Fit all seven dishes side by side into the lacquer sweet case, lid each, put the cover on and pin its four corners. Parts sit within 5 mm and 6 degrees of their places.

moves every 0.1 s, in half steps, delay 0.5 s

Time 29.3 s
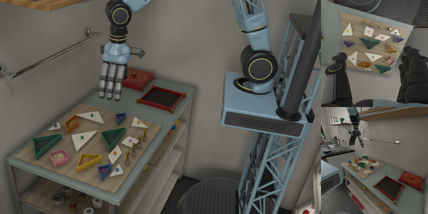C531 R468638526500600500480500402152t500408676i530590678m500590678r470590678e558501551

hold
R500502500t500503500i500497500m500497500r500497500
R500506500t500507500i500493500m500493500r500493500
R500506500t500510500i500490500m500490500r500490500
Rt500511500i500489500m500489500r500489500
Rt500509499i500490499m500490499r500490499
Rt500508499i500490499m500490499r500490499
Rt500506500i500490500m500490500r500490500
Rt500506500i500489500m500489500r500489500
Rt500507500i500489500m500489500r500489500
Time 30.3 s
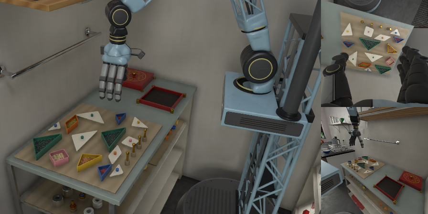C531 R468639526500600500480500402146t500414677i530583679m500583679r470583679e557501551

Rt500508500i500488500m500488500r500488500
R500508500t500509499i500488500m500488500r500488500e500506500
R502522500t500509499i500488500m500488500r500488500e500522500
R502538500t500509500i500488500m500488500r500488500e500538500
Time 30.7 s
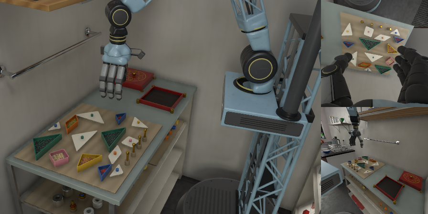C531 R468639526500600500480500402122t500424676i530570678m500570678r470570678e557501551

R500546502t500510500i500488500m500488500r500488500e500546500
R500548502t500510500i500488500m500488500r500488500e498546500
R500540500t500511500i500488500m500488500r500488500e502542500
R500524500t500510500i500488500m500488500r500488500e504530501
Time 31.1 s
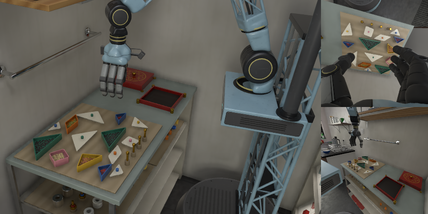C531 R468640526500600500480500402101t500432676i530556678m500556678r470556678e557501551

R500508500t500511500i500488500m500488500r500488500
R500500500t500511500i500488500m500488500r500488500
Rt500512500i500488500m500488500r500488500
Rt500512500i500489500m500489500r500489500
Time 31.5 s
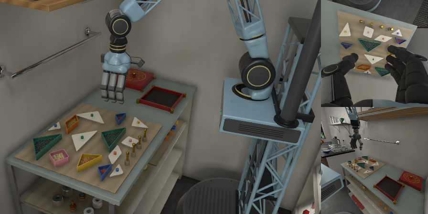C531 R468647526500600501480500402080t500441676i530544678m500544678r470544678e557510551

Rt500512500i500495500m500495500r500495500
Rt500512500i500496500m500496500r500496500
Rt500512500
Rt500512500
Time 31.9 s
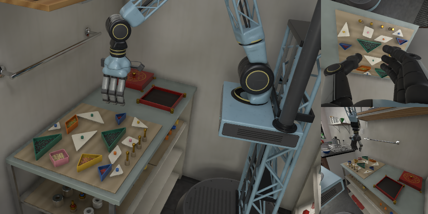C531 R468652526500600500480500402051t500454676i530528678m500528678r470528678e557514551

Rt500504498i500497499m500497499r500497499 B494500500
Rt500501500i500499500m500499500r500499500 B480500500
Rt500502500i500501500m500501500r500501500 B464500500
Rt500502500i500499500m500499500r500499500 B456500500
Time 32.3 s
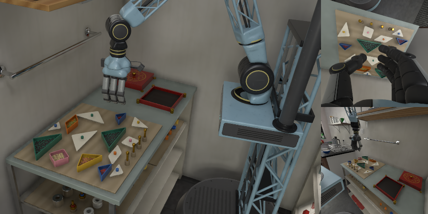C531 R468652526500600500480500402029t500467676i530519678m500519678r470519678e557514551

Rt500511496i500495498m500495498r500495498 B458500499
Rt500501500i500501500m500501500r500501500 B469500499
Rt500501500i500501500m500501500r500501500
Rt500504500i500499500m500499500r500499500
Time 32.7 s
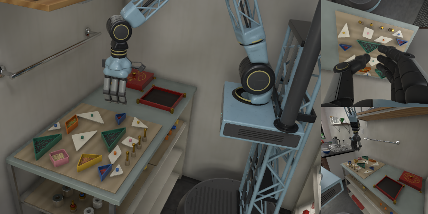C531 R469652525500600500480500402017t500476675i530517678m500517678r470517678e560514551

Rt500499502i500502501m500502501r500502501
Rt500500501i500500501m500500501r500500501
Rt500498501i500502501m500502501r500502501
hold
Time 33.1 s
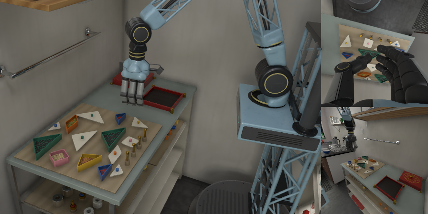C531 R487652522499600501480500402010t500482674i530515677m500515677r470515677e576514548

hold
hold
R496496497500498500500
R491494493500494500500
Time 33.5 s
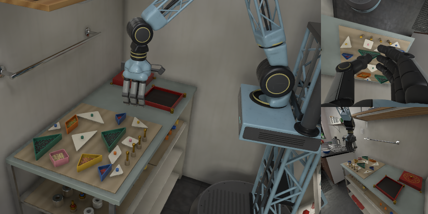C531 R488652522500600500480500402012t500481676i530517678m500517678r470517678e577514548

R475500482502482500500
R455512466504470499500
R428534446506454499500
R408552431508440501500
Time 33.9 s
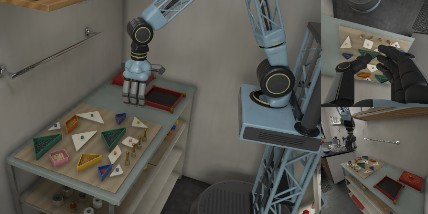C531 R488652522500600500480500402014t500480676i530517678m500517678r470517678e577514548

R400570425508434503500
R402580426508436503500
R410592431505440505500
R417602438505444505500
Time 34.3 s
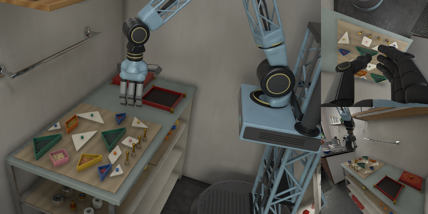C531 R484651520499600501489501401014t500480676i530517678m500517678r470517678e572516547

R430612446505452507500
R442616456503460507500
R464602470501474506500
R480578487499486504500
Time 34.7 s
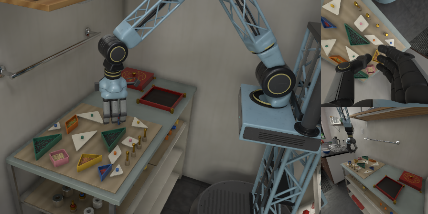C531 R463665504498600507535507406014t500480676i530517678m500517678r470517678e549531542

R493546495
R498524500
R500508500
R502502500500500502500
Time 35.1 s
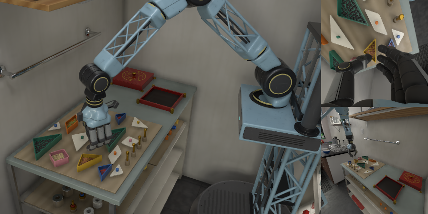C531 R450684494494599509562511422014t500480676i530517678m500517678r470517678e531550536

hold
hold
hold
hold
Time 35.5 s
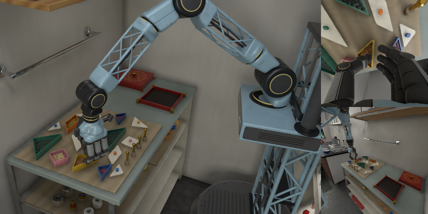C531 R445699491492599509569512428014t500480676i530517678m500517678r470517678e526557534

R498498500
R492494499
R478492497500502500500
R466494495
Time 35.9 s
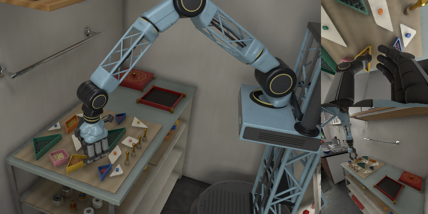C531 R446699491491599509569512428014t500480676i530517678m500517678r470517678e526557533

R459500491500502500500
R461506492500502500500
R472508496
R486508498
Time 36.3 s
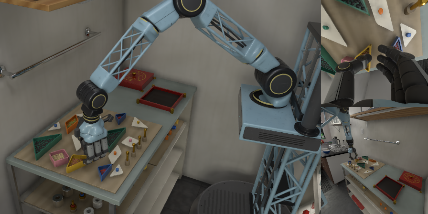C531 R445698490491599509569512428014t500480676i530517678m500517678r470517678e526557533

hold
hold
hold
R500506500502502502500
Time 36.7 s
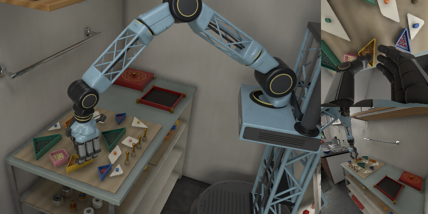C531 R438698489492599509568512427014t500480676i530517678m500517678r470517678e523562532

R500514500
R500522500
R500524502
R500522502
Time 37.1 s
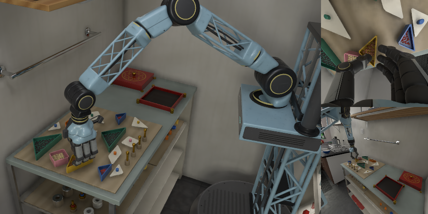C531 R436699489492599509567512427014t500480676i530517678m500517678r470517678e522564532

R500518500
R500514500
R500512500t500501500i500497500m500497500r500497500
Rt500505500i500494500m500494500r500494500
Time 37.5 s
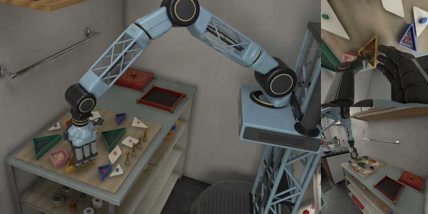C531 R436702489491599510567513427014t500480676i530517678m500517678r470517678e521565531

R500504500
Rt500505500i500494499m500494499r500494499
Rt500505500i500494499m500494499r500494499
Rt500505500i500495500m500495500r500495500
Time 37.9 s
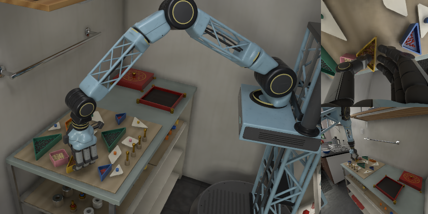C531 R436706489491599510567513427014t500480676i530517678m500517678r470517678e520567530

Rt500505500i500499500m500499500r500499500
Rt500504498i500498499m500498499r500498499
Rt500511495i500494497m500494497r500494497
Rt500517491i500490495m500490495r500490495
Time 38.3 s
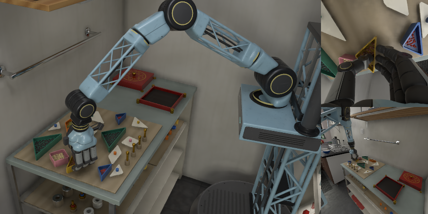C531 R436707489491599510567513427005t500484676i530512678m500512678r470512678e520568530

Rt500518490i500489495m500489495r500489495
R502500502t500519491i500489495m500489495r500489495
R502494502t500518491
R502486502
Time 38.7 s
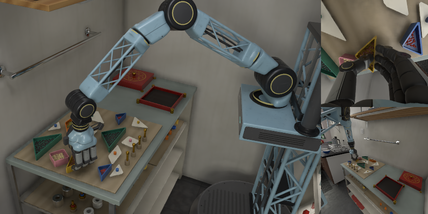C531 R436707488491599510567514427001t500486677i530510679m500510679r470510679e520568530

R505468507500502500500
R513454520500508500500
R535452558500520500500
R558464594500532500500
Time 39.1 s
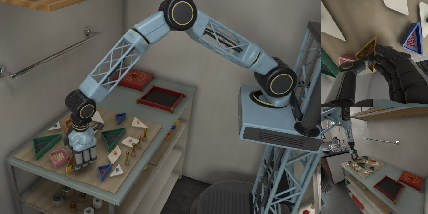C531 R436707489491599510567514427000t500488675i530509678m500509678r470509678e520568530

R571474617498540500500
R574480621498542498500
R574486623500544498500
R576490623500544498500
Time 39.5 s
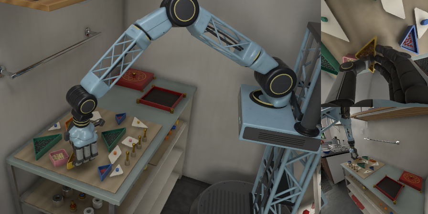C531 R436703490491599510566514426000t500488675i530509678m500509678r470509678e522563531

R576492623500542498500
R576494623500542498500
R574496623500542498500
R576496623500544498500
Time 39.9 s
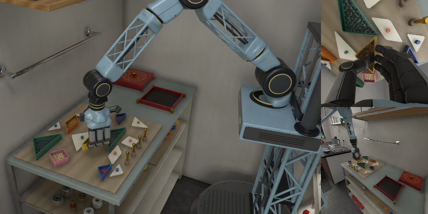C531 R450696512493599511544513411000t500488675i530509678m500509678r470509678e531549541

R574496623500544498500
R574496623500542498500
R574498623500542498500
R575498625500542498500
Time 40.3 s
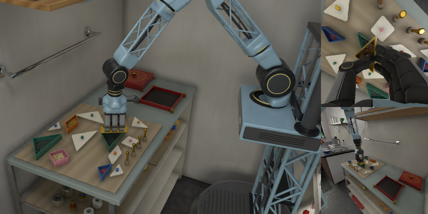C531 R465694538497599512515513402000t500488675i530509678m500509678r470509678e541539550

R576500623500542498500
R574502623500542500500
R574504623502544500500
R576504623502544498500
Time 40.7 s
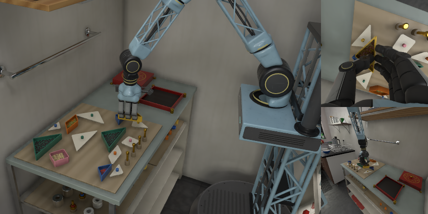C531 R480693563501599512484512402000t500488675i530509678m500509678r470509678e549532559

R574502621500542498500
R574504623500542498500
R574506623500542500500
R574510623500542500500
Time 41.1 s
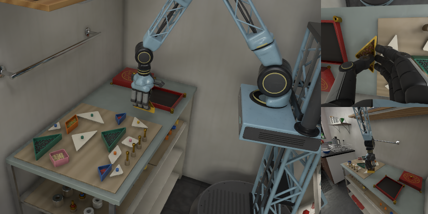C531 R494693585504599511459512410000t500488675i530509678m500509678r470509678e556529569

R574512621500542500500
R571516617502540500500
R556516594502532498500
R540516565502522498500
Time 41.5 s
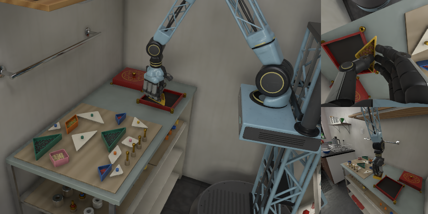C531 R509694611507599509433512426000t500488675i530509678m500509678r470509678e561528581

R523514536500512500500e495512517
R512510516500506500500e495508507
hold
R500502502
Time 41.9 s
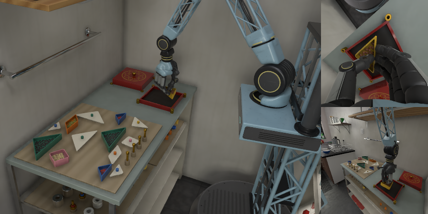C531 R524696636510599506414511450000t500488675i530509678m500509678r470509678e566531594

hold
hold
hold
R502500498
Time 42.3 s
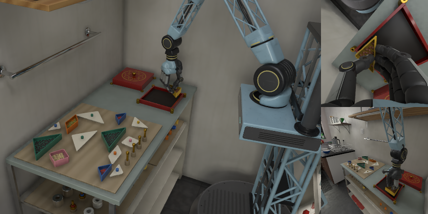C531 R532700648511599504408511463000t500488675i530509678m500509678r470509678e566534599

R506502499502500500500
R504504501
R502506500
R500510500
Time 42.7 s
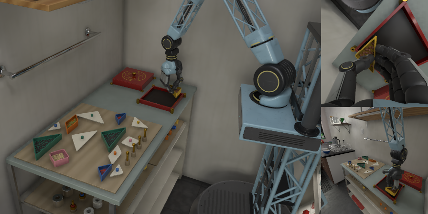C531 R532700649511599505408512463000t500488675i530509678m500509678r470509678e566534599

R500512500
R500512500
R500512500
R502510500t500517492i500489495m500489495
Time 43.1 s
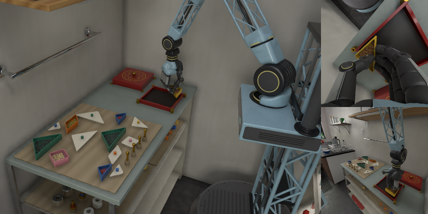C531 R533701649511599506408512463000t500488675i530509678m500509678r470509678e566534599

R502510500
R504510501
R504510501
R502510500
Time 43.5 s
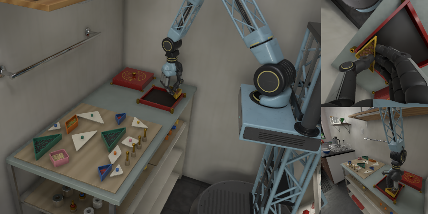C531 R533703649511599506408512463000t500488675i530509678m500509678r470509678e565535600

R502508500
hold
hold
Rt500514494i500491496m500491496r500491496
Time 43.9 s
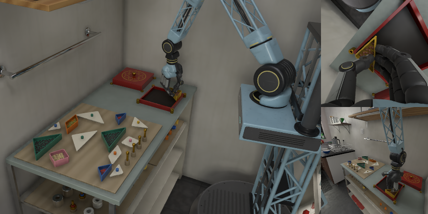C531 R533705649511599506408512463000t500488675i530509678m500509678r470509678e564537601

Rt500505498i500497499m500497499r500497499
Rt500499500i500501500m500501500r500501500
hold
Rt500499500i500501500m500501500r500501500
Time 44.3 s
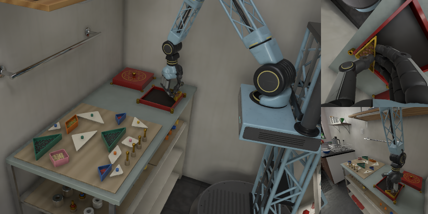C531 R534707649511599506408512463000t500488675i530509678m500509678r470509678e563538602

Ri500501500m500501500r500501500
Rt500498500i500503500m500503500r500503500
Rt500496500i500504500m500504500r500504500
Rt500495500
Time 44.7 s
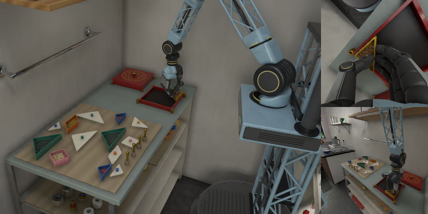C531 R534707649511599506408512463000t500487675i530509678m500509678r470509678e563538602

Rt500497500i500503500m500503500r500503500
R500498500t500499500i500502500m500502500r500502500
R500494500
R500484498t500499500i500502500m500502500r500502500
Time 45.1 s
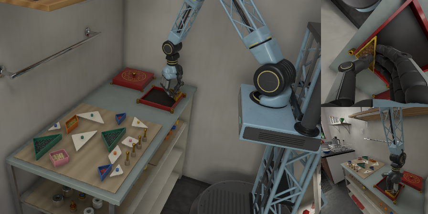C531 R534707649511599506408512463002t500486676i530511678m500511678r470511678e563538602

R498466498500498500500i500502500m500502500r500502500
R489452490500494500500
R453454464500474500500t500499500
R418468432500452498500
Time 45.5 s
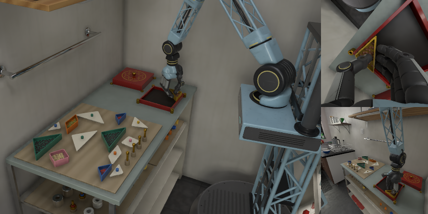C531 R534707649511599506408512463011t500482676i530515678m500515678r470515678e563538602

R392482414500440498500
R391488412500438500500
R391492412498438500500
R389492411498438500500
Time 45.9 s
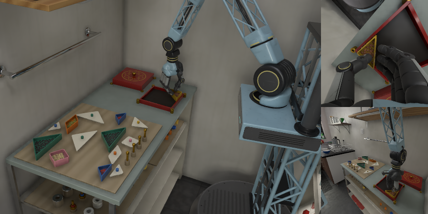C531 R533701648510599506409512461013t500481676i530517678m500517678r470517678e566534599

R389496409500438500500
R391494412500438502500
R391496412498436502500
R391498412498436502500
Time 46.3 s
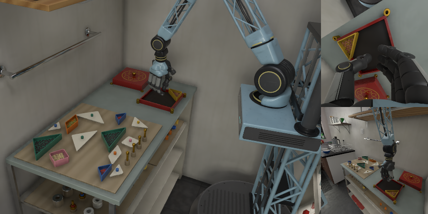C531 R514696633508599510430513430014t500480676i530518678m500518678r470518678e562532590

R390500414500438502500
R389498411500438502500
R391500412500438500500
R391502412500436500500
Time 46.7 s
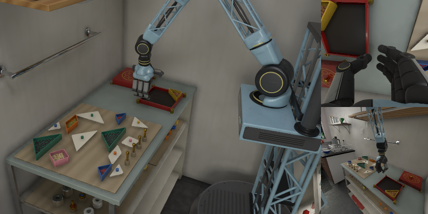C531 R494695617505599512462513409014t500480676i530518678m500518678r470518678e555534584

R389502411500436502500
R390502414498438502500
R390504414498438502500
R390506416500438502500
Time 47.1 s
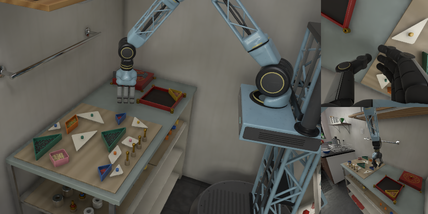C531 R468694596499599512512512401014t500480676i530518678m500518678r470518678e547540582

R390508414500438502500
R396512417500442502500
R417516436500452502500
R440514454500466502500
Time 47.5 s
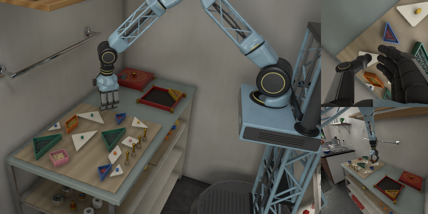C531 R445694578495599510554512417014t500480676i530518678m500518678r470518678e536551580

R467512477500482502500
R484510487500492502500
R495506495500496502500
hold
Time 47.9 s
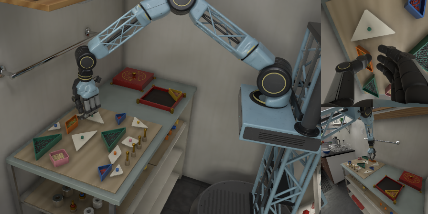C531 R423696560492599507584511448014t500480676i530518678m500518678r470518678e524567577

hold
R502500502
hold
hold
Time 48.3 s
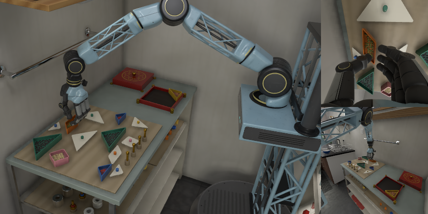C531 R414699553491599505592510463014t500480676i530518678m500518678r470518678e519575575

hold
hold
hold
R502508502
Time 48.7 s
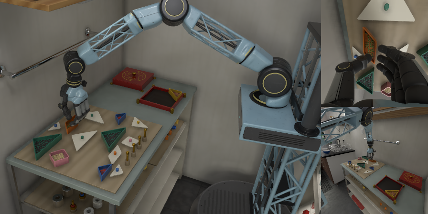C531 R414699553490599505592511463014t500480676i530518678m500518678r470518678e519575575

R503516505498502500500
R503524505
R502524502
R500524500
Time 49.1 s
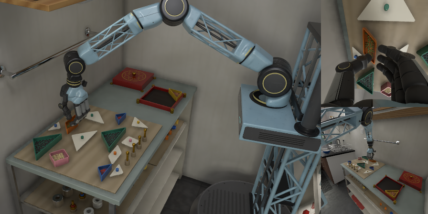C531 R414699553490599505592511463014t500480676i530518678m500518678r470518678e519575575

R500520500
R500516500
R500510500t500501500i500498500m500498500r500498500
R500506500t500505500i500495500m500495500r500495500
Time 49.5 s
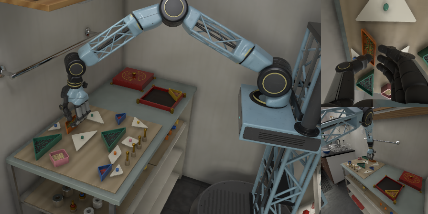C531 R414702554490599504592511462014t500480676i530518678m500518678r470518678e519576576

Rm500495500r500495500
Rt500505500i500495500m500495500r500495500
Rt500505500i500495500m500495500r500494500
Rt500505500i500495500m500495500r500495500
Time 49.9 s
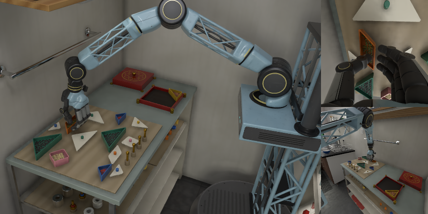C531 R415706554490599504592511462014t500480676i530518678m500518678r470518678e518579576

Rt500505500i500495500m500495500r500495500
R500502500t500503499i500498499m500498499r500497499
Rt500510495i500495497m500495497r500494497
Rt500517491i500491495m500491495r500490495
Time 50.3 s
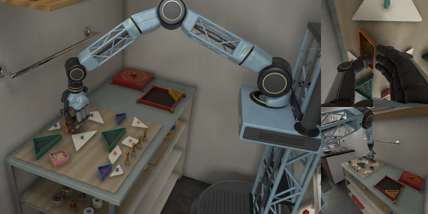C531 R414707554490599504592511462006t500484676i530514678m500513678r470513678e517579576

Rt500519490i500490495m500490495r500490495
Rt500519491i500489496m500489496r500489495
R500496500
R502488500t500518491
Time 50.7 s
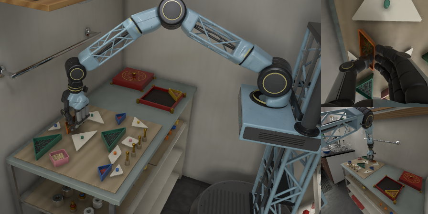C531 R415707554490599504592511462000t500486677i530510679m500510679r470510679e518579576

R507470505500504500500
R516456513500514500500
R547454534500538500500
R580466555500564500500
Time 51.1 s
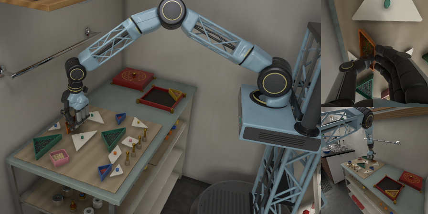C531 R414707554490599504592511462000t500488675i530509678m500509678r470509678e517579576

R602474571500578500500
R605482575498582498500
R605488575498584498500
R603490575500584498500
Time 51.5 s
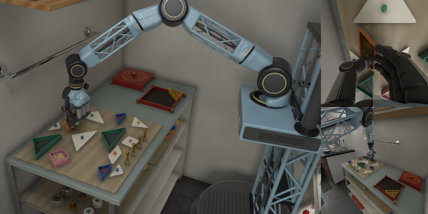C531 R415703555490599505591511461000t500488675i530509678m500509678r470509678e520575576

R604490573500584498500
R603492575499582496500
R605494577499582496500
R603494577500584498500
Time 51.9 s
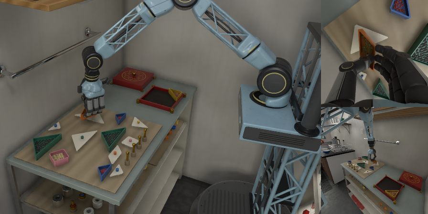C531 R434696568493599508559511420000t500488675i530509678m500509678r470509678e530558577

R603496575500584498500
R603498575498582498500
R605500575498582498500
R605498575500582498500
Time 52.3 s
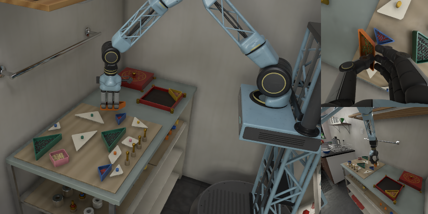C531 R456694584498599510504510401000t500488675i530509678m500509678r470509678e540545576

R603500575500582498500
R603500577500582498500e528482513
R605504577498584498500e525486518
R603504575500582498500
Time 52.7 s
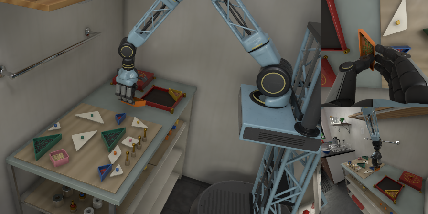C531 R477694599504600508447509416000t500488675i530509678m500509678r470509678e548538578

R603508575500582498500
R598510572500578500500
R580512557500562500500
R558512542500544498500
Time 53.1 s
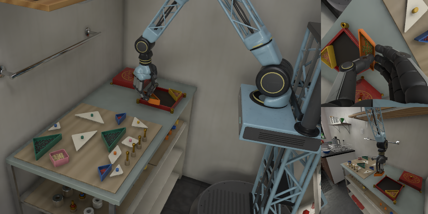C531 R496694613508600505412509453000t500488675i530509678m500509678r470509678e555533581

R533512521500526498500
R517510511500512498500
R506506503
R500502500500500500500
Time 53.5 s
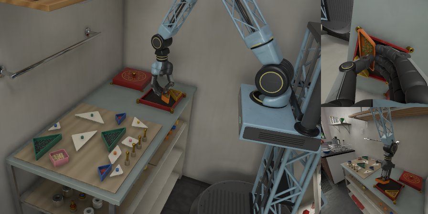C531 R520695630509600499402509517000t500488675i530509678m500509678r470509678e561531587

hold
hold
hold
hold
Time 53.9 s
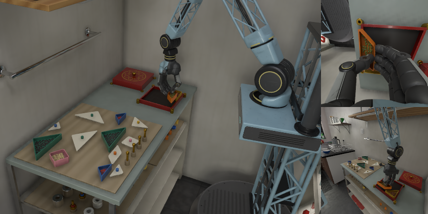C531 R528698636508600496408509539000t500488675i530509678m500509678r470509678e562532590

hold
R498500498
hold
hold
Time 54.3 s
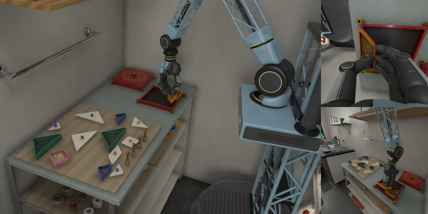C531 R529698636508600496408509539000t500488675i530509678m500509678r470509678e562532591

hold
hold
R500496500502500502500
R500494500501500504500
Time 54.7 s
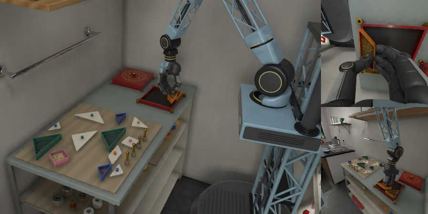C531 R528698636508600496408509539000t500488675i530509678m500509678r470509678e562532591

R500498498
R500506500500500502500
R500512500
R500512500
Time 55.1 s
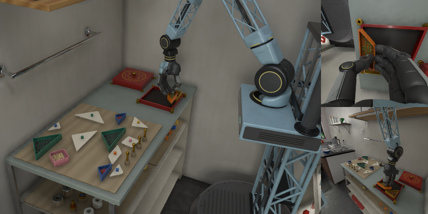C531 R528698636508600496408509539000t500488675i530509678m500509678r470509678e562532590

R500512500
R500510500
R500510500
R500510500
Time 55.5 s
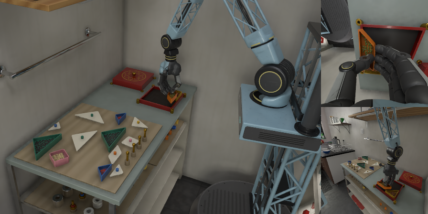C531 R528698636506600497408507539000t500488675i530509678m500509678r470509678e563531591

R500512502
R500512500
R502512500
R502512498
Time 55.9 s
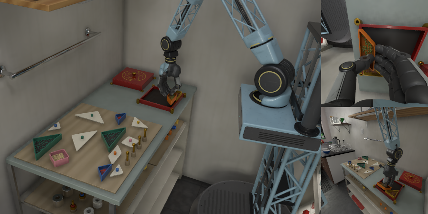C531 R528701636506600497408507539000t500488675i530509678m500509678r470509678e562533592

R502510500
R502508498
R502508500
R502508500
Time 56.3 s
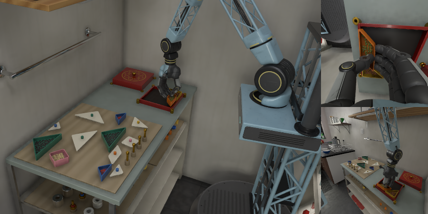C531 R528703636506600497408507539000t500488675i530509678m500509678r470509678e561534593

hold
R500502498
R500500498
hold
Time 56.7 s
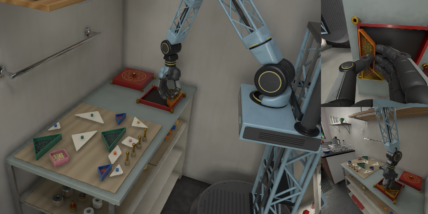C531 R529705636506600497408507539000t500488675i530509678m500509678r470509678e560536594

Rt500513494i500492496m500492496r500492497
Rt500505498i500497499m500497499r500497499
R500498500t500499500i500501500m500501500r500501500
hold
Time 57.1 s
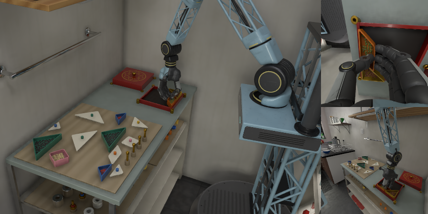C531 R529706636506600497408507539000t500488675i530509678m500509678r470509678e559536595

Rt500499500i500501500m500501500r500501500
Ri500501500m500501500r500501500
Rt500498500i500503500m500503500r500503500
Rt500495500i500506500m500506500r500506500
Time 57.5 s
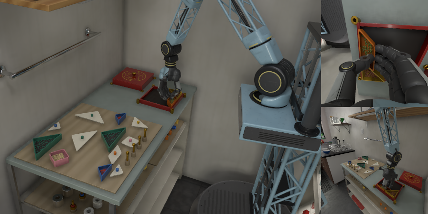C531 R529707636506600497408507539000t500488675i530509678m500509678r470509678e559536595

Rt500495500
Rt500497500
hold
R500494500
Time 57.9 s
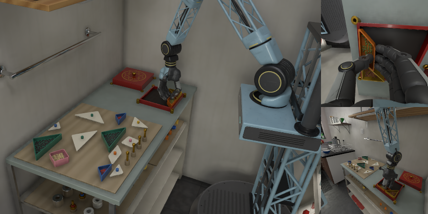C531 R529706636506600497408507539002t500486676i530511679m500511678r470511678e559536595

R500484500t500499500m500501500r500501500
R499466496i500501500
R492452485500498500500
R473456443500492500500
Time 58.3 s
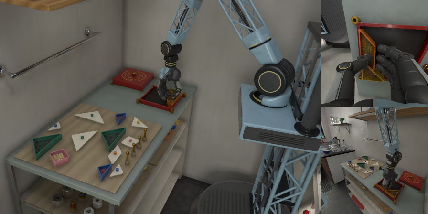C531 R529706636506600497408507539012t500481676i530516679m500516678r470516678e559536595

R451470401500486500500
R439484373500480498500
R438488369500480498500
R438492369500480498500
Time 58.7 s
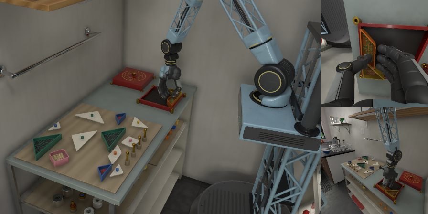C531 R529704636506600497408507539013t500481676i530517679m500517679r470517679e561534593

R438492369498480498500
R438494367498480498500
R438496369498480500500
R436498368500480500500
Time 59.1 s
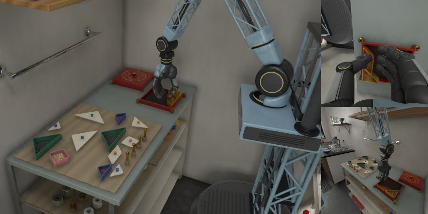C531 R520696619506600498405507531014t500481676i530518679m500517679r470517679e561528581

R436498370500480500500
R436498368498480500500
R438498369498480500500
R438500369500480500500
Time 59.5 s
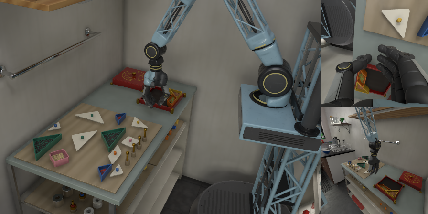C531 R508694591508600499402508517014t500481676i530518679m500517679r470517679e556527565

R438500369500480500500
R438500369500480500500
R438502371498480500500
R438502369498480500500e472536433
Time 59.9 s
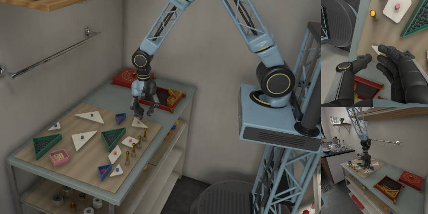C531 R495694564509600500400509503014t500481676i530518679m500517679r470517679e552529551

R438504369500480500500e471540431
R438506367500480500500e470544434
R436508368500480502500
R437510373500480502500
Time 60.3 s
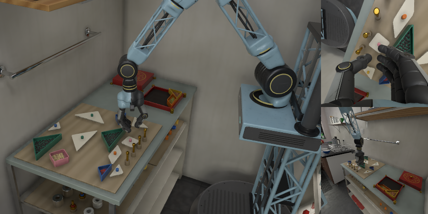C531 R482694537509600502401509488014t500481676i530518679m500517679r470517679e546534538

R441510377500482500500
R453514399498486500500
R467514428498490502500
R482512463500494502500
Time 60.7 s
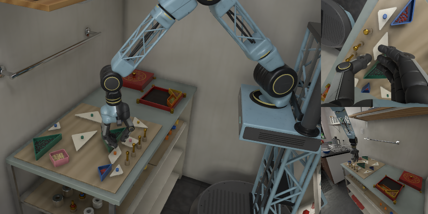C531 R469695510510599503404510474014t500481676i530518679m500517679r470517679e540542524

R491508482500496502500
R497506495
hold
hold
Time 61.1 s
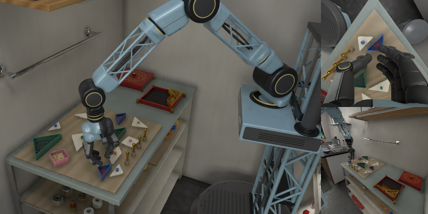C531 R458696487510599505408511463014t500481676i530518679m500518679r470517679e533554512

hold
R502508502
R504516501498500500500
R504522501
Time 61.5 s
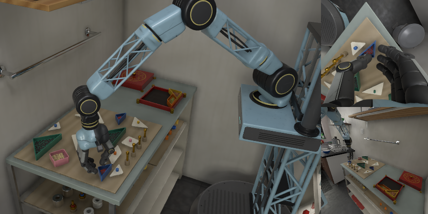C531 R455699479509599505409511459014t500481676i530518679m500518679r470517679e532557509

R502524500
R502524500
R500520500
R500514500
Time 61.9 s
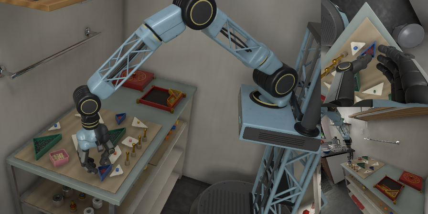C531 R455699479509599505409510459014t500481676i530518679m500518679r470517679e532557509

R500510500t500502500i500497500m500497500r500497500
Rt500505500i500494500m500494500r500494500
R500504500
Rt500505500i500493499m500494499r500494499
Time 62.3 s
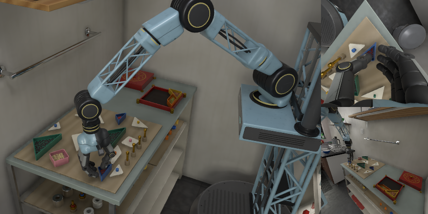C531 R455704479509599504409510459014t500481676i530518679m500518679r470517679e530560509

Rt500505500i500493499m500494499r500494499
Rt500505500m500495500r500495500
Rt500505500i500499500m500499500
Rt500503499i500498499m500498499r500500499
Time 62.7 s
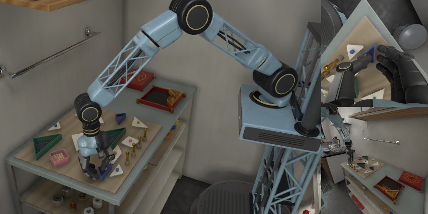C531 R455707479509599504409510459010t500482676i530516679m500515679r470515679e529561509

Rt500506497i500496498m500496498r500499499
Rt500509495i500493497m500493497r500497498
Rt500510495
Ri500493498m500492497r500496499
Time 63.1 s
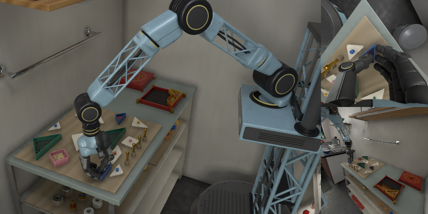C531 R455707479509599504409510459001t500486676i530510679m500510679r470508678e529561509

R500496502
R502488502i500495498
R504470511i500497498
R508456524
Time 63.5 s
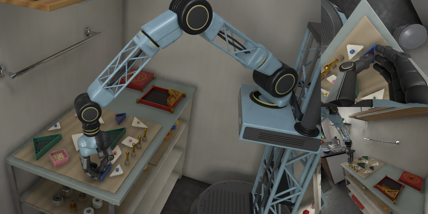C531 R455707479509599504409510459000t500487676i530510678m500510679r470507677e529561508

R522456566500502500500
R538468605500504500500
R546476631500504500500i500498499m500491496
R550482633500504500500
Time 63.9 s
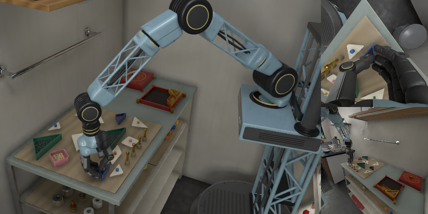C531 R455706479509599504409510459000t500488675i530506678m500510679r470503676e529561509

R552488634500504498500
R551490636502504498500
R551490636502504498500
R552490634500504498500
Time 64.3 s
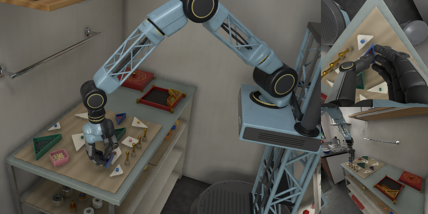C531 R458699488509600504409510460000t500488675i530506677m500510679r470503676e534551516

R554492632500504498500
R554494634
R554496632502504498500
R554498632
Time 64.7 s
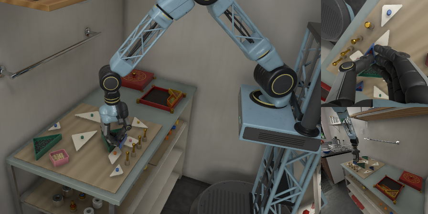C531 R470695519509600504408509463000t500488675i530506677m500510678r470503676e540541531

R556498632500504500500
R556498632500506500500i500499500m500490496
R558498633e523488556
R558500631502504498500e522492554
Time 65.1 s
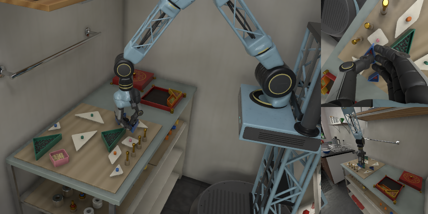C531 R481694547509600504407510465000t500488675i530506677m500510678r470503676e546534545

R558500629502504498500e523494560
R560502631502504498500e524498565
R558504631500504500500e524502567
R558506629500504500500
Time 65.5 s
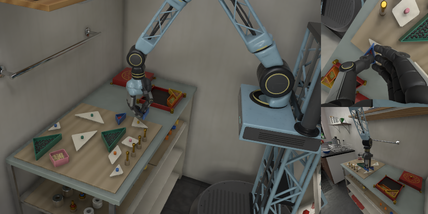C531 R492694575509600503406510468000t500488675i530506677m500510678r470503676e551531559

R558508629502504500500
R557510623502504500500
R549510599
R535512570
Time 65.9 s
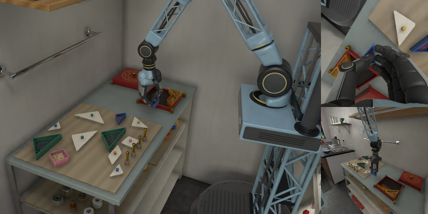C531 R502694598510599504405510471000t500488675i530507678m500510678r470503676e556529572

R518512539502502500500
R509510518
R503504505
hold
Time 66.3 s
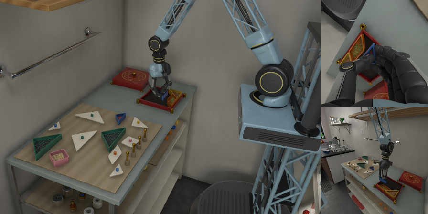C531 R516695628510599503404510474000t500488675i530507678m500510678r470503676e561531586

hold
R500500500500502500500
R498498502498504502500t500508497m500489496
R498500502496504501500
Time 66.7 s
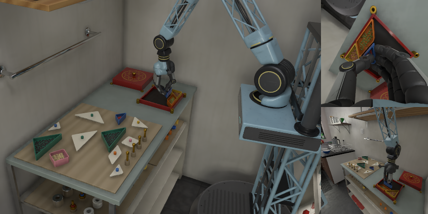C531 R521698638510599503404510475000t500488675i530507678m500510678r470503676e562533593

R500504502
R500508500
R500510500
R500512500
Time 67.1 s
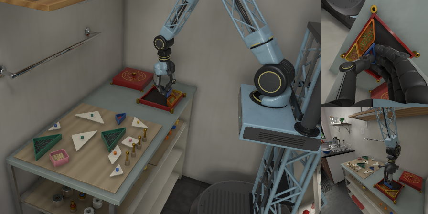C531 R521698638510599504404510475000t500488675i530507678m500510678r470503676e562533592

R500512500
R500512498
R500512500m500488495
R500512500
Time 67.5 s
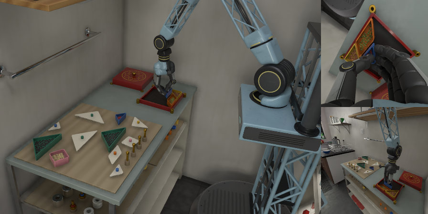C531 R521699639509600502403509477000t500488675i530507678m500510679r470503676e562534594

R500510500
R500510498
R500512498
R502512500
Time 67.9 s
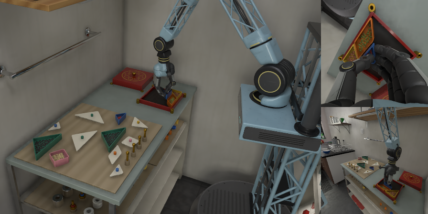C531 R521701639509600502403509477000t500488675i530507678m500510679r470503676e561535595

R502510500
R502508500
R500510498
hold
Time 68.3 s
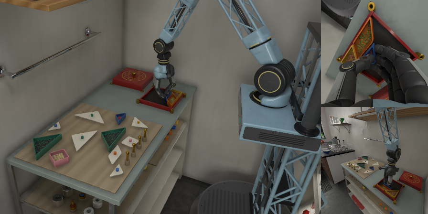C531 R521703639509600502403509477000t500488675i530507678m500510679r470503676e560537596

R500502500
hold
hold
Rt500507498i500499500m500491496
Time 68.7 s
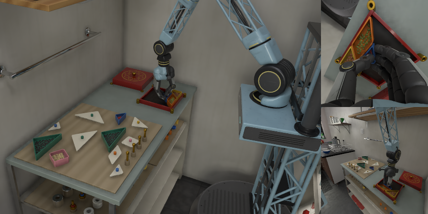C531 R521706639509600502403509477000t500488675i530507678m500510679r470503676e558538597

Rt500502499m500497499
Rt500499500i500501500m500501500
Rr500501500
Rt500499500i500501500m500501500r500502500
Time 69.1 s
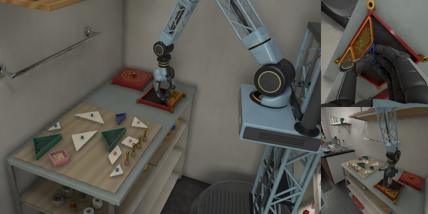C531 R521707638509600502403509477000t500488675i530507678m500510679r470503676e558539597

Rt500499500i500502500
Rt500497500i500503500m500503500r500504500
Rt500493500i500508500m500506499r500509501
Rt500492500m500505499r500510501
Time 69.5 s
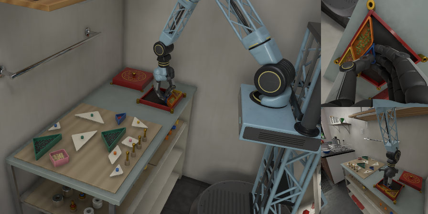C531 R521707638509600502403509477000t500488676i530507678m500511679r470503676e558539597

Rr500509501
Rt500497500m500501500r500505501
Rt500498500r500503501
R502498500m500499500
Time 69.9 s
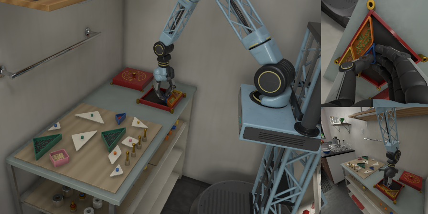C531 R521707638509600502403509477002t500487676i530509678m500512679r470504676e558539597

R502492500
R500482498t500498500i500502500m500501500r500502500
R497464495t500498501m500501500
R488450484t500499500
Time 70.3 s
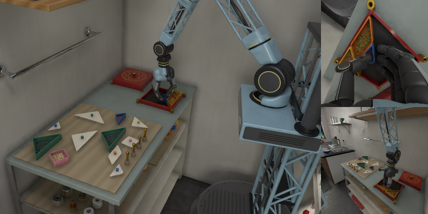C531 R521707638509600502403509477014t500480676i530516678m500517678r470515677e558539597

R464456446500498498500t500501500
R438470405500494498500t500502500
R420482380500492498500
R420486380500492498500
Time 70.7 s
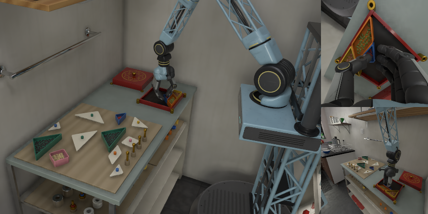C531 R521706639509600502403509477014t500480675i530516678m500517678r470516678e559537597

R420492380501494496500
R420496380501494496500
R420496380500492498500
R422496380500492498500
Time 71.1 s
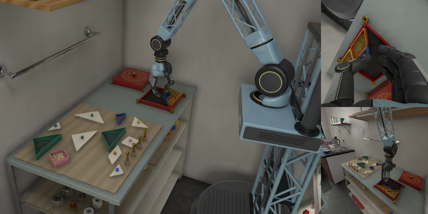C531 R514697628509600502404510475015t500479676i530518678m500518678r470518678e560532588

R420498380500492498500
R418502378500492498500
R420502378500494500500
R420502380500494500500
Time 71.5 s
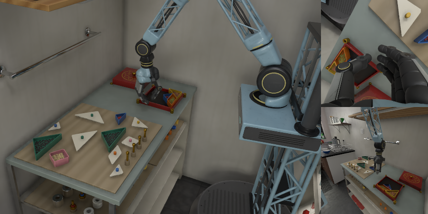C531 R500695606511599503405512471014t500480676i530518678m500518678r470518678e552533573

R422504380500492498500
R422508380500492498500
R422512380502494500500
R427514387502494500500
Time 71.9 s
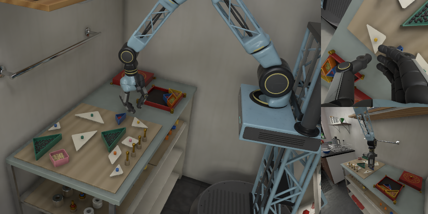C531 R481694578513599505407514465014t500480676i530518678m500518678r470518678e544537560

R441514412500494500500
R459516441
R477514468500498500500
R490510484
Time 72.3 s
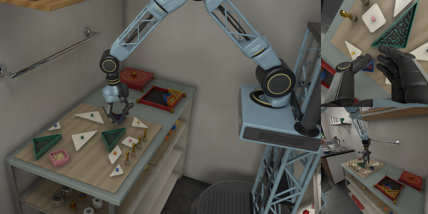C531 R465695553514599506409515461014t500480676i530518678m500518678r470518678e536544547

R497504495
hold
hold
hold
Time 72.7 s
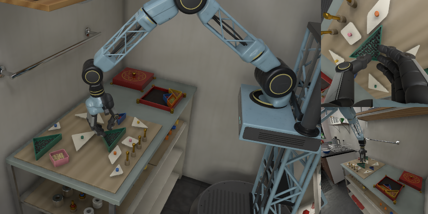C531 R453698534514599508411516458014t500480676i530518678m500518678r470518678e529553537

R502506500498500502500
R504514501e498502498
R504520501
R502524500
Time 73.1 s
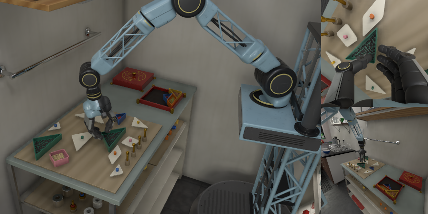C531 R451699532515599508411517457014t500480676i530518678m500518678r470518678e527555536

R500524500
R500520502
R500514500500500502500
R500510500t500501500i500498500m500498500r500499500
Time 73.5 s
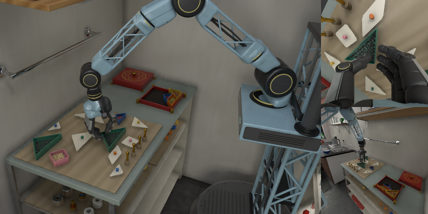C531 R452701532514599507411516457014t500480676i530518678m500518678r470518678e527555536

R500506500t500505500i500495500m500495500r500495500
R500504500
Rt500505500i500495500m500495500r500495500
Rt500505500i500495500m500495500r500495500
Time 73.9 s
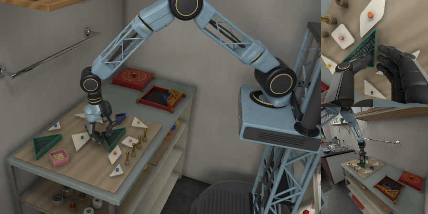C531 R452705532514599507411516457014t500480676i530518678m500518678r470518678e525558536

Rt500505500i500495500m500495500r500495500
Rt500505500i500495500m500495500r500495500
Rt500503498i500498499m500498499r500499499
Rt500510495i500495497m500495497r500496497
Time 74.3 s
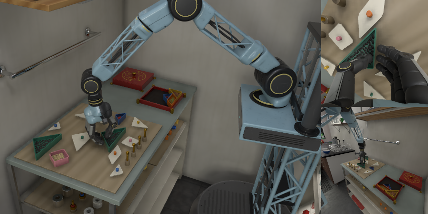C531 R452707532513599507411515457008t500483676i530515678m500514678r470515678e525558536

Rt500517491i500492495m500491495r500492496
Rt500519490i500490495m500490495r500491496
Rt500518491
R500494500
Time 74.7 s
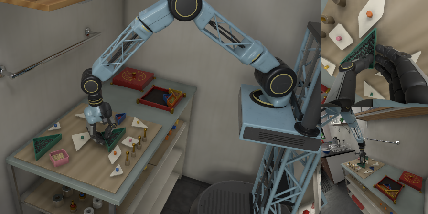C531 R452707532513599507411515457001t500486676i530511678m500510679r470511678e525558536

R502486500
R505468507500502500500
R511456520500508500500
R528454555500524500500
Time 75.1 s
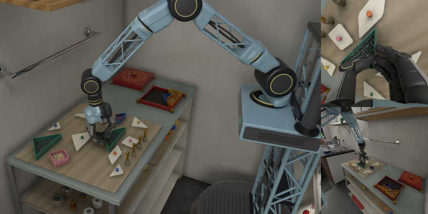C531 R452707532513599507411515457000t500488675i530510677m500509678r470510677e525558535

R548462593500540500500
R562472617498550500500
R568480622498554500500
R566488622500554500500
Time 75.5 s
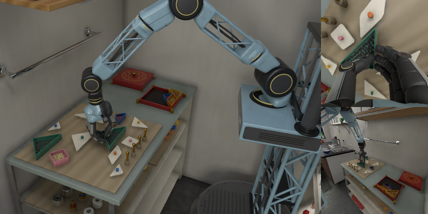C531 R452704533513599507411515458000t500488675i530509677m500509678r470510677e526556536

R566490622500554498500
R566490622500552500500
R567492624500552500500
R568494622500554500500
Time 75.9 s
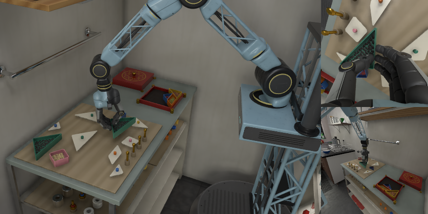C531 R461696549514599503403514481000t500488675i530509677m500509677r470510677e533547544

R568498622500554498500
R566498622500552498500
R566500622502552498500
R568502622502554500500
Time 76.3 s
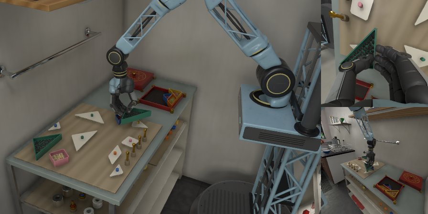C531 R474694574513599497403513519000t500488675i530509677m500509677r470510677e540540556

R568504620502554500500e518502553
R566506620500552500500e514508555
R561510613500548500500e510512554
R550514591502540500500
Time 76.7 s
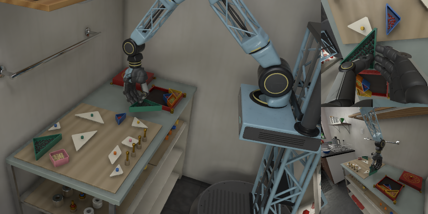C531 R488694599511599492417513554000t500488675i530509677m500509677r470510677e545537567

R536514565502528500500
R519512533502516500500
R510510516
R503506505500502498500
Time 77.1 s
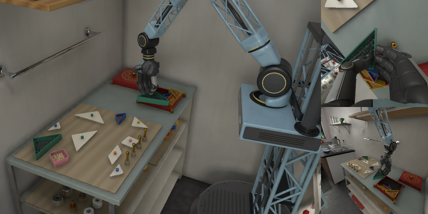C531 R501694624507599489443513581000t500488675i530509677m500509677r470510677e549537579

hold
R498500500500500500500
hold
hold
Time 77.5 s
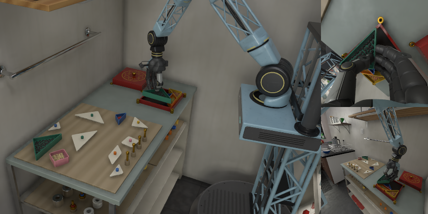C531 R509697639504599489462512592000t500488675i530509677m500509677r470510677e550540587

R496496497498500500500
R494494497494500499500
R496498499
R498506500
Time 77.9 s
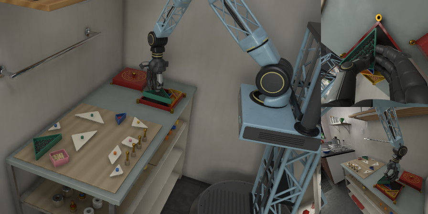C531 R510698639505599489463512592000t500488675i530509677m500509677r470510677e549541587

R500510498
R500512500
R502512502
R500512502
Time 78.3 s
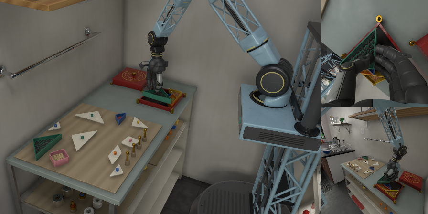C531 R509698639505599487463514592000t500488675i530509677m500509677r470510677e549541588

R500510502
R500510502
R500510502
R500512500
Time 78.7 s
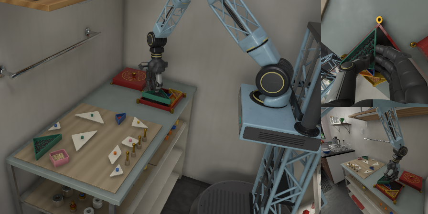C531 R509700639505599486463514592000t500488675i530509677m500509677r470510677e548542589

R500512500
R502512498
R503510496
R503508496
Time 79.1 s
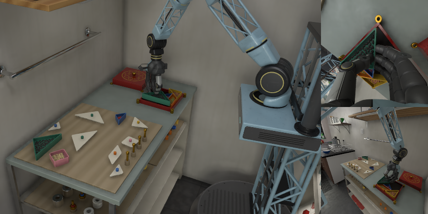C531 R509702639505599486463515592000t500488675i530509677m500509677r470510677e547544590

R503508496
R500508498
R500506498
hold
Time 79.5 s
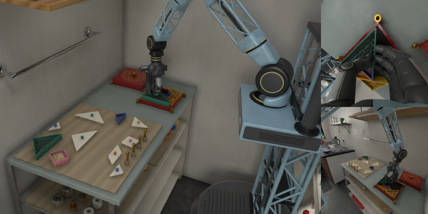C531 R509705639505599486463514592000t500488675i530509677m500509677r470510677e546545591

hold
R500498500t500514493i500493497m500491496r500492497
Rt500506498i500497499m500496499r500497499
Rt500499500i500501500m500501500r500501500
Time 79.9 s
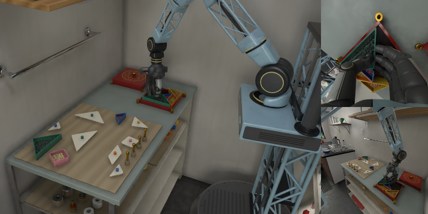C531 R509706639505599486463515592000t500488675i530509677m500509677r470510677e546546591

hold
Ri500501500m500501500r500501500
Rt500500499m500501500r500501500
Rt500498500i500502500m500502500r500502500
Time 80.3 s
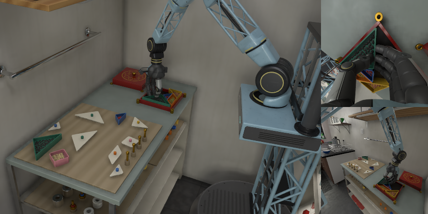C531 R509707639505599486463515592000t500488675i530509677m500509677r470509677e546546592

Rt500497500i500503500m500503500r500503500
Rt500497500
R500498500i500503500m500503500r500503500
R500492500m500503500
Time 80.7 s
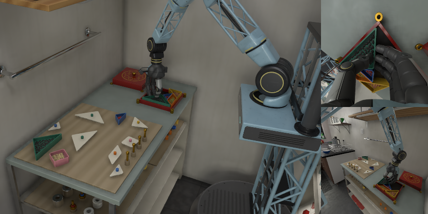C531 R509707639505599486463515592002t500486675i530511678m500511678r470511678e546546592

R500484498t500498500i500503500r500503500
R499466496500498500500t500497500m500503500
R490452484500490500500i500502500m500502500
R466454446500464500500
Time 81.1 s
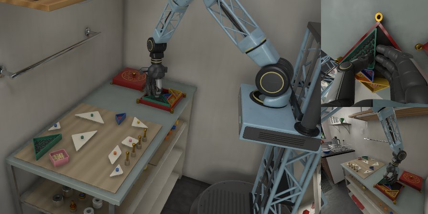C531 R509707639505599486463515592007t500484675i530513678m500514678r470513678e546546592

R440470405502438500500r500501500
R422482378502422500500
R421486374502418500500
R420490376500418500500
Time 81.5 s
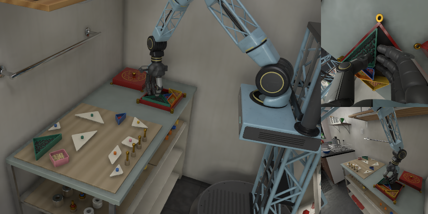C531 R509703638505599486463515592011t500482675i530516678m500516678r470516678e547544590

R421492374500420500500
R421494374500420500500
R423494374502418502500
R423496374502418502500
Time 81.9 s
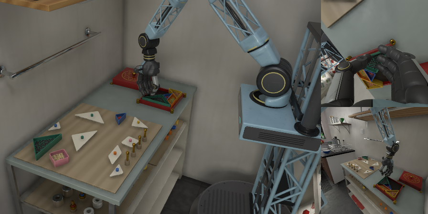C531 R499696622509599490432513572014t500480675i530517678m500518678r470517678e547539579

R423498374500420502500
R423498374500420500500
R422498376500420502500
R423498374500418502500e472526449
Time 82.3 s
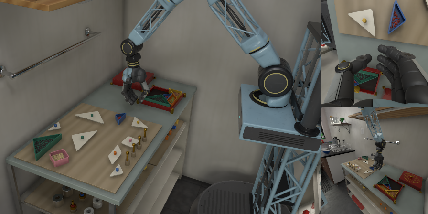C531 R485694600513599496405513529014t500480675i530517678m500518678r470518678e543539567

R423500374500418502500e471530451
R423500374500420502500e470534457
R422500376498420502500e467538462
R422500378498420502500
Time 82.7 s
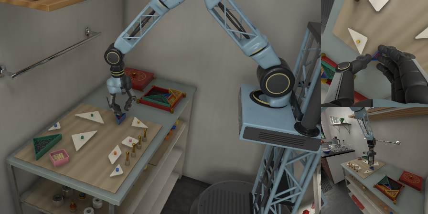C531 R467694571512599505407513465014t500480675i530517678m500518678r470518678e538542556

R422504376498418502500
R424506377500418502500
R424506379500420502500
R424508379498420502500
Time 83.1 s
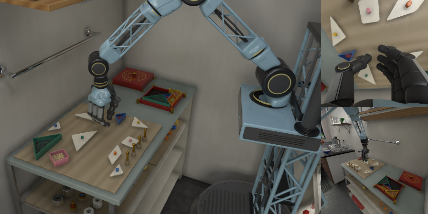C531 R451693544507599511442513419014t500480675i530517678m500518678r470518678e532548546

R427512385498424502500
R442514408498438502500
R458514433498456502500
R475512464498474502500
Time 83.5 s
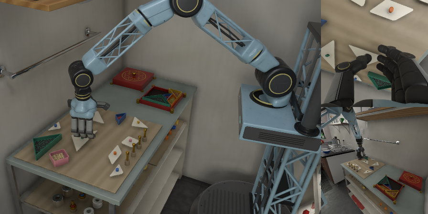C531 R435694519500599512497512401014t500480675i530517678m500518678r470518678e524559538

R488510484500488502500
R497506495500496502500
hold
hold
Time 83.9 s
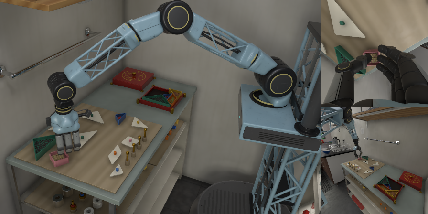C531 R420696495495599510547511413014t500480675i530517678m500518678r470518678e517574531

hold
hold
hold
R503502505
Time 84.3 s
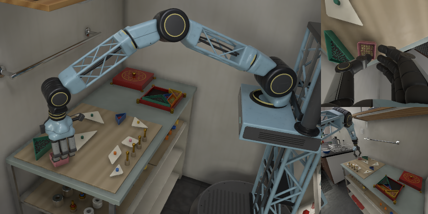C531 R417698490494599510558511419014t500480675i530517678m500518678r470518678e515579529

R503506507
R503512507
R501518504
R502522502
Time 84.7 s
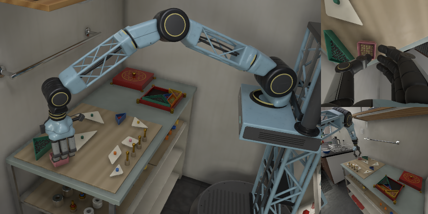C531 R417698490493599509558511419014t500480675i530517678m500518678r470518678e515578529

R500524500
R500522500
R500520500
R500514500
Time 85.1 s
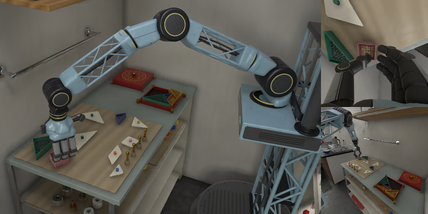C531 R417699491493599509558511419014t500480675i530517678m500518678r470518678e515578529

R500512500i500499500m500498500r500499500
Rt500503500i500496500m500495500r500496500
R502504500
Ri500496500m500495500r500496500
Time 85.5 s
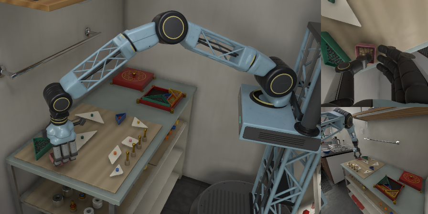C531 R417704491493599509558511419014t500480675i530517678m500518678r470518678e514581529

R500500500t500503501i500496500m500495500r500496500
Rt500503501i500496500m500495500r500496500
Rt500504500i500496500m500495500r500496500
Rt500505500i500496500m500500499r500496500
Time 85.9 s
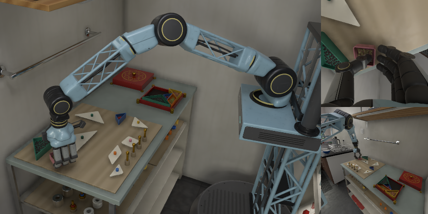C531 R417707491493599509558511419013t500480675i530516678m500516678r470517678e513583529

Rt500505500i500496500r500496500
Rt500503499i500499500m500497499r500499500
Rt500509496i500495498m500492498r500496498
Rt500516492i500491496m500488497r500492496
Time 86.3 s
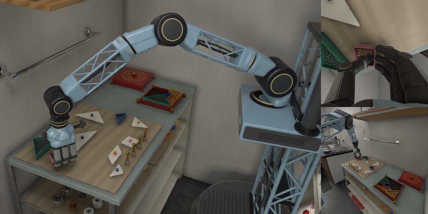C531 R417707491493599509558511419004t500483676i530512678m500511678r470512678e513583529

R502496500t500518490i500490495m500489495r500491495
R502488502500502500500t500519490i500490495m500488495r500491496
R505470509500506500500i500491496
R513456522500512500500t500518491
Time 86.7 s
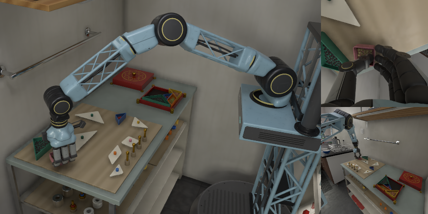C531 R417707491493599509558512419001t500486676i530509678m500511678r470509678e513582529

R535456558498532500500
R556466592498552500500
R571478615500566500500
R574484619500570498500
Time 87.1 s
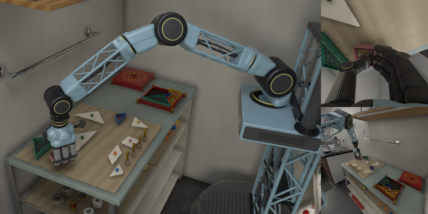C531 R417706491493599509558511419000t500488675i530507677m500508678r470508677e513582529

R574488619500570498500
R574488623498570498500
R574490621498568498500
R574492623500568498500
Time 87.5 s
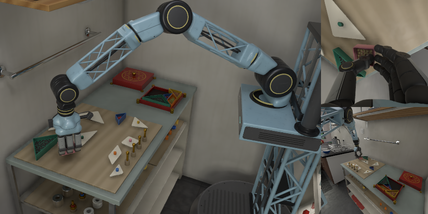C531 R424698502495599510539511409000t500488675i530507677m500508678r470508677e518570534

R574494621500570498500
R576494621500570498500
R576494621500568498500
R574496621500568498500
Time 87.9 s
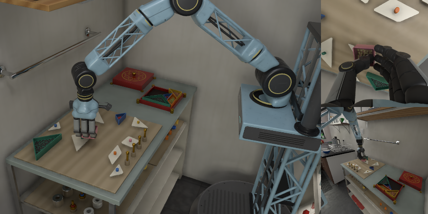C531 R439696527500599510491510401000t500488675i530507677m500508678r470508677e527555543

R574496621500568498500
R574496623500570500500
R574496621500570500500
R576498621500568500500
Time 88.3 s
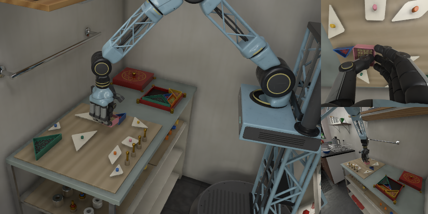C531 R454694552504600508444509417000t500488675i530507677m500508678r470508677e534545552

R574500621500568500500
R576500621500568498500
R576500621500568498500
R574502621500568498500
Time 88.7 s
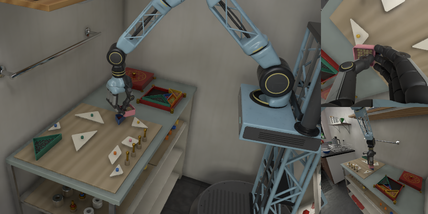C531 R469694577507600505412509454000t500488675i530507677m500508678r470508677e541539561

R576502621500568500500
R576504621500568500500
R576504621500568500500m500487495r500492497
R574506619502568500500
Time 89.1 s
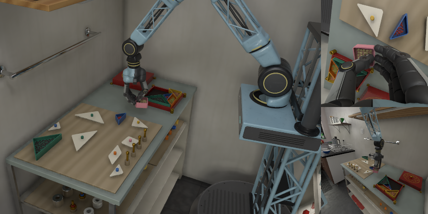C531 R485694602508600500400508501000t500488675i530507677m500508678r470508677e547536571

R575508617502568500500e511516548
R569510612502564500500
R556510592500552500500
R540512567500538500500
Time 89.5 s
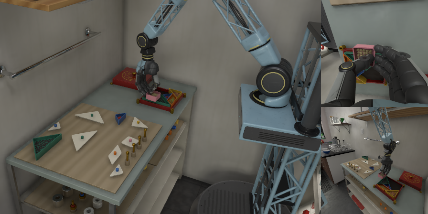C531 R500694627507600496413508548000t500488675i530507677m500508678r470508677e551536582

R523510536502522500500
R511508518502510500500
hold
R502502502
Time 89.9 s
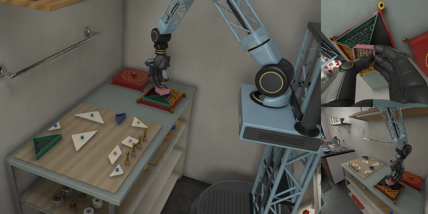C531 R515696651504600494445508583000t500488675i530507677m500508678r470508677e554539593

hold
hold
R498498500
R494496497500502500500
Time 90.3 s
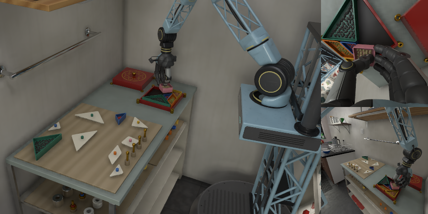C531 R521698661503600493462508592000t500488675i530507677m500508678r470508677e555542598

R493496495498504500500
R494500497
R498508500
R500512500t500518492m500486494
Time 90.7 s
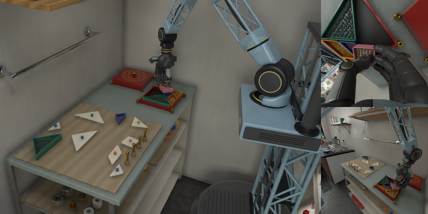C531 R521698661503600493462507592000t500488675i530507677m500508678r470508677e555542598

R502512498
R502510500
R500510500
R500510500
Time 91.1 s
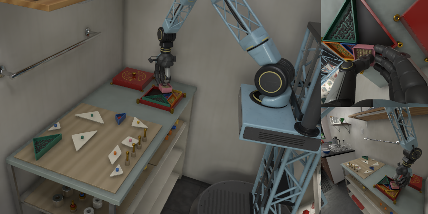C531 R520698660503600492464508593000t500488675i530507677m500508678r470508677e554542598

R500512500
R500512500
R500512500
R502512498
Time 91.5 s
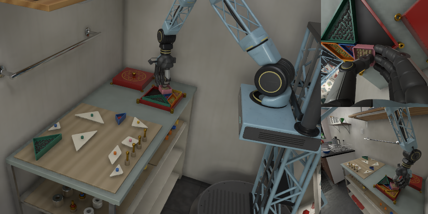C531 R520700660503600492464508593000t500488675i530507677m500508678r470508677e553544599

R502510498
R502510500
R502508500
R502508500
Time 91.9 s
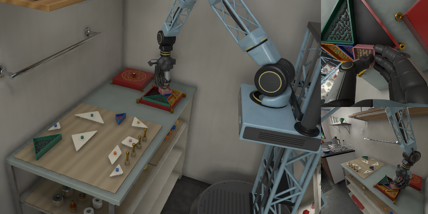C531 R520703660503600492464508593000t500488675i530507677m500508678r470508677e553545600

R500506500
R500504500
hold
hold
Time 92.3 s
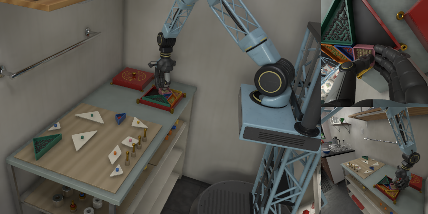C531 R520705660503600492464508593000t500488675i530507677m500508678r470508677e552546601

Rt500511495i500495498m500491496r500495498
R500498500t500502500i500499500m500498500r500499500
Rt500499500i500501500m500501500r500501500
hold
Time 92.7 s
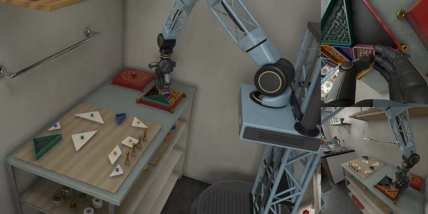C531 R521706660503600492464508593000t500488675i530507677m500508678r470508677e552547602

Rt500500499i500501499m500501499r500501499
Rt500499499r500501499
Rt500496500i500504500m500504500r500505500
Rt500494500i500507501m500507500r500507501
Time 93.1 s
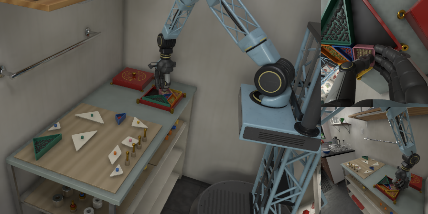C531 R521706660503600492464508593000t500487676i530508678m500509678r470508678e552547602

Rt500495500m500506500
Rt500498500
R500494500
R500486500i500502500m500501500r500503500
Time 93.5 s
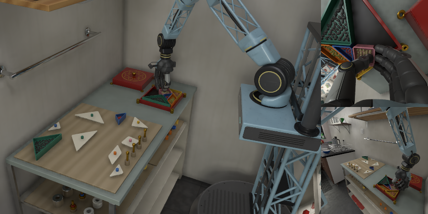C531 R521706660503600492464508593002t500485676i530509677m500510678r470509677e552547602

R498466498500498500500m500501500
R495452491500490500500
R482456471500462500500
R467470450500432498500
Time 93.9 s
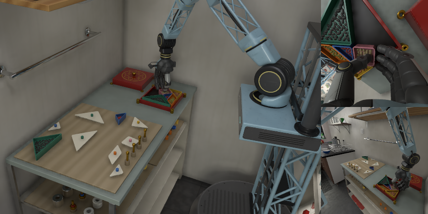C531 R521706660503600492464508593013t500480676i530516678m500516678r470515678e552547602

R459484439500416498500
R458488435500414498500
R462492435500414500500
R460492435498414500500
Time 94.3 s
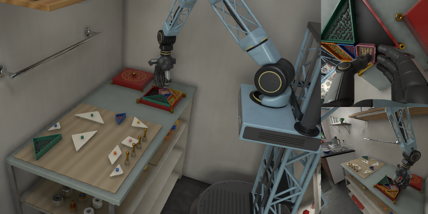C531 R520700660503600492461508592014t500480676i530517678m500517678r470518678e554543599

R459494437498414500500
R459496437500414498500
R462496435500416498500
R462496435500416500500
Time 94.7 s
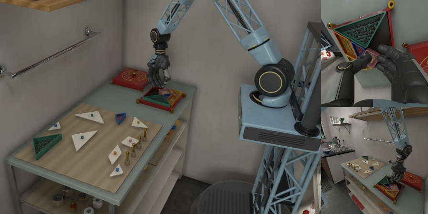C531 R514696650506600495425508565014t500480676i530518678m500517678r470518678e555539593

R461496437500416500500
R459498437500414500500
R460498435500414500500
R462500435500414500500
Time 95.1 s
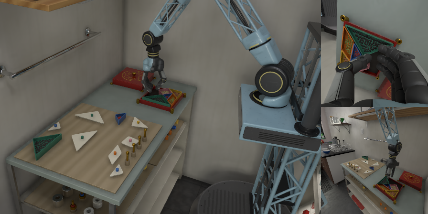C531 R505695635509600500400509501014t500480676i530518678m500517678r470518678e555536589

R461500437500416500500
R461500437500416500500
R461500437500416500500e497500493
R463500437500414500500e496502497
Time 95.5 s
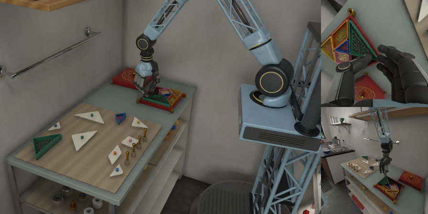C531 R498694624508599505414510451014t500480676i530518678m500517678r470518678e555535585

R461502437500414500500e495506503
R463504437498416500500e496508510
R461504437498416500500
R461504437500414502500
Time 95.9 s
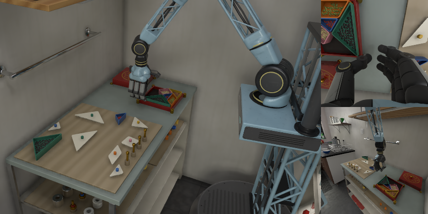C531 R489694609504599510466511407014t500480676i530518678m500517678r470518678e555534584

R461506437500414502500
R463510439498416502500
R466512446498426502500
R472514457500438502500
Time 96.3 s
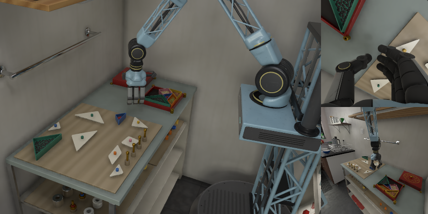C531 R481694596498599511526511404014t500480676i530518678m500517678r470518678e554535584

R482514471500458502500
R490512484500478500500
hold
hold
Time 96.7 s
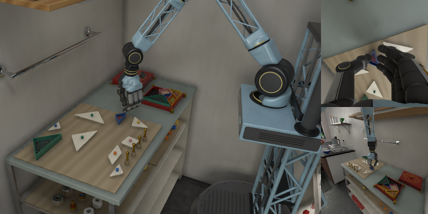C531 R473696583493599507577510437014t500480676i530518678m500517678r470518678e552539588

R500500500
hold
hold
R504502503
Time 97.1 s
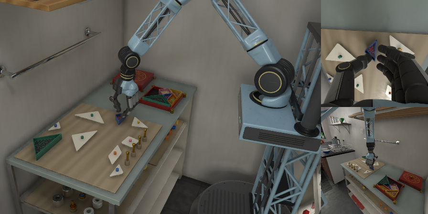C531 R469699576491599505593510465014t500480676i530518678m500517678r470518678e549543591

R505506505498500502500
R505510505
R504514503
R500520500
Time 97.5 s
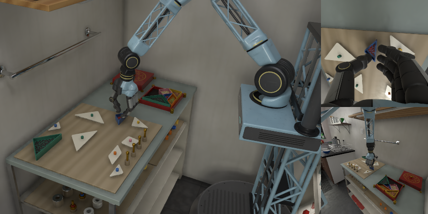C531 R468699576491599505593510465014t500480676i530518678m500517678r470518678e549543591

R500524500
R500524500
R500520500
R500514500
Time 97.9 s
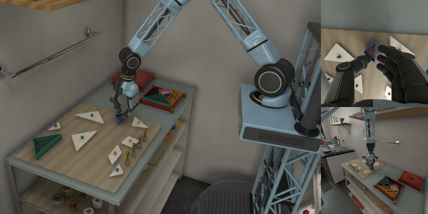C531 R469700577490599504593511465014t500480676i530518678m500517678r470518678e549544592

R500510500t500502500i500498500m500498500r500499500
R500506500t500505500i500494500m500495500r500496500
R500504500
R500502500t500505500i500494500m500495500r500496500
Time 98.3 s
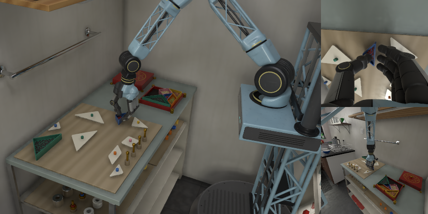C531 R469704577490599504593511465014t500480676i530518678m500517678r470518678e547546592

Rt500505500i500494500m500495500r500495500
Rt500505500i500498500m500495500
Rt500505500i500499499m500499500r500495500
Rt500501500i500500499r500495500
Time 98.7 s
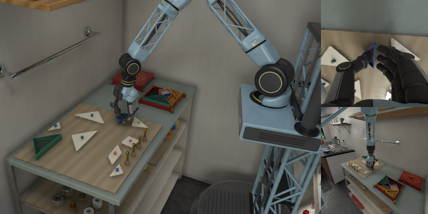C531 R469707577490599504593511465011t500482676i530516678m500516678r470517678e545547592

Rt500504498i500496498m500496498r500498499
Rt500511495i500491497m500492497r500495497
Rt500518491i500488496m500488496r500492496
Rt500520490i500488495m500488495r500491495
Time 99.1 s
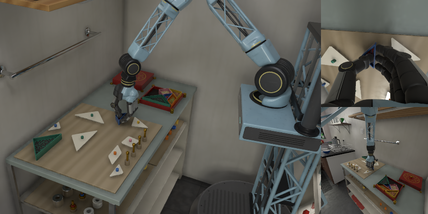C531 R469707577490599504593511465001t500486676i530511679m500511679r470512678e545547592

R500496500r500491496
R502488500500502500500
R505470507500510500500i500490496
R508456513500522500500
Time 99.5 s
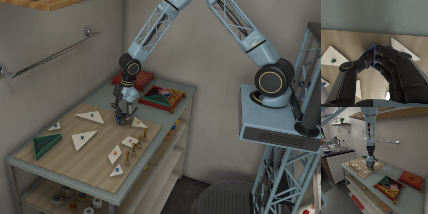C531 R469707577490599504593511465000t500488676i530510678m500510678r470510678e545547592

R515458531500548500500
R527472547500572498500
R529482557498584498500
R531486560498588498500
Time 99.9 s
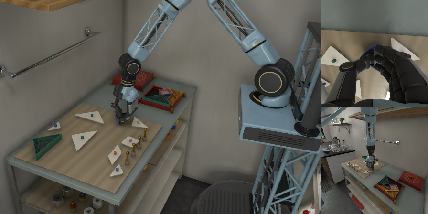C531 R469706577490599504593511464000t500488675i530509678m500509678r470510677e546547592

R531490560500588498500
R530490555500586498500
R529490557500586500500
R531494560500588500500
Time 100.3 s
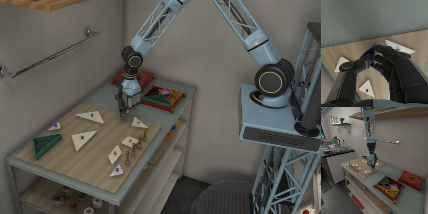C531 R472699583491599507577511437000t500488675i530509678m500509678r470510677e550540588

R531496560500588498500
R529494557500586498500
R531494560500586498500
R531496558500586498500
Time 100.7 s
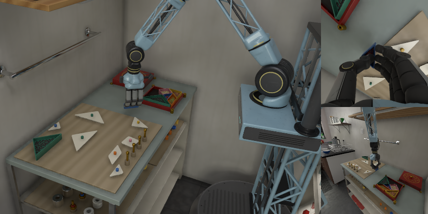C531 R479696595497600509526510404000t500488675i530509678m500509678r470510677e552537584

R531498560500586500500
R531498560500588500500
R533496560500588500500
R531498558500586500500
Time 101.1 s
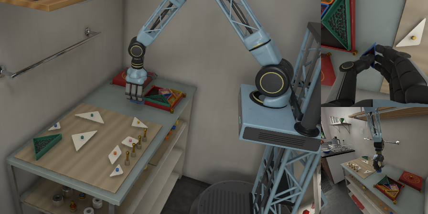C531 R485695607503600509464509407000t500488675i530509678m500509678r470510677e553536583

R531500558500586500500
R531500560500586500500
R533500560500586500500
R533500558500586500500
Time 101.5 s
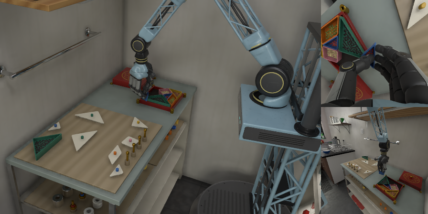C531 R492694619507600505416509446000t500488675i530509678m500509678r470510677e553536584

R533500558500588500500
R531500560500588500500
R533502560502586500500
R533504560502586500500
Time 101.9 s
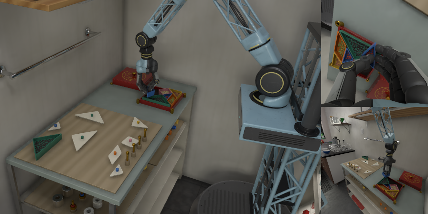C531 R498694631508600500401508505000t500488675i530509678m500509678r470510677e553537586

R533504558500586500500
R533504558500586500500e488516512
R531506558502586500500
R530508555502586500500
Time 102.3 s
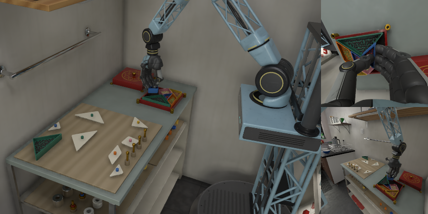C531 R505694643506600495423508563000t500488675i530509678m500509678r470510677e552539589

R530512551500578500500
R527514545500566500500
R516514527502544500500
R508510515502522500500
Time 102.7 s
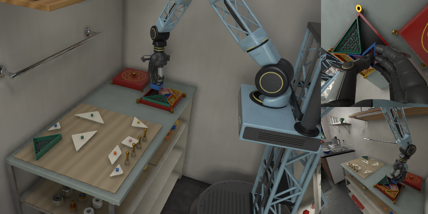C531 R512695656502600492474508596000t500488675i530509678m500509678r470510677e551542593

R501504504500508500500
hold
R500500500
hold
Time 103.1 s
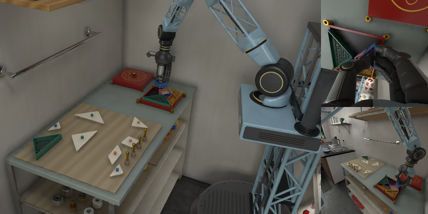C531 R517696665498600492524508597000t500488675i530509678m500509678r470510677e548546596

hold
hold
R498498498
R496494497495502503500
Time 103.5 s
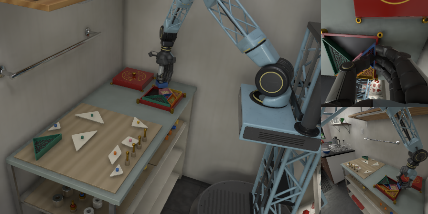C531 R518698668497600493540508591000t500488675i530509678m500509678r470510677e548547597

R494494497
R498500500
R498506498498500502500
R500510498
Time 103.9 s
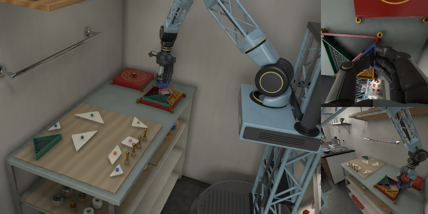C531 R518698668497600493539508592000t500488675i530509678m500509678r470510677e548547597

R502512502
R498512500
R498510498
R498510498
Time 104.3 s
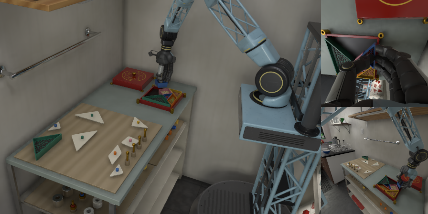C531 R517698668495600491540510591000t500488675i530509678m500509678r470510677e549547597

R498512498
R498512500
R500510500
R502510500
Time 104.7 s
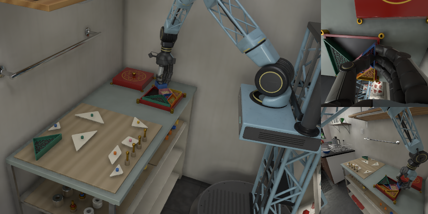C531 R517700668495599490540511591000t500488675i530509678m500509678r470510677e548548599

R504512501
R504512501
R504510499
R502508498
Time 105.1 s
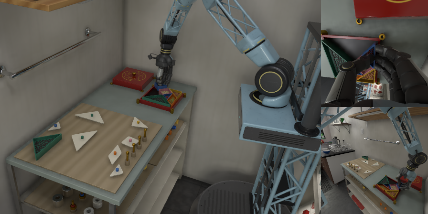C531 R517703667495599490540511591000t500488675i530509678m500509678r470510677e547550600

R502508500
hold
hold
Rt500518492i500491497
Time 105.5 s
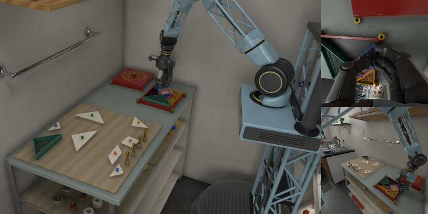C531 R517705668495599490540511591000t500488675i530509678m500509678r470510677e547551601

Rt500509496i500496498m500495498r500496498
R502500500t500499500i500501500m500500501r500501500
Rm500501500
Ri500501500m500501500r500501500
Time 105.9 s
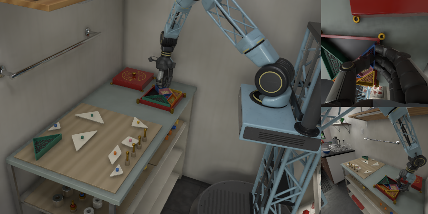C531 R518706667495599490540511591000t500488675i530509678m500509678r470510677e547552601

R500500500t500500499i500501500m500502500r500501500
Rt500499500i500502500m500502500r500502500
Rt500496500i500507500m500507500r500506500
Rt500495500m500508500
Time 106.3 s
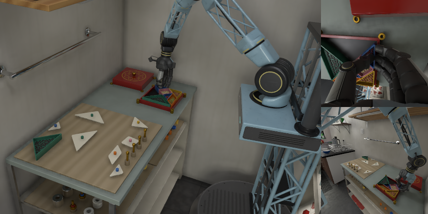C531 R518706667495599490540511591000t500487676i530509678m500509678r470511677e547551601

Ri500505500m500508500
Rt500498500r500502501
R500494500m500501500
R500486500t500499500i500501500
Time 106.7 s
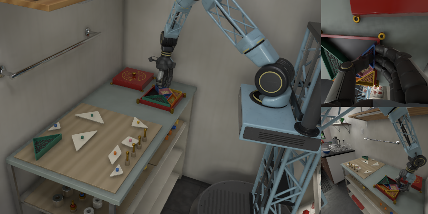C531 R518706667495599490540511591002t500486676i530511678m500511678r470512678e547551601

R498468498500498500500
R491454491500490500500i500501500
R466456460500464500500
R441470426500436498500r500501500
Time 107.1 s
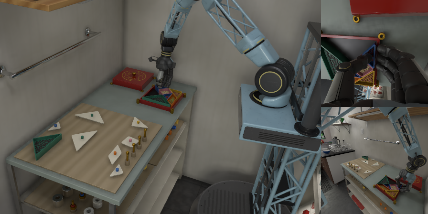C531 R518706667495599490540511591013t500481676i530516678m500518678r470517677e547551601

R424484405500418498500
R422490403498414498500
R424492405498414500500
R424494405498416500500
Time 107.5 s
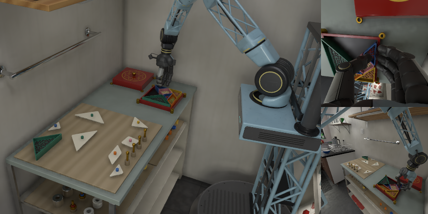C531 R517701667495599490538511592014t500481676i530517678m500518678r470517678e549548599

R424494403498416500500
R424496405498416498500
R422496405500416498500e473508453
R424498403500416500500e473508453
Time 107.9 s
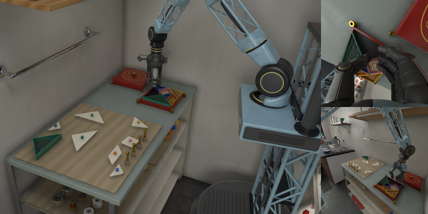C531 R504696650501599489487511599015t500480676i530518678m500518678r470518678e547544590

R424498403498416500500
R424498405498416500500
R424498405500416500500
R427498401500416500500
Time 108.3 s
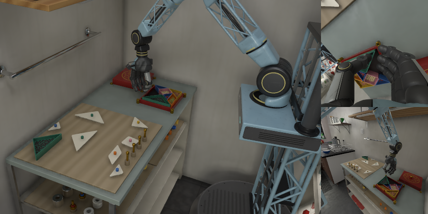C531 R489695630508599492433512573015t500480676i530518678m500518678r470518678e543544582

R426498403500416500500
R426500405500416498500
R424500403500416500500
R424500403500416500500
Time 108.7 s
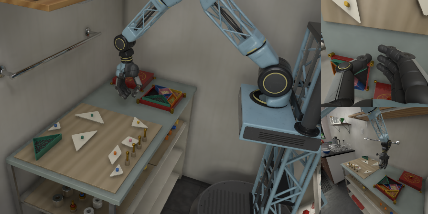C531 R473694611513599498403513522015t500480676i530518678m500518678r470518678e538546573

R426500405500416500500
R426502405500416500500
R426502403500416500500
R428502406500416502500
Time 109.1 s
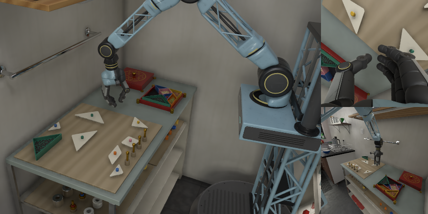C531 R458694591513599506408514462015t500480676i530518678m500518678r470518678e533549565

R426502405500414502500
R428504406502414502500
R426504405502416502500
R428504406500416502500
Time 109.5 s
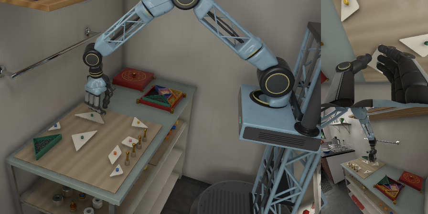C531 R442694571508599512447515417015t500480676i530518678m500518678r470518678e528555559

R428504407500416502500
R427506409500416502500
R426510407500416502500
R429512410500418502500
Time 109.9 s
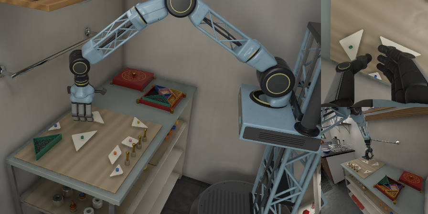C531 R427695551500599516505516401015t500480676i530518678m500518678r470518678e522563554

R441514426497432504500
R456512446497450504500
R474510470500470502500
R488510484500486502500
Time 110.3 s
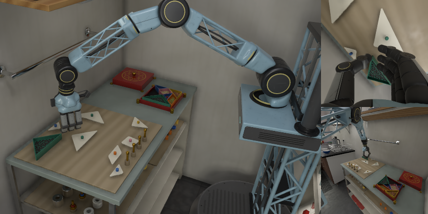C531 R412696531492599513560516422015t500480676i530518678m500518678r470518678e516573550

R497506493
hold
hold
hold
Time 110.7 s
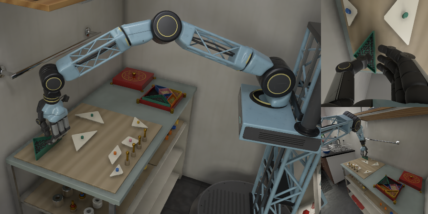C531 R399698516486599507590515459015t500480676i530518678m500518678r470518678e510587546

R502506502
R503512505500498500500
R504520503
R502522502
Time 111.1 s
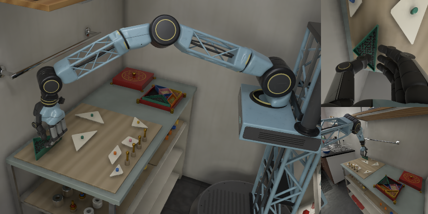C531 R398699513485599507592516465015t500480676i530518678m500518678r470518678e509590545

R502524500
R500520500
R500514500
R500510500t500502500i500498500m500499500r500498500
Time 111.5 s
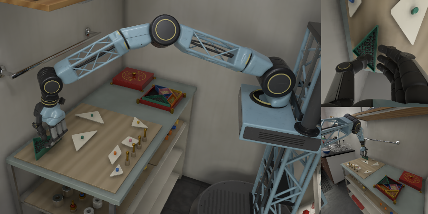C531 R398700514485599506592516465015t500480676i530518678m500518678r470518678e509590545

R502508500t500505500i500495500m500496500r500495500
Rr500495500
Rt500505500i500495500m500496500r500494500
Rt500505500i500495500m500496500r500494500
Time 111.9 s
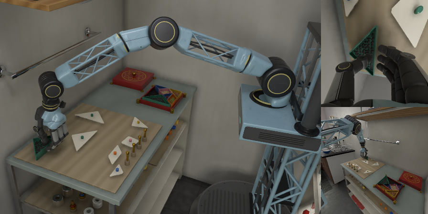C531 R398705514485599506592516466015t500480676i530518678m500518678r470518678e509592545

R500500500t500505500i500495500m500496500r500494500
Rt500502500i500495500m500496500r500495500
Rt500500499i500500499m500496500r500499499
Rt500500499i500500499m500496500
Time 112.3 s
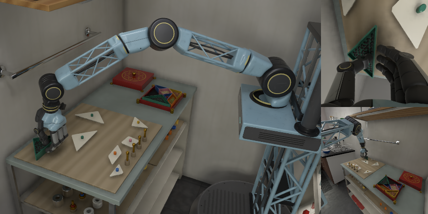C531 R398707514485599506592516466009t500484676i530514678m500516678r470515678e508593545

Rt500506498i500496499m500499500r500496499
Rt500513495i500492498m500497498r500492497
Rt500520491i500489496m500493496r500488496
R500494500t500521490i500488495m500491496r500488495
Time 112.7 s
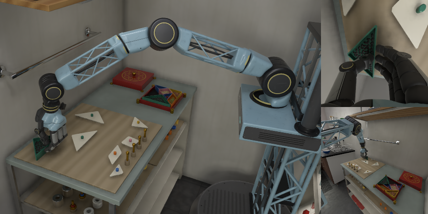C531 R398707514485599506592516466002t500487676i530511679m500511678r470510679e508593545

R502486502
R505468507500506500500
R515456521500514500500
R538454555500536500500
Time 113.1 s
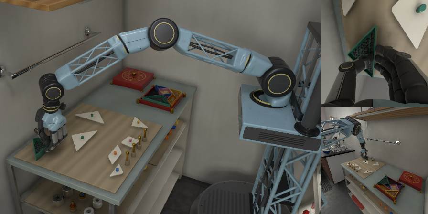C531 R398707514485599506592516466000t500487676i530510678m500510678r470509679e508593545

R565466589500558500500
R579476612498572500500
R583482612498576500500
R583486614500578498500
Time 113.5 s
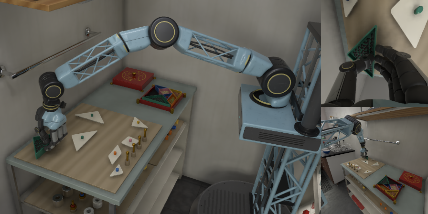C531 R399704515485599507592516464000t500488676i530509678m500509677r470509679e509591545

R583488614500578498500
R584490619501578496500
R584492619498578498500
R583494616498576498500
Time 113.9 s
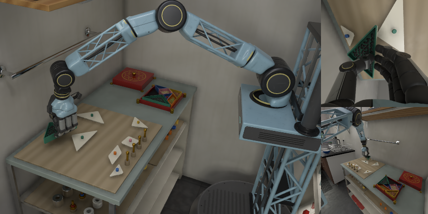C531 R410697530488599511574516434000t500488676i530509678m500509677r470509679e516574552

R583494616500576498500
R582494618500576498500t500519491i500487494
R583496616500578498500
R582496618498578498500
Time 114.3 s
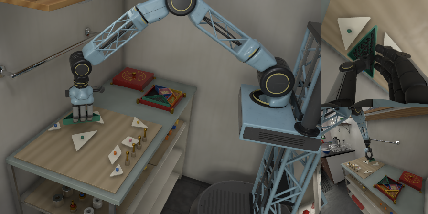C531 R427695554495599515528516405000t500488676i530509678m500509677r470509679e524560558

R583498616498576498500
R583498616500576498500
R583500616500576498500
R583500616500576498500
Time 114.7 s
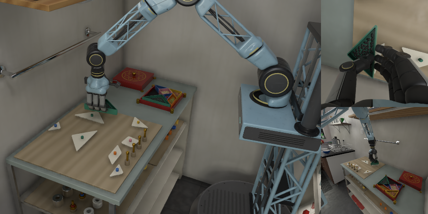C531 R442694575502599515481515403000t500488676i530509678m500509677r470509679e531552565

R584502619500576500500
R585504617500576500500
R583504616500576500500
R583508614500574498500
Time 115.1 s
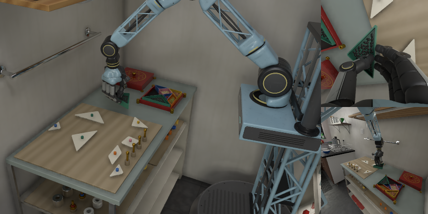C531 R461693602510599510428514432000t500488676i530509678m500509677r470509679e537547573

R580510610500570498500
R563512589500556500500e510514538
R545512564502540500500e506512527
R525510534502524500500e501510516
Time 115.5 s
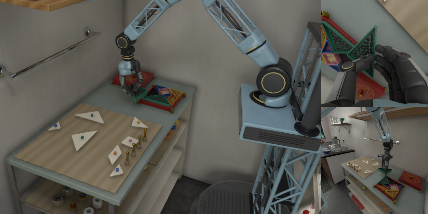C531 R478694626513599503403513480000t500488676i530509678m500509677r470509679e542545583

R512508516500512500500e498506510
R505504507
hold
R500500500
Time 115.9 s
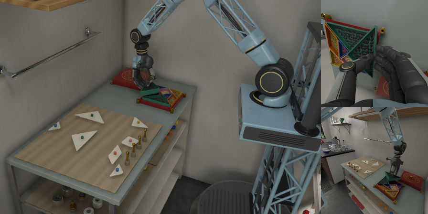C531 R494696648513599496405513528000t500488676i530509678m500509677r470509679e546547593

hold
R500500498
R501498496502500498500
R501496494503500496500
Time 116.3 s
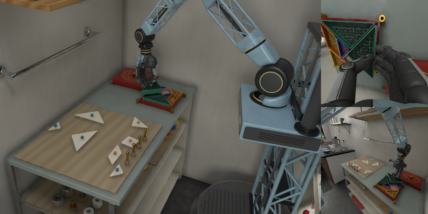C531 R498698653512599495409513539000t500488676i530509678m500509677r470509679e546549596

R501500494
R501506496
R500512498
R500512500
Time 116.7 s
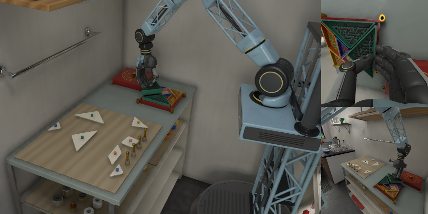C531 R498698653512599495409513539000t500488676i530509678m500509677r470509679e546549596

R500510500
R502510500
R502510498
R502512498
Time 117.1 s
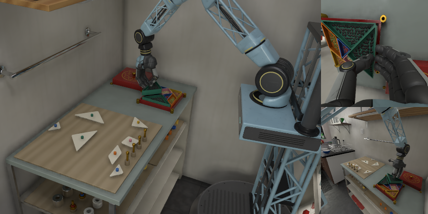C531 R498698652514599496409514539000t500488676i530509678m500509677r470509679e545549595

R502512498i500486493
R502512498
R500510500
R500510500
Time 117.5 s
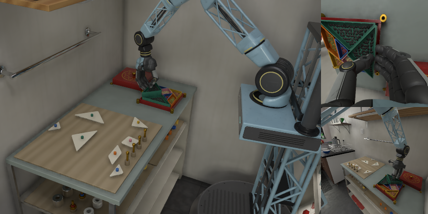C531 R498700652514599496409514539000t500488676i530509678m500509677r470509679e544550595

R500510500
R500510500
R500508500
R500506500
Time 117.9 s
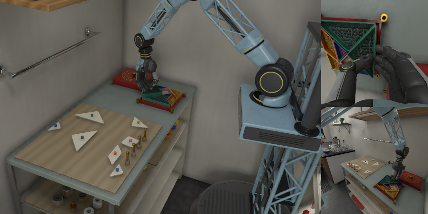C531 R498703652514599496409514539000t500488676i530509678m500509677r470509679e543552596

hold
hold
Rt500510496i500493497m500496498r500494498
Rt500501500i500500501m500499500r500499500
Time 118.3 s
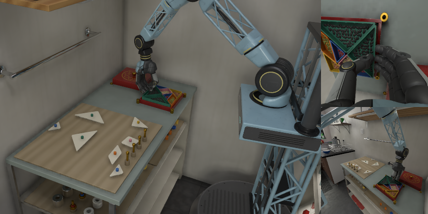C531 R498706652514599496409514539000t500488676i530509678m500509677r470509679e542553597

Rt500499500i500501500m500501500r500501500
Rm500501500
Rt500500499i500502500m500502500r500502500
Rt500500499
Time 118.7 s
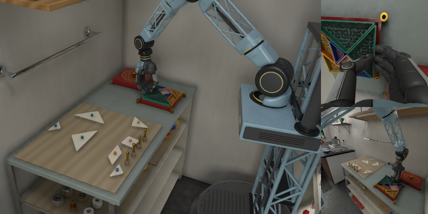C531 R498706652514599496409514539000t500488676i530509678m500509677r470509678e542553597

Rt500496499i500507500m500505500r500507500
Rt500495499i500509500m500505500r500510500
Ri500510500m500506500r500510500
Rt500498500i500509501m500505501r500509500
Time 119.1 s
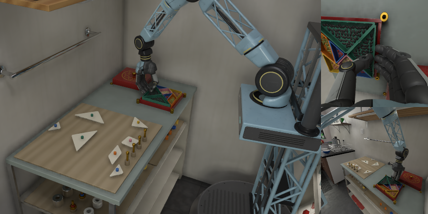C531 R498706652514599496409514539002t500485677i530509678m500510678r470509678e542553597

R500500500m500505501r500504500
R500496500t500501500i500500501m500505502r500498500
R500488500i500497500
R500474500i500496500m500499500
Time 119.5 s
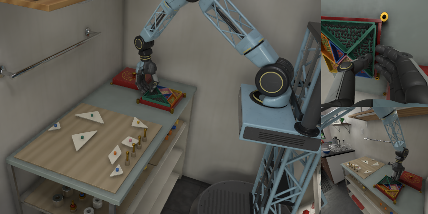C531 R498706652514599496409514539007t500483676i530513677m500513677r470513678e542553597

R500464500
R500460500
R500466500
R500478500
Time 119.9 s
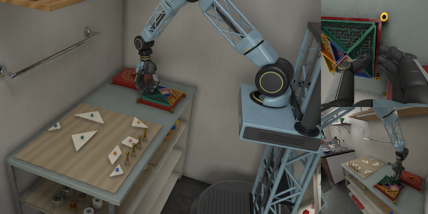C531 R498706652514599496409514539014t500481676i530521678m500518678r470520678e542553597

R500492498
hold
R500500500
hold
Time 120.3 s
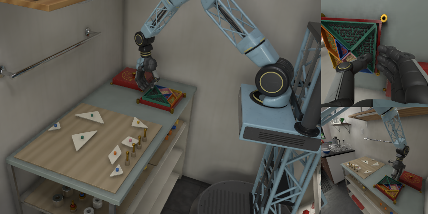C531 R498700652514599496409514539013t500481675i530517678m500517678r470517678e545550595

hold
Rt500499501i500502501m500501501r500502501
Rt500486506i500517504m500514505r500521506
Rt500460508i500552506m500539507r500548506
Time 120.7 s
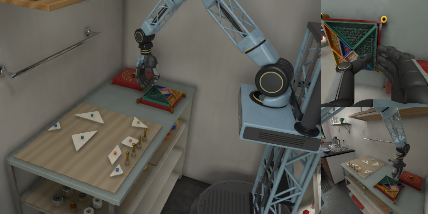C531 R498697652514599496409514539013t500481675i530517678m500517678r470517678e546548594

Rt500440503i500582494m500557502r500582493
Rt500441496i500583481m500559495r500580480
Ri500553479m500540493r500553480
Rt500478494i500526484r500525485
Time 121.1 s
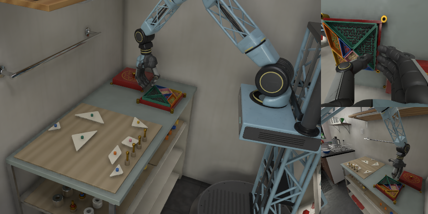C531 R498697652514599496409514539013t500481675i530517678m500517678r470517678e546548594

Rt500487496i500509493r500515488
Ri500508494m500502499r500511491
R500498498t500499499i500511491m500498500
R500494498t500505500i500509492m500495500r500504497
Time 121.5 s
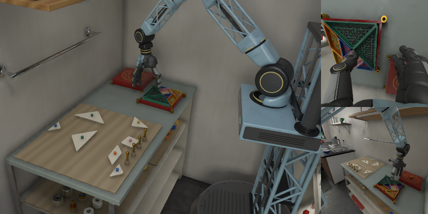C531 R498697652514599496409514539115t500431683i530593678m500570684r470592678e546548594

R498486489t500509500m500492500
R495474471t500510499m500490499
R491462444500498502500t500510499m500490499
R486456407500494502500t500509499m500490499
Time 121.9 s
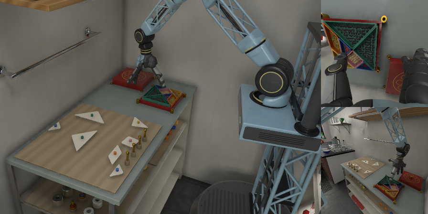C531 R498697652514599496409514539152t500408676i530616665m500590679r470621660e546548594

R481458377501492504500t500507500m500490500
R478464361501494504500t500506500m500490500
R478468357502494502500t500506500m500489500
R478474359500492502500t500507499m500489500
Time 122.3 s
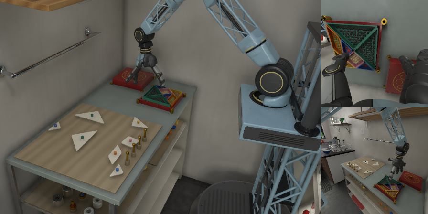C531 R498695650514599496409514539145t500415677i530622660m500583679r470625657e546546592

R476480356500492502500t500508499m500488500
R476484356499492504500t500508499m500488500
R477486355501492504500t500508500m500488500
R479488355501492504500t500508500m500488495
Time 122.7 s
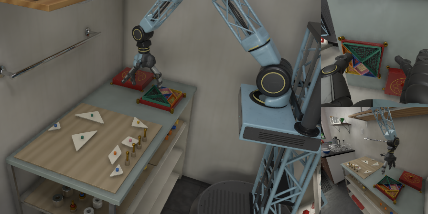C531 R494686626511599497407511535120t500425676i530621660m500569678r470625657e551535578

R476490356499492504500t500509500m500488490
R478496357499492504500t500510500m500489485
R476498356499492504500t500510500m500490486
R477502355499492504500t500510499m500490492
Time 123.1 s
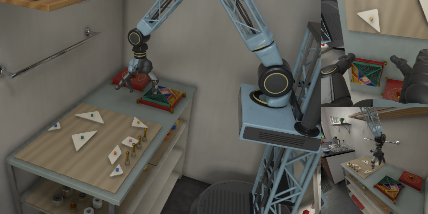C531 R489682597508600499405508530098t500434676i530621660m500555678r470625657e554528563

R477504355499492504500t500510494m500490497
R479510355499492504500t500511488m500490499
R478514357499492506500t500511484m500494499
R476520358499494506500t500511487m500495500e488520425
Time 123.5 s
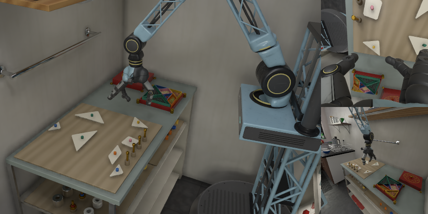C531 R485680571506600500403506525076t500441676i530621660m500541671r470625657e557525549

R478528359499494504500t500510492m500496500e482528422
R478538359501492504500t500508497
R481550367499492506500t500506500
R481568379499494506500t500505501m500499500
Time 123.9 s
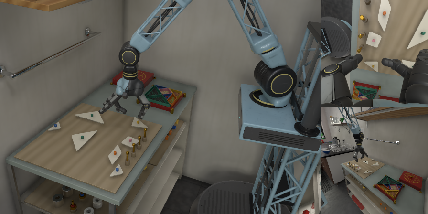C531 R481680541503600501402503520052t500453673i530621660m500529661r470625657e556526535

R483580400499496504500t500506501
R490578436499496504500
R495562469t500505500
R499540492t500501499i500503497m500496499r500499501
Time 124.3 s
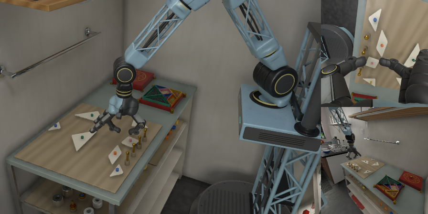C531 R476686507500600501401500515030t500468657i530621660m500522660r470625657e552532520

R498522498t500499500m500499500r500501500
R500510502t500499500
Rt500502500i500505496m500502500
hold
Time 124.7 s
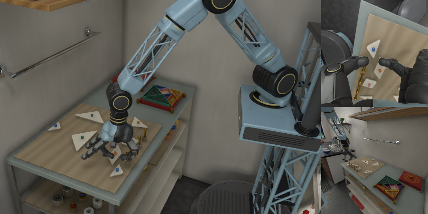C531 R472701486498600502401497511023t500474658i530621660m500521660r470625657e545543506

R500498500m500501500
Rt500501500i500501499
hold
R502502500
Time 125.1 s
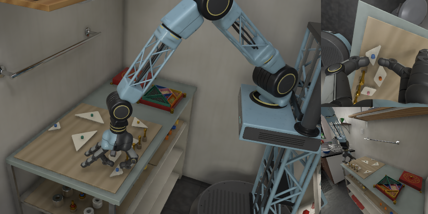C531 R472707485496600501401496510020t500475658i530620661m500519660r470625657e542547504

R504506501498498500500r500501499
R504514501
R502522502
R500524500
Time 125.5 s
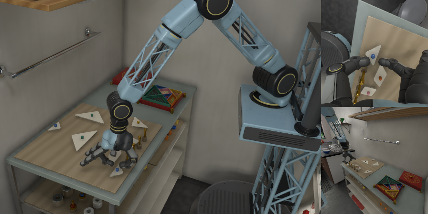C531 R472707485496600501401496510020t500477658i530625657m500521660r470624658e542547505

R500522500t500501500r500501499
R502516500t500501499m500498499
R502510500t500501500m500500501
R500504500m500499500
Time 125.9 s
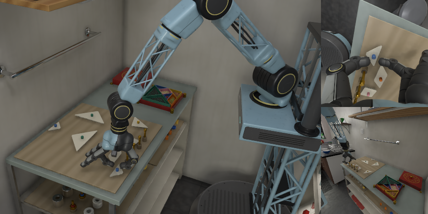C531 R472709485496600500401496510020t500477658i530625657m500521660r470624658e541547505

Rt500502500i500497503m500496499r500499500
Rt500504499i500493506m500493497r500495504
Ri500493506m500493497r500492506
Rt500504499i500492506m500495498r500493505
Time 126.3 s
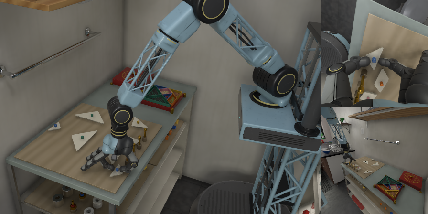C531 R473713485496600500401496510020t500477658i530625657m500520660r470623659e539550505

Rt500504499i500492506m500496499r500495503
Ri500492506r500499501
Ri500492505m500496499r500501499
Rt500503499i500492505m500495498
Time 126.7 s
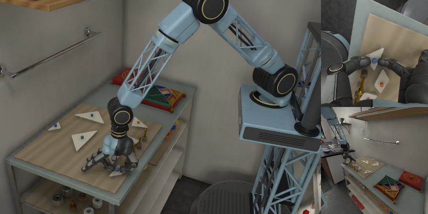C531 R473713485497600500401497510014t500479657i530622659m500517659r470619662e539550505

R500498500i500493504r500501499
R500492500t500504499i500492504m500494498
R500474500i500493504
R499450504500502500500i500494503
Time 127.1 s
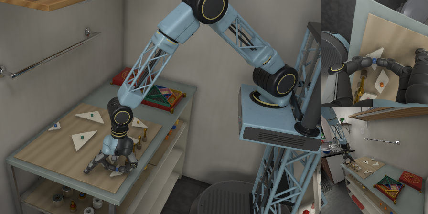C531 R473714485496600500401496510009t500482656i530614666m500514658r470606671e539550505

R502424523500512500500i500495502
R505404547500526500500
R508404580500542498500t500504499i500497501m500493497
R508418605500556498500
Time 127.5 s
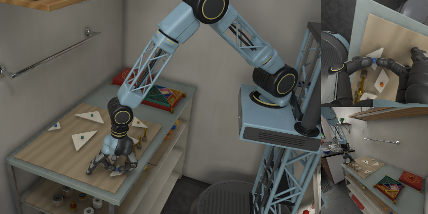C531 R473713485496600500401496510008t500483656i530605672m500514658r470604673e539550504

R513440622500566498500
R516454628502570498500
R521466633502574498500
R523476635502576498500
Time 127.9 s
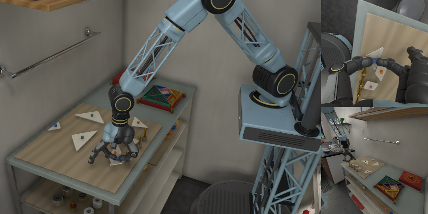C531 R473699490496600500402496518008t500483657i530596676m500514659r470603673e547540508

R527482638500576498500
R531488637500576498500
R535494635502578500500
R538498632502578500500
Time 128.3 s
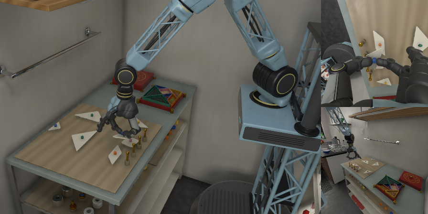C531 R475685513497600502419496559007t500483657i530595676m500514659r470603673e555530516

R542502632502576498500
R546504633502576498500
R550508630502578498500
R551510628502578500500
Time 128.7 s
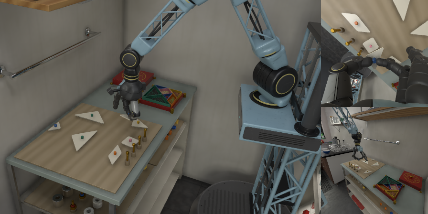C531 R480681537498600502455497589007t500483657i530595676m500514659r470603673e558527523

R553516626502576500500
R557518625502576498500
R561520623502576498500e464526535
R564524622502576500500e461528540
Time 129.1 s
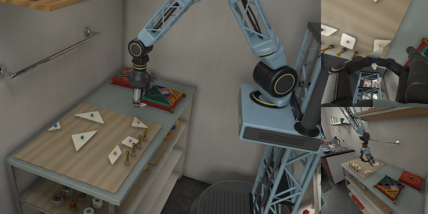C531 R488681565500600503509497600007t500483657i530595676m500514659r470603673e557526529

R566528618502574500500
R569532616502574500500
R569538612500572500500
R570544608500570500500
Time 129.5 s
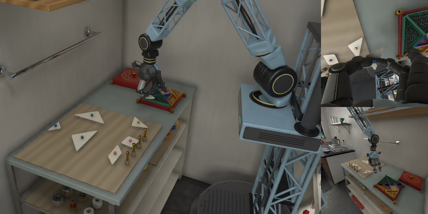C531 R499683591502600503561497579007t500483657i530595676m500514659r470603673e552529537

R557544586502556500500
R542542557502538498500
R524532530502520498500
R510522512502508500500
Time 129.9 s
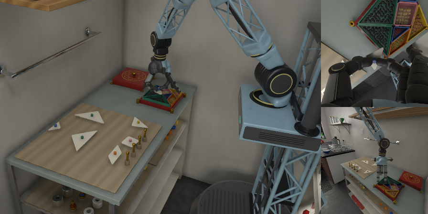C531 R514689619503600501595497529007t500483657i530595676m500514659r470603673e544535547

R504510503
R500502498500500500500
R500500500
hold
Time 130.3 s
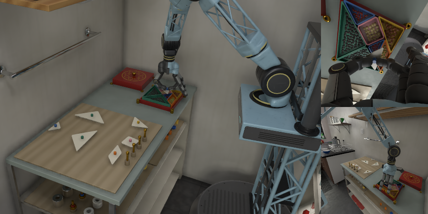C531 R525698637504600500599496489007t500483657i530595676m500514659r470603673e537544560

hold
R498500500502504500500
R494502501502508500500
R496506501
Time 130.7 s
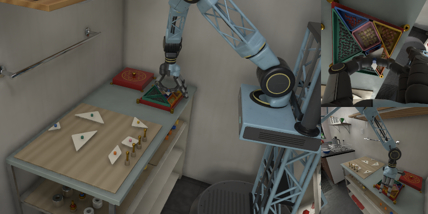C531 R527701639504600500599496485007t500483657i530595676m500514659r470603673e535546563

R498512502
R500514500
R500514500
R500514500
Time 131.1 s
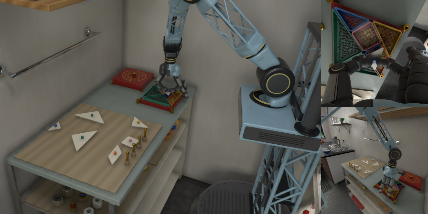C531 R527701639504600500599496484007t500483657i530595676m500514659r470603673e535546563

R500514500
R500512500
R500510500
R500508500
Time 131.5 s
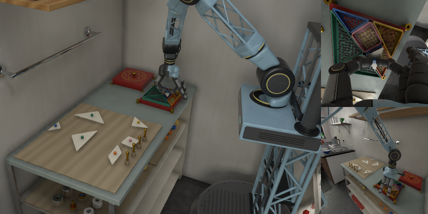C531 R526704639504600501598496482007t500483657i530595676m500514659r470603673e534548563

R500506500
hold
R502504500
hold
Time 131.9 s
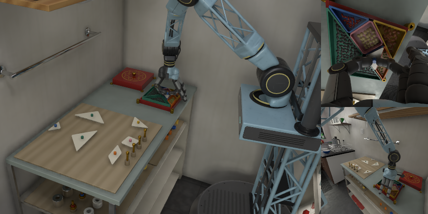C531 R526706639504600501598497482007t500483657i530595676m500514659r470603673e533549564

hold
R500502500r500506496
Rt500501500m500497499r500502499
Rt500499500m500499500r500501500
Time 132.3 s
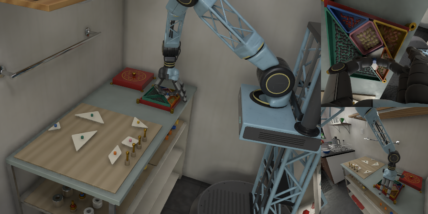C531 R526707639503600501598497482007t500483657i530595676m500514659r470603673e533550565

Rm500501500
Rt500499500
Rt500499500m500501500r500499501
Rt500497501i500504498m500502500r500501499
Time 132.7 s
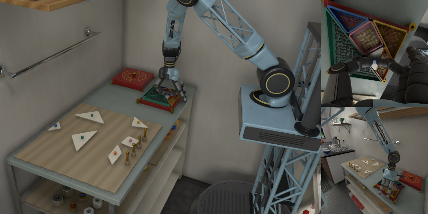C531 R526707639503600501598497482007t500483657i530595676m500514659r470603673e533550565

Rt500495501m500504500
Rr500502499
R500500500t500495501r500503499
R500496500m500501500
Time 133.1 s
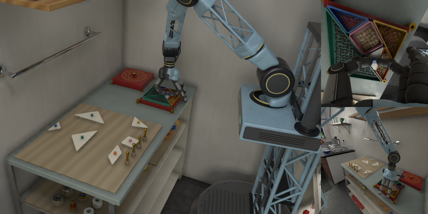C531 R526707639503600501598497482010t500483656i530595676m500515660r470604673e533550565

R498486498t500496501
R497468493500496500500t500498501i500505498r500504498
R492454485500486500500t500500501i500514492m500501500r500512492
R481458456500458500500i500516490r500510493
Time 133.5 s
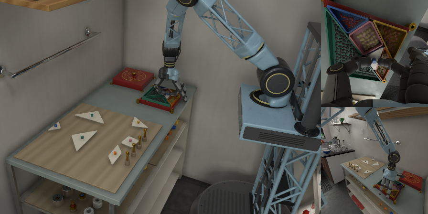C531 R526707639503600501598497482014t500481656i530598674m500518659r470604673e533550565

R467470426500430500500i500516489r500511492
R458482410500416500500i500513491r500509492
R456486408498414498500i500509493
R458490408498414498500i500506495m500500501r500505496
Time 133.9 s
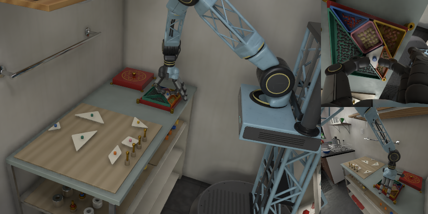C531 R526704639503600501598497483020t500476657i530600674m500519659r470605672e534548563

R458492408500414500500
R460494409500414500500
R458496410498414500500r500505496
R456498410498414500500r500504496
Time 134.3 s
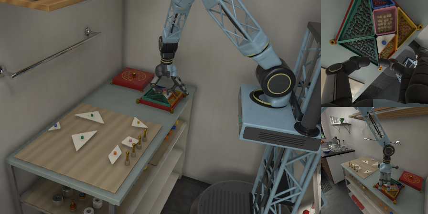C531 R520698626503600502597497525020t500477658i530619662m500520660r470618663e541539555

R458496410498414500500r500503497
R460498409500416500500
R458498408500416500500
R458500410498414500500
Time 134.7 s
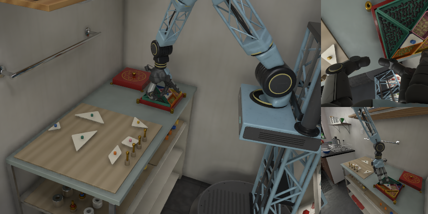C531 R511696607502600504564495577020t500477658i530624657m500520660r470621660e547533549

R457500412498414500500
R458502410498416500500
R460502409498416500500
R460504411498414500500
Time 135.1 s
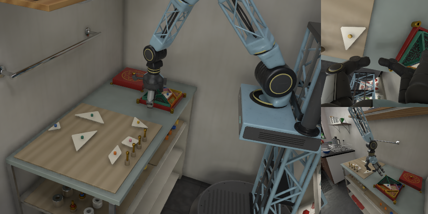C531 R503695588500600505507495600020t500477658i530624657m500520660r470624657e551530544

R457504412498414502500
R458504410498416500500
R458504410498416500500
R460508411498414500500
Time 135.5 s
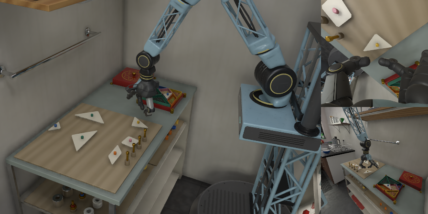C531 R494696570498600504448495585020t500477658i530624657m500520660r470625657e552529542

R458510410498414502500
R458512410498416502500
R458512410498416500500
R460518411500416500500
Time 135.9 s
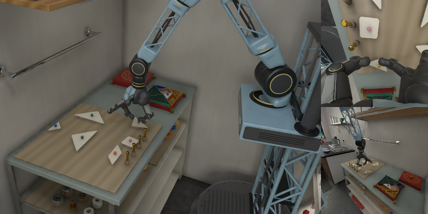C531 R485696551497600502408496539020t500477658i530624657m500520660r470625657e550530540

R459520414500418502500
R467526426498430502500e464538494
R474528445498448500500
R485524469498470500500
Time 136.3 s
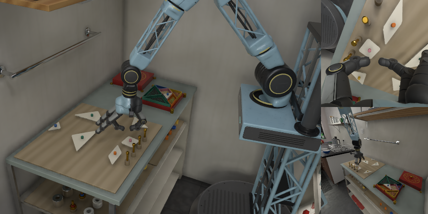C531 R477698532496600500403496478020t500477658i530624657m500520660r470625657e545535540

R492516487498486502500
R500508498
hold
hold
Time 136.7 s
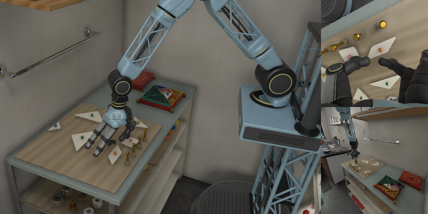C531 R469702515497600499431497428020t500477658i530624657m500520660r470625657e537542539

hold
hold
hold
R502508502
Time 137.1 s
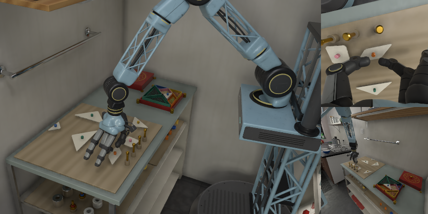C531 R467706510498600497442497418020t500477658i530624657m500520660r470625657e534546539

R506518503502502500500t500501500
R506524503
R502524500
R500522500
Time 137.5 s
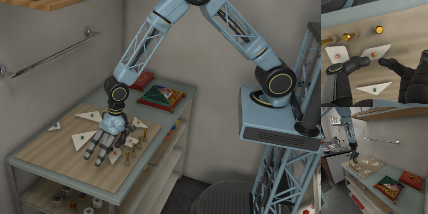C531 R467706510497600497442496419020t500477658i530624657m500520660r470625657e534546539

R500522500m500499500
R500514498t500501500
R500508500
R500506500
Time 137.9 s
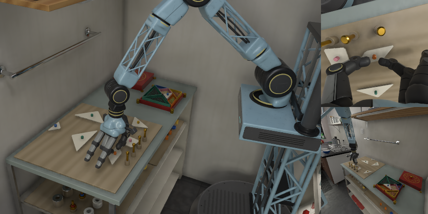C531 R467709511497600498441497419020t500477658i530624657m500520660r470625657e533547538

hold
Rt500502501m500496500
Rt500504501m500495500
Rm500495500
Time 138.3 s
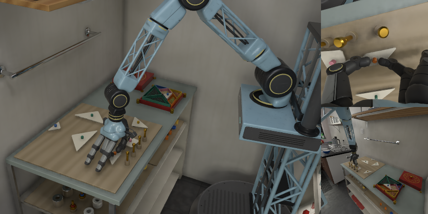C531 R467713511497600498441497419018t500478657i530624657m500520660r470625657e531550537

Rt500503501m500499500
Rt500503501m500501500
Rt500498501m500499500
Rt500499500i500498502m500495498r500497502
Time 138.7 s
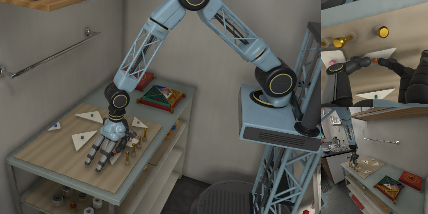C531 R467714511497600498441497419017t500479657i530624657m500519660r470625657e531550537

Rt500501499i500493506m500492497r500493506
Rm500492496r500493506
Rt500503499i500492506r500492506
Ri500492506m500493497r500492506
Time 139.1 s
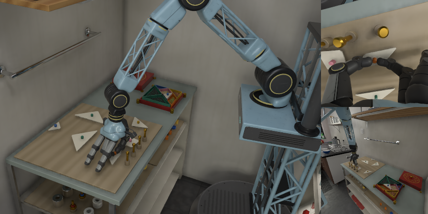C531 R467714511497600498441497419010t500483657i530624657m500516660r470625657e531550537

Ri500492506r500492506
Ri500492505r500492505
R502500500i500492505r500492505
R502494500i500492505r500492505
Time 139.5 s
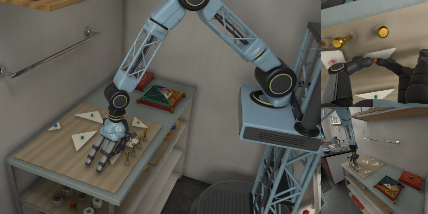C531 R467714511497600498441497419008t500483656i530619662m500514659r470619661e531550537

R501480504i500492505r500492505
R502460512t500504499i500493504m500493497r500492504
R511450542
R523454585r500496502
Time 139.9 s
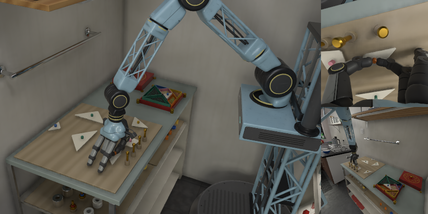C531 R467714510497600498441497419008t500483656i530610668m500514659r470610668e531550537

R531464620498502498500i500498501r500496502
R538472632
R544478631500502498500
R550482630
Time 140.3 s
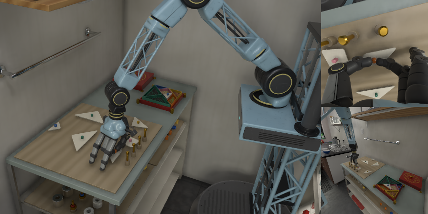C531 R467710512497600498441497419008t500483657i530601674m500513659r470601674e533547538

R554486632500502500500
R556490630
R561490627500502498500
R565492624
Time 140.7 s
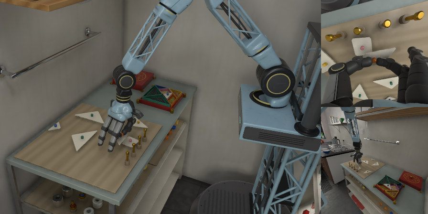C531 R472703529498600498441497420007t500483657i530599675m500514660r470596676e540539553

R567494624502502500500
R572496623
R574496619500502498500
R576496617500502498500
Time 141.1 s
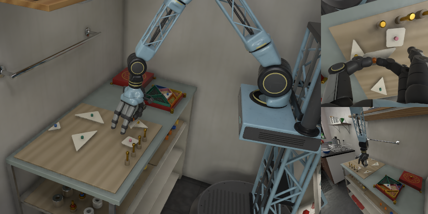C531 R483699556497600497440496420007t500483657i530598675m500514660r470595676e549534568

R581500614
R585502613500502500500
R586504609
R588508607502502498500
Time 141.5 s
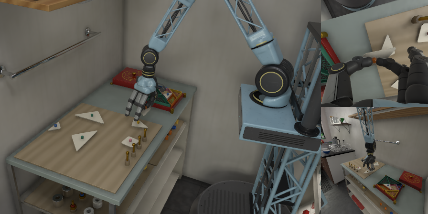C531 R498698585497600498439497421007t500483657i530598675m500514660r470595676e560530582

R577510591502502498500
R560512568
R540512543
R521512522
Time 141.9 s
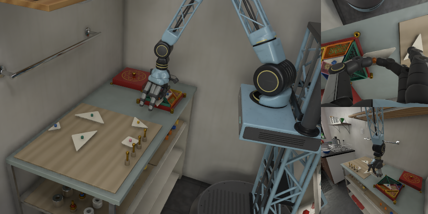C531 R512697606498600498438497421007t500483657i530598675m500514660r470595676e572528596

R507508507
R502504502
hold
hold
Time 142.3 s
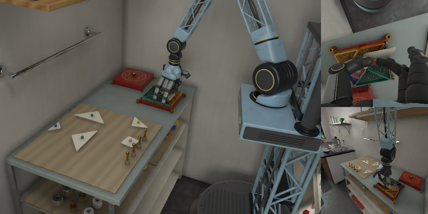C531 R529699627498600498438497422007t500483657i530598675m500514660r470595677e582529606

hold
R496502499500502500500
R494504501500504502500
R496510501
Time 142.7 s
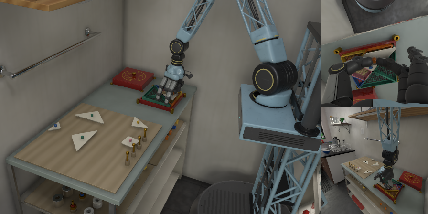C531 R533701631498600498437497422007t500483657i530598675m500514660r470595677e583530609

R500512500
R500516500
R500516500
R500514500
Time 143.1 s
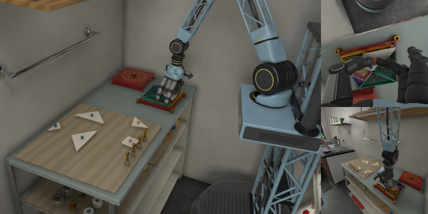C531 R533701631498600498437498422007t500483657i530598675m500514660r470595677e582530608

R500512500
R498510500
R498510500
R500508498
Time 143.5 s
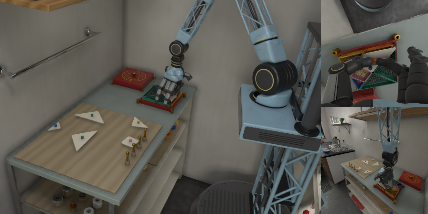C531 R532703631497600498436497423007t500483657i530598675m500514660r470595677e581532610

R500506498
hold
R500502500
hold
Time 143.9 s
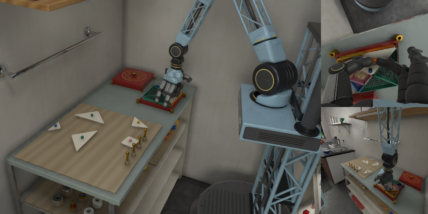C531 R532707631497600498436497423007t500483657i530598675m500514660r470595677e579534611

hold
Rt500502499m500496498
R500500500t500500501m500499500
Rt500499500m500501500
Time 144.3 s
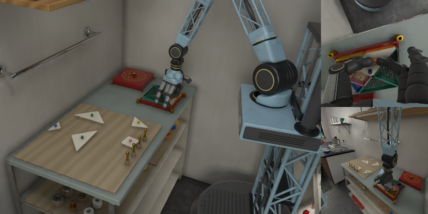C531 R532708631497600498436497423007t500483657i530598675m500514660r470595677e578534611

Rt500499500
Rt500498500m500501500
Rm500501500
Rt500496500m500504500
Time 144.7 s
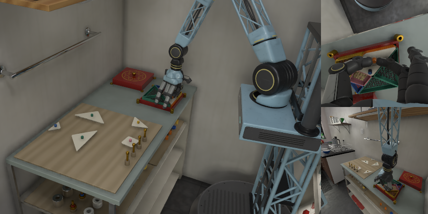C531 R532708631497600498436497423007t500483657i530598675m500514660r470595677e578534611

Rt500495500
Rm500504500
Rt500496500m500501500
R500494500
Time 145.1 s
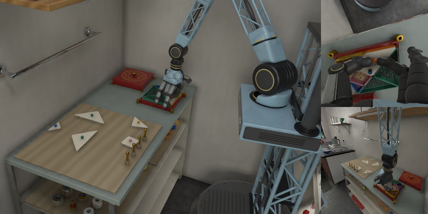C531 R532708631497600498436497423010t500482657i530598675m500515660r470595677e578534611

R500486498t500497500
R495470495500498500500t500500501i500509495m500501500r500510495
R484456485500490500500t500501501i500516490r500517491
R450460456500474500500t500502501i500520487r500517490
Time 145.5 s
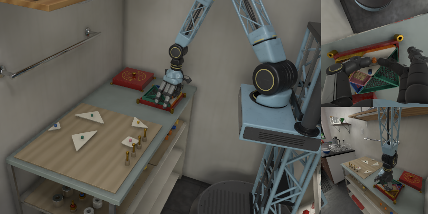C531 R532708631497600498436497423017t500478657i530598675m500519660r470595677e578534611

R419474424500458500500i500515489m500501500r500516489
R396488404500448500500i500512491r500514490
R392492402500444500500i500507494r500512491
R394494402500444500500i500505496
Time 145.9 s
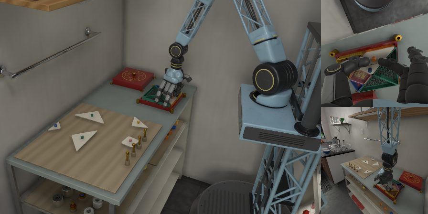C531 R532705631498600498436497423020t500475657i530599675m500519660r470596676e580532610

R394498402500444500500r500503497
R394500402500446500500i500503497
R394500402500446500500i500502498r500501499
R392500402500446502500r500504496
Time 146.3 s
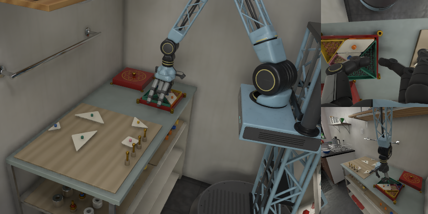C531 R517699617498600498459497409020t500477657i530619661m500520660r470617663e576530604

R394502402500444502500i500503497
R394502402500444500500r500504497
R394504402500446500500
R392506402500446502500r500502498
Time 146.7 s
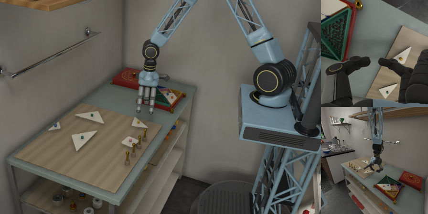C531 R496698597500600498497498400020t500477657i530624658m500520660r470622659e563535599

R394508404500446502500
R394508404500446502500
R396512402500446502500
R396516404500446502500
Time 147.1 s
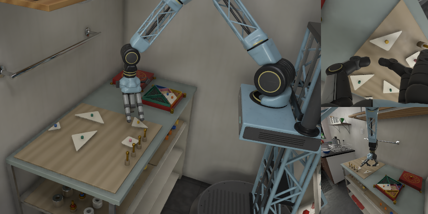C531 R474698577502600498537498407020t500477657i530622659m500520660r470623659e549544595

R401520409500450502500
R421522427500460502500
R445520449500472502500
R470516473499484504500
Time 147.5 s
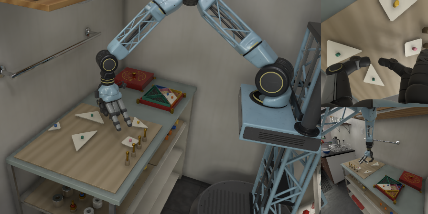C531 R452700557503600498570497428020t500477657i530623659m500520660r470625657e534558589

R486514488
R496506497500498502500
R500502500
hold
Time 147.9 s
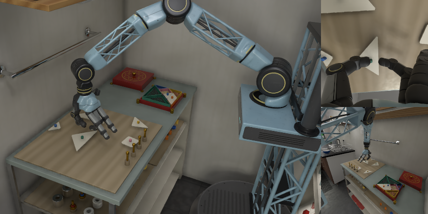C531 R432703538504600499590496457020t500477657i530623659m500520660r470625657e520575579

hold
R502510500
R502520500
R502528498
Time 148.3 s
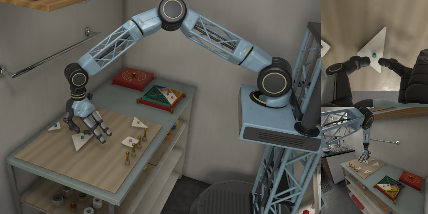C531 R428706534503600499593497464020t500477657i530623659m500520660r470625657e517580576

R500526500
R500522500
R500518500t500501501i500502498m500499500
R500514500t500502500i500501499m500497499r500498501
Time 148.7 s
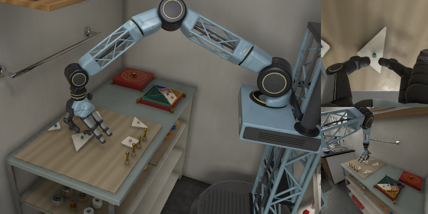C531 R428707534503600499593497464020t500477657i530623659m500520660r470625657e517580576

R500510500t500501500i500502498m500499500r500499500
Ri500504496r500501500
Rt500500501
Rt500500501i500503497m500499500
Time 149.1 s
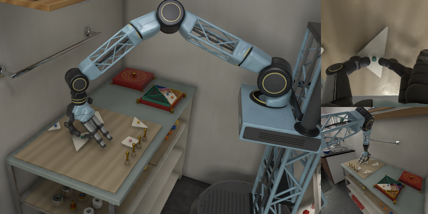C531 R428712534503600499593497464020t500477657i530623659m500520660r470625657e516583576

R502504500500500500500t500504501m500495500
hold
Rt500504501m500495500
Rt500503501m500501500
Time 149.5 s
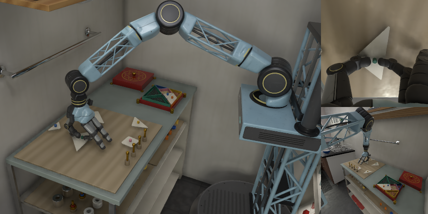C531 R428714534503600499593497464017t500479657i530621660m500519660r470624657e515584576

Rt500500501
Rt500500499i500503497m500496498r500498502
Rt500501498i500499500m500491496r500494505
Rt500503498i500496504m500489495r500493506
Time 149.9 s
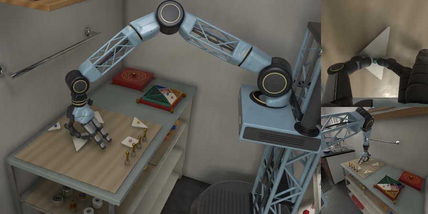C531 R428714534502600500593498464012t500481657i530621661m500516660r470625656e516584576

Ri500494505r500492506
Rt500504499i500494504r500492506
Ri500494504r500492506
Ri500495504r500492505
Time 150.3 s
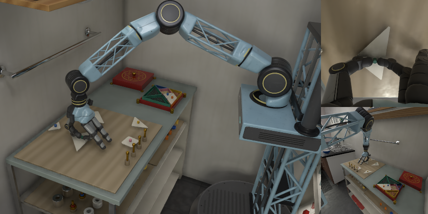C531 R428714534502600500593498464010t500483657i530620661m500517660r470625657e516584576

Ri500493504r500492505
R502496500i500493504r500492505
R502488500i500495503r500492505
R507470505500504500500i500495503m500491496r500492505
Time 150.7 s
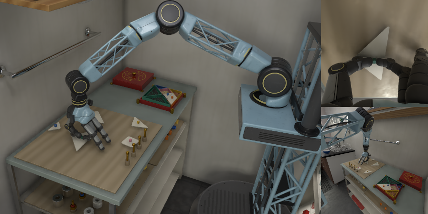C531 R428714534502600500593498464008t500483656i530614666m500514659r470616664e516584576

R518454517500510500500t500505498i500495502r500492504
R545448550500524500500
R572456582500538500500
R591466602498548500500i500496502r500497501
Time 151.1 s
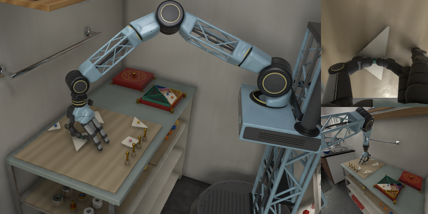C531 R428714534502600500593498464007t500483656i530605671m500514659r470606670e516584576

R596474606498552498500
R596482606498552498500
R596486606500552498500
R598488609500552498500
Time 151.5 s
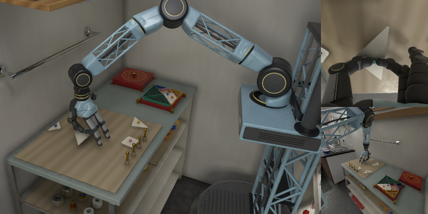C531 R432706539502600500590498457007t500483657i530599674m500514659r470597675e520575579

R596490606498552498500
R596492606498552498500
R596494608500552498500
R596496606500552498500
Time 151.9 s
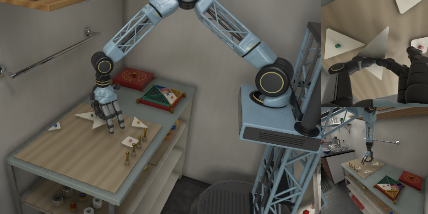C531 R451701560501600498569498428007t500483657i530596676m500514660r470595676e535558590

R596498606500552498500
R596500606498552498500
R594502606498552498500
R594506606500552498500
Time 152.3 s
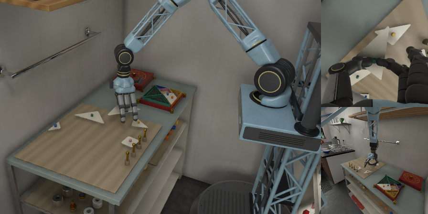C531 R471699582500600497538498407007t500483657i530595676m500514660r470594676e549546597

R591508602500548498500
R575512579500538498500
R551514559500528498500
R528514531502516498500
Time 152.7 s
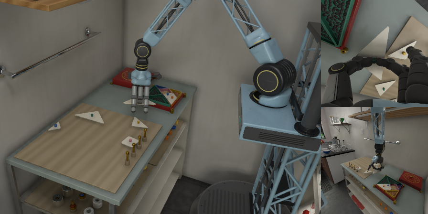C531 R491698604499600497501497400007t500483657i530595676m500514660r470594676e563538603

R514510514
R506506503500502500500
hold
R500500500
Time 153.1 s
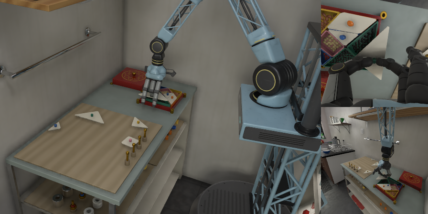C531 R509700624499600497468497405007t500483657i530595676m500514660r470594676e573536609

hold
hold
R498504500
R498510500502500500500
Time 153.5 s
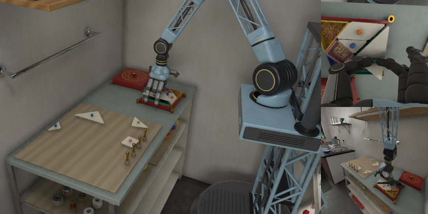C531 R513702629499600497460497408007t500483657i530595676m500514660r470594676e574536611

R498514500
R500514500
R500514500
R500512498
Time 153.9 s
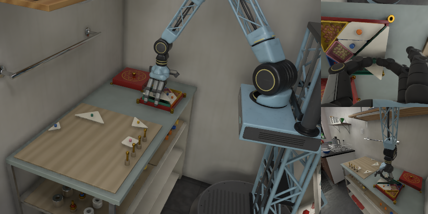C531 R513702629499600497460497408007t500483657i530595676m500514660r470594676e574536611

R500510498
R500508500
R500508500
R500506500
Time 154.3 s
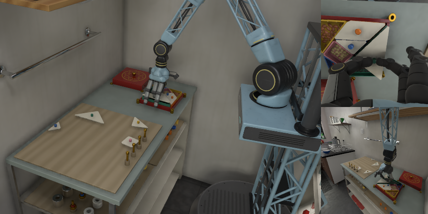C531 R513705629499600498460498408007t500483657i530595676m500514660r470594676e572538611

R500504500
hold
hold
Rt500502499m500495498
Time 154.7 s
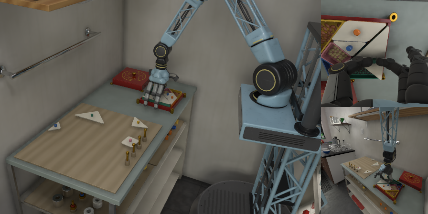C531 R513707629499600498460498408007t500483657i530595676m500514660r470594676e570539612

R500500500t500500501m500499500
Rt500499500m500501500
Rt500499500
Rt500499500m500501500
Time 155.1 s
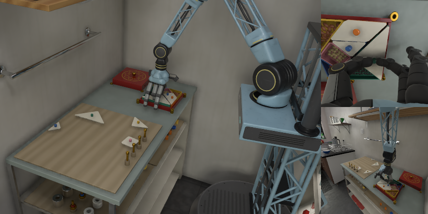C531 R512708629499600498460498408007t500483657i530595676m500514660r470594676e570540612

Rt500498500m500501500
Rt500496500m500504500
Rt500495500
Rm500504500
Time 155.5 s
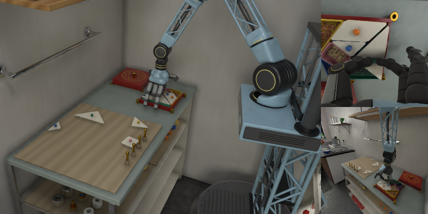C531 R512708629499600498460498408009t500482657i530595676m500515660r470594676e570539612

Rt500497500
R500496500t500498500m500501500
R500486500t500498500
R499468496500502500500t500500501i500508496r500509496
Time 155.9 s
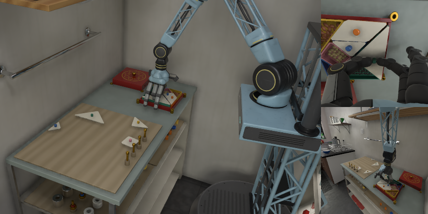C531 R512708629499600498460498408011t500481657i530595676m500516660r470594676e570540612

R494456485500506500500i500517491m500501500r500519490
R478460448500520500500i500517490r500520489
R460474407498534500500t500501501i500516490r500517489
R449486387500542500500i500511491r500512490
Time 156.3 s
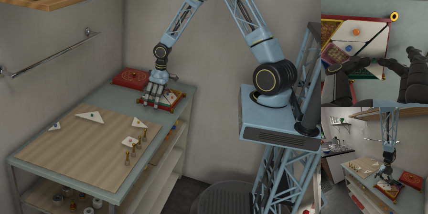C531 R512708629499600498460498408019t500477656i530595676m500519660r470594676e570539612

R453494389500542500500i500511491r500509492
R454500393500542500500i500508493
R454506395498540500500r500504497
R456512396500538500500
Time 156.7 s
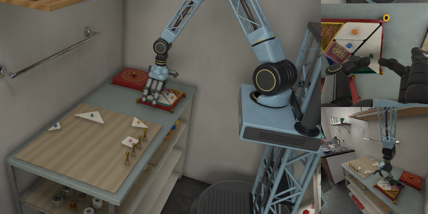C531 R511700625498600498455497411020t500477657i530609669m500520660r470610668e572535606

R457516398500538500500r500501499
R457520402500536500500
R464526421500530500500
R477528444500522500500
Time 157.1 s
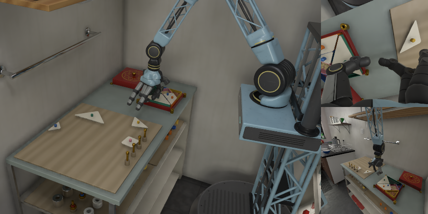C531 R502698605497600499433497426020t500477658i530620660m500520660r470622659e562531590

R489524470500512502500
R494516487
hold
hold
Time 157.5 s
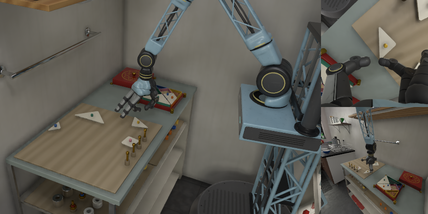C531 R493701583497600499415497448020t500477658i530624657m500520660r470624657e552533574

hold
hold
R502508500498500500500
R502514498
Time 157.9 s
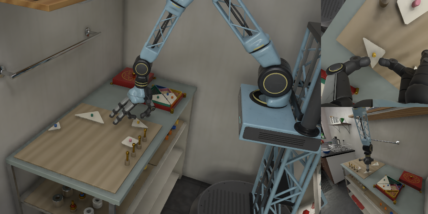C531 R488707573496600500408497460020t500477658i530624657m500520660r470625657e546536567

R502522500498502498500
R500524498
R500524500500500500500
R500520500t500501500m500499500
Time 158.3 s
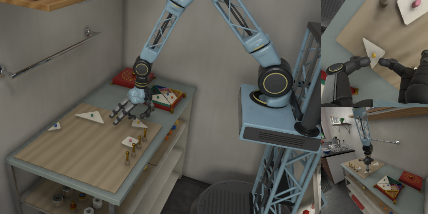C531 R488707573496600500408496460020t500477658i530624657m500520660r470625657e546536567

R500514500t500502499i500499501m500497499r500499501
R500508500t500501500i500501500m500499500r500500501
Rt500501500i500500501m500498499r500499501
R500504500t500502500i500495504m500496499r500494505
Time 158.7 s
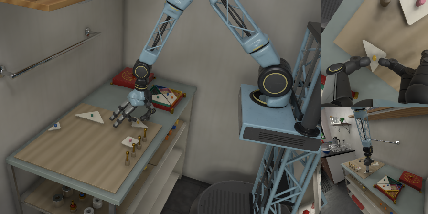C531 R489711572497600499408497461020t500477658i530624657m500520660r470625657e543539569

Rt500504499i500492507m500494497r500492507
Ri500492506r500492506
Ri500492506m500495498r500494504
Rt500502500i500492506r500495504
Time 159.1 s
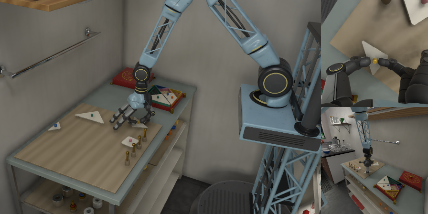C531 R489714573497600499408497460017t500479657i530624657m500519659r470625657e541541569

Rt500502500i500492505m500496499r500498501
Ri500492505m500495499
Rt500503500i500492505r500501499
R500498500i500492505
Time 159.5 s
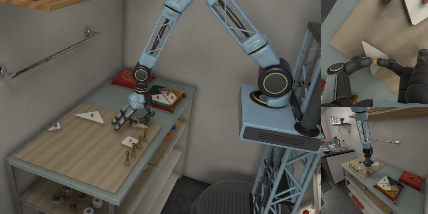C531 R489714572497600499408497460011t500481656i530618663m500516658r470615665e541541569

R500494500t500503500i500492504m500494498
R501480504500504500500
R504460511500512500500
R509450530500532500500t500504499i500496502m500494497
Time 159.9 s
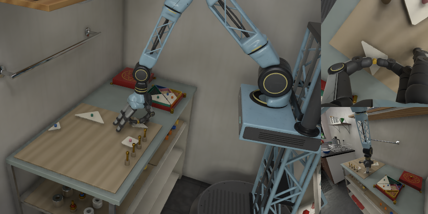C531 R488714572497600499408497460009t500483656i530608670m500515658r470606672e541541569

R518456553500560498500
R523468571500580498500
R527476575500586498500
R529482575500586500500
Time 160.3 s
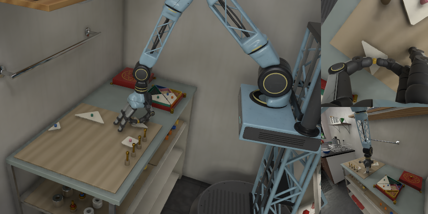C531 R488712573497600499408496461008t500483657i530599675m500514659r470604673e543540569

R530484576500586500500
R535486572500586498500
R537490571502586498500
R538492569502586498500
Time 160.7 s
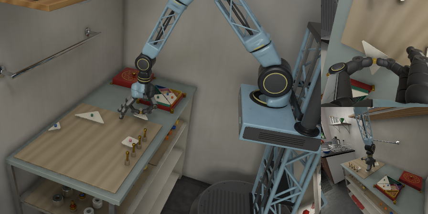C531 R491704580497600500401497490008t500483657i530596676m500514659r470603673e549534567

R539494571502586500500
R542494569502586500500
R546496568500586498500
R548496566500586498500
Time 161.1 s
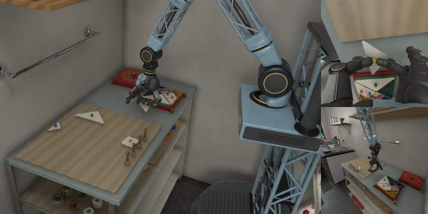C531 R498700598497600501418497557008t500483657i530595676m500514659r470603673e551532567

R550498567502586498500
R550498567502586498500
R552500565502586500500
R556502566502586500500
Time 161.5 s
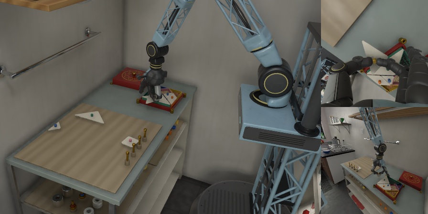C531 R506698612498600503467496594008t500483657i530595676m500514659r470603673e551532567

R559502564502586498500
R559502562500584498500
R561506562500584500500
R560510558502578500500
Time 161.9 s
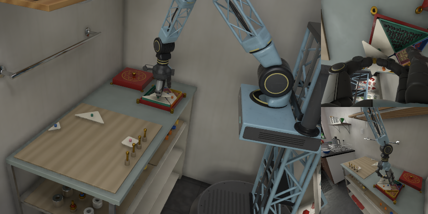C531 R515698624501600503521496598008t500483657i530595676m500514659r470603673e549534567

R553514547502568498500
R537514532502548498500
R523512520500528500500
R509508507500510500500
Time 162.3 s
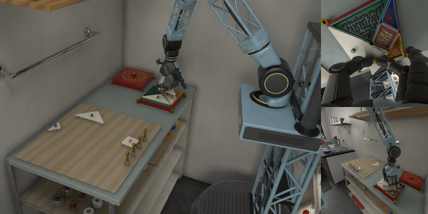C531 R528698639503600502579496561008t500483657i530595676m500514659r470603673e545538570

R502504502
hold
hold
R500500498500500500500
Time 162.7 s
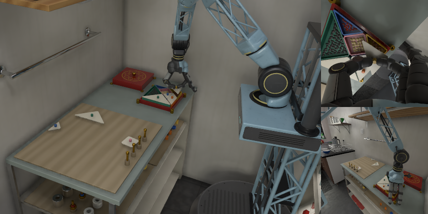C531 R538700648504600501598496520008t500483657i530595676m500514659r470603673e542542575

R496500499
R492500501502498500500
R491504503502496500500
R496510499
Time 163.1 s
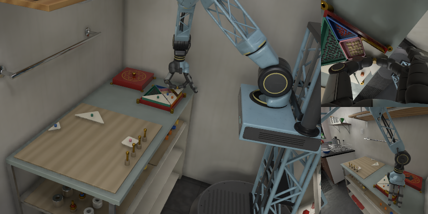C531 R540702650504600501599496512008t500483657i530595676m500514659r470603673e541544576

R500514500
R500516500
R500514500
R500512500
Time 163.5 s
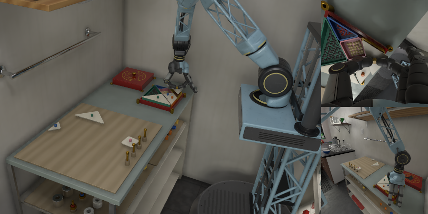C531 R539702651504600501599496512008t500483657i530595676m500514659r470603673e541544576

R500510500
R500510500
R500510500
R500508500
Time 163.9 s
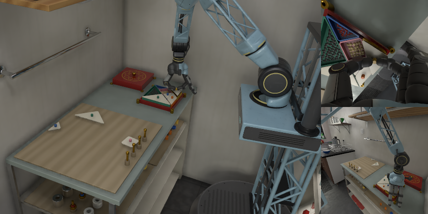C531 R538704650504600502599496514008t500483657i530595676m500514659r470603673e540545577

hold
hold
hold
Rt500502500m500496499r500502499
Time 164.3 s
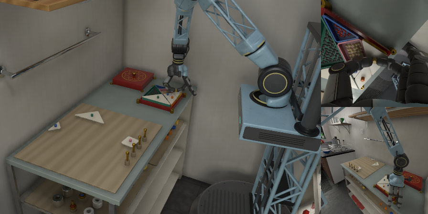C531 R538707651504600502599496514008t500483657i530595676m500514659r470603673e540546579

Rt500499500m500499500r500501500
Rm500501500
hold
Rt500498500m500501500r500499500
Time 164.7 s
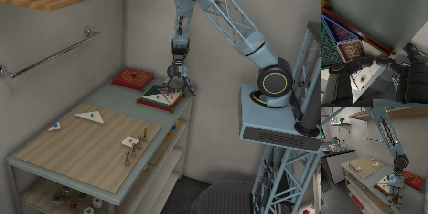C531 R538707651503600502599497514007t500484656i530595676m500515659r470603673e540547579

Ri500502499m500501500r500501500
R502500500t500496501i500504498m500503500r500503498
R502496500t500496501
R500488498r500502499
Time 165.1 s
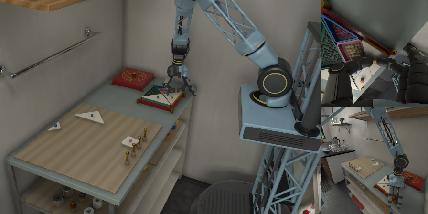C531 R538707651503600502599497514009t500483656i530595676m500515659r470603673e540547579

R495470491500498500500t500497501i500506497m500502500r500504497
R489456478500494500500t500498501i500515491m500501501r500511493
R469458438500482500500i500516490m500501501r500512492
R449474399498470500500t500499501i500516489m500501501r500513490
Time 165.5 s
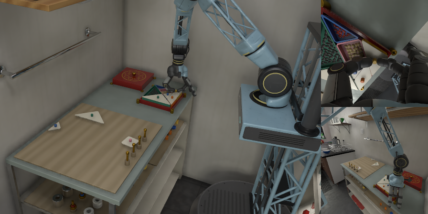C531 R538708651503600502599496514011t500482656i530596676m500517659r470604673e540547579

R435486372498464500500i500513490r500509492
R434492370500462500500i500510492
R436496368500460500500
R436498368500460500500
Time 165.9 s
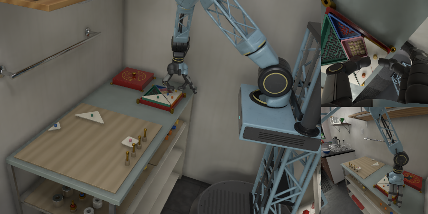C531 R537702649503600502599497515018t500479657i530604672m500519659r470609669e541543575

R436500368498462500500r500505496
R436500370498462500500i500501499
R436502370498462500500e503500419
R434504370500462500500r500504496e503504419
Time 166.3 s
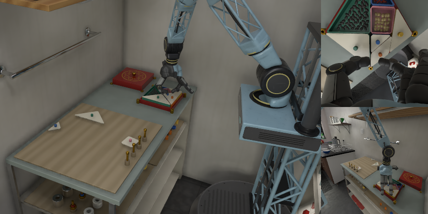C531 R526698625503600502592497538019t500478658i530621660m500520660r470618662e544536559

R434506370500462500500e502506425
R436506370498462500500e503508432
R436510370498462500500r500504496
R436512370498462502500r500503497
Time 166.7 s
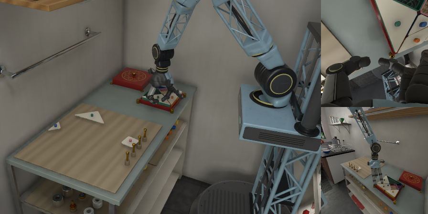C531 R513698598502600503578496562019t500477658i530624657m500520660r470621661e546533542

R438516371498462502500
R440518379500464502500
R451522401500472502500r500503497
R467522430498480500500
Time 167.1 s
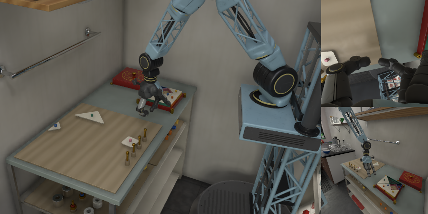C531 R499699571502600504558496581019t500477658i530624657m500520660r470621660e547535525

R481518465498490502500r500503497
R492514485498496502500r500503497
Rr500506494
hold
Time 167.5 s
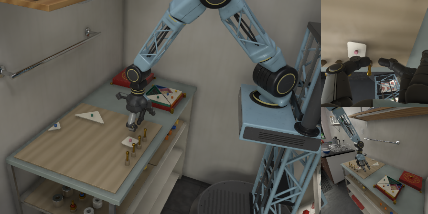C531 R486702545501600504534496594019t500477658i530624657m500520660r470620661e546539512

hold
R500500500
hold
R500508500
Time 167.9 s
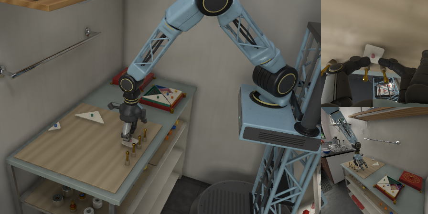C531 R482706535501600504525496597020t500477658i530624657m500520660r470618663e544543508

R502516498502498500500
R502522498
R502524498
R502524500
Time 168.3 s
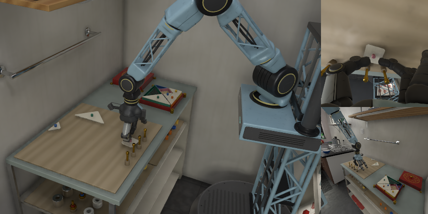C531 R482706535500600503525497597020t500477658i530624657m500520660r470619662e544543508

R500520502
R500514500t500502500i500498502m500497499r500505496
R500508500t500501500i500501500m500499500r500506495
Rt500501500i500499501m500497499r500505496
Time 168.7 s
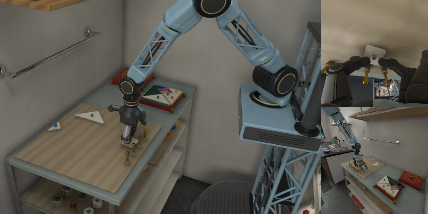C531 R482709534500600504524496597020t500477658i530624657m500520660r470619662e543545508

Rt500500501i500501499m500501500r500504497
Rm500499500
Rt500503501m500496500
Rt500504501
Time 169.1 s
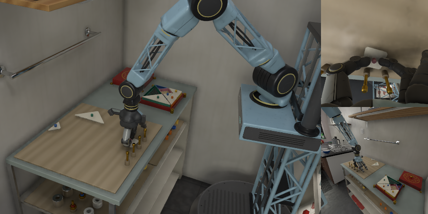C531 R482713534500600504524496597019t500478657i530624657m500520660r470619662e540547508

Rm500496500
Rt500503501m500501500
Rt500503501
Rt500499500i500502498m500497499r500500499
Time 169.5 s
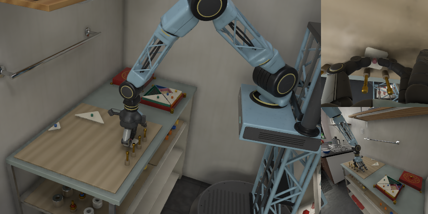C531 R482713534500600504524496597016t500479657i530622659m500519660r470624657e540547508

Rt500500499i500499500m500493497r500498502
Rt500501499i500495504m500490496r500493505
Ri500493506r500492506
Rt500503499i500494505r500491506
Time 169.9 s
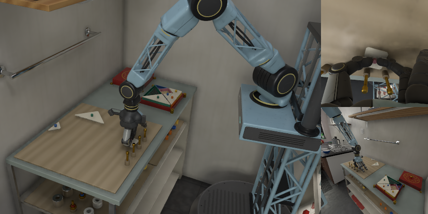C531 R482713534500600504524496597010t500483657i530622659m500516660r470624658e540547508

Ri500495503r500495503
Ri500495503r500499500
Rr500502499
R500498500
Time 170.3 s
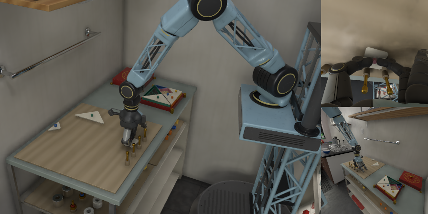C531 R482713534500600504524496597008t500483656i530617663m500515659r470620662e540547508

R502488502
R503470509500502500500
R506454523500504500500
R514450563500510500500
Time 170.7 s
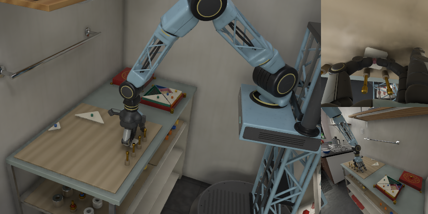C531 R482713534500600504524496597008t500483656i530607671m500514659r470605672e540547508

R526458605500516500500
R534466633498520500500
R537474637500522498500
R539482636500522498500
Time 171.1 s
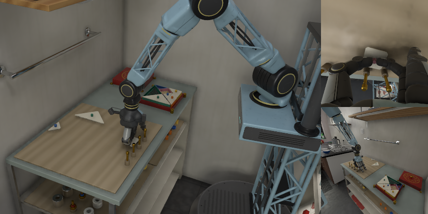C531 R482712535500600504524496597008t500483657i530603673m500514659r470607671e541546508

R539486634500522498500
R543488636500522500500
R543490634500522500500
R546492633502522500500
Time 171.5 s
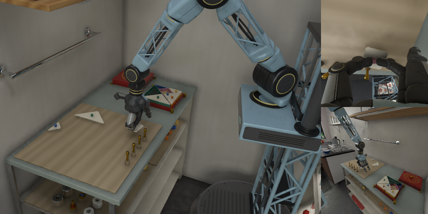C531 R487702554500600504534497594008t500483657i530603674m500514659r470608670e545539518

R547492635502522500500
R552494634502522500500
R552498632500522498500
R554500632500522498500
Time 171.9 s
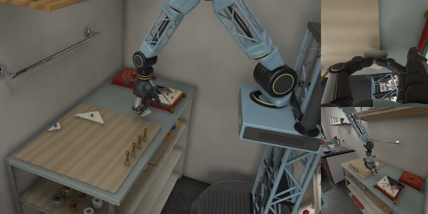C531 R495699582501600503549497587008t500483657i530603674m500514659r470608670e544536534

R554502630500522500500e492520574
R556504630502522500500e494522576
R555510622502520500500e496524576
R545512598502516500500
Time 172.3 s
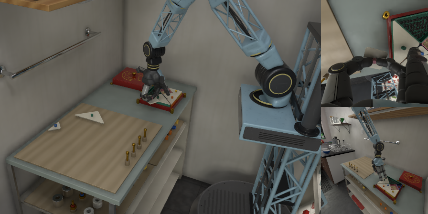C531 R504697609501600503562497578008t500483657i530603674m500514659r470608670e544536550

R534514568502512500500
R518512537502508500500
R509510518
hold
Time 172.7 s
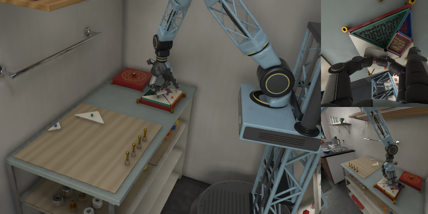C531 R516698636503600503573496568008t500483657i530603674m500514659r470608670e542540566

hold
hold
R500508500500502500500
R500516500
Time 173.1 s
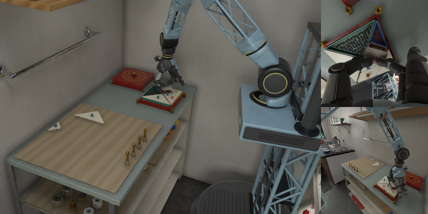C531 R523700652503600503579496561008t500483657i530603674m500514659r470608670e541544577

R498520500
R500516500
R500514498
R500512498
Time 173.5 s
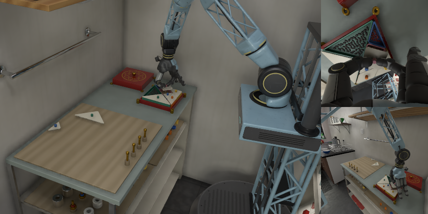C531 R523701653503600503580496560008t500483657i530603674m500514659r470608670e541544578

R500512500
R500510500
R500508500
R500506500
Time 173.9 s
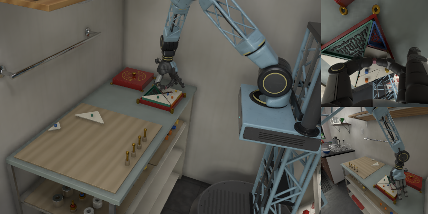C531 R523704653503600503580496560008t500483657i530603674m500514659r470608670e540546579

hold
hold
R500502500i500504497m500495498
R500500500t500501500i500502499m500498500
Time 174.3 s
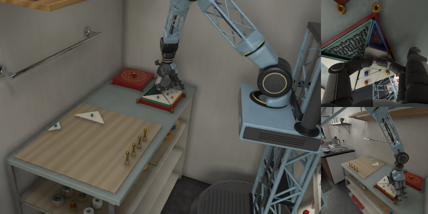C531 R523707653503600503580496560008t500483657i530603674m500514659r470608670e539548580

Rt500499500i500501500m500501500
hold
Rt500499500
Rt500498500m500501500
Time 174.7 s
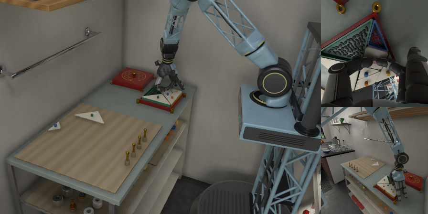C531 R523707653502600503580496560007t500483656i530603674m500514659r470608670e539548581

Rt500496500i500504498m500504500r500503498
Rt500496500
Rt500496501i500503498m500504500
R500494500t500497501m500501500
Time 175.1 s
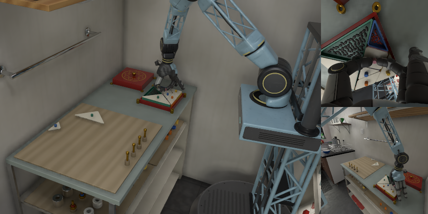C531 R523707653503600503580496560010t500483656i530602674m500515660r470608670e539548581

R500486500t500497501m500501500
R494470497498496500500t500498501i500507495r500504497
R487458490498484500500t500500501i500512492r500507495
R464462472500458500500i500510493r500510492
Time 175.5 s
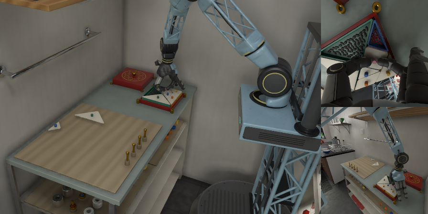C531 R523707653503600503580496560015t500480656i530606672m500518659r470610669e539548581

R442476454500432500500i500515489r500509492
R430488446500416500500i500510493r500507494
R430492446500414500500r500506495
R432494447500414500500i500506495
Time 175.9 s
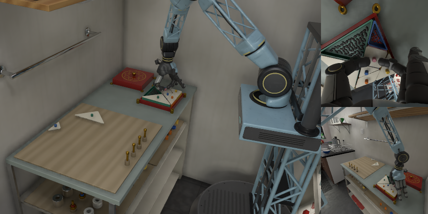C531 R523704653503600503580496560019t500477657i530604673m500520660r470611668e540546579

R428496444500414500500i500506494
R428498446500414500500
R430498446498416500500
R432498447498416500500i500505496
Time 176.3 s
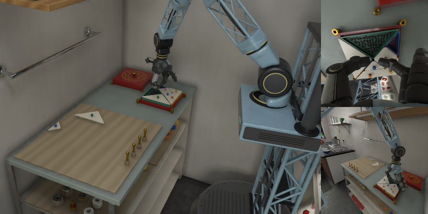C531 R513699645501600504548496588019t500478658i530617664m500520660r470621660e543541575

R430498446498416502500i500505496
R430500446500416502500
R430500446500416502500
R430502446500414500500
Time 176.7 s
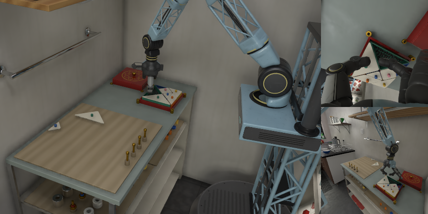C531 R498698634500600505487495599019t500478658i530621660m500520660r470625657e544540573

R427502448500414500500
R428502446498416502500
R430504446498416502500
R431504449500416502500
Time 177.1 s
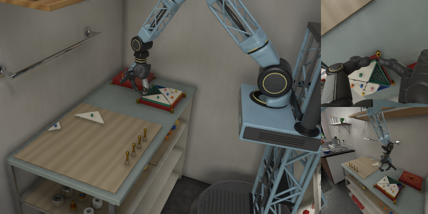C531 R484698622498600503432496574019t500478658i530624658m500520660r470625657e544540575

R430504446500416500500
R430506446500416500500
R429506448498416502500e474538512
R430508446498414502500e472542512
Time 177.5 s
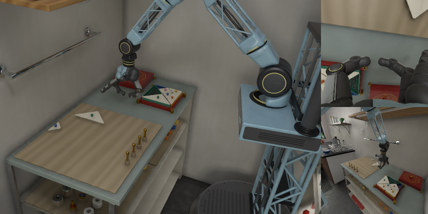C531 R469698611497600501402497521019t500478658i530625657m500520660r470625657e542544577

R428510444500414502500e470546513
R428512446500416502500
R431516449500418502500
R440520456500428502500
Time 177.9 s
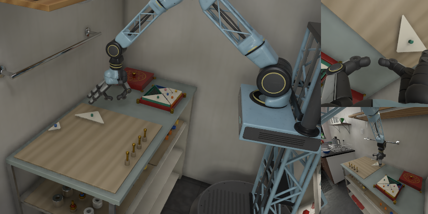C531 R454699600497600500408497460019t500478658i530625657m500520660r470625657e537550580

R453520464500442502500
R471518477500464500500
R485514490500484502500
R495506495500496502500
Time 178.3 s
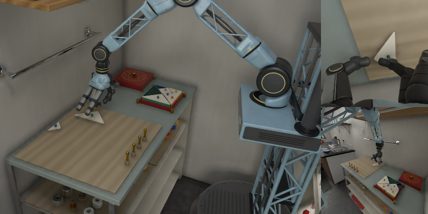C531 R440701589498600498448497414019t500478658i530625657m500520660r470625657e531560583

R500502500
hold
hold
R506502501
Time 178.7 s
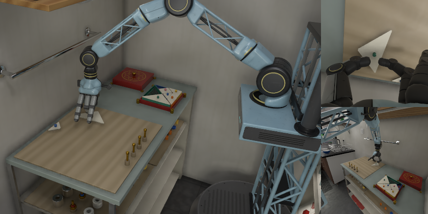C531 R430705581500600497487497401019t500478658i530625657m500520660r470625657e525570584

R508506501
R508512501
R502516500
R500522500
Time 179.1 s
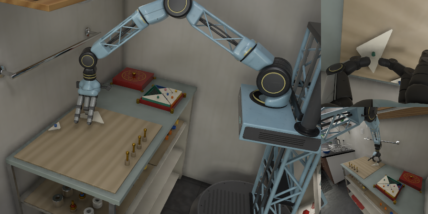C531 R429706581499600497490497401019t500478658i530625657m500520660r470625657e524571584

R500524500
R502522500
R500518500
R500514500t500502499i500499501m500497499r500499501
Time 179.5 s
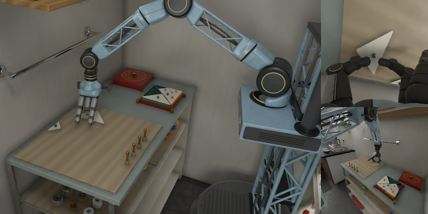C531 R430707581499600497490497401019t500478658i530625657m500520660r470625657e524571584

R500510500t500501500i500500499m500499500r500500499
Rt500501500i500499500m500498499r500499500
Rt500500501i500500499m500501501r500501499
Rt500502501m500498501
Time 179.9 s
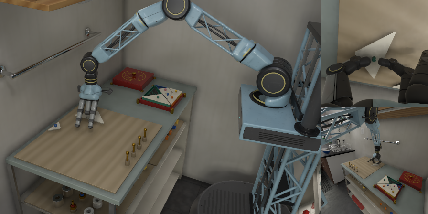C531 R430712581499600497490497401019t500478658i530625657m500520660r470625657e523573584

Rt500503501m500496501
Rt500504501
Rm500495500
Rt500503501m500501500
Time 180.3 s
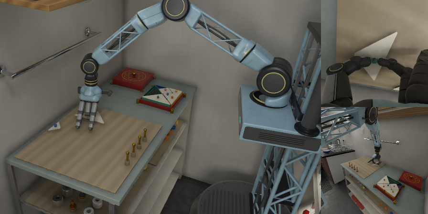C531 R430714581499600497490497401016t500479657i530623658m500518659r470623659e522574584

Rt500499500m500498499
Rt500501499i500503497m500495497r500499500
Rt500502498i500499501m500490495r500495504
Rt500504498i500495504r500492507
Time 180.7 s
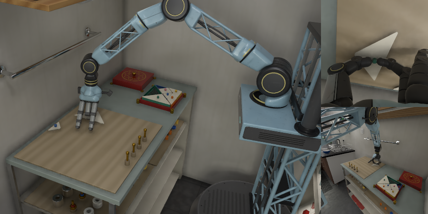C531 R430714581499600497490497401011t500481657i530619662m500516660r470623659e522574584

Ri500494505m500491496r500493505
Rt500504499i500493505r500495504
Ri500495503r500495503
Ri500497502r500493504
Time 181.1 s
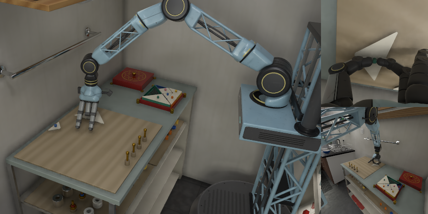C531 R430714581499600497490497401009t500483657i530619662m500515660r470622659e522574584

R500500500i500495503r500495503
R500496500i500494504r500493504
R504482503500502500500i500495503r500493504
R507462507500504500500
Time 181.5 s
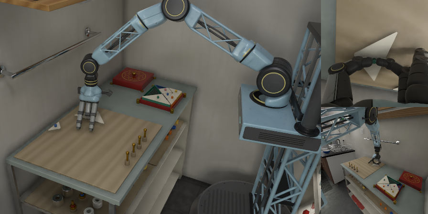C531 R430714581499600497490497401007t500483656i530612668m500514659r470612667e522575584

R526448524500516500500t500505498m500491496r500496502
R557448552500534500500i500498501r500497501
R583458574500550500500
R596468586498558498500r500497501
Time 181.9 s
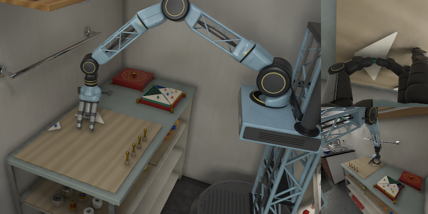C531 R430714581499600497490497401007t500483656i530607670m500514660r470606671e522574584

R598478586498560498500i500498501r500497501
R597484588498560498500
R599486589500560498500
R599488589500560498500
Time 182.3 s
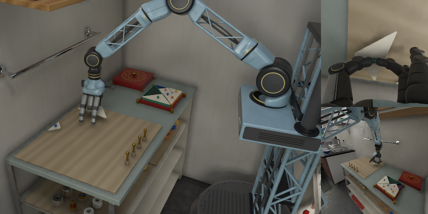C531 R436705586499600498478497402007t500483657i530603673m500513660r470599675e528565586

R600492587500560498500
R601494589500560498500
R599496589500558500500
R599498589500558500500
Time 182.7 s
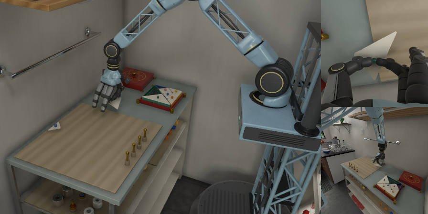C531 R455700604497600498440496420007t500483657i530601674m500513660r470595676e540552590

R599504589500560498500
R596508586500558498500
R581512574500550498500
R562514554500538500500
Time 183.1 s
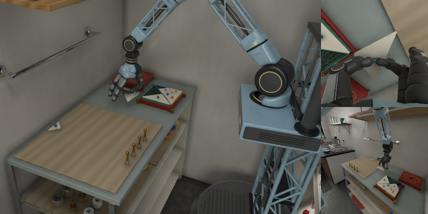C531 R476698622497600499412497453007t500483657i530601674m500513660r470595676e550543594

R539514535500524500500
R522512518500512498500
R507508507
R500504500
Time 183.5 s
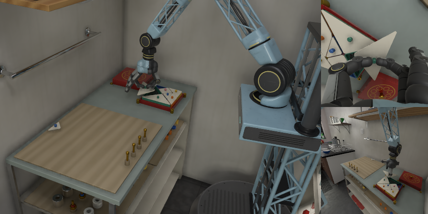C531 R494698638496600500401496489007t500483657i530601674m500513660r470595676e558540599

hold
hold
R496498497502502500500
R494498497502504500500
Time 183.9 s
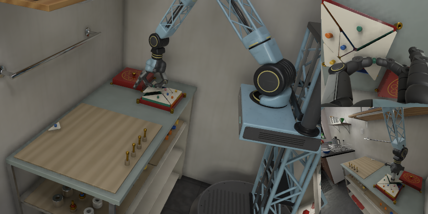C531 R505701649496600501401496513007t500483657i530601674m500513660r470595676e560540603

R496502497500504500500
R498510500
R500516500
R500516500
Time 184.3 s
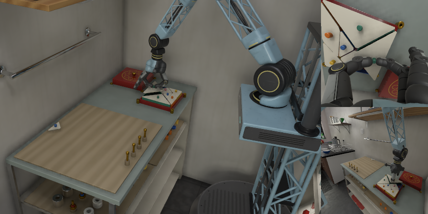C531 R506702649497600501401497514007t500483657i530601674m500513660r470595676e560540603

R500514500
R500512500
R500510498
R500508498
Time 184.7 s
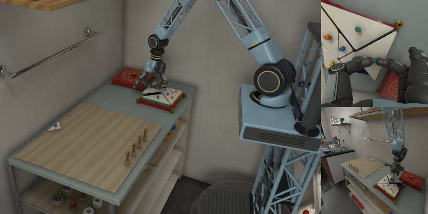C531 R505703649497600501401497516007t500483657i530601674m500513660r470595676e559541602

R500508500
R500506500
hold
R500502500
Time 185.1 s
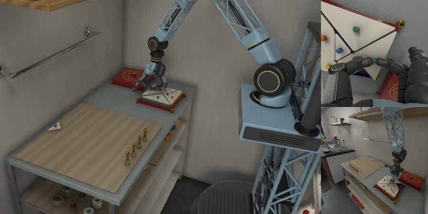C531 R505706649497600501401497516007t500483657i530601674m500513660r470595676e558543603

hold
hold
R500500500t500503499i500499500m500495498
Rt500501500i500501500m500499500
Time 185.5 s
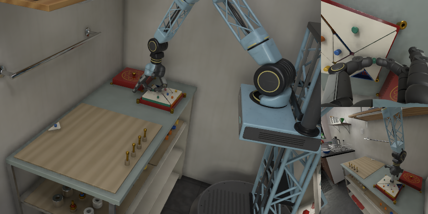C531 R505707649497600501401497516007t500483657i530601674m500513660r470595676e557544604

Rt500499500i500501500m500501500
hold
Rt500498500i500499500m500501500
Rm500501500
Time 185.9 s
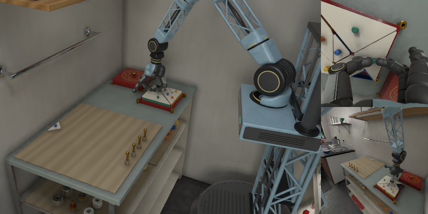C531 R505707649497600501401497516007t500483657i530601674m500513660r470595676e557544604

Rt500495500m500504500
Rm500504500
Rt500495500m500504500
R500498500m500503500
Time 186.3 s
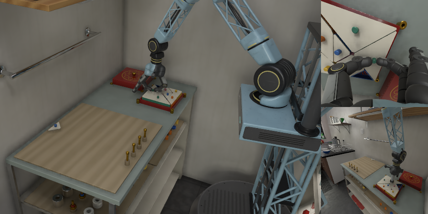C531 R505707649497600501401497516009t500482657i530602674m500515660r470595676e557544604

R500494500
R500484500t500502501i500524483m500498500r500530481
R495468495500498502500t500506501m500495500
R482458485502494500500
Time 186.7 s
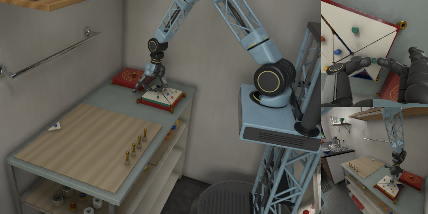C531 R505707649497600501401497516015t500479657i530601674m500517660r470595676e557544604

R450464458506482501500m500495500
R414476432508468499500t500504500m500496500
R394486414510460500500
R391492412510460502500t500503500
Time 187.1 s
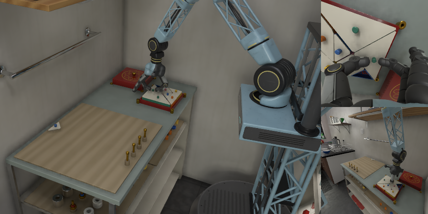C531 R505707649497600501401497516021t500476657i530601674m500520660r470596676e557543603

R393494410510460504500t500500499m500497499r500501499
R392496412510460504500t500502498i500497503m500494497r500498502
R392498412511460506500t500502500i500500499m500501500r500501499
R391498412511460506500t500502500i500499500m500498499r500501499
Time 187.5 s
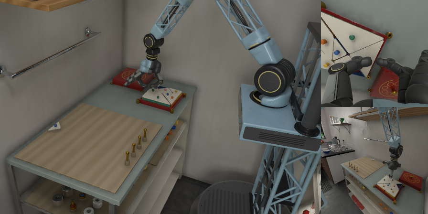C531 R495699641496600504400495504009t500482658i530624657m500514660r470624658e556539596

R392498412509460507500t500501501i500502498m500503502r500502498
R392500412507460507500r500502498
R394502414507460507500r500503497
R392502414507460509500
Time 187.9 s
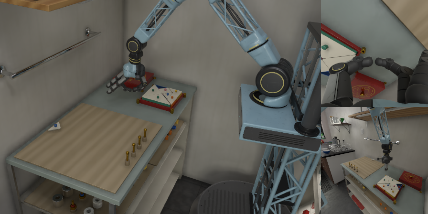C531 R473698623493599509403495475003t500484657i530624657m500510659r470623658e547542584

R392502414507460509500
R394502416506460511500
R392506414506460511500
R394506416506460511500
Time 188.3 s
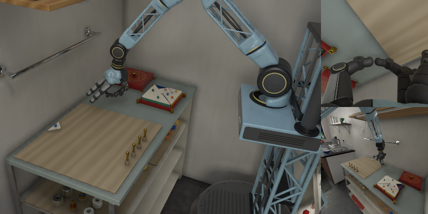C531 R451697605486598512415494448002t500485657i530625657m500511660r470622659e538546574

R394508414504460511500
R394510416502460512500
R395514419502460512500
R400518425502464512500
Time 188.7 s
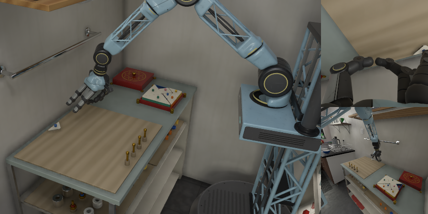C531 R428698587477597512434493425003t500485658i530625657m500512660r470622659e530554568

R423520439500472510500
R447518461499480508500
R471512481499488506500
R487510494
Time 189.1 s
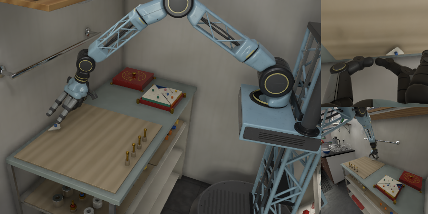C531 R409699571470595508455493411003t500485658i530625657m500512660r470622659e521566565

R496506497
hold
hold
hold
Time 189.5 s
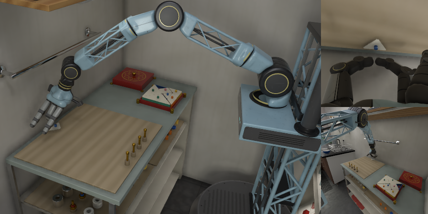C531 R390703555463593501479492403003t500485658i530625657m500512660r470622659e514580564

R500502500
R498506500
R496512501498498500500
R496520501
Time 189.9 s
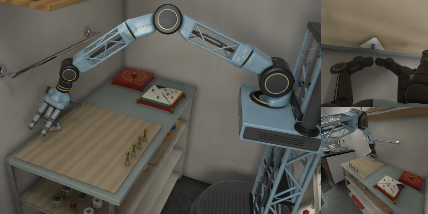C531 R388704554461592500481492402003t500485658i530625657m500512660r470622659e514582564

R497526504
R500528500
R502526498
R502518500
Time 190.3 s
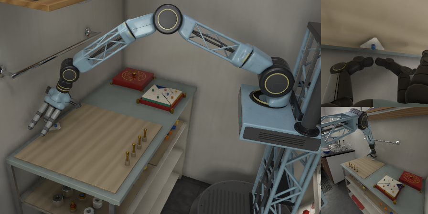C531 R388705554461592500481492402003t500485658i530625657m500512660r470622659e513583564

R504508499
R506502499
R511500498
R519500497
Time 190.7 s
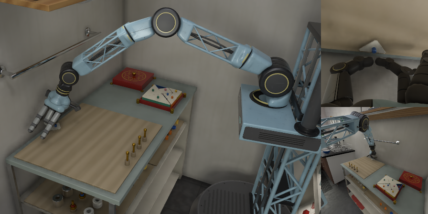C531 R387710555462592499482491402003t500485658i530625657m500512660r470622659e512587565

R531500495
R542500490
R548500489
R550500490
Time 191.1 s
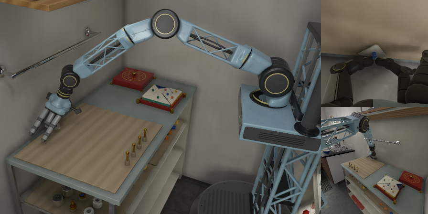C531 R388712554461592499482491402003t500485658i530625657m500512660r470622659e512587565

R550498492
R550500490
R550500490
R546500493
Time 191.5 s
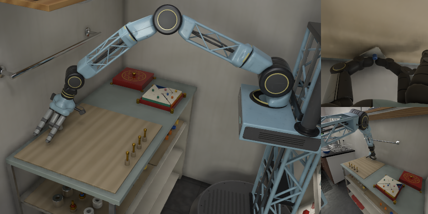C531 R393712553461592499482491402003t500486658i530625657m500512660r470622659e514582564

R537500494
R527500494
R517500495
R509500497
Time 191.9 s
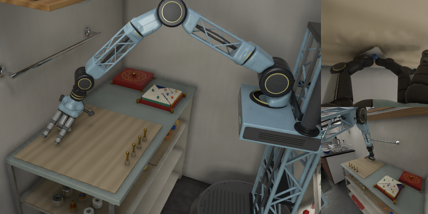C531 R404712551461592499482491402003t500486658i530625657m500512660r470622659e517573563

hold
hold
R500494500
R502488500500502500500t500498500m500502500
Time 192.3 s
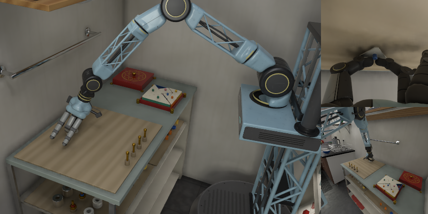C531 R411712550461592499482491402003t500486658i530625657m500512660r470622659e520567561

R508476499500512498500t500495500m500506500
R516470499501524496500t500492500m500509500
R529474496499542494500m500507500
R537488496497558491500
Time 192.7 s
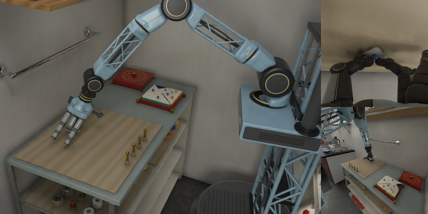C531 R413712550461592499482491402003t500486658i530625657m500512660r470622659e520567561

R537494496498570489500e505488391
R537496496496578487500e503500395
R533496497494582487500
R527496498492584489500
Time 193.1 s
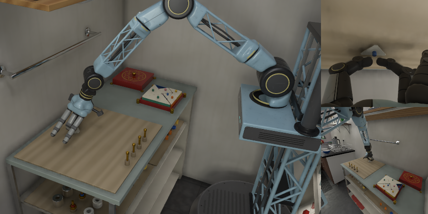C531 R414708550462593502473491404011t500482658i530625657m500516660r470622659e522563556

R518498501491584491500
R514500500491584493500
R508500501489584494500
R500498500488584496500
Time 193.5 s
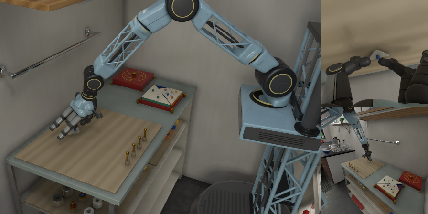C531 R422706549472595514432491427019t500478657i530625657m500520660r470622659e524560538

R491500503488582498500
R486500502488582502500
R479502503487582504500
R473500504487582506500
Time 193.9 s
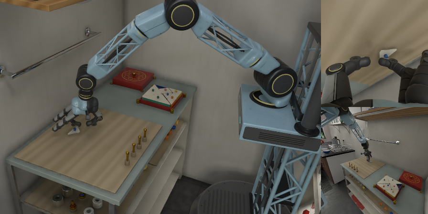C531 R427706549488597519403492479020t500478657i530625657m500520660r470622659e523564527

R469502503489578506500
R467502503491570507500
R471502502493554507500
R479504503495536505500
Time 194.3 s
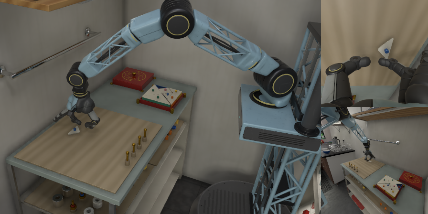C531 R426706549499599514408494538020t500478657i530625657m500520660r470622659e519570525

R489502502497520504500
hold
hold
hold
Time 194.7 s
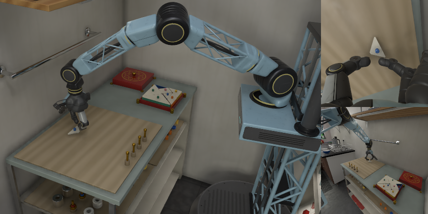C531 R420706549500600506443495582020t500478657i530625657m500520660r470622659e516576525

R496502497
R495506495500500502500
R495508495
R498508498
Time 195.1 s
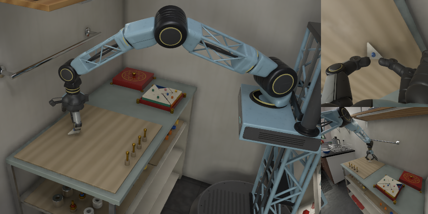C531 R417706550499600504459496591020t500478657i530625657m500520660r470622659e515579526

R500514500
R500522500
R500522500
R500520500t500501500m500499499r500502498
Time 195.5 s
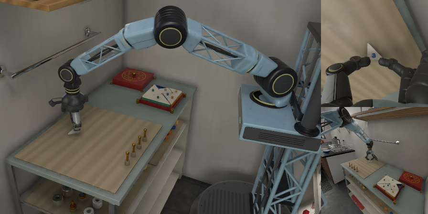C531 R416707549498600504458496591020t500478657i530625657m500520660r470622659e515579526

R500514502m500499500r500504497
R500510502
Rr500502498
Rt500501501m500498500
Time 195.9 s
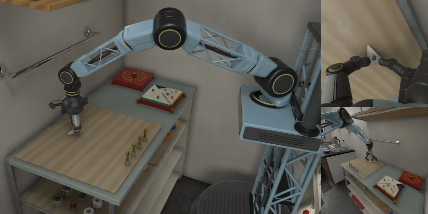C531 R416710549498600504458496591020t500478657i530625657m500520660r470622659e514581526

Rt500504501m500495500
hold
Rt500504501m500495500
Rt500503501m500501500
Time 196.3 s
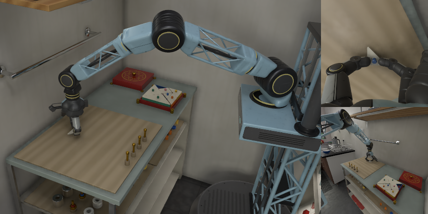C531 R416713549498600503458496591018t500478657i530625657m500520660r470624658e513583526

R502504500t500503501m500501500
Rt500499500m500497499
Rt500500499i500496503m500493497r500497503
Rt500501498i500493506m500490495r500493506
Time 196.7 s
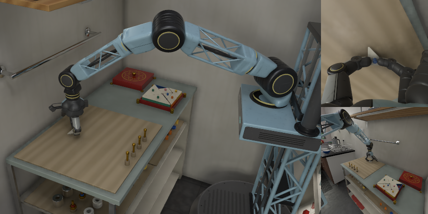C531 R416713549498600503458496591013t500481657i530625657m500517660r470624657e513583526

Ri500493506m500491496r500493506
Rt500503499i500492506r500492506
Ri500492506r500492506
Ri500492506r500492506
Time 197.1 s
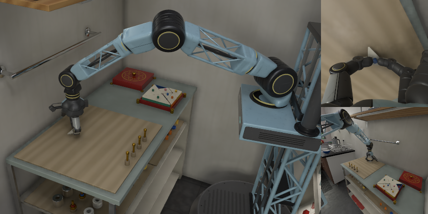C531 R416713549498600503458496591010t500484658i530625657m500517660r470624657e513583526

Ri500492505r500492505
Ri500492505r500492505
Ri500492505r500493505
R500496500i500492505r500492505
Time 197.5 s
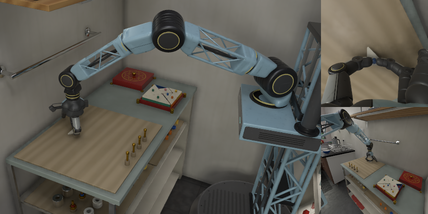C531 R416713549498600503458496591008t500483656i530617663m500514659r470617663e513583526

R502488502502502500500i500492504r500495503
R507472507502504500500r500501499
R516456517500508500500i500496502m500494497r500501499
R543452547500518500500i500496501r500499500
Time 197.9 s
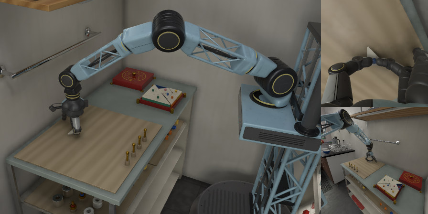C531 R416713549498600503458496591008t500483657i530607670m500514659r470607670e513583526

R570458580500532500500e528434513
R588468599500540498500t500504498i500498501m500493497r500497501
R591476604498542498500r500497501
R591484606500542498500r500496502
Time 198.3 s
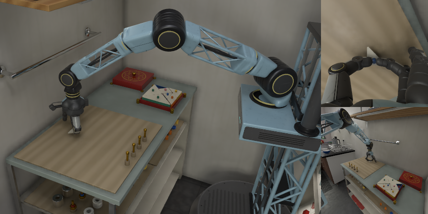C531 R417711549497600504460495591008t500483657i530598675m500514659r470601674e514581525

R593486606500542498500r500496502
R593488604500542498500
R593488604500542500500
R593490606500542500500
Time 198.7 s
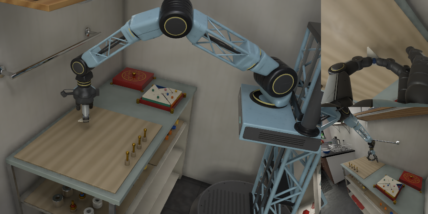C531 R429702563498600504478495598008t500483657i530594676m500514659r470600674e520568528

R593492606500542498500
R593494606500542498500e510484536
R593496604500542498500e510488538
R593496604500542498500
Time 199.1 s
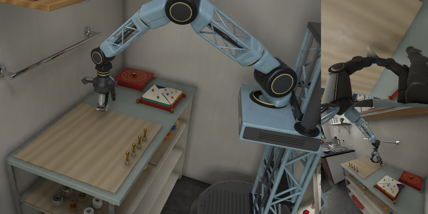C531 R448699585499600504509496600008t500483657i530595676m500514660r470596676e525558536

R591498606500542498500
R593498606500542498500
R593500606502542500500
R593502606502542500500
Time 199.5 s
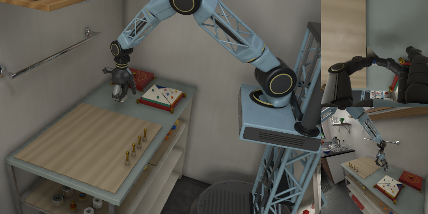C531 R467698607500600504538497592008t500483657i530595676m500514660r470595676e529552544

R593504606500542500500
R591508604500542498500
R586510599500540498500
R569512578500532500500
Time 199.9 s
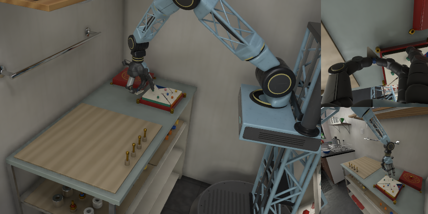C531 R483697626501600503561497579008t500483657i530595676m500514660r470595676e531550555

R550512557502522500500e498518538
R529512531502512500500e495516519
R512510514502506498500
R505504505
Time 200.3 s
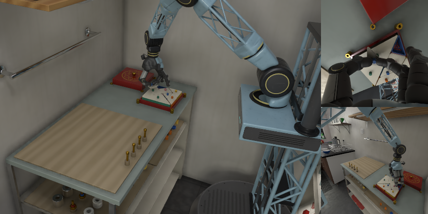C531 R505698650502600502584497554008t500483657i530595676m500514660r470595676e533551569

hold
hold
hold
R500506500498500500500
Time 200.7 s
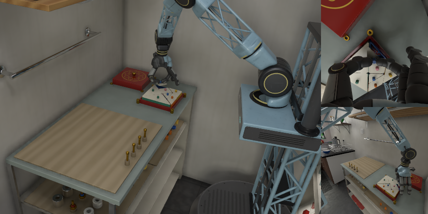C531 R516701663503600502592497538008t500483657i530595676m500514660r470595676e533554578

R498512502
R500518502
R500516500
R500514500
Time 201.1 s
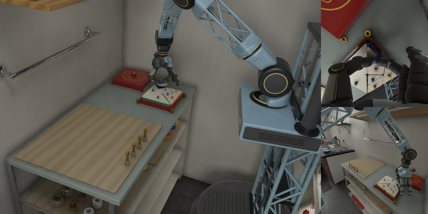C531 R516701664503600503593496537008t500483657i530595676m500514660r470595676e532555578

R500512500
R500512500
R500510500
R500508500
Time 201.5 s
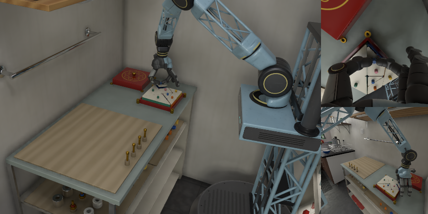C531 R516703664503600502593496537008t500483657i530595676m500514660r470595676e531557579

R500506500
hold
hold
R500502500t500502500m500496499
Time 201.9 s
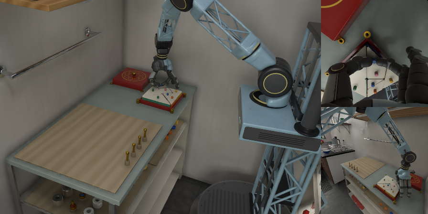C531 R516706664503600502593496537008t500483657i530595676m500514660r470595676e531558580

R500500500t500500501m500499500
Rt500499500m500501500
hold
Rt500498499m500501499
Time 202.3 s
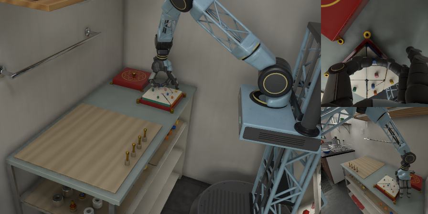C531 R516707664503600502593496537007t500483656i530595676m500514660r470595676e530559580

Rt500498500m500501500
Rt500496500m500503500
Rt500496500m500504500
Rt500496500
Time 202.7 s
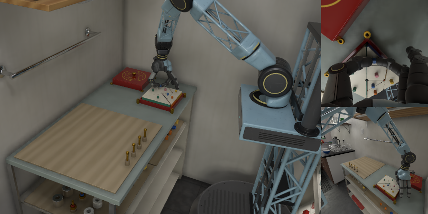C531 R516707664503600502593496537009t500482657i530595676m500515660r470595676e531559580

R500496500t500497500m500502500
R500492500m500499500
R500480500t500500501i500507497m500501500r500507497
R500470500t500501501i500517491r500517491
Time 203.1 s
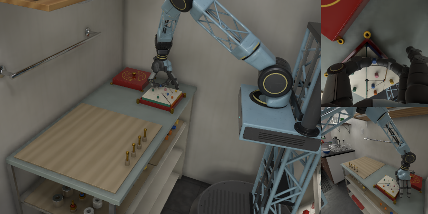C531 R516707664503600502593496537012t500481656i530595676m500516660r470595676e530559580

R500464500t500501501i500520488m500501500r500518489
R500466498t500501501i500520486r500514491
R500478500i500513490r500510492
R500490500i500510492r500511491
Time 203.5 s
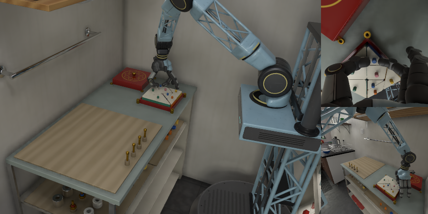C531 R516706664503600502593496537019t500477656i530595676m500519660r470595676e531558580

Rr500505495
Rr500509492
hold
Ri500501499r500508493
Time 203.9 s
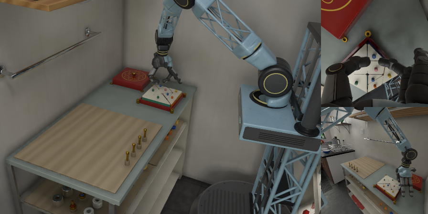C531 R516700664503600502593496537019t500478657i530614666m500520660r470613667e533555578

Rt500500501m500500501r500504497
Rt500492509m500508508
Rt500473519m500530519
Rt500446520m500548519
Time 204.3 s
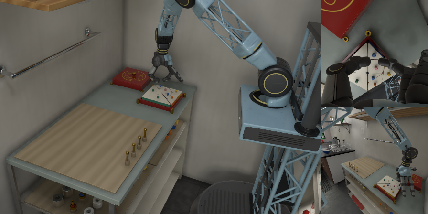C531 R516699664503600502593496537019t500478658i530623658m500520660r470618663e533554577

Rt500440511m500556511r500501499
Rt500455502
Rm500526497
Rt500488496
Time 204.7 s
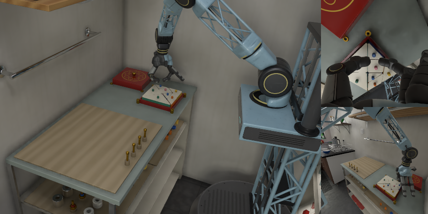C531 R516699664503600502593496537021t500477660i530624657m500521662r470624658e533554577

Rm500506498
Rt500498498m500500499
R500496500500498500500t500503499m500495499
R498492502500496500500t500507500m500492500
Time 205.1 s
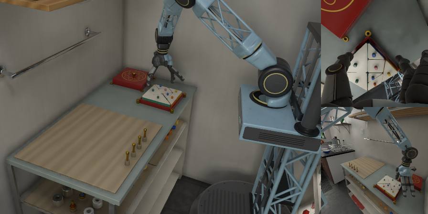C531 R516699664503600502593496537137t500419679i530624657m500579681r470624657e533554577

R491482507500488502500t500509500m500490500
R484476514500476502500t500510500m500490500
R474474522498462500500t500510500m500490500
R465478527498450500500t500508500m500490500
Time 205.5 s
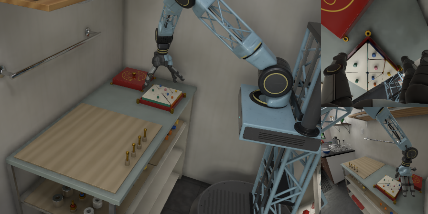C531 R516699664503600502593496537152t500409676i530624657m500590678r470625657e533554577

R460484532500444502500t500506500m500489500
R460486532500442502500t500506500m500489500
R460488532500442502500t500506499m500489499
R459490530500442502500t500507499m500489499
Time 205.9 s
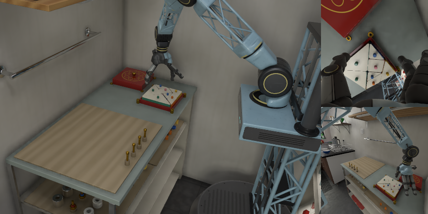C531 R514696665502600502589497546136t500418676i530624657m500578679r470625657e535552578

R462492533500442502500t500508499m500489500
R460494532500442502500t500508500m500489501
R458496532500444502500t500509500m500489500
R461496530500444500500t500509500m500488500e501520533
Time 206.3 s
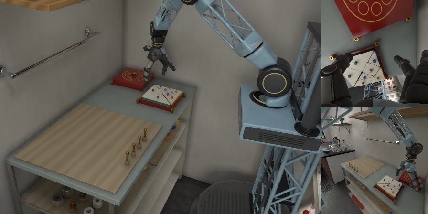C531 R507692671502600502565497576115t500427677i530624657m500565678r470625657e537552584

R462496533500442500500t500510500m500488500e501522535
R461498530498442502500t500509500m500488500e502524537
R460500532498444502500t500509500m500488500e506526541
R460500532500444502500t500510500m500489500e504528539
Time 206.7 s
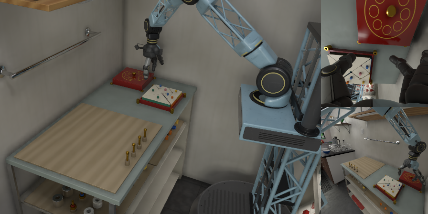C531 R498690678501600502528498596094t500435676i530624657m500553678r470625657e539554591

R460502532500442502500t500511500m500495500
R460504532500442500500t500512500m500496500
R460506532500444500500t500512500
R461508530500446502500t500512500
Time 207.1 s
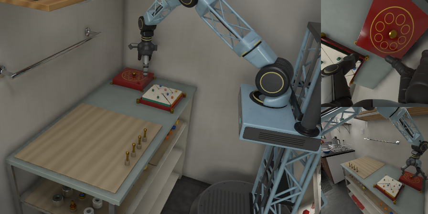C531 R490689684500600501486499599071t500445676i530624657m500539678r470625657e539559599

R465512527500452502500t500501500m500497500
R474514522500460502500t500503499i500497503m500493498r500496503
R484514512500476500500t500502500i500501500m500501500r500499500
R493508507500490500500t500505500m500502500r500501499
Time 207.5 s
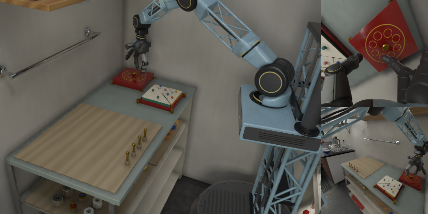C531 R483690690500600501452499588052t500454676i530624657m500530678r470625657e539565607

Ri500501499
Rt500501500m500499500
Rt500503499i500499501m500494499r500497503
Rt500501500i500501499m500500501r500500501
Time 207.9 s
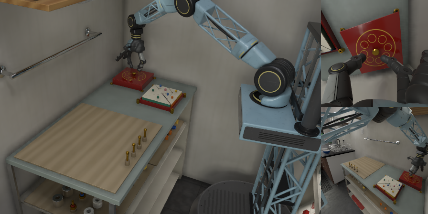C531 R475692696500600500421500561039t500463676i530624657m500526678r470624658e539574614

R500502498t500502500i500502498m500502500
R502510498502500500500i500502498m500504501
R505518497t500502500m500501500
R503526496502500500500i500503497
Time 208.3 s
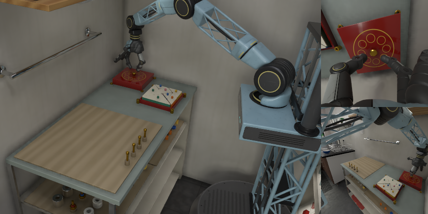C531 R474693697500600500418500558037t500468676i530623658m500527678r470625656e539576615

R500528498i500502498m500499500
R500526500t500502500m500496499
R500522500t500505499i500499500m500492498r500498502
R500516500t500501500i500503497m500499500r500501499
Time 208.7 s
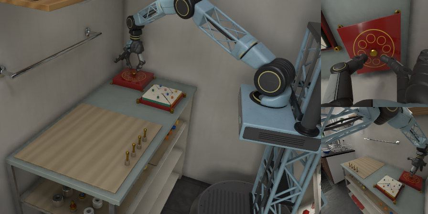C531 R474694697500600500418500558034t500469676i530623659m500527678r470624657e539576615

R500512500t500504499i500502498m500494499r500500499
R500508500t500510497i500501499m500485495r500498502
Rt500518494i500497502m500474489r500494505
R500502500t500520493i500494505m500472487r500493506
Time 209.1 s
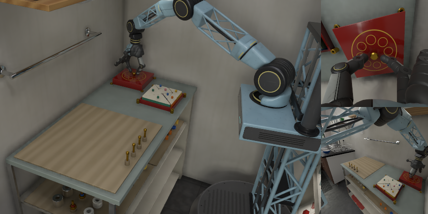C531 R474699697500600501418499558033t500470676i530622659m500527678r470624658e538578615

Ri500494504m500472487r500492506
Rt500519493i500496503r500493505
Ri500497502r500495504
R500500500i500495503r500498501
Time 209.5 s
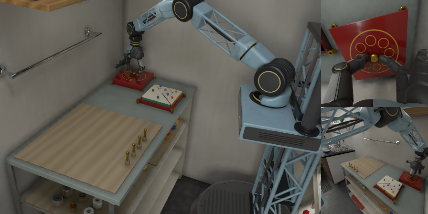C531 R474702697500600501418499558022t500475675i530619662m500520677r470621661e538579616

R500496500i500497502
R500488500i500497502
R502468498i500497502r500496502
R507448491i500498501m500471487r500495503
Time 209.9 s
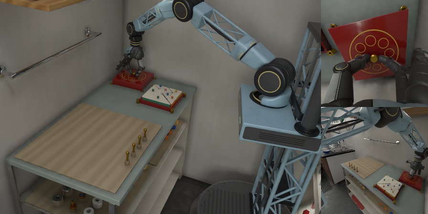C531 R474702697500600501418499558019t500476675i530611668m500519676r470610669e538579616

R526434466500502500500r500494503
R548434439i500499500r500495503
R568444418500502500500i500498501r500496502
R578458407i500497502r500496502
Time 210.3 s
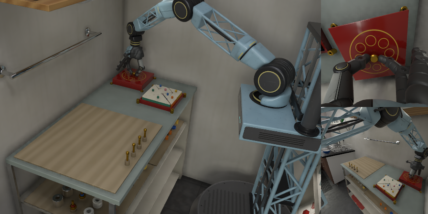C531 R474702697500600501418499558019t500477675i530607671m500519676r470608670e538579616

R580472401498502498500i500496502r500498501
R581478399498504498500i500497501r500498501
R583484398
R583490398i500498501r500498500
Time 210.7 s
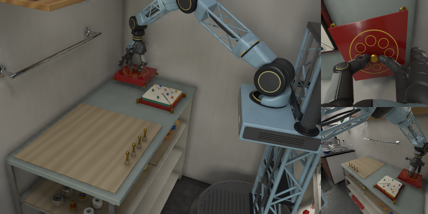C531 R479691690499600501419499558019t500477675i530605672m500519676r470602673e542565610

R583496400498502498500i500496502e539440443
R578502405r500498500e534450449
R563510423498502498500r500498501
R545514446
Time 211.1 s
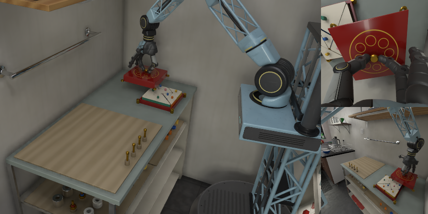C531 R495685671499600502420498560019t500477675i530600674m500519677r470599675e551545597

R525514472
R510510487
R503506496
hold
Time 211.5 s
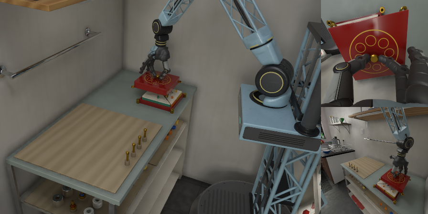C531 R512684651499600502421498561019t500477675i530597676m500519677r470596675e560531586

hold
hold
R500496500
R497492504
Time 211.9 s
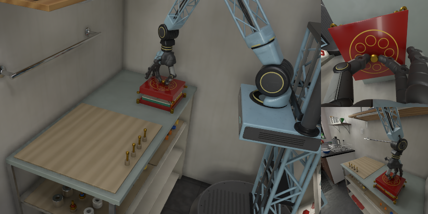C531 R519687643499600501421499561019t500477675i530596676m500519677r470595676e562529583

R495494503
R495500503
R498506500
R500508500
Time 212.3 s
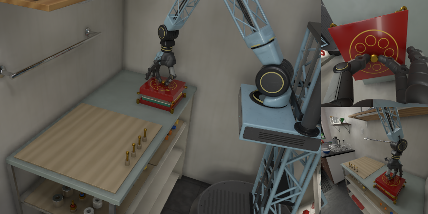C531 R519688643500600501421499561019t500477675i530596676m500519677r470595676e562529583

R502510500
R500510500
R500510500
R500508500
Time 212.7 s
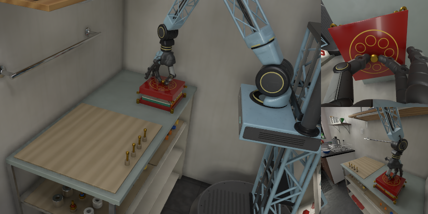C531 R518687644500600501421499561019t500477675i530596676m500519677r470595676e562529583

R500510500
R500510500
R500510500
R502510500
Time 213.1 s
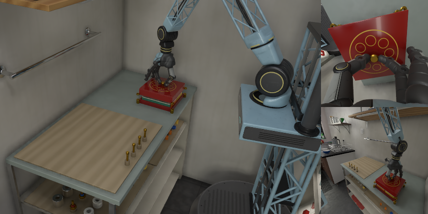C531 R518689644500600501421499561019t500477675i530596676m500519677r470595676e561530585

R502510498
R500498500
R500498500
hold
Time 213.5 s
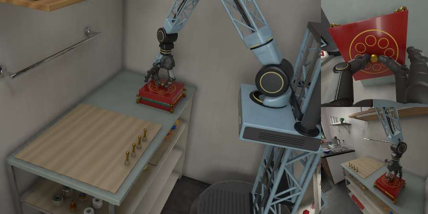C531 R518692644500600501421499561019t500477675i530596676m500519677r470595676e559532586

hold
hold
hold
R502494498
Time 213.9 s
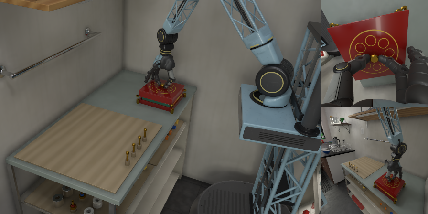C531 R518692644500600501421499561019t500477675i530596676m500519677r470595676e559532586

R502486498
R500472500
R500464500
R500472500
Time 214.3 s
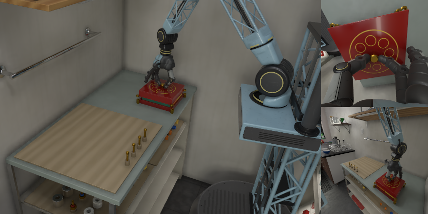C531 R518692644500600501421499561019t500477675i530596676m500519677r470595676e559532586

hold
hold
hold
hold
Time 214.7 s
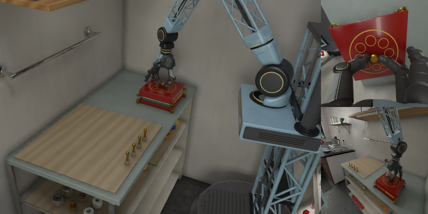C531 R518690643500600501421499561019t500477675i530596676m500519677r470595676e561530585

hold
R500502500
R502504500498498500500
R502508500
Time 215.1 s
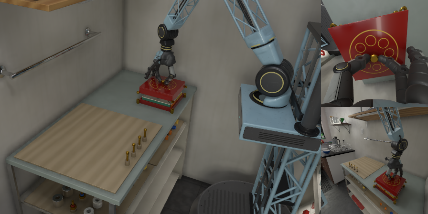C531 R518687644500600501421499561019t500477675i530596676m500519677r470595676e562529583

R502510500
R500510500
R500508500
R500508500
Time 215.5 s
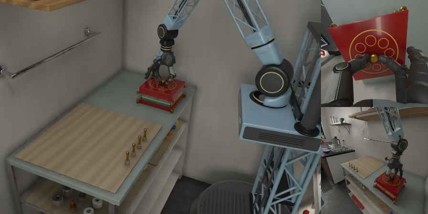C531 R518687644500600501421499561019t500477675i530596676m500519677r470595676e562529584

R500510500
R500510500
R500510500
R500510498
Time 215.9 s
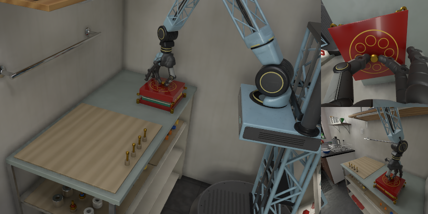C531 R519690643500600500421500561019t500477675i530596676m500519677r470595676e561530585

R500510498
R500510500
R502510500
R500510500
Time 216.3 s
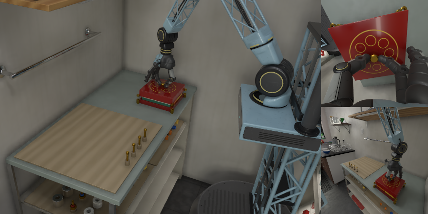C531 R518692644500600500421500561019t500477675i530596676m500519677r470595676e560531586

R500508500
R500506500
hold
R500502500
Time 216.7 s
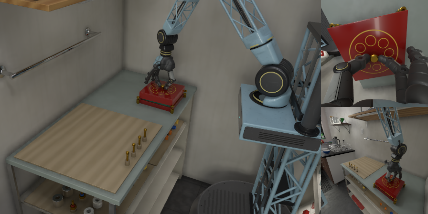C531 R518694643500600500421500561019t500477675i530596676m500519677r470595676e559533587

hold
hold
Rt500510497m500485495
Rt500501500m500499500
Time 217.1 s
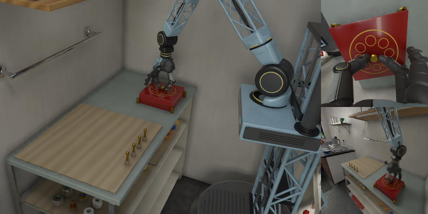C531 R519696643500600500421500561019t500476675i530596676m500519677r470595676e558534588

Rt500499500m500501500
hold
Rt500499499m500500499
Rm500501500
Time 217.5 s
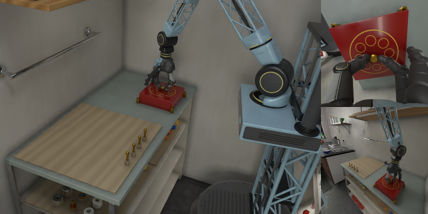C531 R519697643500600500421500561019t500476675i530596676m500519677r470595676e558534588

R500498500t500498500m500502500
R500494500
R500486500t500498501i500528481m500501501r500530480
R500466500t500502500i500528482m500496500r500529481
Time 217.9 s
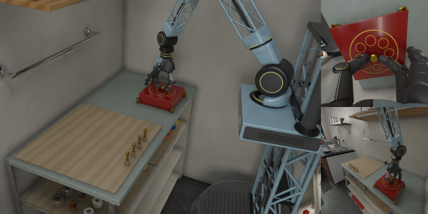C531 R519697643500600500421500561023t500474675i530596676m500521677r470595676e558534588

R497450493t500511497i500518488m500483495r500519488
R489448452502498500500t500502501i500509492m500500501r500510493
R481464404502494500500t500501500i500504497m500499500r500504497
R474478370502492502500t500498502m500509503r500504497
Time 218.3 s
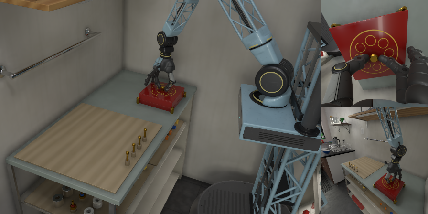C531 R519696643500600500421500561026t500473675i530596676m500522677r470595676e558534588

R473488364502492502500
R473494364502492502500
R471498362502492502500
R473500362502492502500
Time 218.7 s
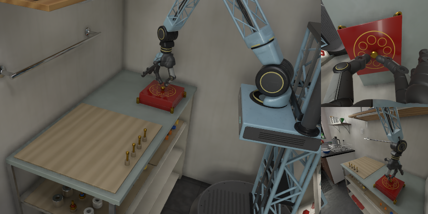C531 R518688640499600500420499561012t500478674i530620660m500513675r470621660e562528583

R473502364502492502500
R473504364502492502500
R471506364502494502500
R473508364500494502500
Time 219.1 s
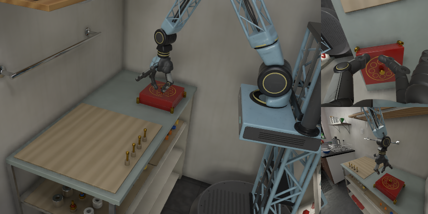C531 R513685617498600502418497557022t500476676i530625657m500521678r470625657e565522567

R473510364499492504500
R474514368501492504500
R475520375501492504500e486514421
R480522400e484516437
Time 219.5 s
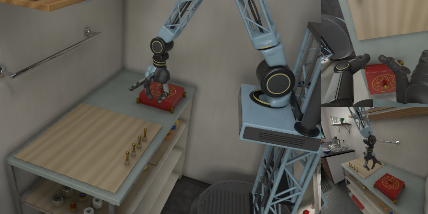C531 R507685585495600504414494551022t500476676i530625657m500522678r470625657e566520552

R485522431500496502500
R493518465
R497514483
hold
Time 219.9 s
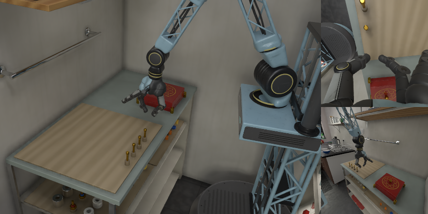C531 R501687557493600505412491547022t500476676i530625657m500522678r470625657e565520537

R500502500
hold
hold
R502508502
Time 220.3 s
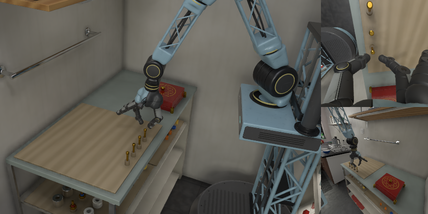C531 R498692541491599506411490544022t500476676i530625657m500522678r470625657e562524526

R502518502
R502528500498500500500
R500530500t500501500
R502528500m500499500
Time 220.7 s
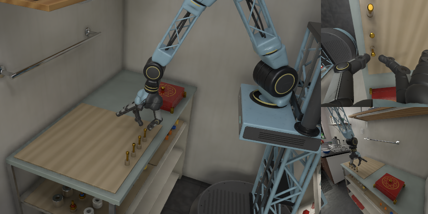C531 R498693540491599505411490544022t500476676i530625657m500522678r470625657e561524526

R502526500t500502500
R500520500t500502499m500498499
R500512500t500506498i500498502m500492498r500498502
R500508500t500503500i500500499m500498500r500499500
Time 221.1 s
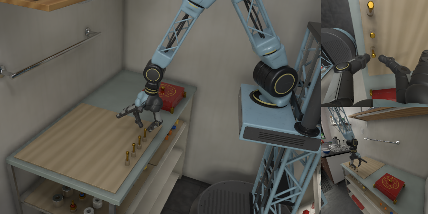C531 R498695541491599505411490544022t500476676i530625657m500522678r470625657e558526527

Rt500504501m500497501
Rt500503501i500501499m500498501r500501499
Rt500504500m500496500
Rt500505500m500495500
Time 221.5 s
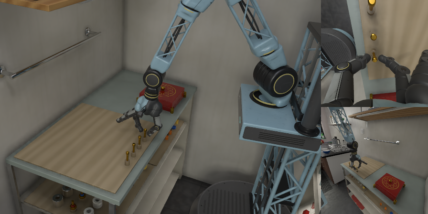C531 R498701540491600504411490544021t500477676i530625657m500521678r470625657e554529528

Rt500505500m500496500
Rt500500499m500499500
Rt500505498i500501499m500493497r500501499
Rt500510495i500497502m500485493r500497502
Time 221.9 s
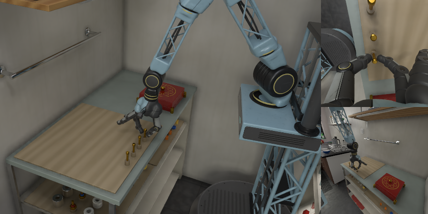C531 R498702541491600504411490544012t500481676i530621661m500517678r470620661e553529528

Rt500514494i500493506m500479490r500493505
Ri500491507r500492506
Ri500493505r500494504
Ri500494504r500498502
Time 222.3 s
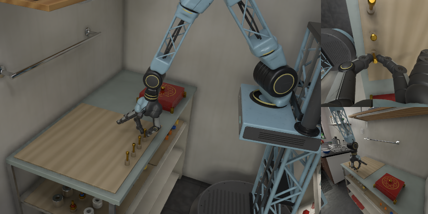C531 R498702540491600504411490544006t500484676i530623659m500514678r470622659e553529528

Ri500494504
R500494500i500494504r500502499
R500486500
R502466500
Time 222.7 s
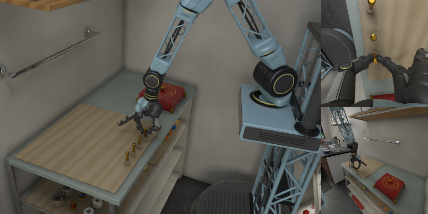C531 R498702540491600504411490544003t500486675i530615665m500512677r470612668e553529528

R501446508
R495434544500510500500
R489438583500520500500
R481454619500528500500
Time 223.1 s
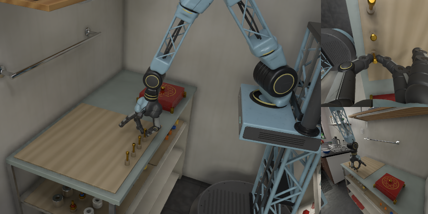C531 R498702540491600504411490544003t500486675i530607670m500512677r470609670e553529528

R479468632500530500500
R480482639500532500500
R482488639502534500500
R480490639502534500500
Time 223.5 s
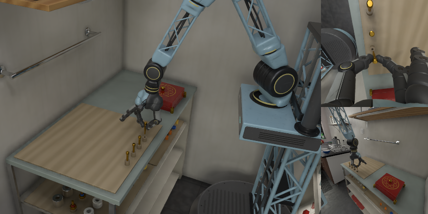C531 R498692543491599504412490546003t500486675i530605672m500512677r470607671e560524529

R478492638502532500500
R480498641500532500500
R480502639500532500500
R480504637502532500500
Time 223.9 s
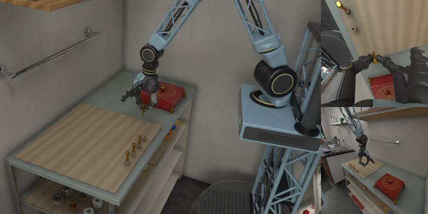C531 R494685566492600505422490561003t500486675i530605672m500512677r470607671e561522539

R481508631502532500500
R485514605502526500500
R490516573502516502500
R496514540502508502500
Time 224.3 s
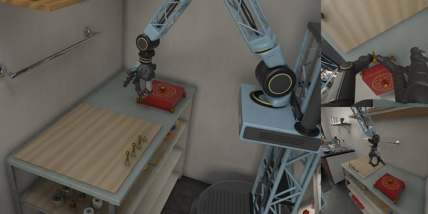C531 R490684598494600507441490580003t500486675i530605672m500512677r470607671e555527550

R497510518502504502500e488512502
Re491508494
hold
R502498500
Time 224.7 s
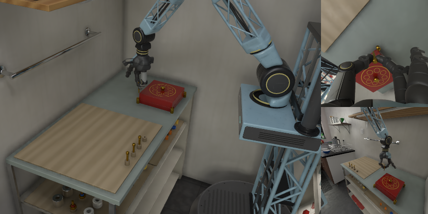C531 R486685624496600509459491591003t500486675i530605672m500512677r470607671e546535561

hold
hold
R500504498
R502510498
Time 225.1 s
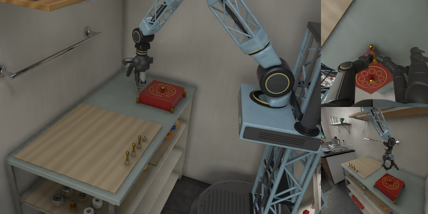C531 R485688630496599509463490592003t500486675i530605672m500512677r470607671e543538563

R502512498
R502512500498502500500
R502512500
R502512500
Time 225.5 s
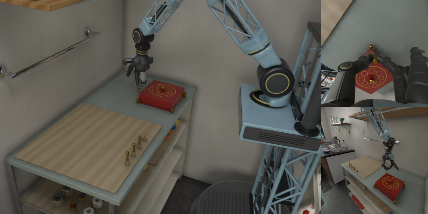C531 R485688630496599509463490592003t500486675i530605672m500512677r470607671e544537563

R500512500
R500510500
R500512500
R500512500
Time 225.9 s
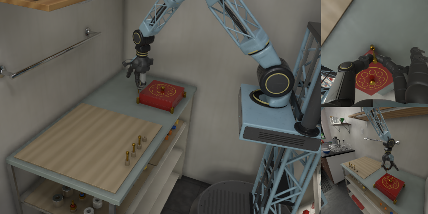C531 R485690629496599509463490593003t500486675i530605672m500512677r470607671e543538564

R500512500
R500510500
R502510500
R502512500
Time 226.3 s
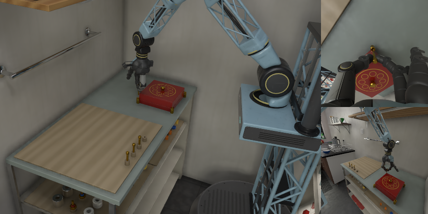C531 R485692630496600509464490593003t500486675i530605672m500512677r470607671e542540565

R502512500
R502512500
R502512500
R500512500
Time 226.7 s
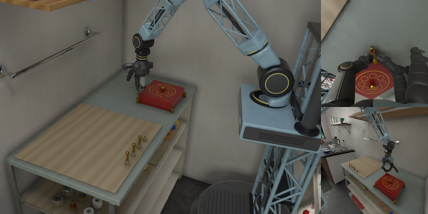C531 R485695630496600509464490593003t500486675i530605672m500512677r470607671e541541565

R500512500
R500512500
R502512500
R502512500
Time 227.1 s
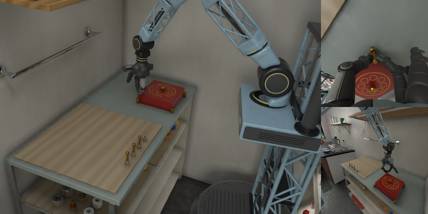C531 R486697630496600509464490593003t500486675i530605672m500512677r470607671e540542566

R502510498
R502510498
hold
R500502500
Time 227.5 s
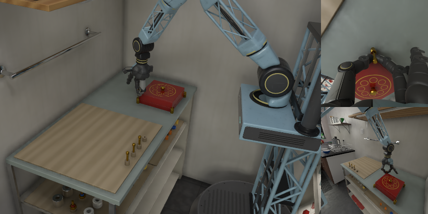C531 R486700630496600509464490593003t500486675i530605672m500512677r470607671e538544567

hold
hold
Rt500507498m500490496r500501500
R502500500t500499500m500499500
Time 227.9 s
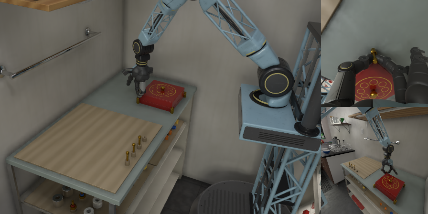C531 R486702629496600509464490593003t500486675i530605672m500512677r470607671e538545568

R502498500m500501500
Rr500500501
R500498500t500499500m500500499r500498502
Rm500501500r500499501
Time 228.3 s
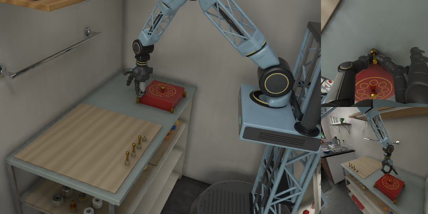C531 R486702629496600509464490593003t500486675i530605672m500512677r470607671e538545568

Rt500495500i500501499m500505500r500501499
Rt500493500i500510493m500507500r500510493
Ri500512492m500506500r500508495
Ri500513490r500515489
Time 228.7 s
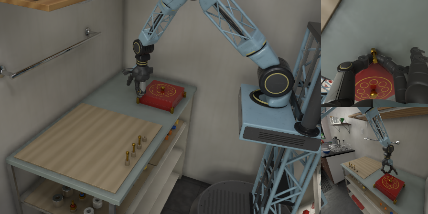C531 R486702630496600509464490593007t500484676i530605672m500514678r470608670e538545568

Ri500511491
R500494500i500505495r500509492
R500486500t500499500i500509492r500506495
R500464500i500509492
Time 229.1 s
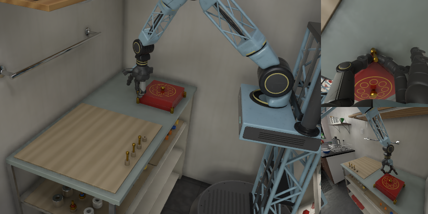C531 R486702630496600509464490593014t500481676i530606671m500518677r470607671e538544568

R499446494
R502428464i500505496
R504426426i500504497
R505442389i500502498
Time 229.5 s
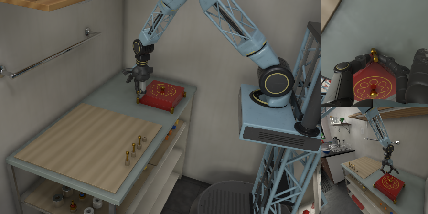C531 R486701630496600509464490593021t500477676i530617664m500521678r470621660e538544567

R507468369500502498500
R508488360
R509494356500502498500
R509498356500502498500
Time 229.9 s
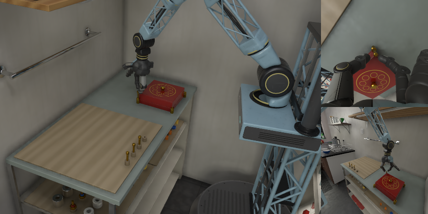C531 R486693629495600509464490593022t500476676i530623659m500521678r470625657e543538563

R508504358
R508506360498502498500
R508508360
R508512358500502500500
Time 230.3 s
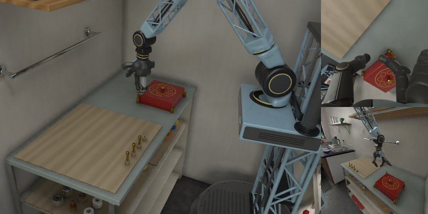C531 R487683602495599509465490593022t500476676i530623658m500521678r470625657e551529546

R508518358500502500500e519506416
R510522362e515512417
R508524372498502498500
R506524396
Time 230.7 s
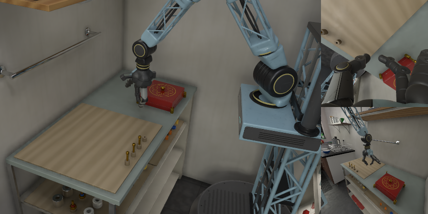C531 R489683573496599509466490594022t500476676i530623659m500521678r470625657e557526529

R504524426
R502520460
R501514484
hold
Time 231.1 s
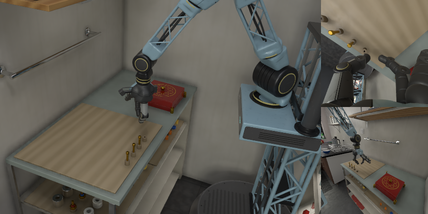C531 R491686547496599510467490594022t500476676i530623659m500521678r470625657e561527512

R500502500
hold
hold
R502508502500500502500
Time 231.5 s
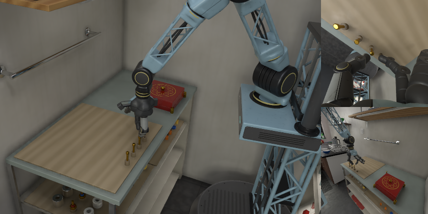C531 R492692527497600509468490594022t500476676i530623659m500521678r470625657e562531503

R504518503
R504528501
R500530500t500501500i500502498
R500530500t500503499i500501499m500497499r500499501
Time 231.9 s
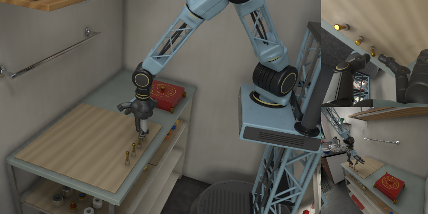C531 R492692526497600509468491594022t500476676i530623659m500521678r470625657e561531503

R500526500t500501500i500502498m500500501r500500499
R500520500m500501500
R500512500t500503499i500501499m500495499r500499501
R502506500t500500501i500503497m500499500r500503497
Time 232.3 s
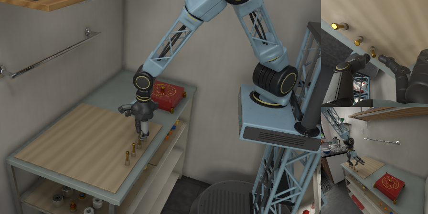C531 R493695526496600509468490594022t500476676i530623659m500521678r470625657e559532503

R500504500t500504501m500496501
R500502500m500497501
Rt500505500m500496500
Rt500506500m500495500
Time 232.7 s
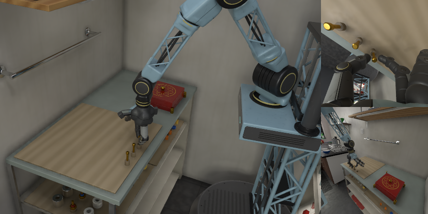C531 R493701526496600509468490594020t500477675i530622660m500520678r470623658e555535502

Rt500506500m500495500
Rt500506500m500495500
Rt500503499m500496499
Rt500507496i500501499m500488494r500501499
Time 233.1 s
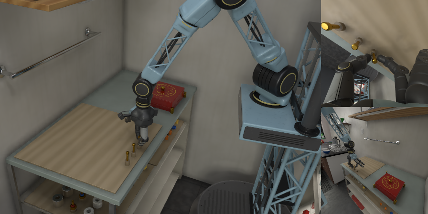C531 R493702526496600509468490594014t500480676i530621660m500517678r470621660e554536503

Rt500512494i500497502m500481491r500497502
Rt500514493i500493505m500478489r500494505
Rt500515494i500493506r500493505
Rt500514494i500495503r500495504
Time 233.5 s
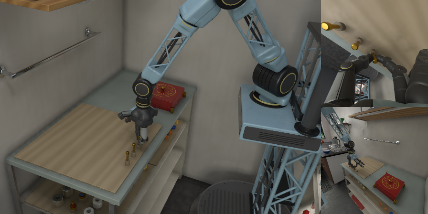C531 R493702526496600509468490594006t500484677i530621660m500514679r470621660e554536503

Ri500498501r500496503
R500498500i500497502r500494504
R500494500i500493504r500497502
R500484500
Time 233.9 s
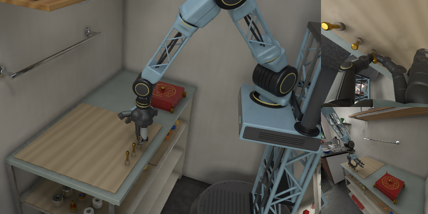C531 R493702526496600509468490594003t500485676i530617664m500512678r470617664e554536503

R502464500i500496502r500499501
R501446508500502500500i500496502
R505440547502514500500i500496502
R508446592502526500500r500501499
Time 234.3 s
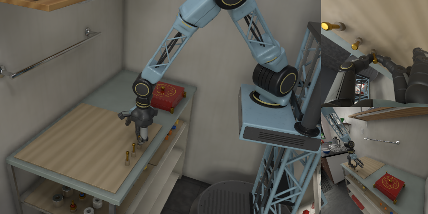C531 R493702526496600509468490594003t500486676i530609669m500512678r470611669e554536503

R511460623500536500500i500496502r500501499
R513472636498540500500
R512484640500540498500i500497501r500497501
R512488642502540498500r500496502
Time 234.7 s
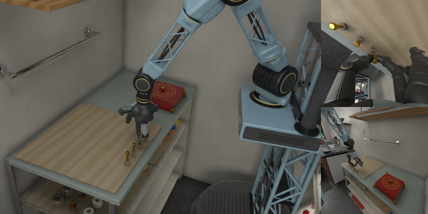C531 R493697526496600509468490594003t500486676i530603673m500512678r470607671e559532503

R512490642502540500500i500498500r500495503
R514490642500540500500i500498500r500494503
R514492642500542500500
R512494642502542500500
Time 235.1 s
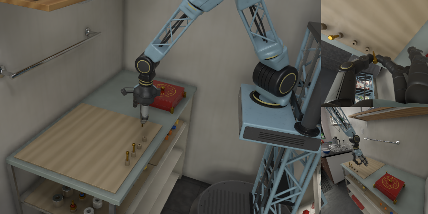C531 R495687549498600509491491599003t500486676i530598675m500512678r470607671e561527513

R512494640502540500500r500497501e458528550
R514496642502540498500r500497501e455532554
R514496642502540500500e456536562
R512498642502540500500
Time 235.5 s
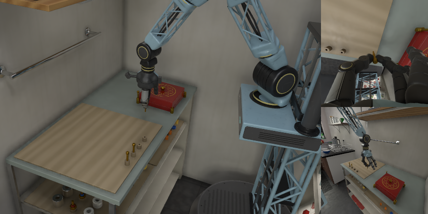C531 R497685578501600509519491598003t500486676i530595676m500512678r470602673e555528524

R514500642502540500500
R512502642500540500500
R514502642500542500500
R514504642502542500500
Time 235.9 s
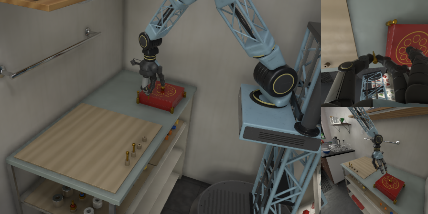C531 R500683607504600509547490588003t500486676i530594676m500512678r470597676e547533536

R513508638502540502500
R513510634502538502500
R511512609502530500500
R508514576502520500500
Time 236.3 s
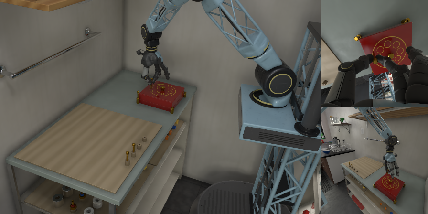C531 R502683637507599507570490570003t500486676i530594676m500512678r470595676e537542551

R504512539502512502500
R503510519502506502500
R499504506
hold
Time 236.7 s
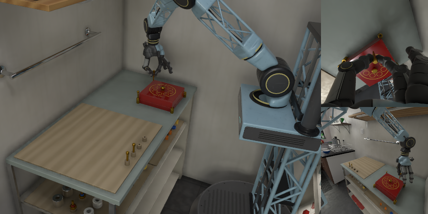C531 R505685665509600505588490547003t500486676i530594676m500512678r470595676e530554569

hold
hold
hold
R496502497500500498500
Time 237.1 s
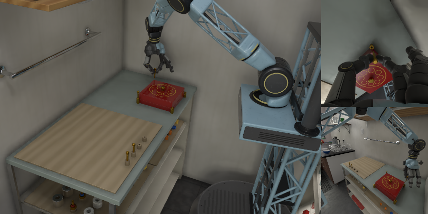C531 R506687676509600504592490537003t500486676i530594676m500512678r470595676e528560577

R494504497
R494508497
R498510500
R500512500
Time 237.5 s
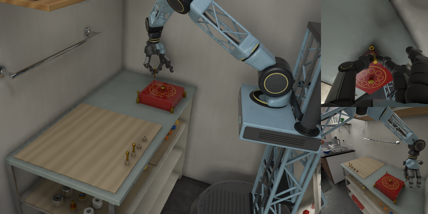C531 R506687677509600505592490537003t500486676i530594676m500512678r470595676e528560577

R500512500
R500512500e492512501
R500510500
R500512500
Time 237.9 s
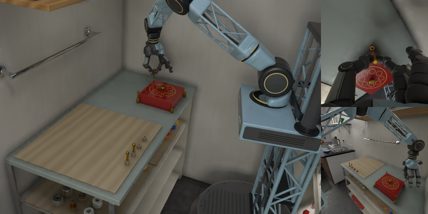C531 R505688676510599505592489537003t500486676i530594676m500512678r470595676e528561577

R500510500
R500512500
R500512498
R500512498
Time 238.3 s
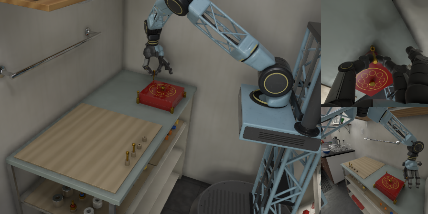C531 R505691676509599505592489537003t500486676i530594676m500512678r470595676e527563577

R502510500
R502512500
R502512500
R500512498
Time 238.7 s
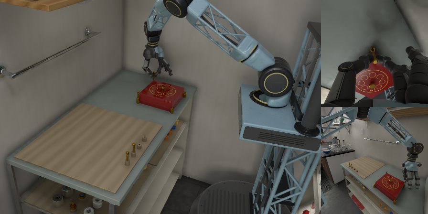C531 R505693676510599505592489537003t500486676i530594676m500512678r470595676e526564578

R500510498
R500510498
R500512500
R500512500
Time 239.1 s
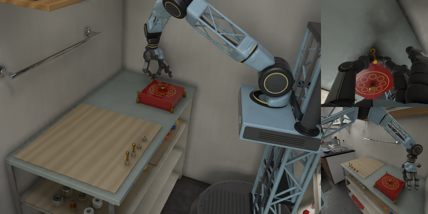C531 R505696676509599505592489537003t500486676i530594676m500512678r470595676e525565578

R500512498
R500510498
R500512500
R500510500
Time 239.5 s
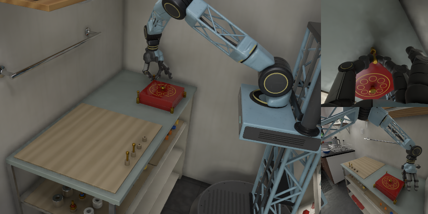C531 R505698676510599505592489537003t500486676i530594676m500512678r470595676e525567579

R500506500
hold
hold
R500500498498500500500t500508497m500488495
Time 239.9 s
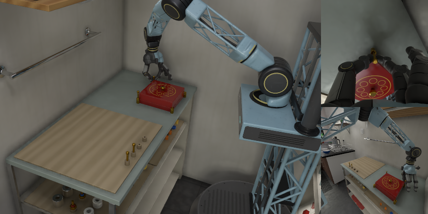C531 R505700676509599505592489537003t500486675i530594676m500512678r470595676e524568579

R500498498t500501500m500499500
Rt500499500m500501500
R500496500
Rt500499499m500500499
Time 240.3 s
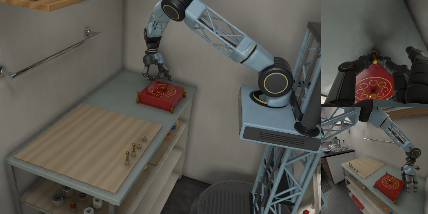C531 R505702676509599505592489537003t500486675i530594676m500512678r470595676e524569580

Rt500499499m500500499
Rt500495500i500504498m500504500r500504498
Rt500491500i500514493m500508500r500515492
Rt500493500i500523488m500507500r500517491
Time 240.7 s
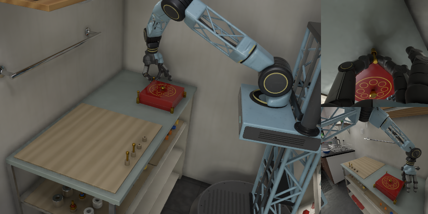C531 R505702676510599504592489537006t500485676i530594676m500514678r470595676e524569580

Rt500496500i500521488m500504500r500516490
Ri500515489r500515489
R500494500i500507494r500512490
R500484500i500505496r500509493
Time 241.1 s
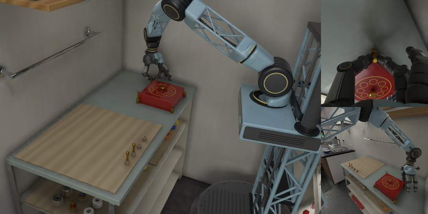C531 R505701676510599504592489537009t500483675i530594676m500515678r470596676e524568580

R500464500i500506494r500505496
R499448492500498500500i500505496
R495444455500482500500i500503497
R489452413500464500500i500502498
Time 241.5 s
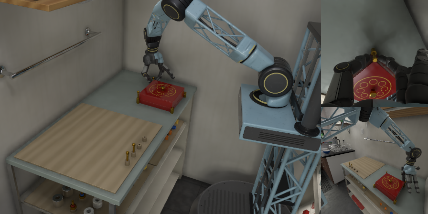C531 R505701676510599504592489537021t500477676i530618663m500521678r470615665e524568580

R483466378500452500500e527430409
R483480364500446500500
R484490358500444498500
R484492358500444498500
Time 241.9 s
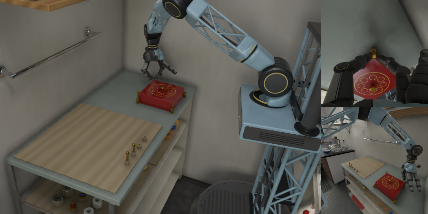C531 R505696676510599504592489537021t500477676i530622659m500521678r470625657e526564578

R484494358498444498500
R482496359498444500500
R484496360498444500500
R484496360498444500500
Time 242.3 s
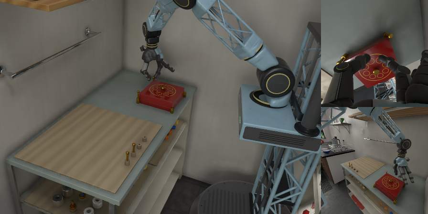C531 R502688653507599507576490564021t500477676i530624657m500521678r470624658e532550562

R484498360498444500500
R484500360498444500500
R484500360498444500500
R484500360498444500500
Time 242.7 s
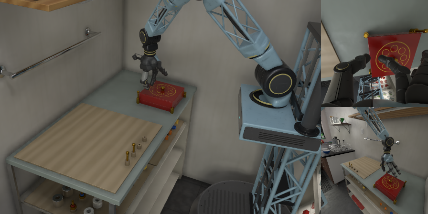C531 R499687624504599510545489589021t500477676i530624657m500521678r470624658e541538547

R484500362498444500500
R484502362498444500500
R482504359498444500500e523492455
R486506360498444500500
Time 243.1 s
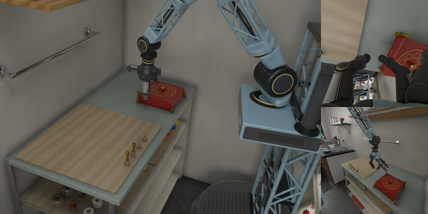C531 R496686599500599511511489599021t500477676i530624657m500521678r470624658e550530535

R486506360498444500500
R484506362498444500500
R483510364498444500500
R485514368498446500500
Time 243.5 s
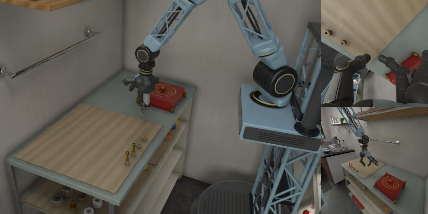C531 R492686567496599510466490593021t500477676i530624657m500521678r470624658e557526526

R488514395498458500500
R492514426498470500500
R494512459498484502500
R499510482498492502500
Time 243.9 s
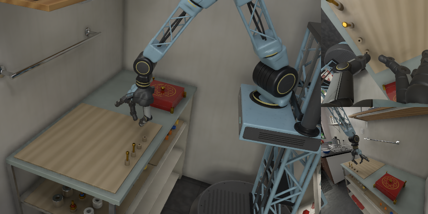C531 R489688538493599507431490572021t500477676i530624657m500521678r470624658e561526517

R501506496
hold
hold
R500500500
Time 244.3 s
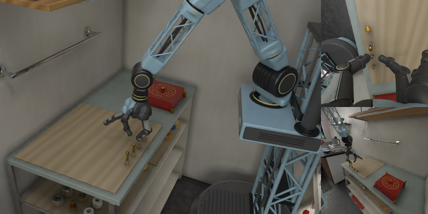C531 R487691515492600505412490547021t500477676i530624657m500521678r470624658e560528511

R500502500
R504510499
R506520499502502500500
R506528499
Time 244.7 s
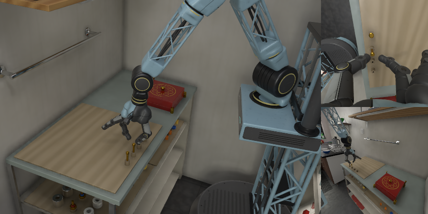C531 R486692513491600504411490544021t500477676i530624657m500521678r470624658e559529511

R502532498
R500530502t500503499i500498502m500496499r500499500
R500526502t500501500i500501500m500499500r500501499
R500518498
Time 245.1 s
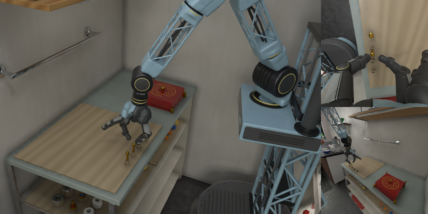C531 R486693512491600504411490544021t500477676i530624657m500521678r470624658e559529511

R500512498t500504499i500498502m500495498r500502498
R500508500t500500501i500499500m500500501r500503497
Rt500503501i500500499m500497501
Rt500503501i500502499
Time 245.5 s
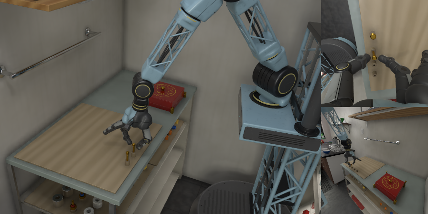C531 R487699512491599505411490545021t500477676i530624657m500521678r470623658e555533509

Rt500505500m500496500
Rt500506500m500495500
Rt500506500m500495500
Rt500505500m500495500
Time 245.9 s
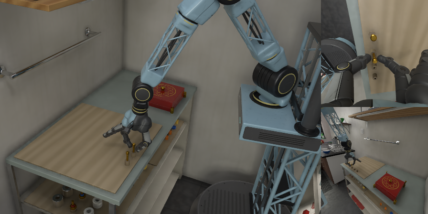C531 R487702512491599505411490545015t500479675i530623658m500517677r470621660e553535508

Rt500503499m500496499
Rt500507496i500495504m500488494r500501499
Rt500512494i500493506m500480490r500497502
Rt500514493i500493506m500478489r500493505
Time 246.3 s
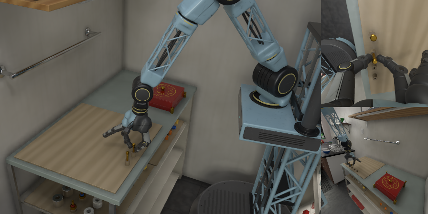C531 R487702512491599505411490545009t500483676i530625656m500515678r470621660e553535509

Rt500514494i500492506m500479490r500493505
Ri500492506r500496503
Ri500492506r500499501
Ri500492505
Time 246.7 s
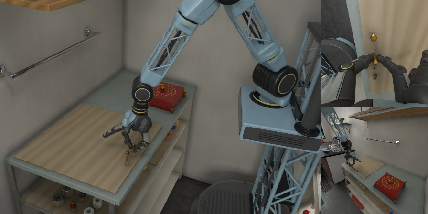C531 R487702512491599505411490545005t500485676i530624657m500513678r470621661e553535509

R502494500i500492505r500501499
R502486500i500492505
R500466500i500492505
R499450506500498500500i500492504r500497502
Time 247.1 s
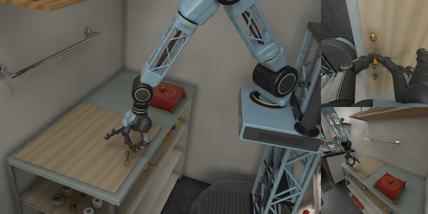C531 R487702512491599505411490545003t500486675i530615665m500512678r470608670e553535509

R489438541500492500500r500495503
R483442582500484500500e519468558
R479456618500478500500i500497501r500498501e507476558
R487470630500474498500r500498501e499488546
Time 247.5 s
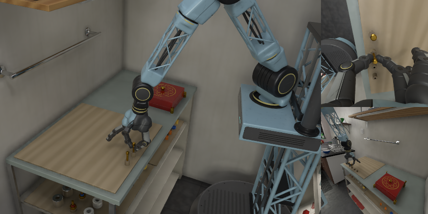C531 R487701512491599505411490545003t500486675i530605671m500512678r470608670e554534509

R497482631500472498500e496494538
R505486632500472500500e496496536
R520488629502472500500r500498501e499492546
R529490624502472500500e500490549
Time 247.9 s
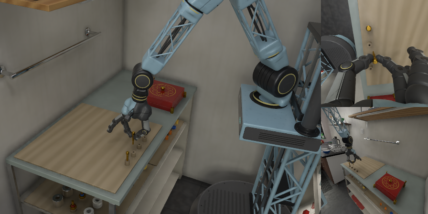C531 R485690520490599504409489540003t500486675i530597675m500512678r470604673e560527515

R540492618502472500500e505490556
R549494609500472500500e512486565
R560496605500474500500
R569498600502474500500r500498501
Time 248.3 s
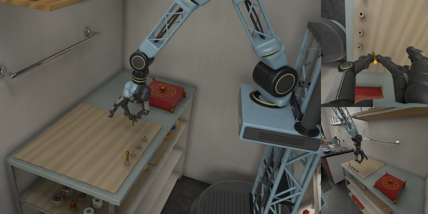C531 R484686544491600502403490524003t500486675i530595676m500512678r470603673e559525525

R576500593502474498500
R582500584500476498500
R586502581500478498500
R592506573500478500500
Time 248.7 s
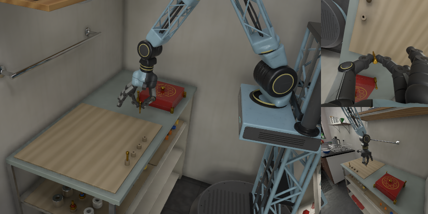C531 R492684571490599500401490501003t500486675i530595676m500512678r470601674e560523537

R595508568500478500500
R586510558500480498500e533494550
R570512544500486498500e523498536
R547512526500492498500e512500526
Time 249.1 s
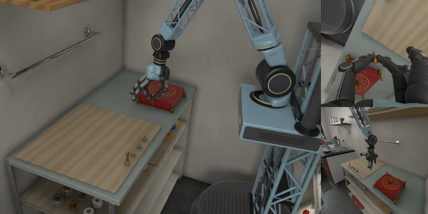C531 R507683591490599499402490483003t500486675i530595676m500512678r470600675e566519553

R526512514500496500500e501502516
R511508506
hold
hold
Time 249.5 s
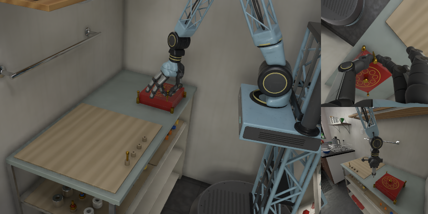C531 R526685605490599498406490467003t500486675i530595676m500512678r470599675e574517566

hold
hold
R500502500500498500500
R500508502
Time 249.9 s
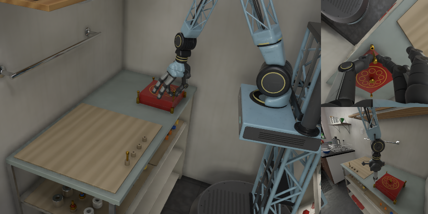C531 R532688609490599497407490464003t500486675i530595676m500512678r470599675e576517570

R499512504498498500500
R500512502
R500510502
R500512500
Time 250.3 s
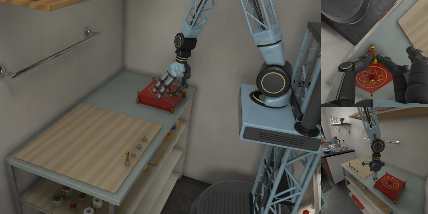C531 R532688609491600497407490464003t500486675i530595676m500512678r470599675e576517570

R500512500
R500512500
R500510500
R500512500
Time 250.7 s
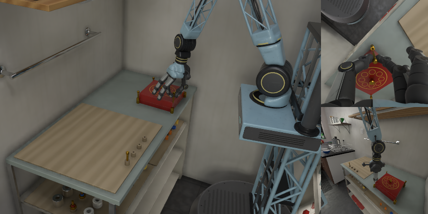C531 R532690609491600496408490462003t500486675i530595676m500512678r470599675e574518572

R500512500
R500512500
R500510500
R500510502
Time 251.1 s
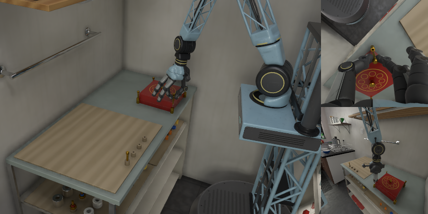C531 R532692609491600496408490463003t500486675i530595676m500512678r470599675e573519574

R500512502
R500512500
R500512500
R500510500
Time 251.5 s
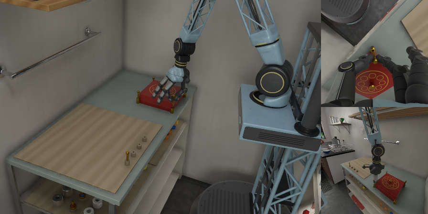C531 R532695609491600496408490462003t500486675i530595676m500512678r470599675e571521576

R500512500
R500512500
R500512498
R500510500
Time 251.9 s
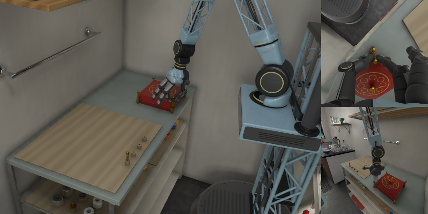C531 R532697610491600496408490462003t500486675i530595676m500512678r470599675e570522578

R502512500
R500512500
R500508500
hold
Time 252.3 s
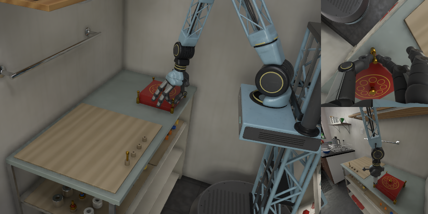C531 R532700609491600496408490462003t500486675i530595676m500512678r470599675e568524580

hold
R500498500t500512495m500482492r500499500
Rt500505498m500492497
R500496500t500499500m500500501r500501500
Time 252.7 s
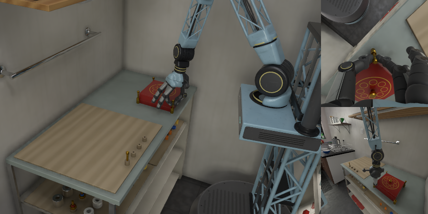C531 R532702609491600496408490462003t500486675i530595676m500512678r470599675e567525583

Rm500501500r500501500
Rt500499500
Rm500500499
Rt500498499m500502499
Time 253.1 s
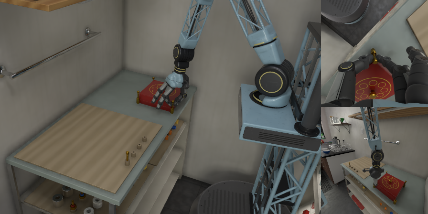C531 R532702609491600496408490462003t500486675i530595676m500512678r470599675e567525583

Rt500494499i500507497m500506499r500506497
Rt500491500i500518490m500508500r500513492
Rt500494500i500520488m500506500r500513492
R500498500t500497501i500518488m500503501r500516488
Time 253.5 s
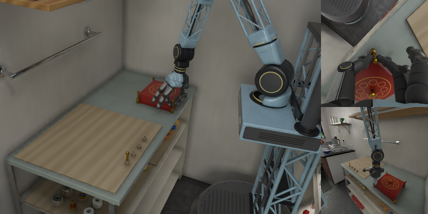C531 R532702609491599496408490462007t500484676i530595676m500514678r470600675e567525583

R500494500i500513490r500513490
R500484500i500510492r500510492
R500464498r500508493
R497446491
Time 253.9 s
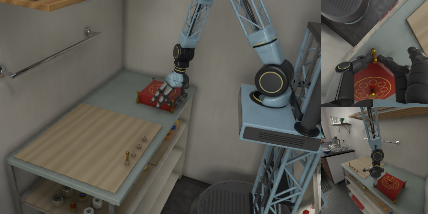C531 R532702610491600496408490462016t500480675i530602673m500519677r470605672e567525583

R482436461e538462441
R466440424e542464442
R451456391e531472448
R445476376500502498500e515484458
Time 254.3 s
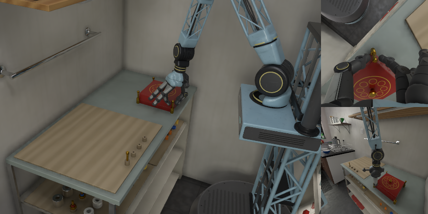C531 R532700610491599496408490462022t500476676i530621660m500522678r470620661e568524581

R440488369e499494465
R440492369e491500470
R440494369498502502500e484504475
R440500369e475508480
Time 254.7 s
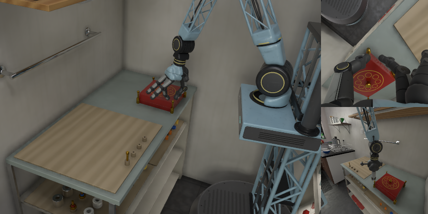C531 R529689602490599496408490463022t500476676i530624657m500522678r470624658e576517571

R440502369498502500500e469514481
R440502369498502500500e463518480
R443504374e459518467
R445506378500502502500e457518453
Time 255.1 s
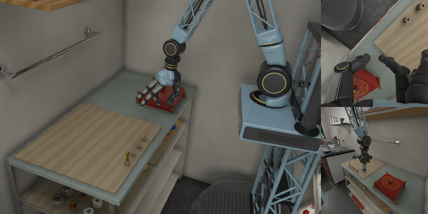C531 R517685576491600497407491463022t500476676i530624657m500522678r470624658e577515562

R445508376500502502500e455522440
R441510373e454528432
R442514371498502500500
R443518374
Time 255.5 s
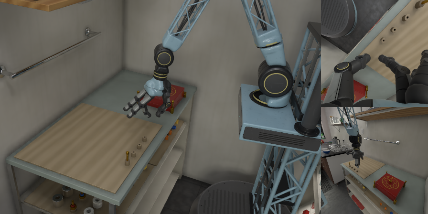C531 R505685548492600497407491465022t500476676i530624657m500522678r470624658e570518556

R454520397500502502500
R467520426
R483518457
R491514480
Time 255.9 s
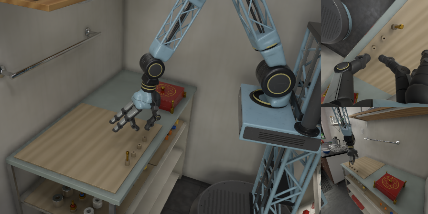C531 R493687523491600497406491466022t500476676i530624657m500522678r470624658e561522544

R497508495
hold
R500500500
hold
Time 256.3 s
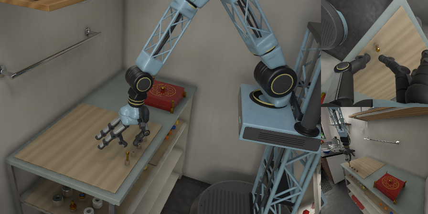C531 R483691501491600498406491467022t500476676i530624657m500522678r470624658e553529531

hold
R498506502500502500500
R498516502
R498526502498502500500
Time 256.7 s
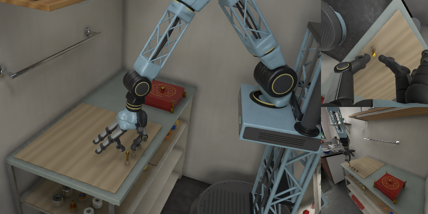C531 R482693498491600497406491467022t500476676i530624657m500522678r470624658e551531529

R498530500m500499500
R500530502
R500528500t500502500m500498500r500501499
R502522500t500502499m500497499
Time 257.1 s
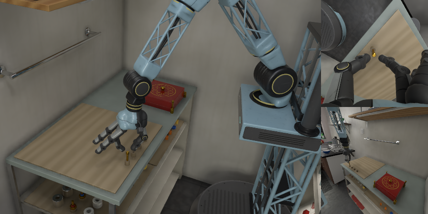C531 R482693498491600497406490468022t500476676i530624657m500522678r470624658e550531529

R500514500t500506498i500497503m500492497r500499501
R500506500t500502500i500501500m500498500r500501499
R500504500t500504501m500497501
Rt500503501m500498502r500502498
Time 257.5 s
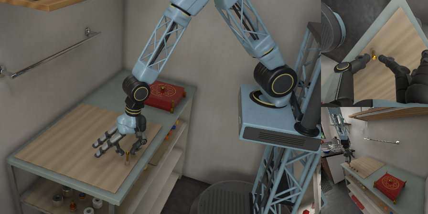C531 R482698498491600497406490468022t500476676i530624657m500521678r470624658e547534528

Rt500504500m500496500
Rt500505500m500495500
Rt500505500m500494500
Rt500501499m500498499
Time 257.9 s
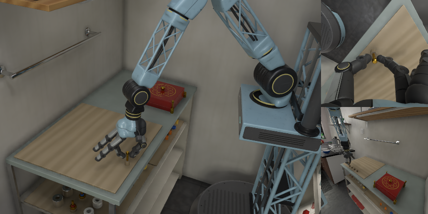C531 R482702498491600497406490468014t500479675i530623658m500516677r470623659e545536527

Rt500506497i500499500m500490495r500500499
Rt500511495i500496503m500482491r500496503
Rt500514494i500493506m500479490r500493506
Ri500493505r500493505
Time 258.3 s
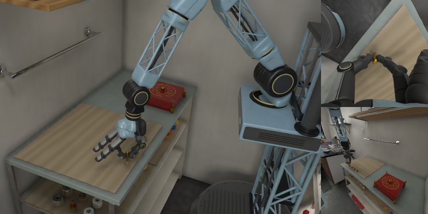C531 R482702498491600497406490468008t500483676i530623659m500514678r470622659e545537527

Rt500514494i500495504r500495504
Ri500495503r500495503
Ri500494504r500494504
R500496500
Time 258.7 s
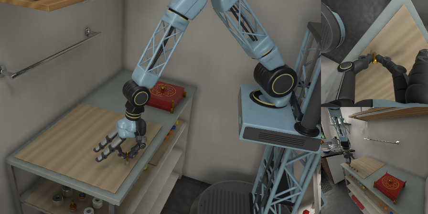C531 R482702498491600497406490468004t500484676i530619662m500512678r470619662e545537527

R500488500i500494503r500494503
R500468500
R501448504
R500440540500508500500i500495503r500495503
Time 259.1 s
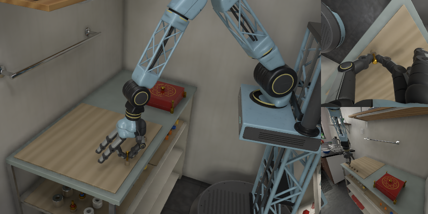C531 R482702498491600497406490468003t500485675i530612668m500511677r470612668e545537527

R497446585500520500500i500494503r500494503
R499462623500528500500
R503474636500532500500
R508484641500534498500i500497501r500497501
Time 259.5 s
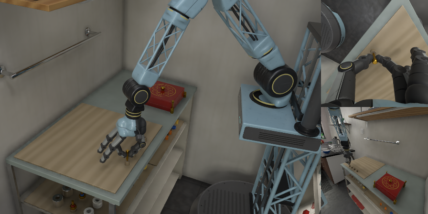C531 R482700498491600497406490468003t500485675i530603672m500511677r470603672e546535528

R512486642500534498500
R518488641500534500500
R524490640502534500500
R531492639502536498500
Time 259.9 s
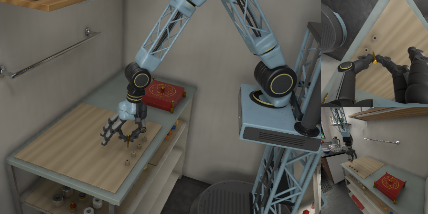C531 R481690509490599497403490477003t500485675i530599675m500511677r470599675e554528536

R535494637502536498500
R541494634500536500500
R550496633500534500500
R556496630502534500500
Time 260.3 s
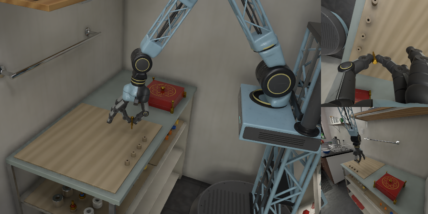C531 R483686538490599499401490501003t500485675i530595676m500511677r470595676e559524548

R558496629502536498500
R565496626502536498500
R571498625500536498500
R578500620500534500500
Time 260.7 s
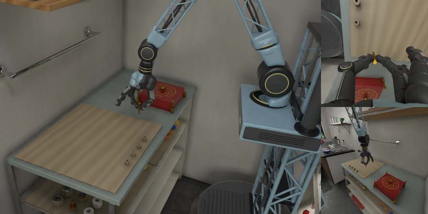C531 R491685570490599502405490529003t500485675i530595676m500511677r470595676e563522558

R580500618502534500500
R585502613502534500500
R590502609502534498500
R594502606500534498500
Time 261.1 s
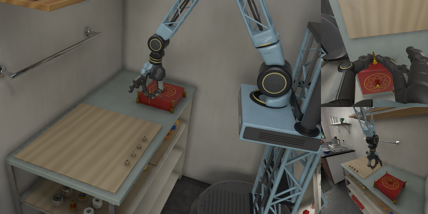C531 R503684597492600505415490552003t500485675i530595676m500511677r470595676e569520568

R597504603500534498500
R600506599502532500500
R601510593502530500500
R585512574502526500500
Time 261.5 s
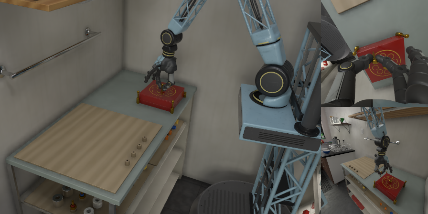C531 R519684622493599507430490571003t500485675i530595676m500511677r470595676e575519577

R564512555500520498500
R537510532500512498500
R520510515
R507506505
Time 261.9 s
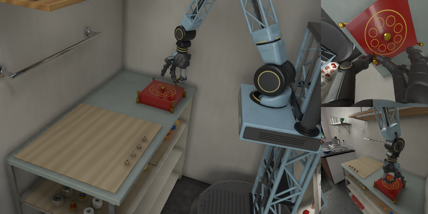C531 R539685643495600508449490586003t500485675i530595676m500511677r470595676e581520587

R502502500
hold
hold
hold
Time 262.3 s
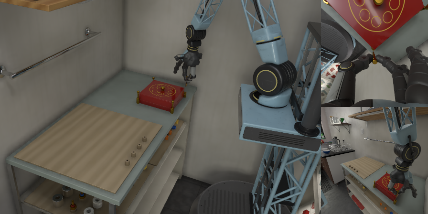C531 R553687656496600509463491592003t500485675i530595676m500511677r470595676e584521594

R494500499500500502500
R490500498
R492502499498500502500
R496508499
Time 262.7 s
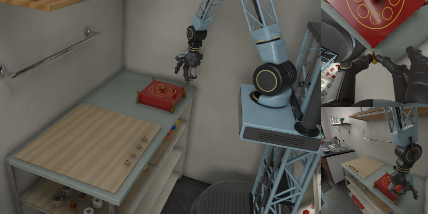C531 R554688656496600509463490592003t500485675i530595676m500511677r470595676e584522595

R500512500
R500512500
R500510498
R500510500
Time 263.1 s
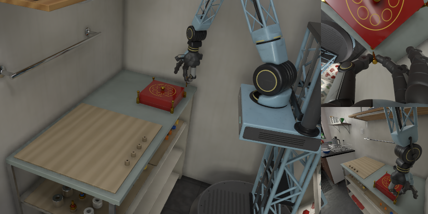C531 R553688656496599509463490592003t500485675i530595676m500511677r470595676e584522595

R500512500
R500512500
R500512500
R500512500
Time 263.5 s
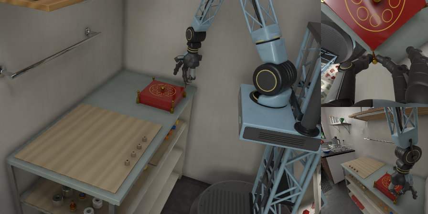C531 R553690656495600508463491592003t500485675i530595676m500511677r470595676e584523597

R500512500
R500512500
R500510500
R500510500
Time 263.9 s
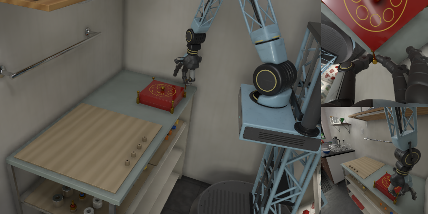C531 R553693656495600508463491592003t500485675i530595676m500511677r470595676e583524599

R500512498
R500512498
R500512500
R500512500
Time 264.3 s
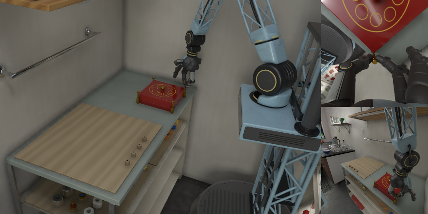C531 R553695656495600508463491592003t500485675i530595676m500511677r470595676e582526600

R500512498
R498510498
R500510500
R500512500
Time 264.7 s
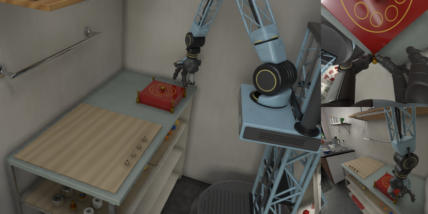C531 R553698656495600508463491592003t500485675i530595676m500511677r470595676e581527602

R500510500
hold
R500502500
hold
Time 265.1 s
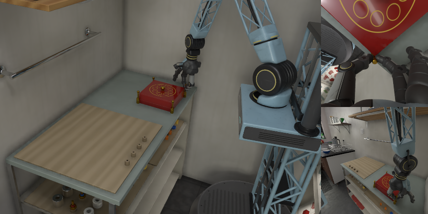C531 R553700656495600508463491592003t500485675i530595676m500511677r470595676e580528604

hold
R500498498t500508497m500488495
Rt500501499m500498499
R500496500t500499500m500501500
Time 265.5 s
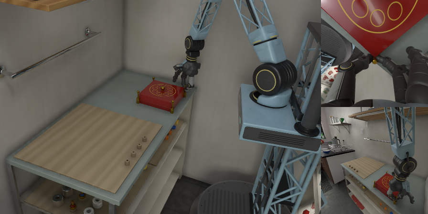C531 R552702656495600508463491592003t500485675i530595676m500511677r470595676e579530605

hold
Rt500499500
Rt500499500m500500499
Rt500496500m500503500
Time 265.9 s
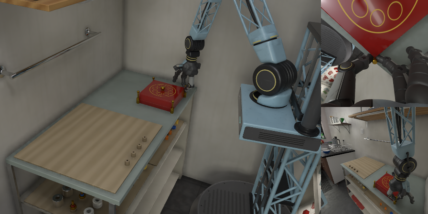C531 R553702656495600508463491592003t500485675i530595676m500512677r470595676e579530605

Rt500492500i500514493m500508500r500514493
Ri500520489m500508500r500520489
Rt500496500i500520488m500505500r500523485
Ri500515489
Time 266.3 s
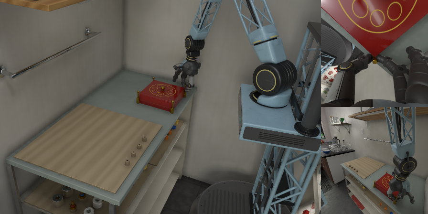C531 R553702656495600508463491592007t500484676i530595676m500514678r470595676e579529605

R500496500i500511491r500511491
R500492500i500508493r500507494
R500482498i500505496r500505496
R500474498t500498500i500503498m500502500
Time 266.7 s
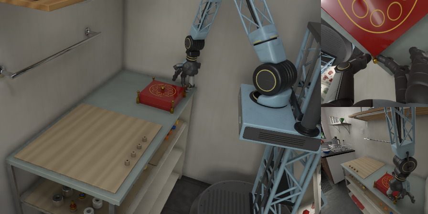C531 R553702656495600508463491592019t500478676i530606671m500519678r470605671e579529605

R500458500t500494500m500506500
R500446500t500491500m500509500
R500434500t500489500m500511500
R500428500t500488500m500512500
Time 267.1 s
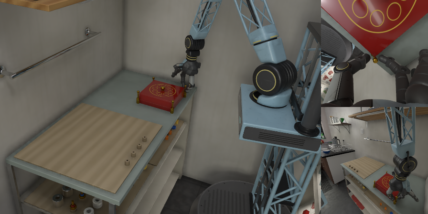C531 R552701656495600508463491592022t500476676i530622659m500521678r470622659e580529604

R500430500t500488500m500512500
R500440498t500487500m500512500
R500454498t500489500m500510500
R500466498
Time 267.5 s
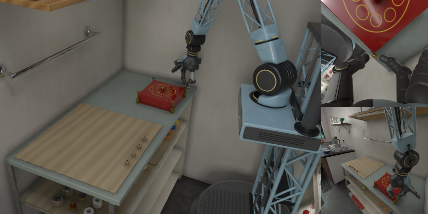C531 R552693656495600508463490592031t500472676i530625657m500526678r470624657e583524599

R502480500
R502490500
hold
hold
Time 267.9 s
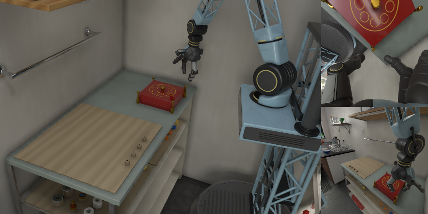C531 R553679656495600508463490592057t500459676i530624657m500540678r470624657e589518589

hold
hold
hold
hold
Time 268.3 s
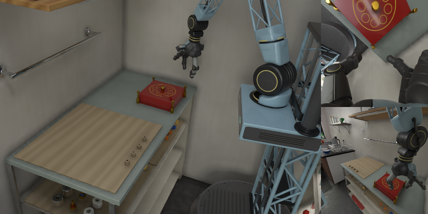C531 R553674655495600508463491592071t500452676i530624657m500546678r470624657e591515586

hold
hold
hold
hold
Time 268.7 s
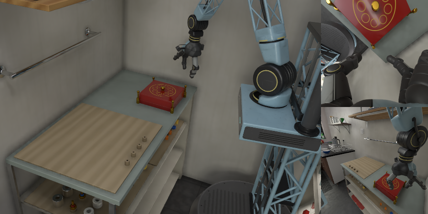C531 R553674655495600508463491592071t500452676i530624657m500546678r470624657e591515586

hold
hold
hold
hold
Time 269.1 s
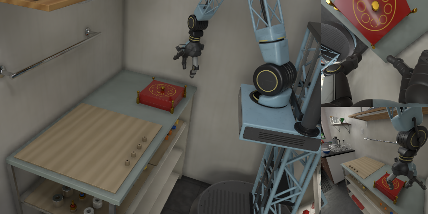C531 R553674655495600508463491592071t500452676i530624657m500546678r470624657e591515586

hold
hold
hold
hold
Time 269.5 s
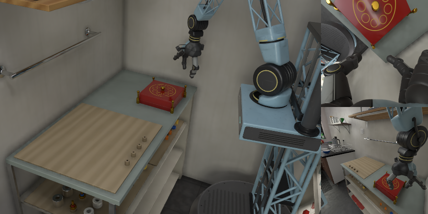C531 R553674655495600508463491592071t500452676i530624657m500546678r470624657e591515586

hold
hold
hold
hold
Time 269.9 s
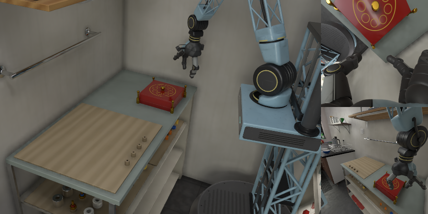C531 R553674655495600508463491592071t500452676i530624657m500546678r470624657e591515586

done
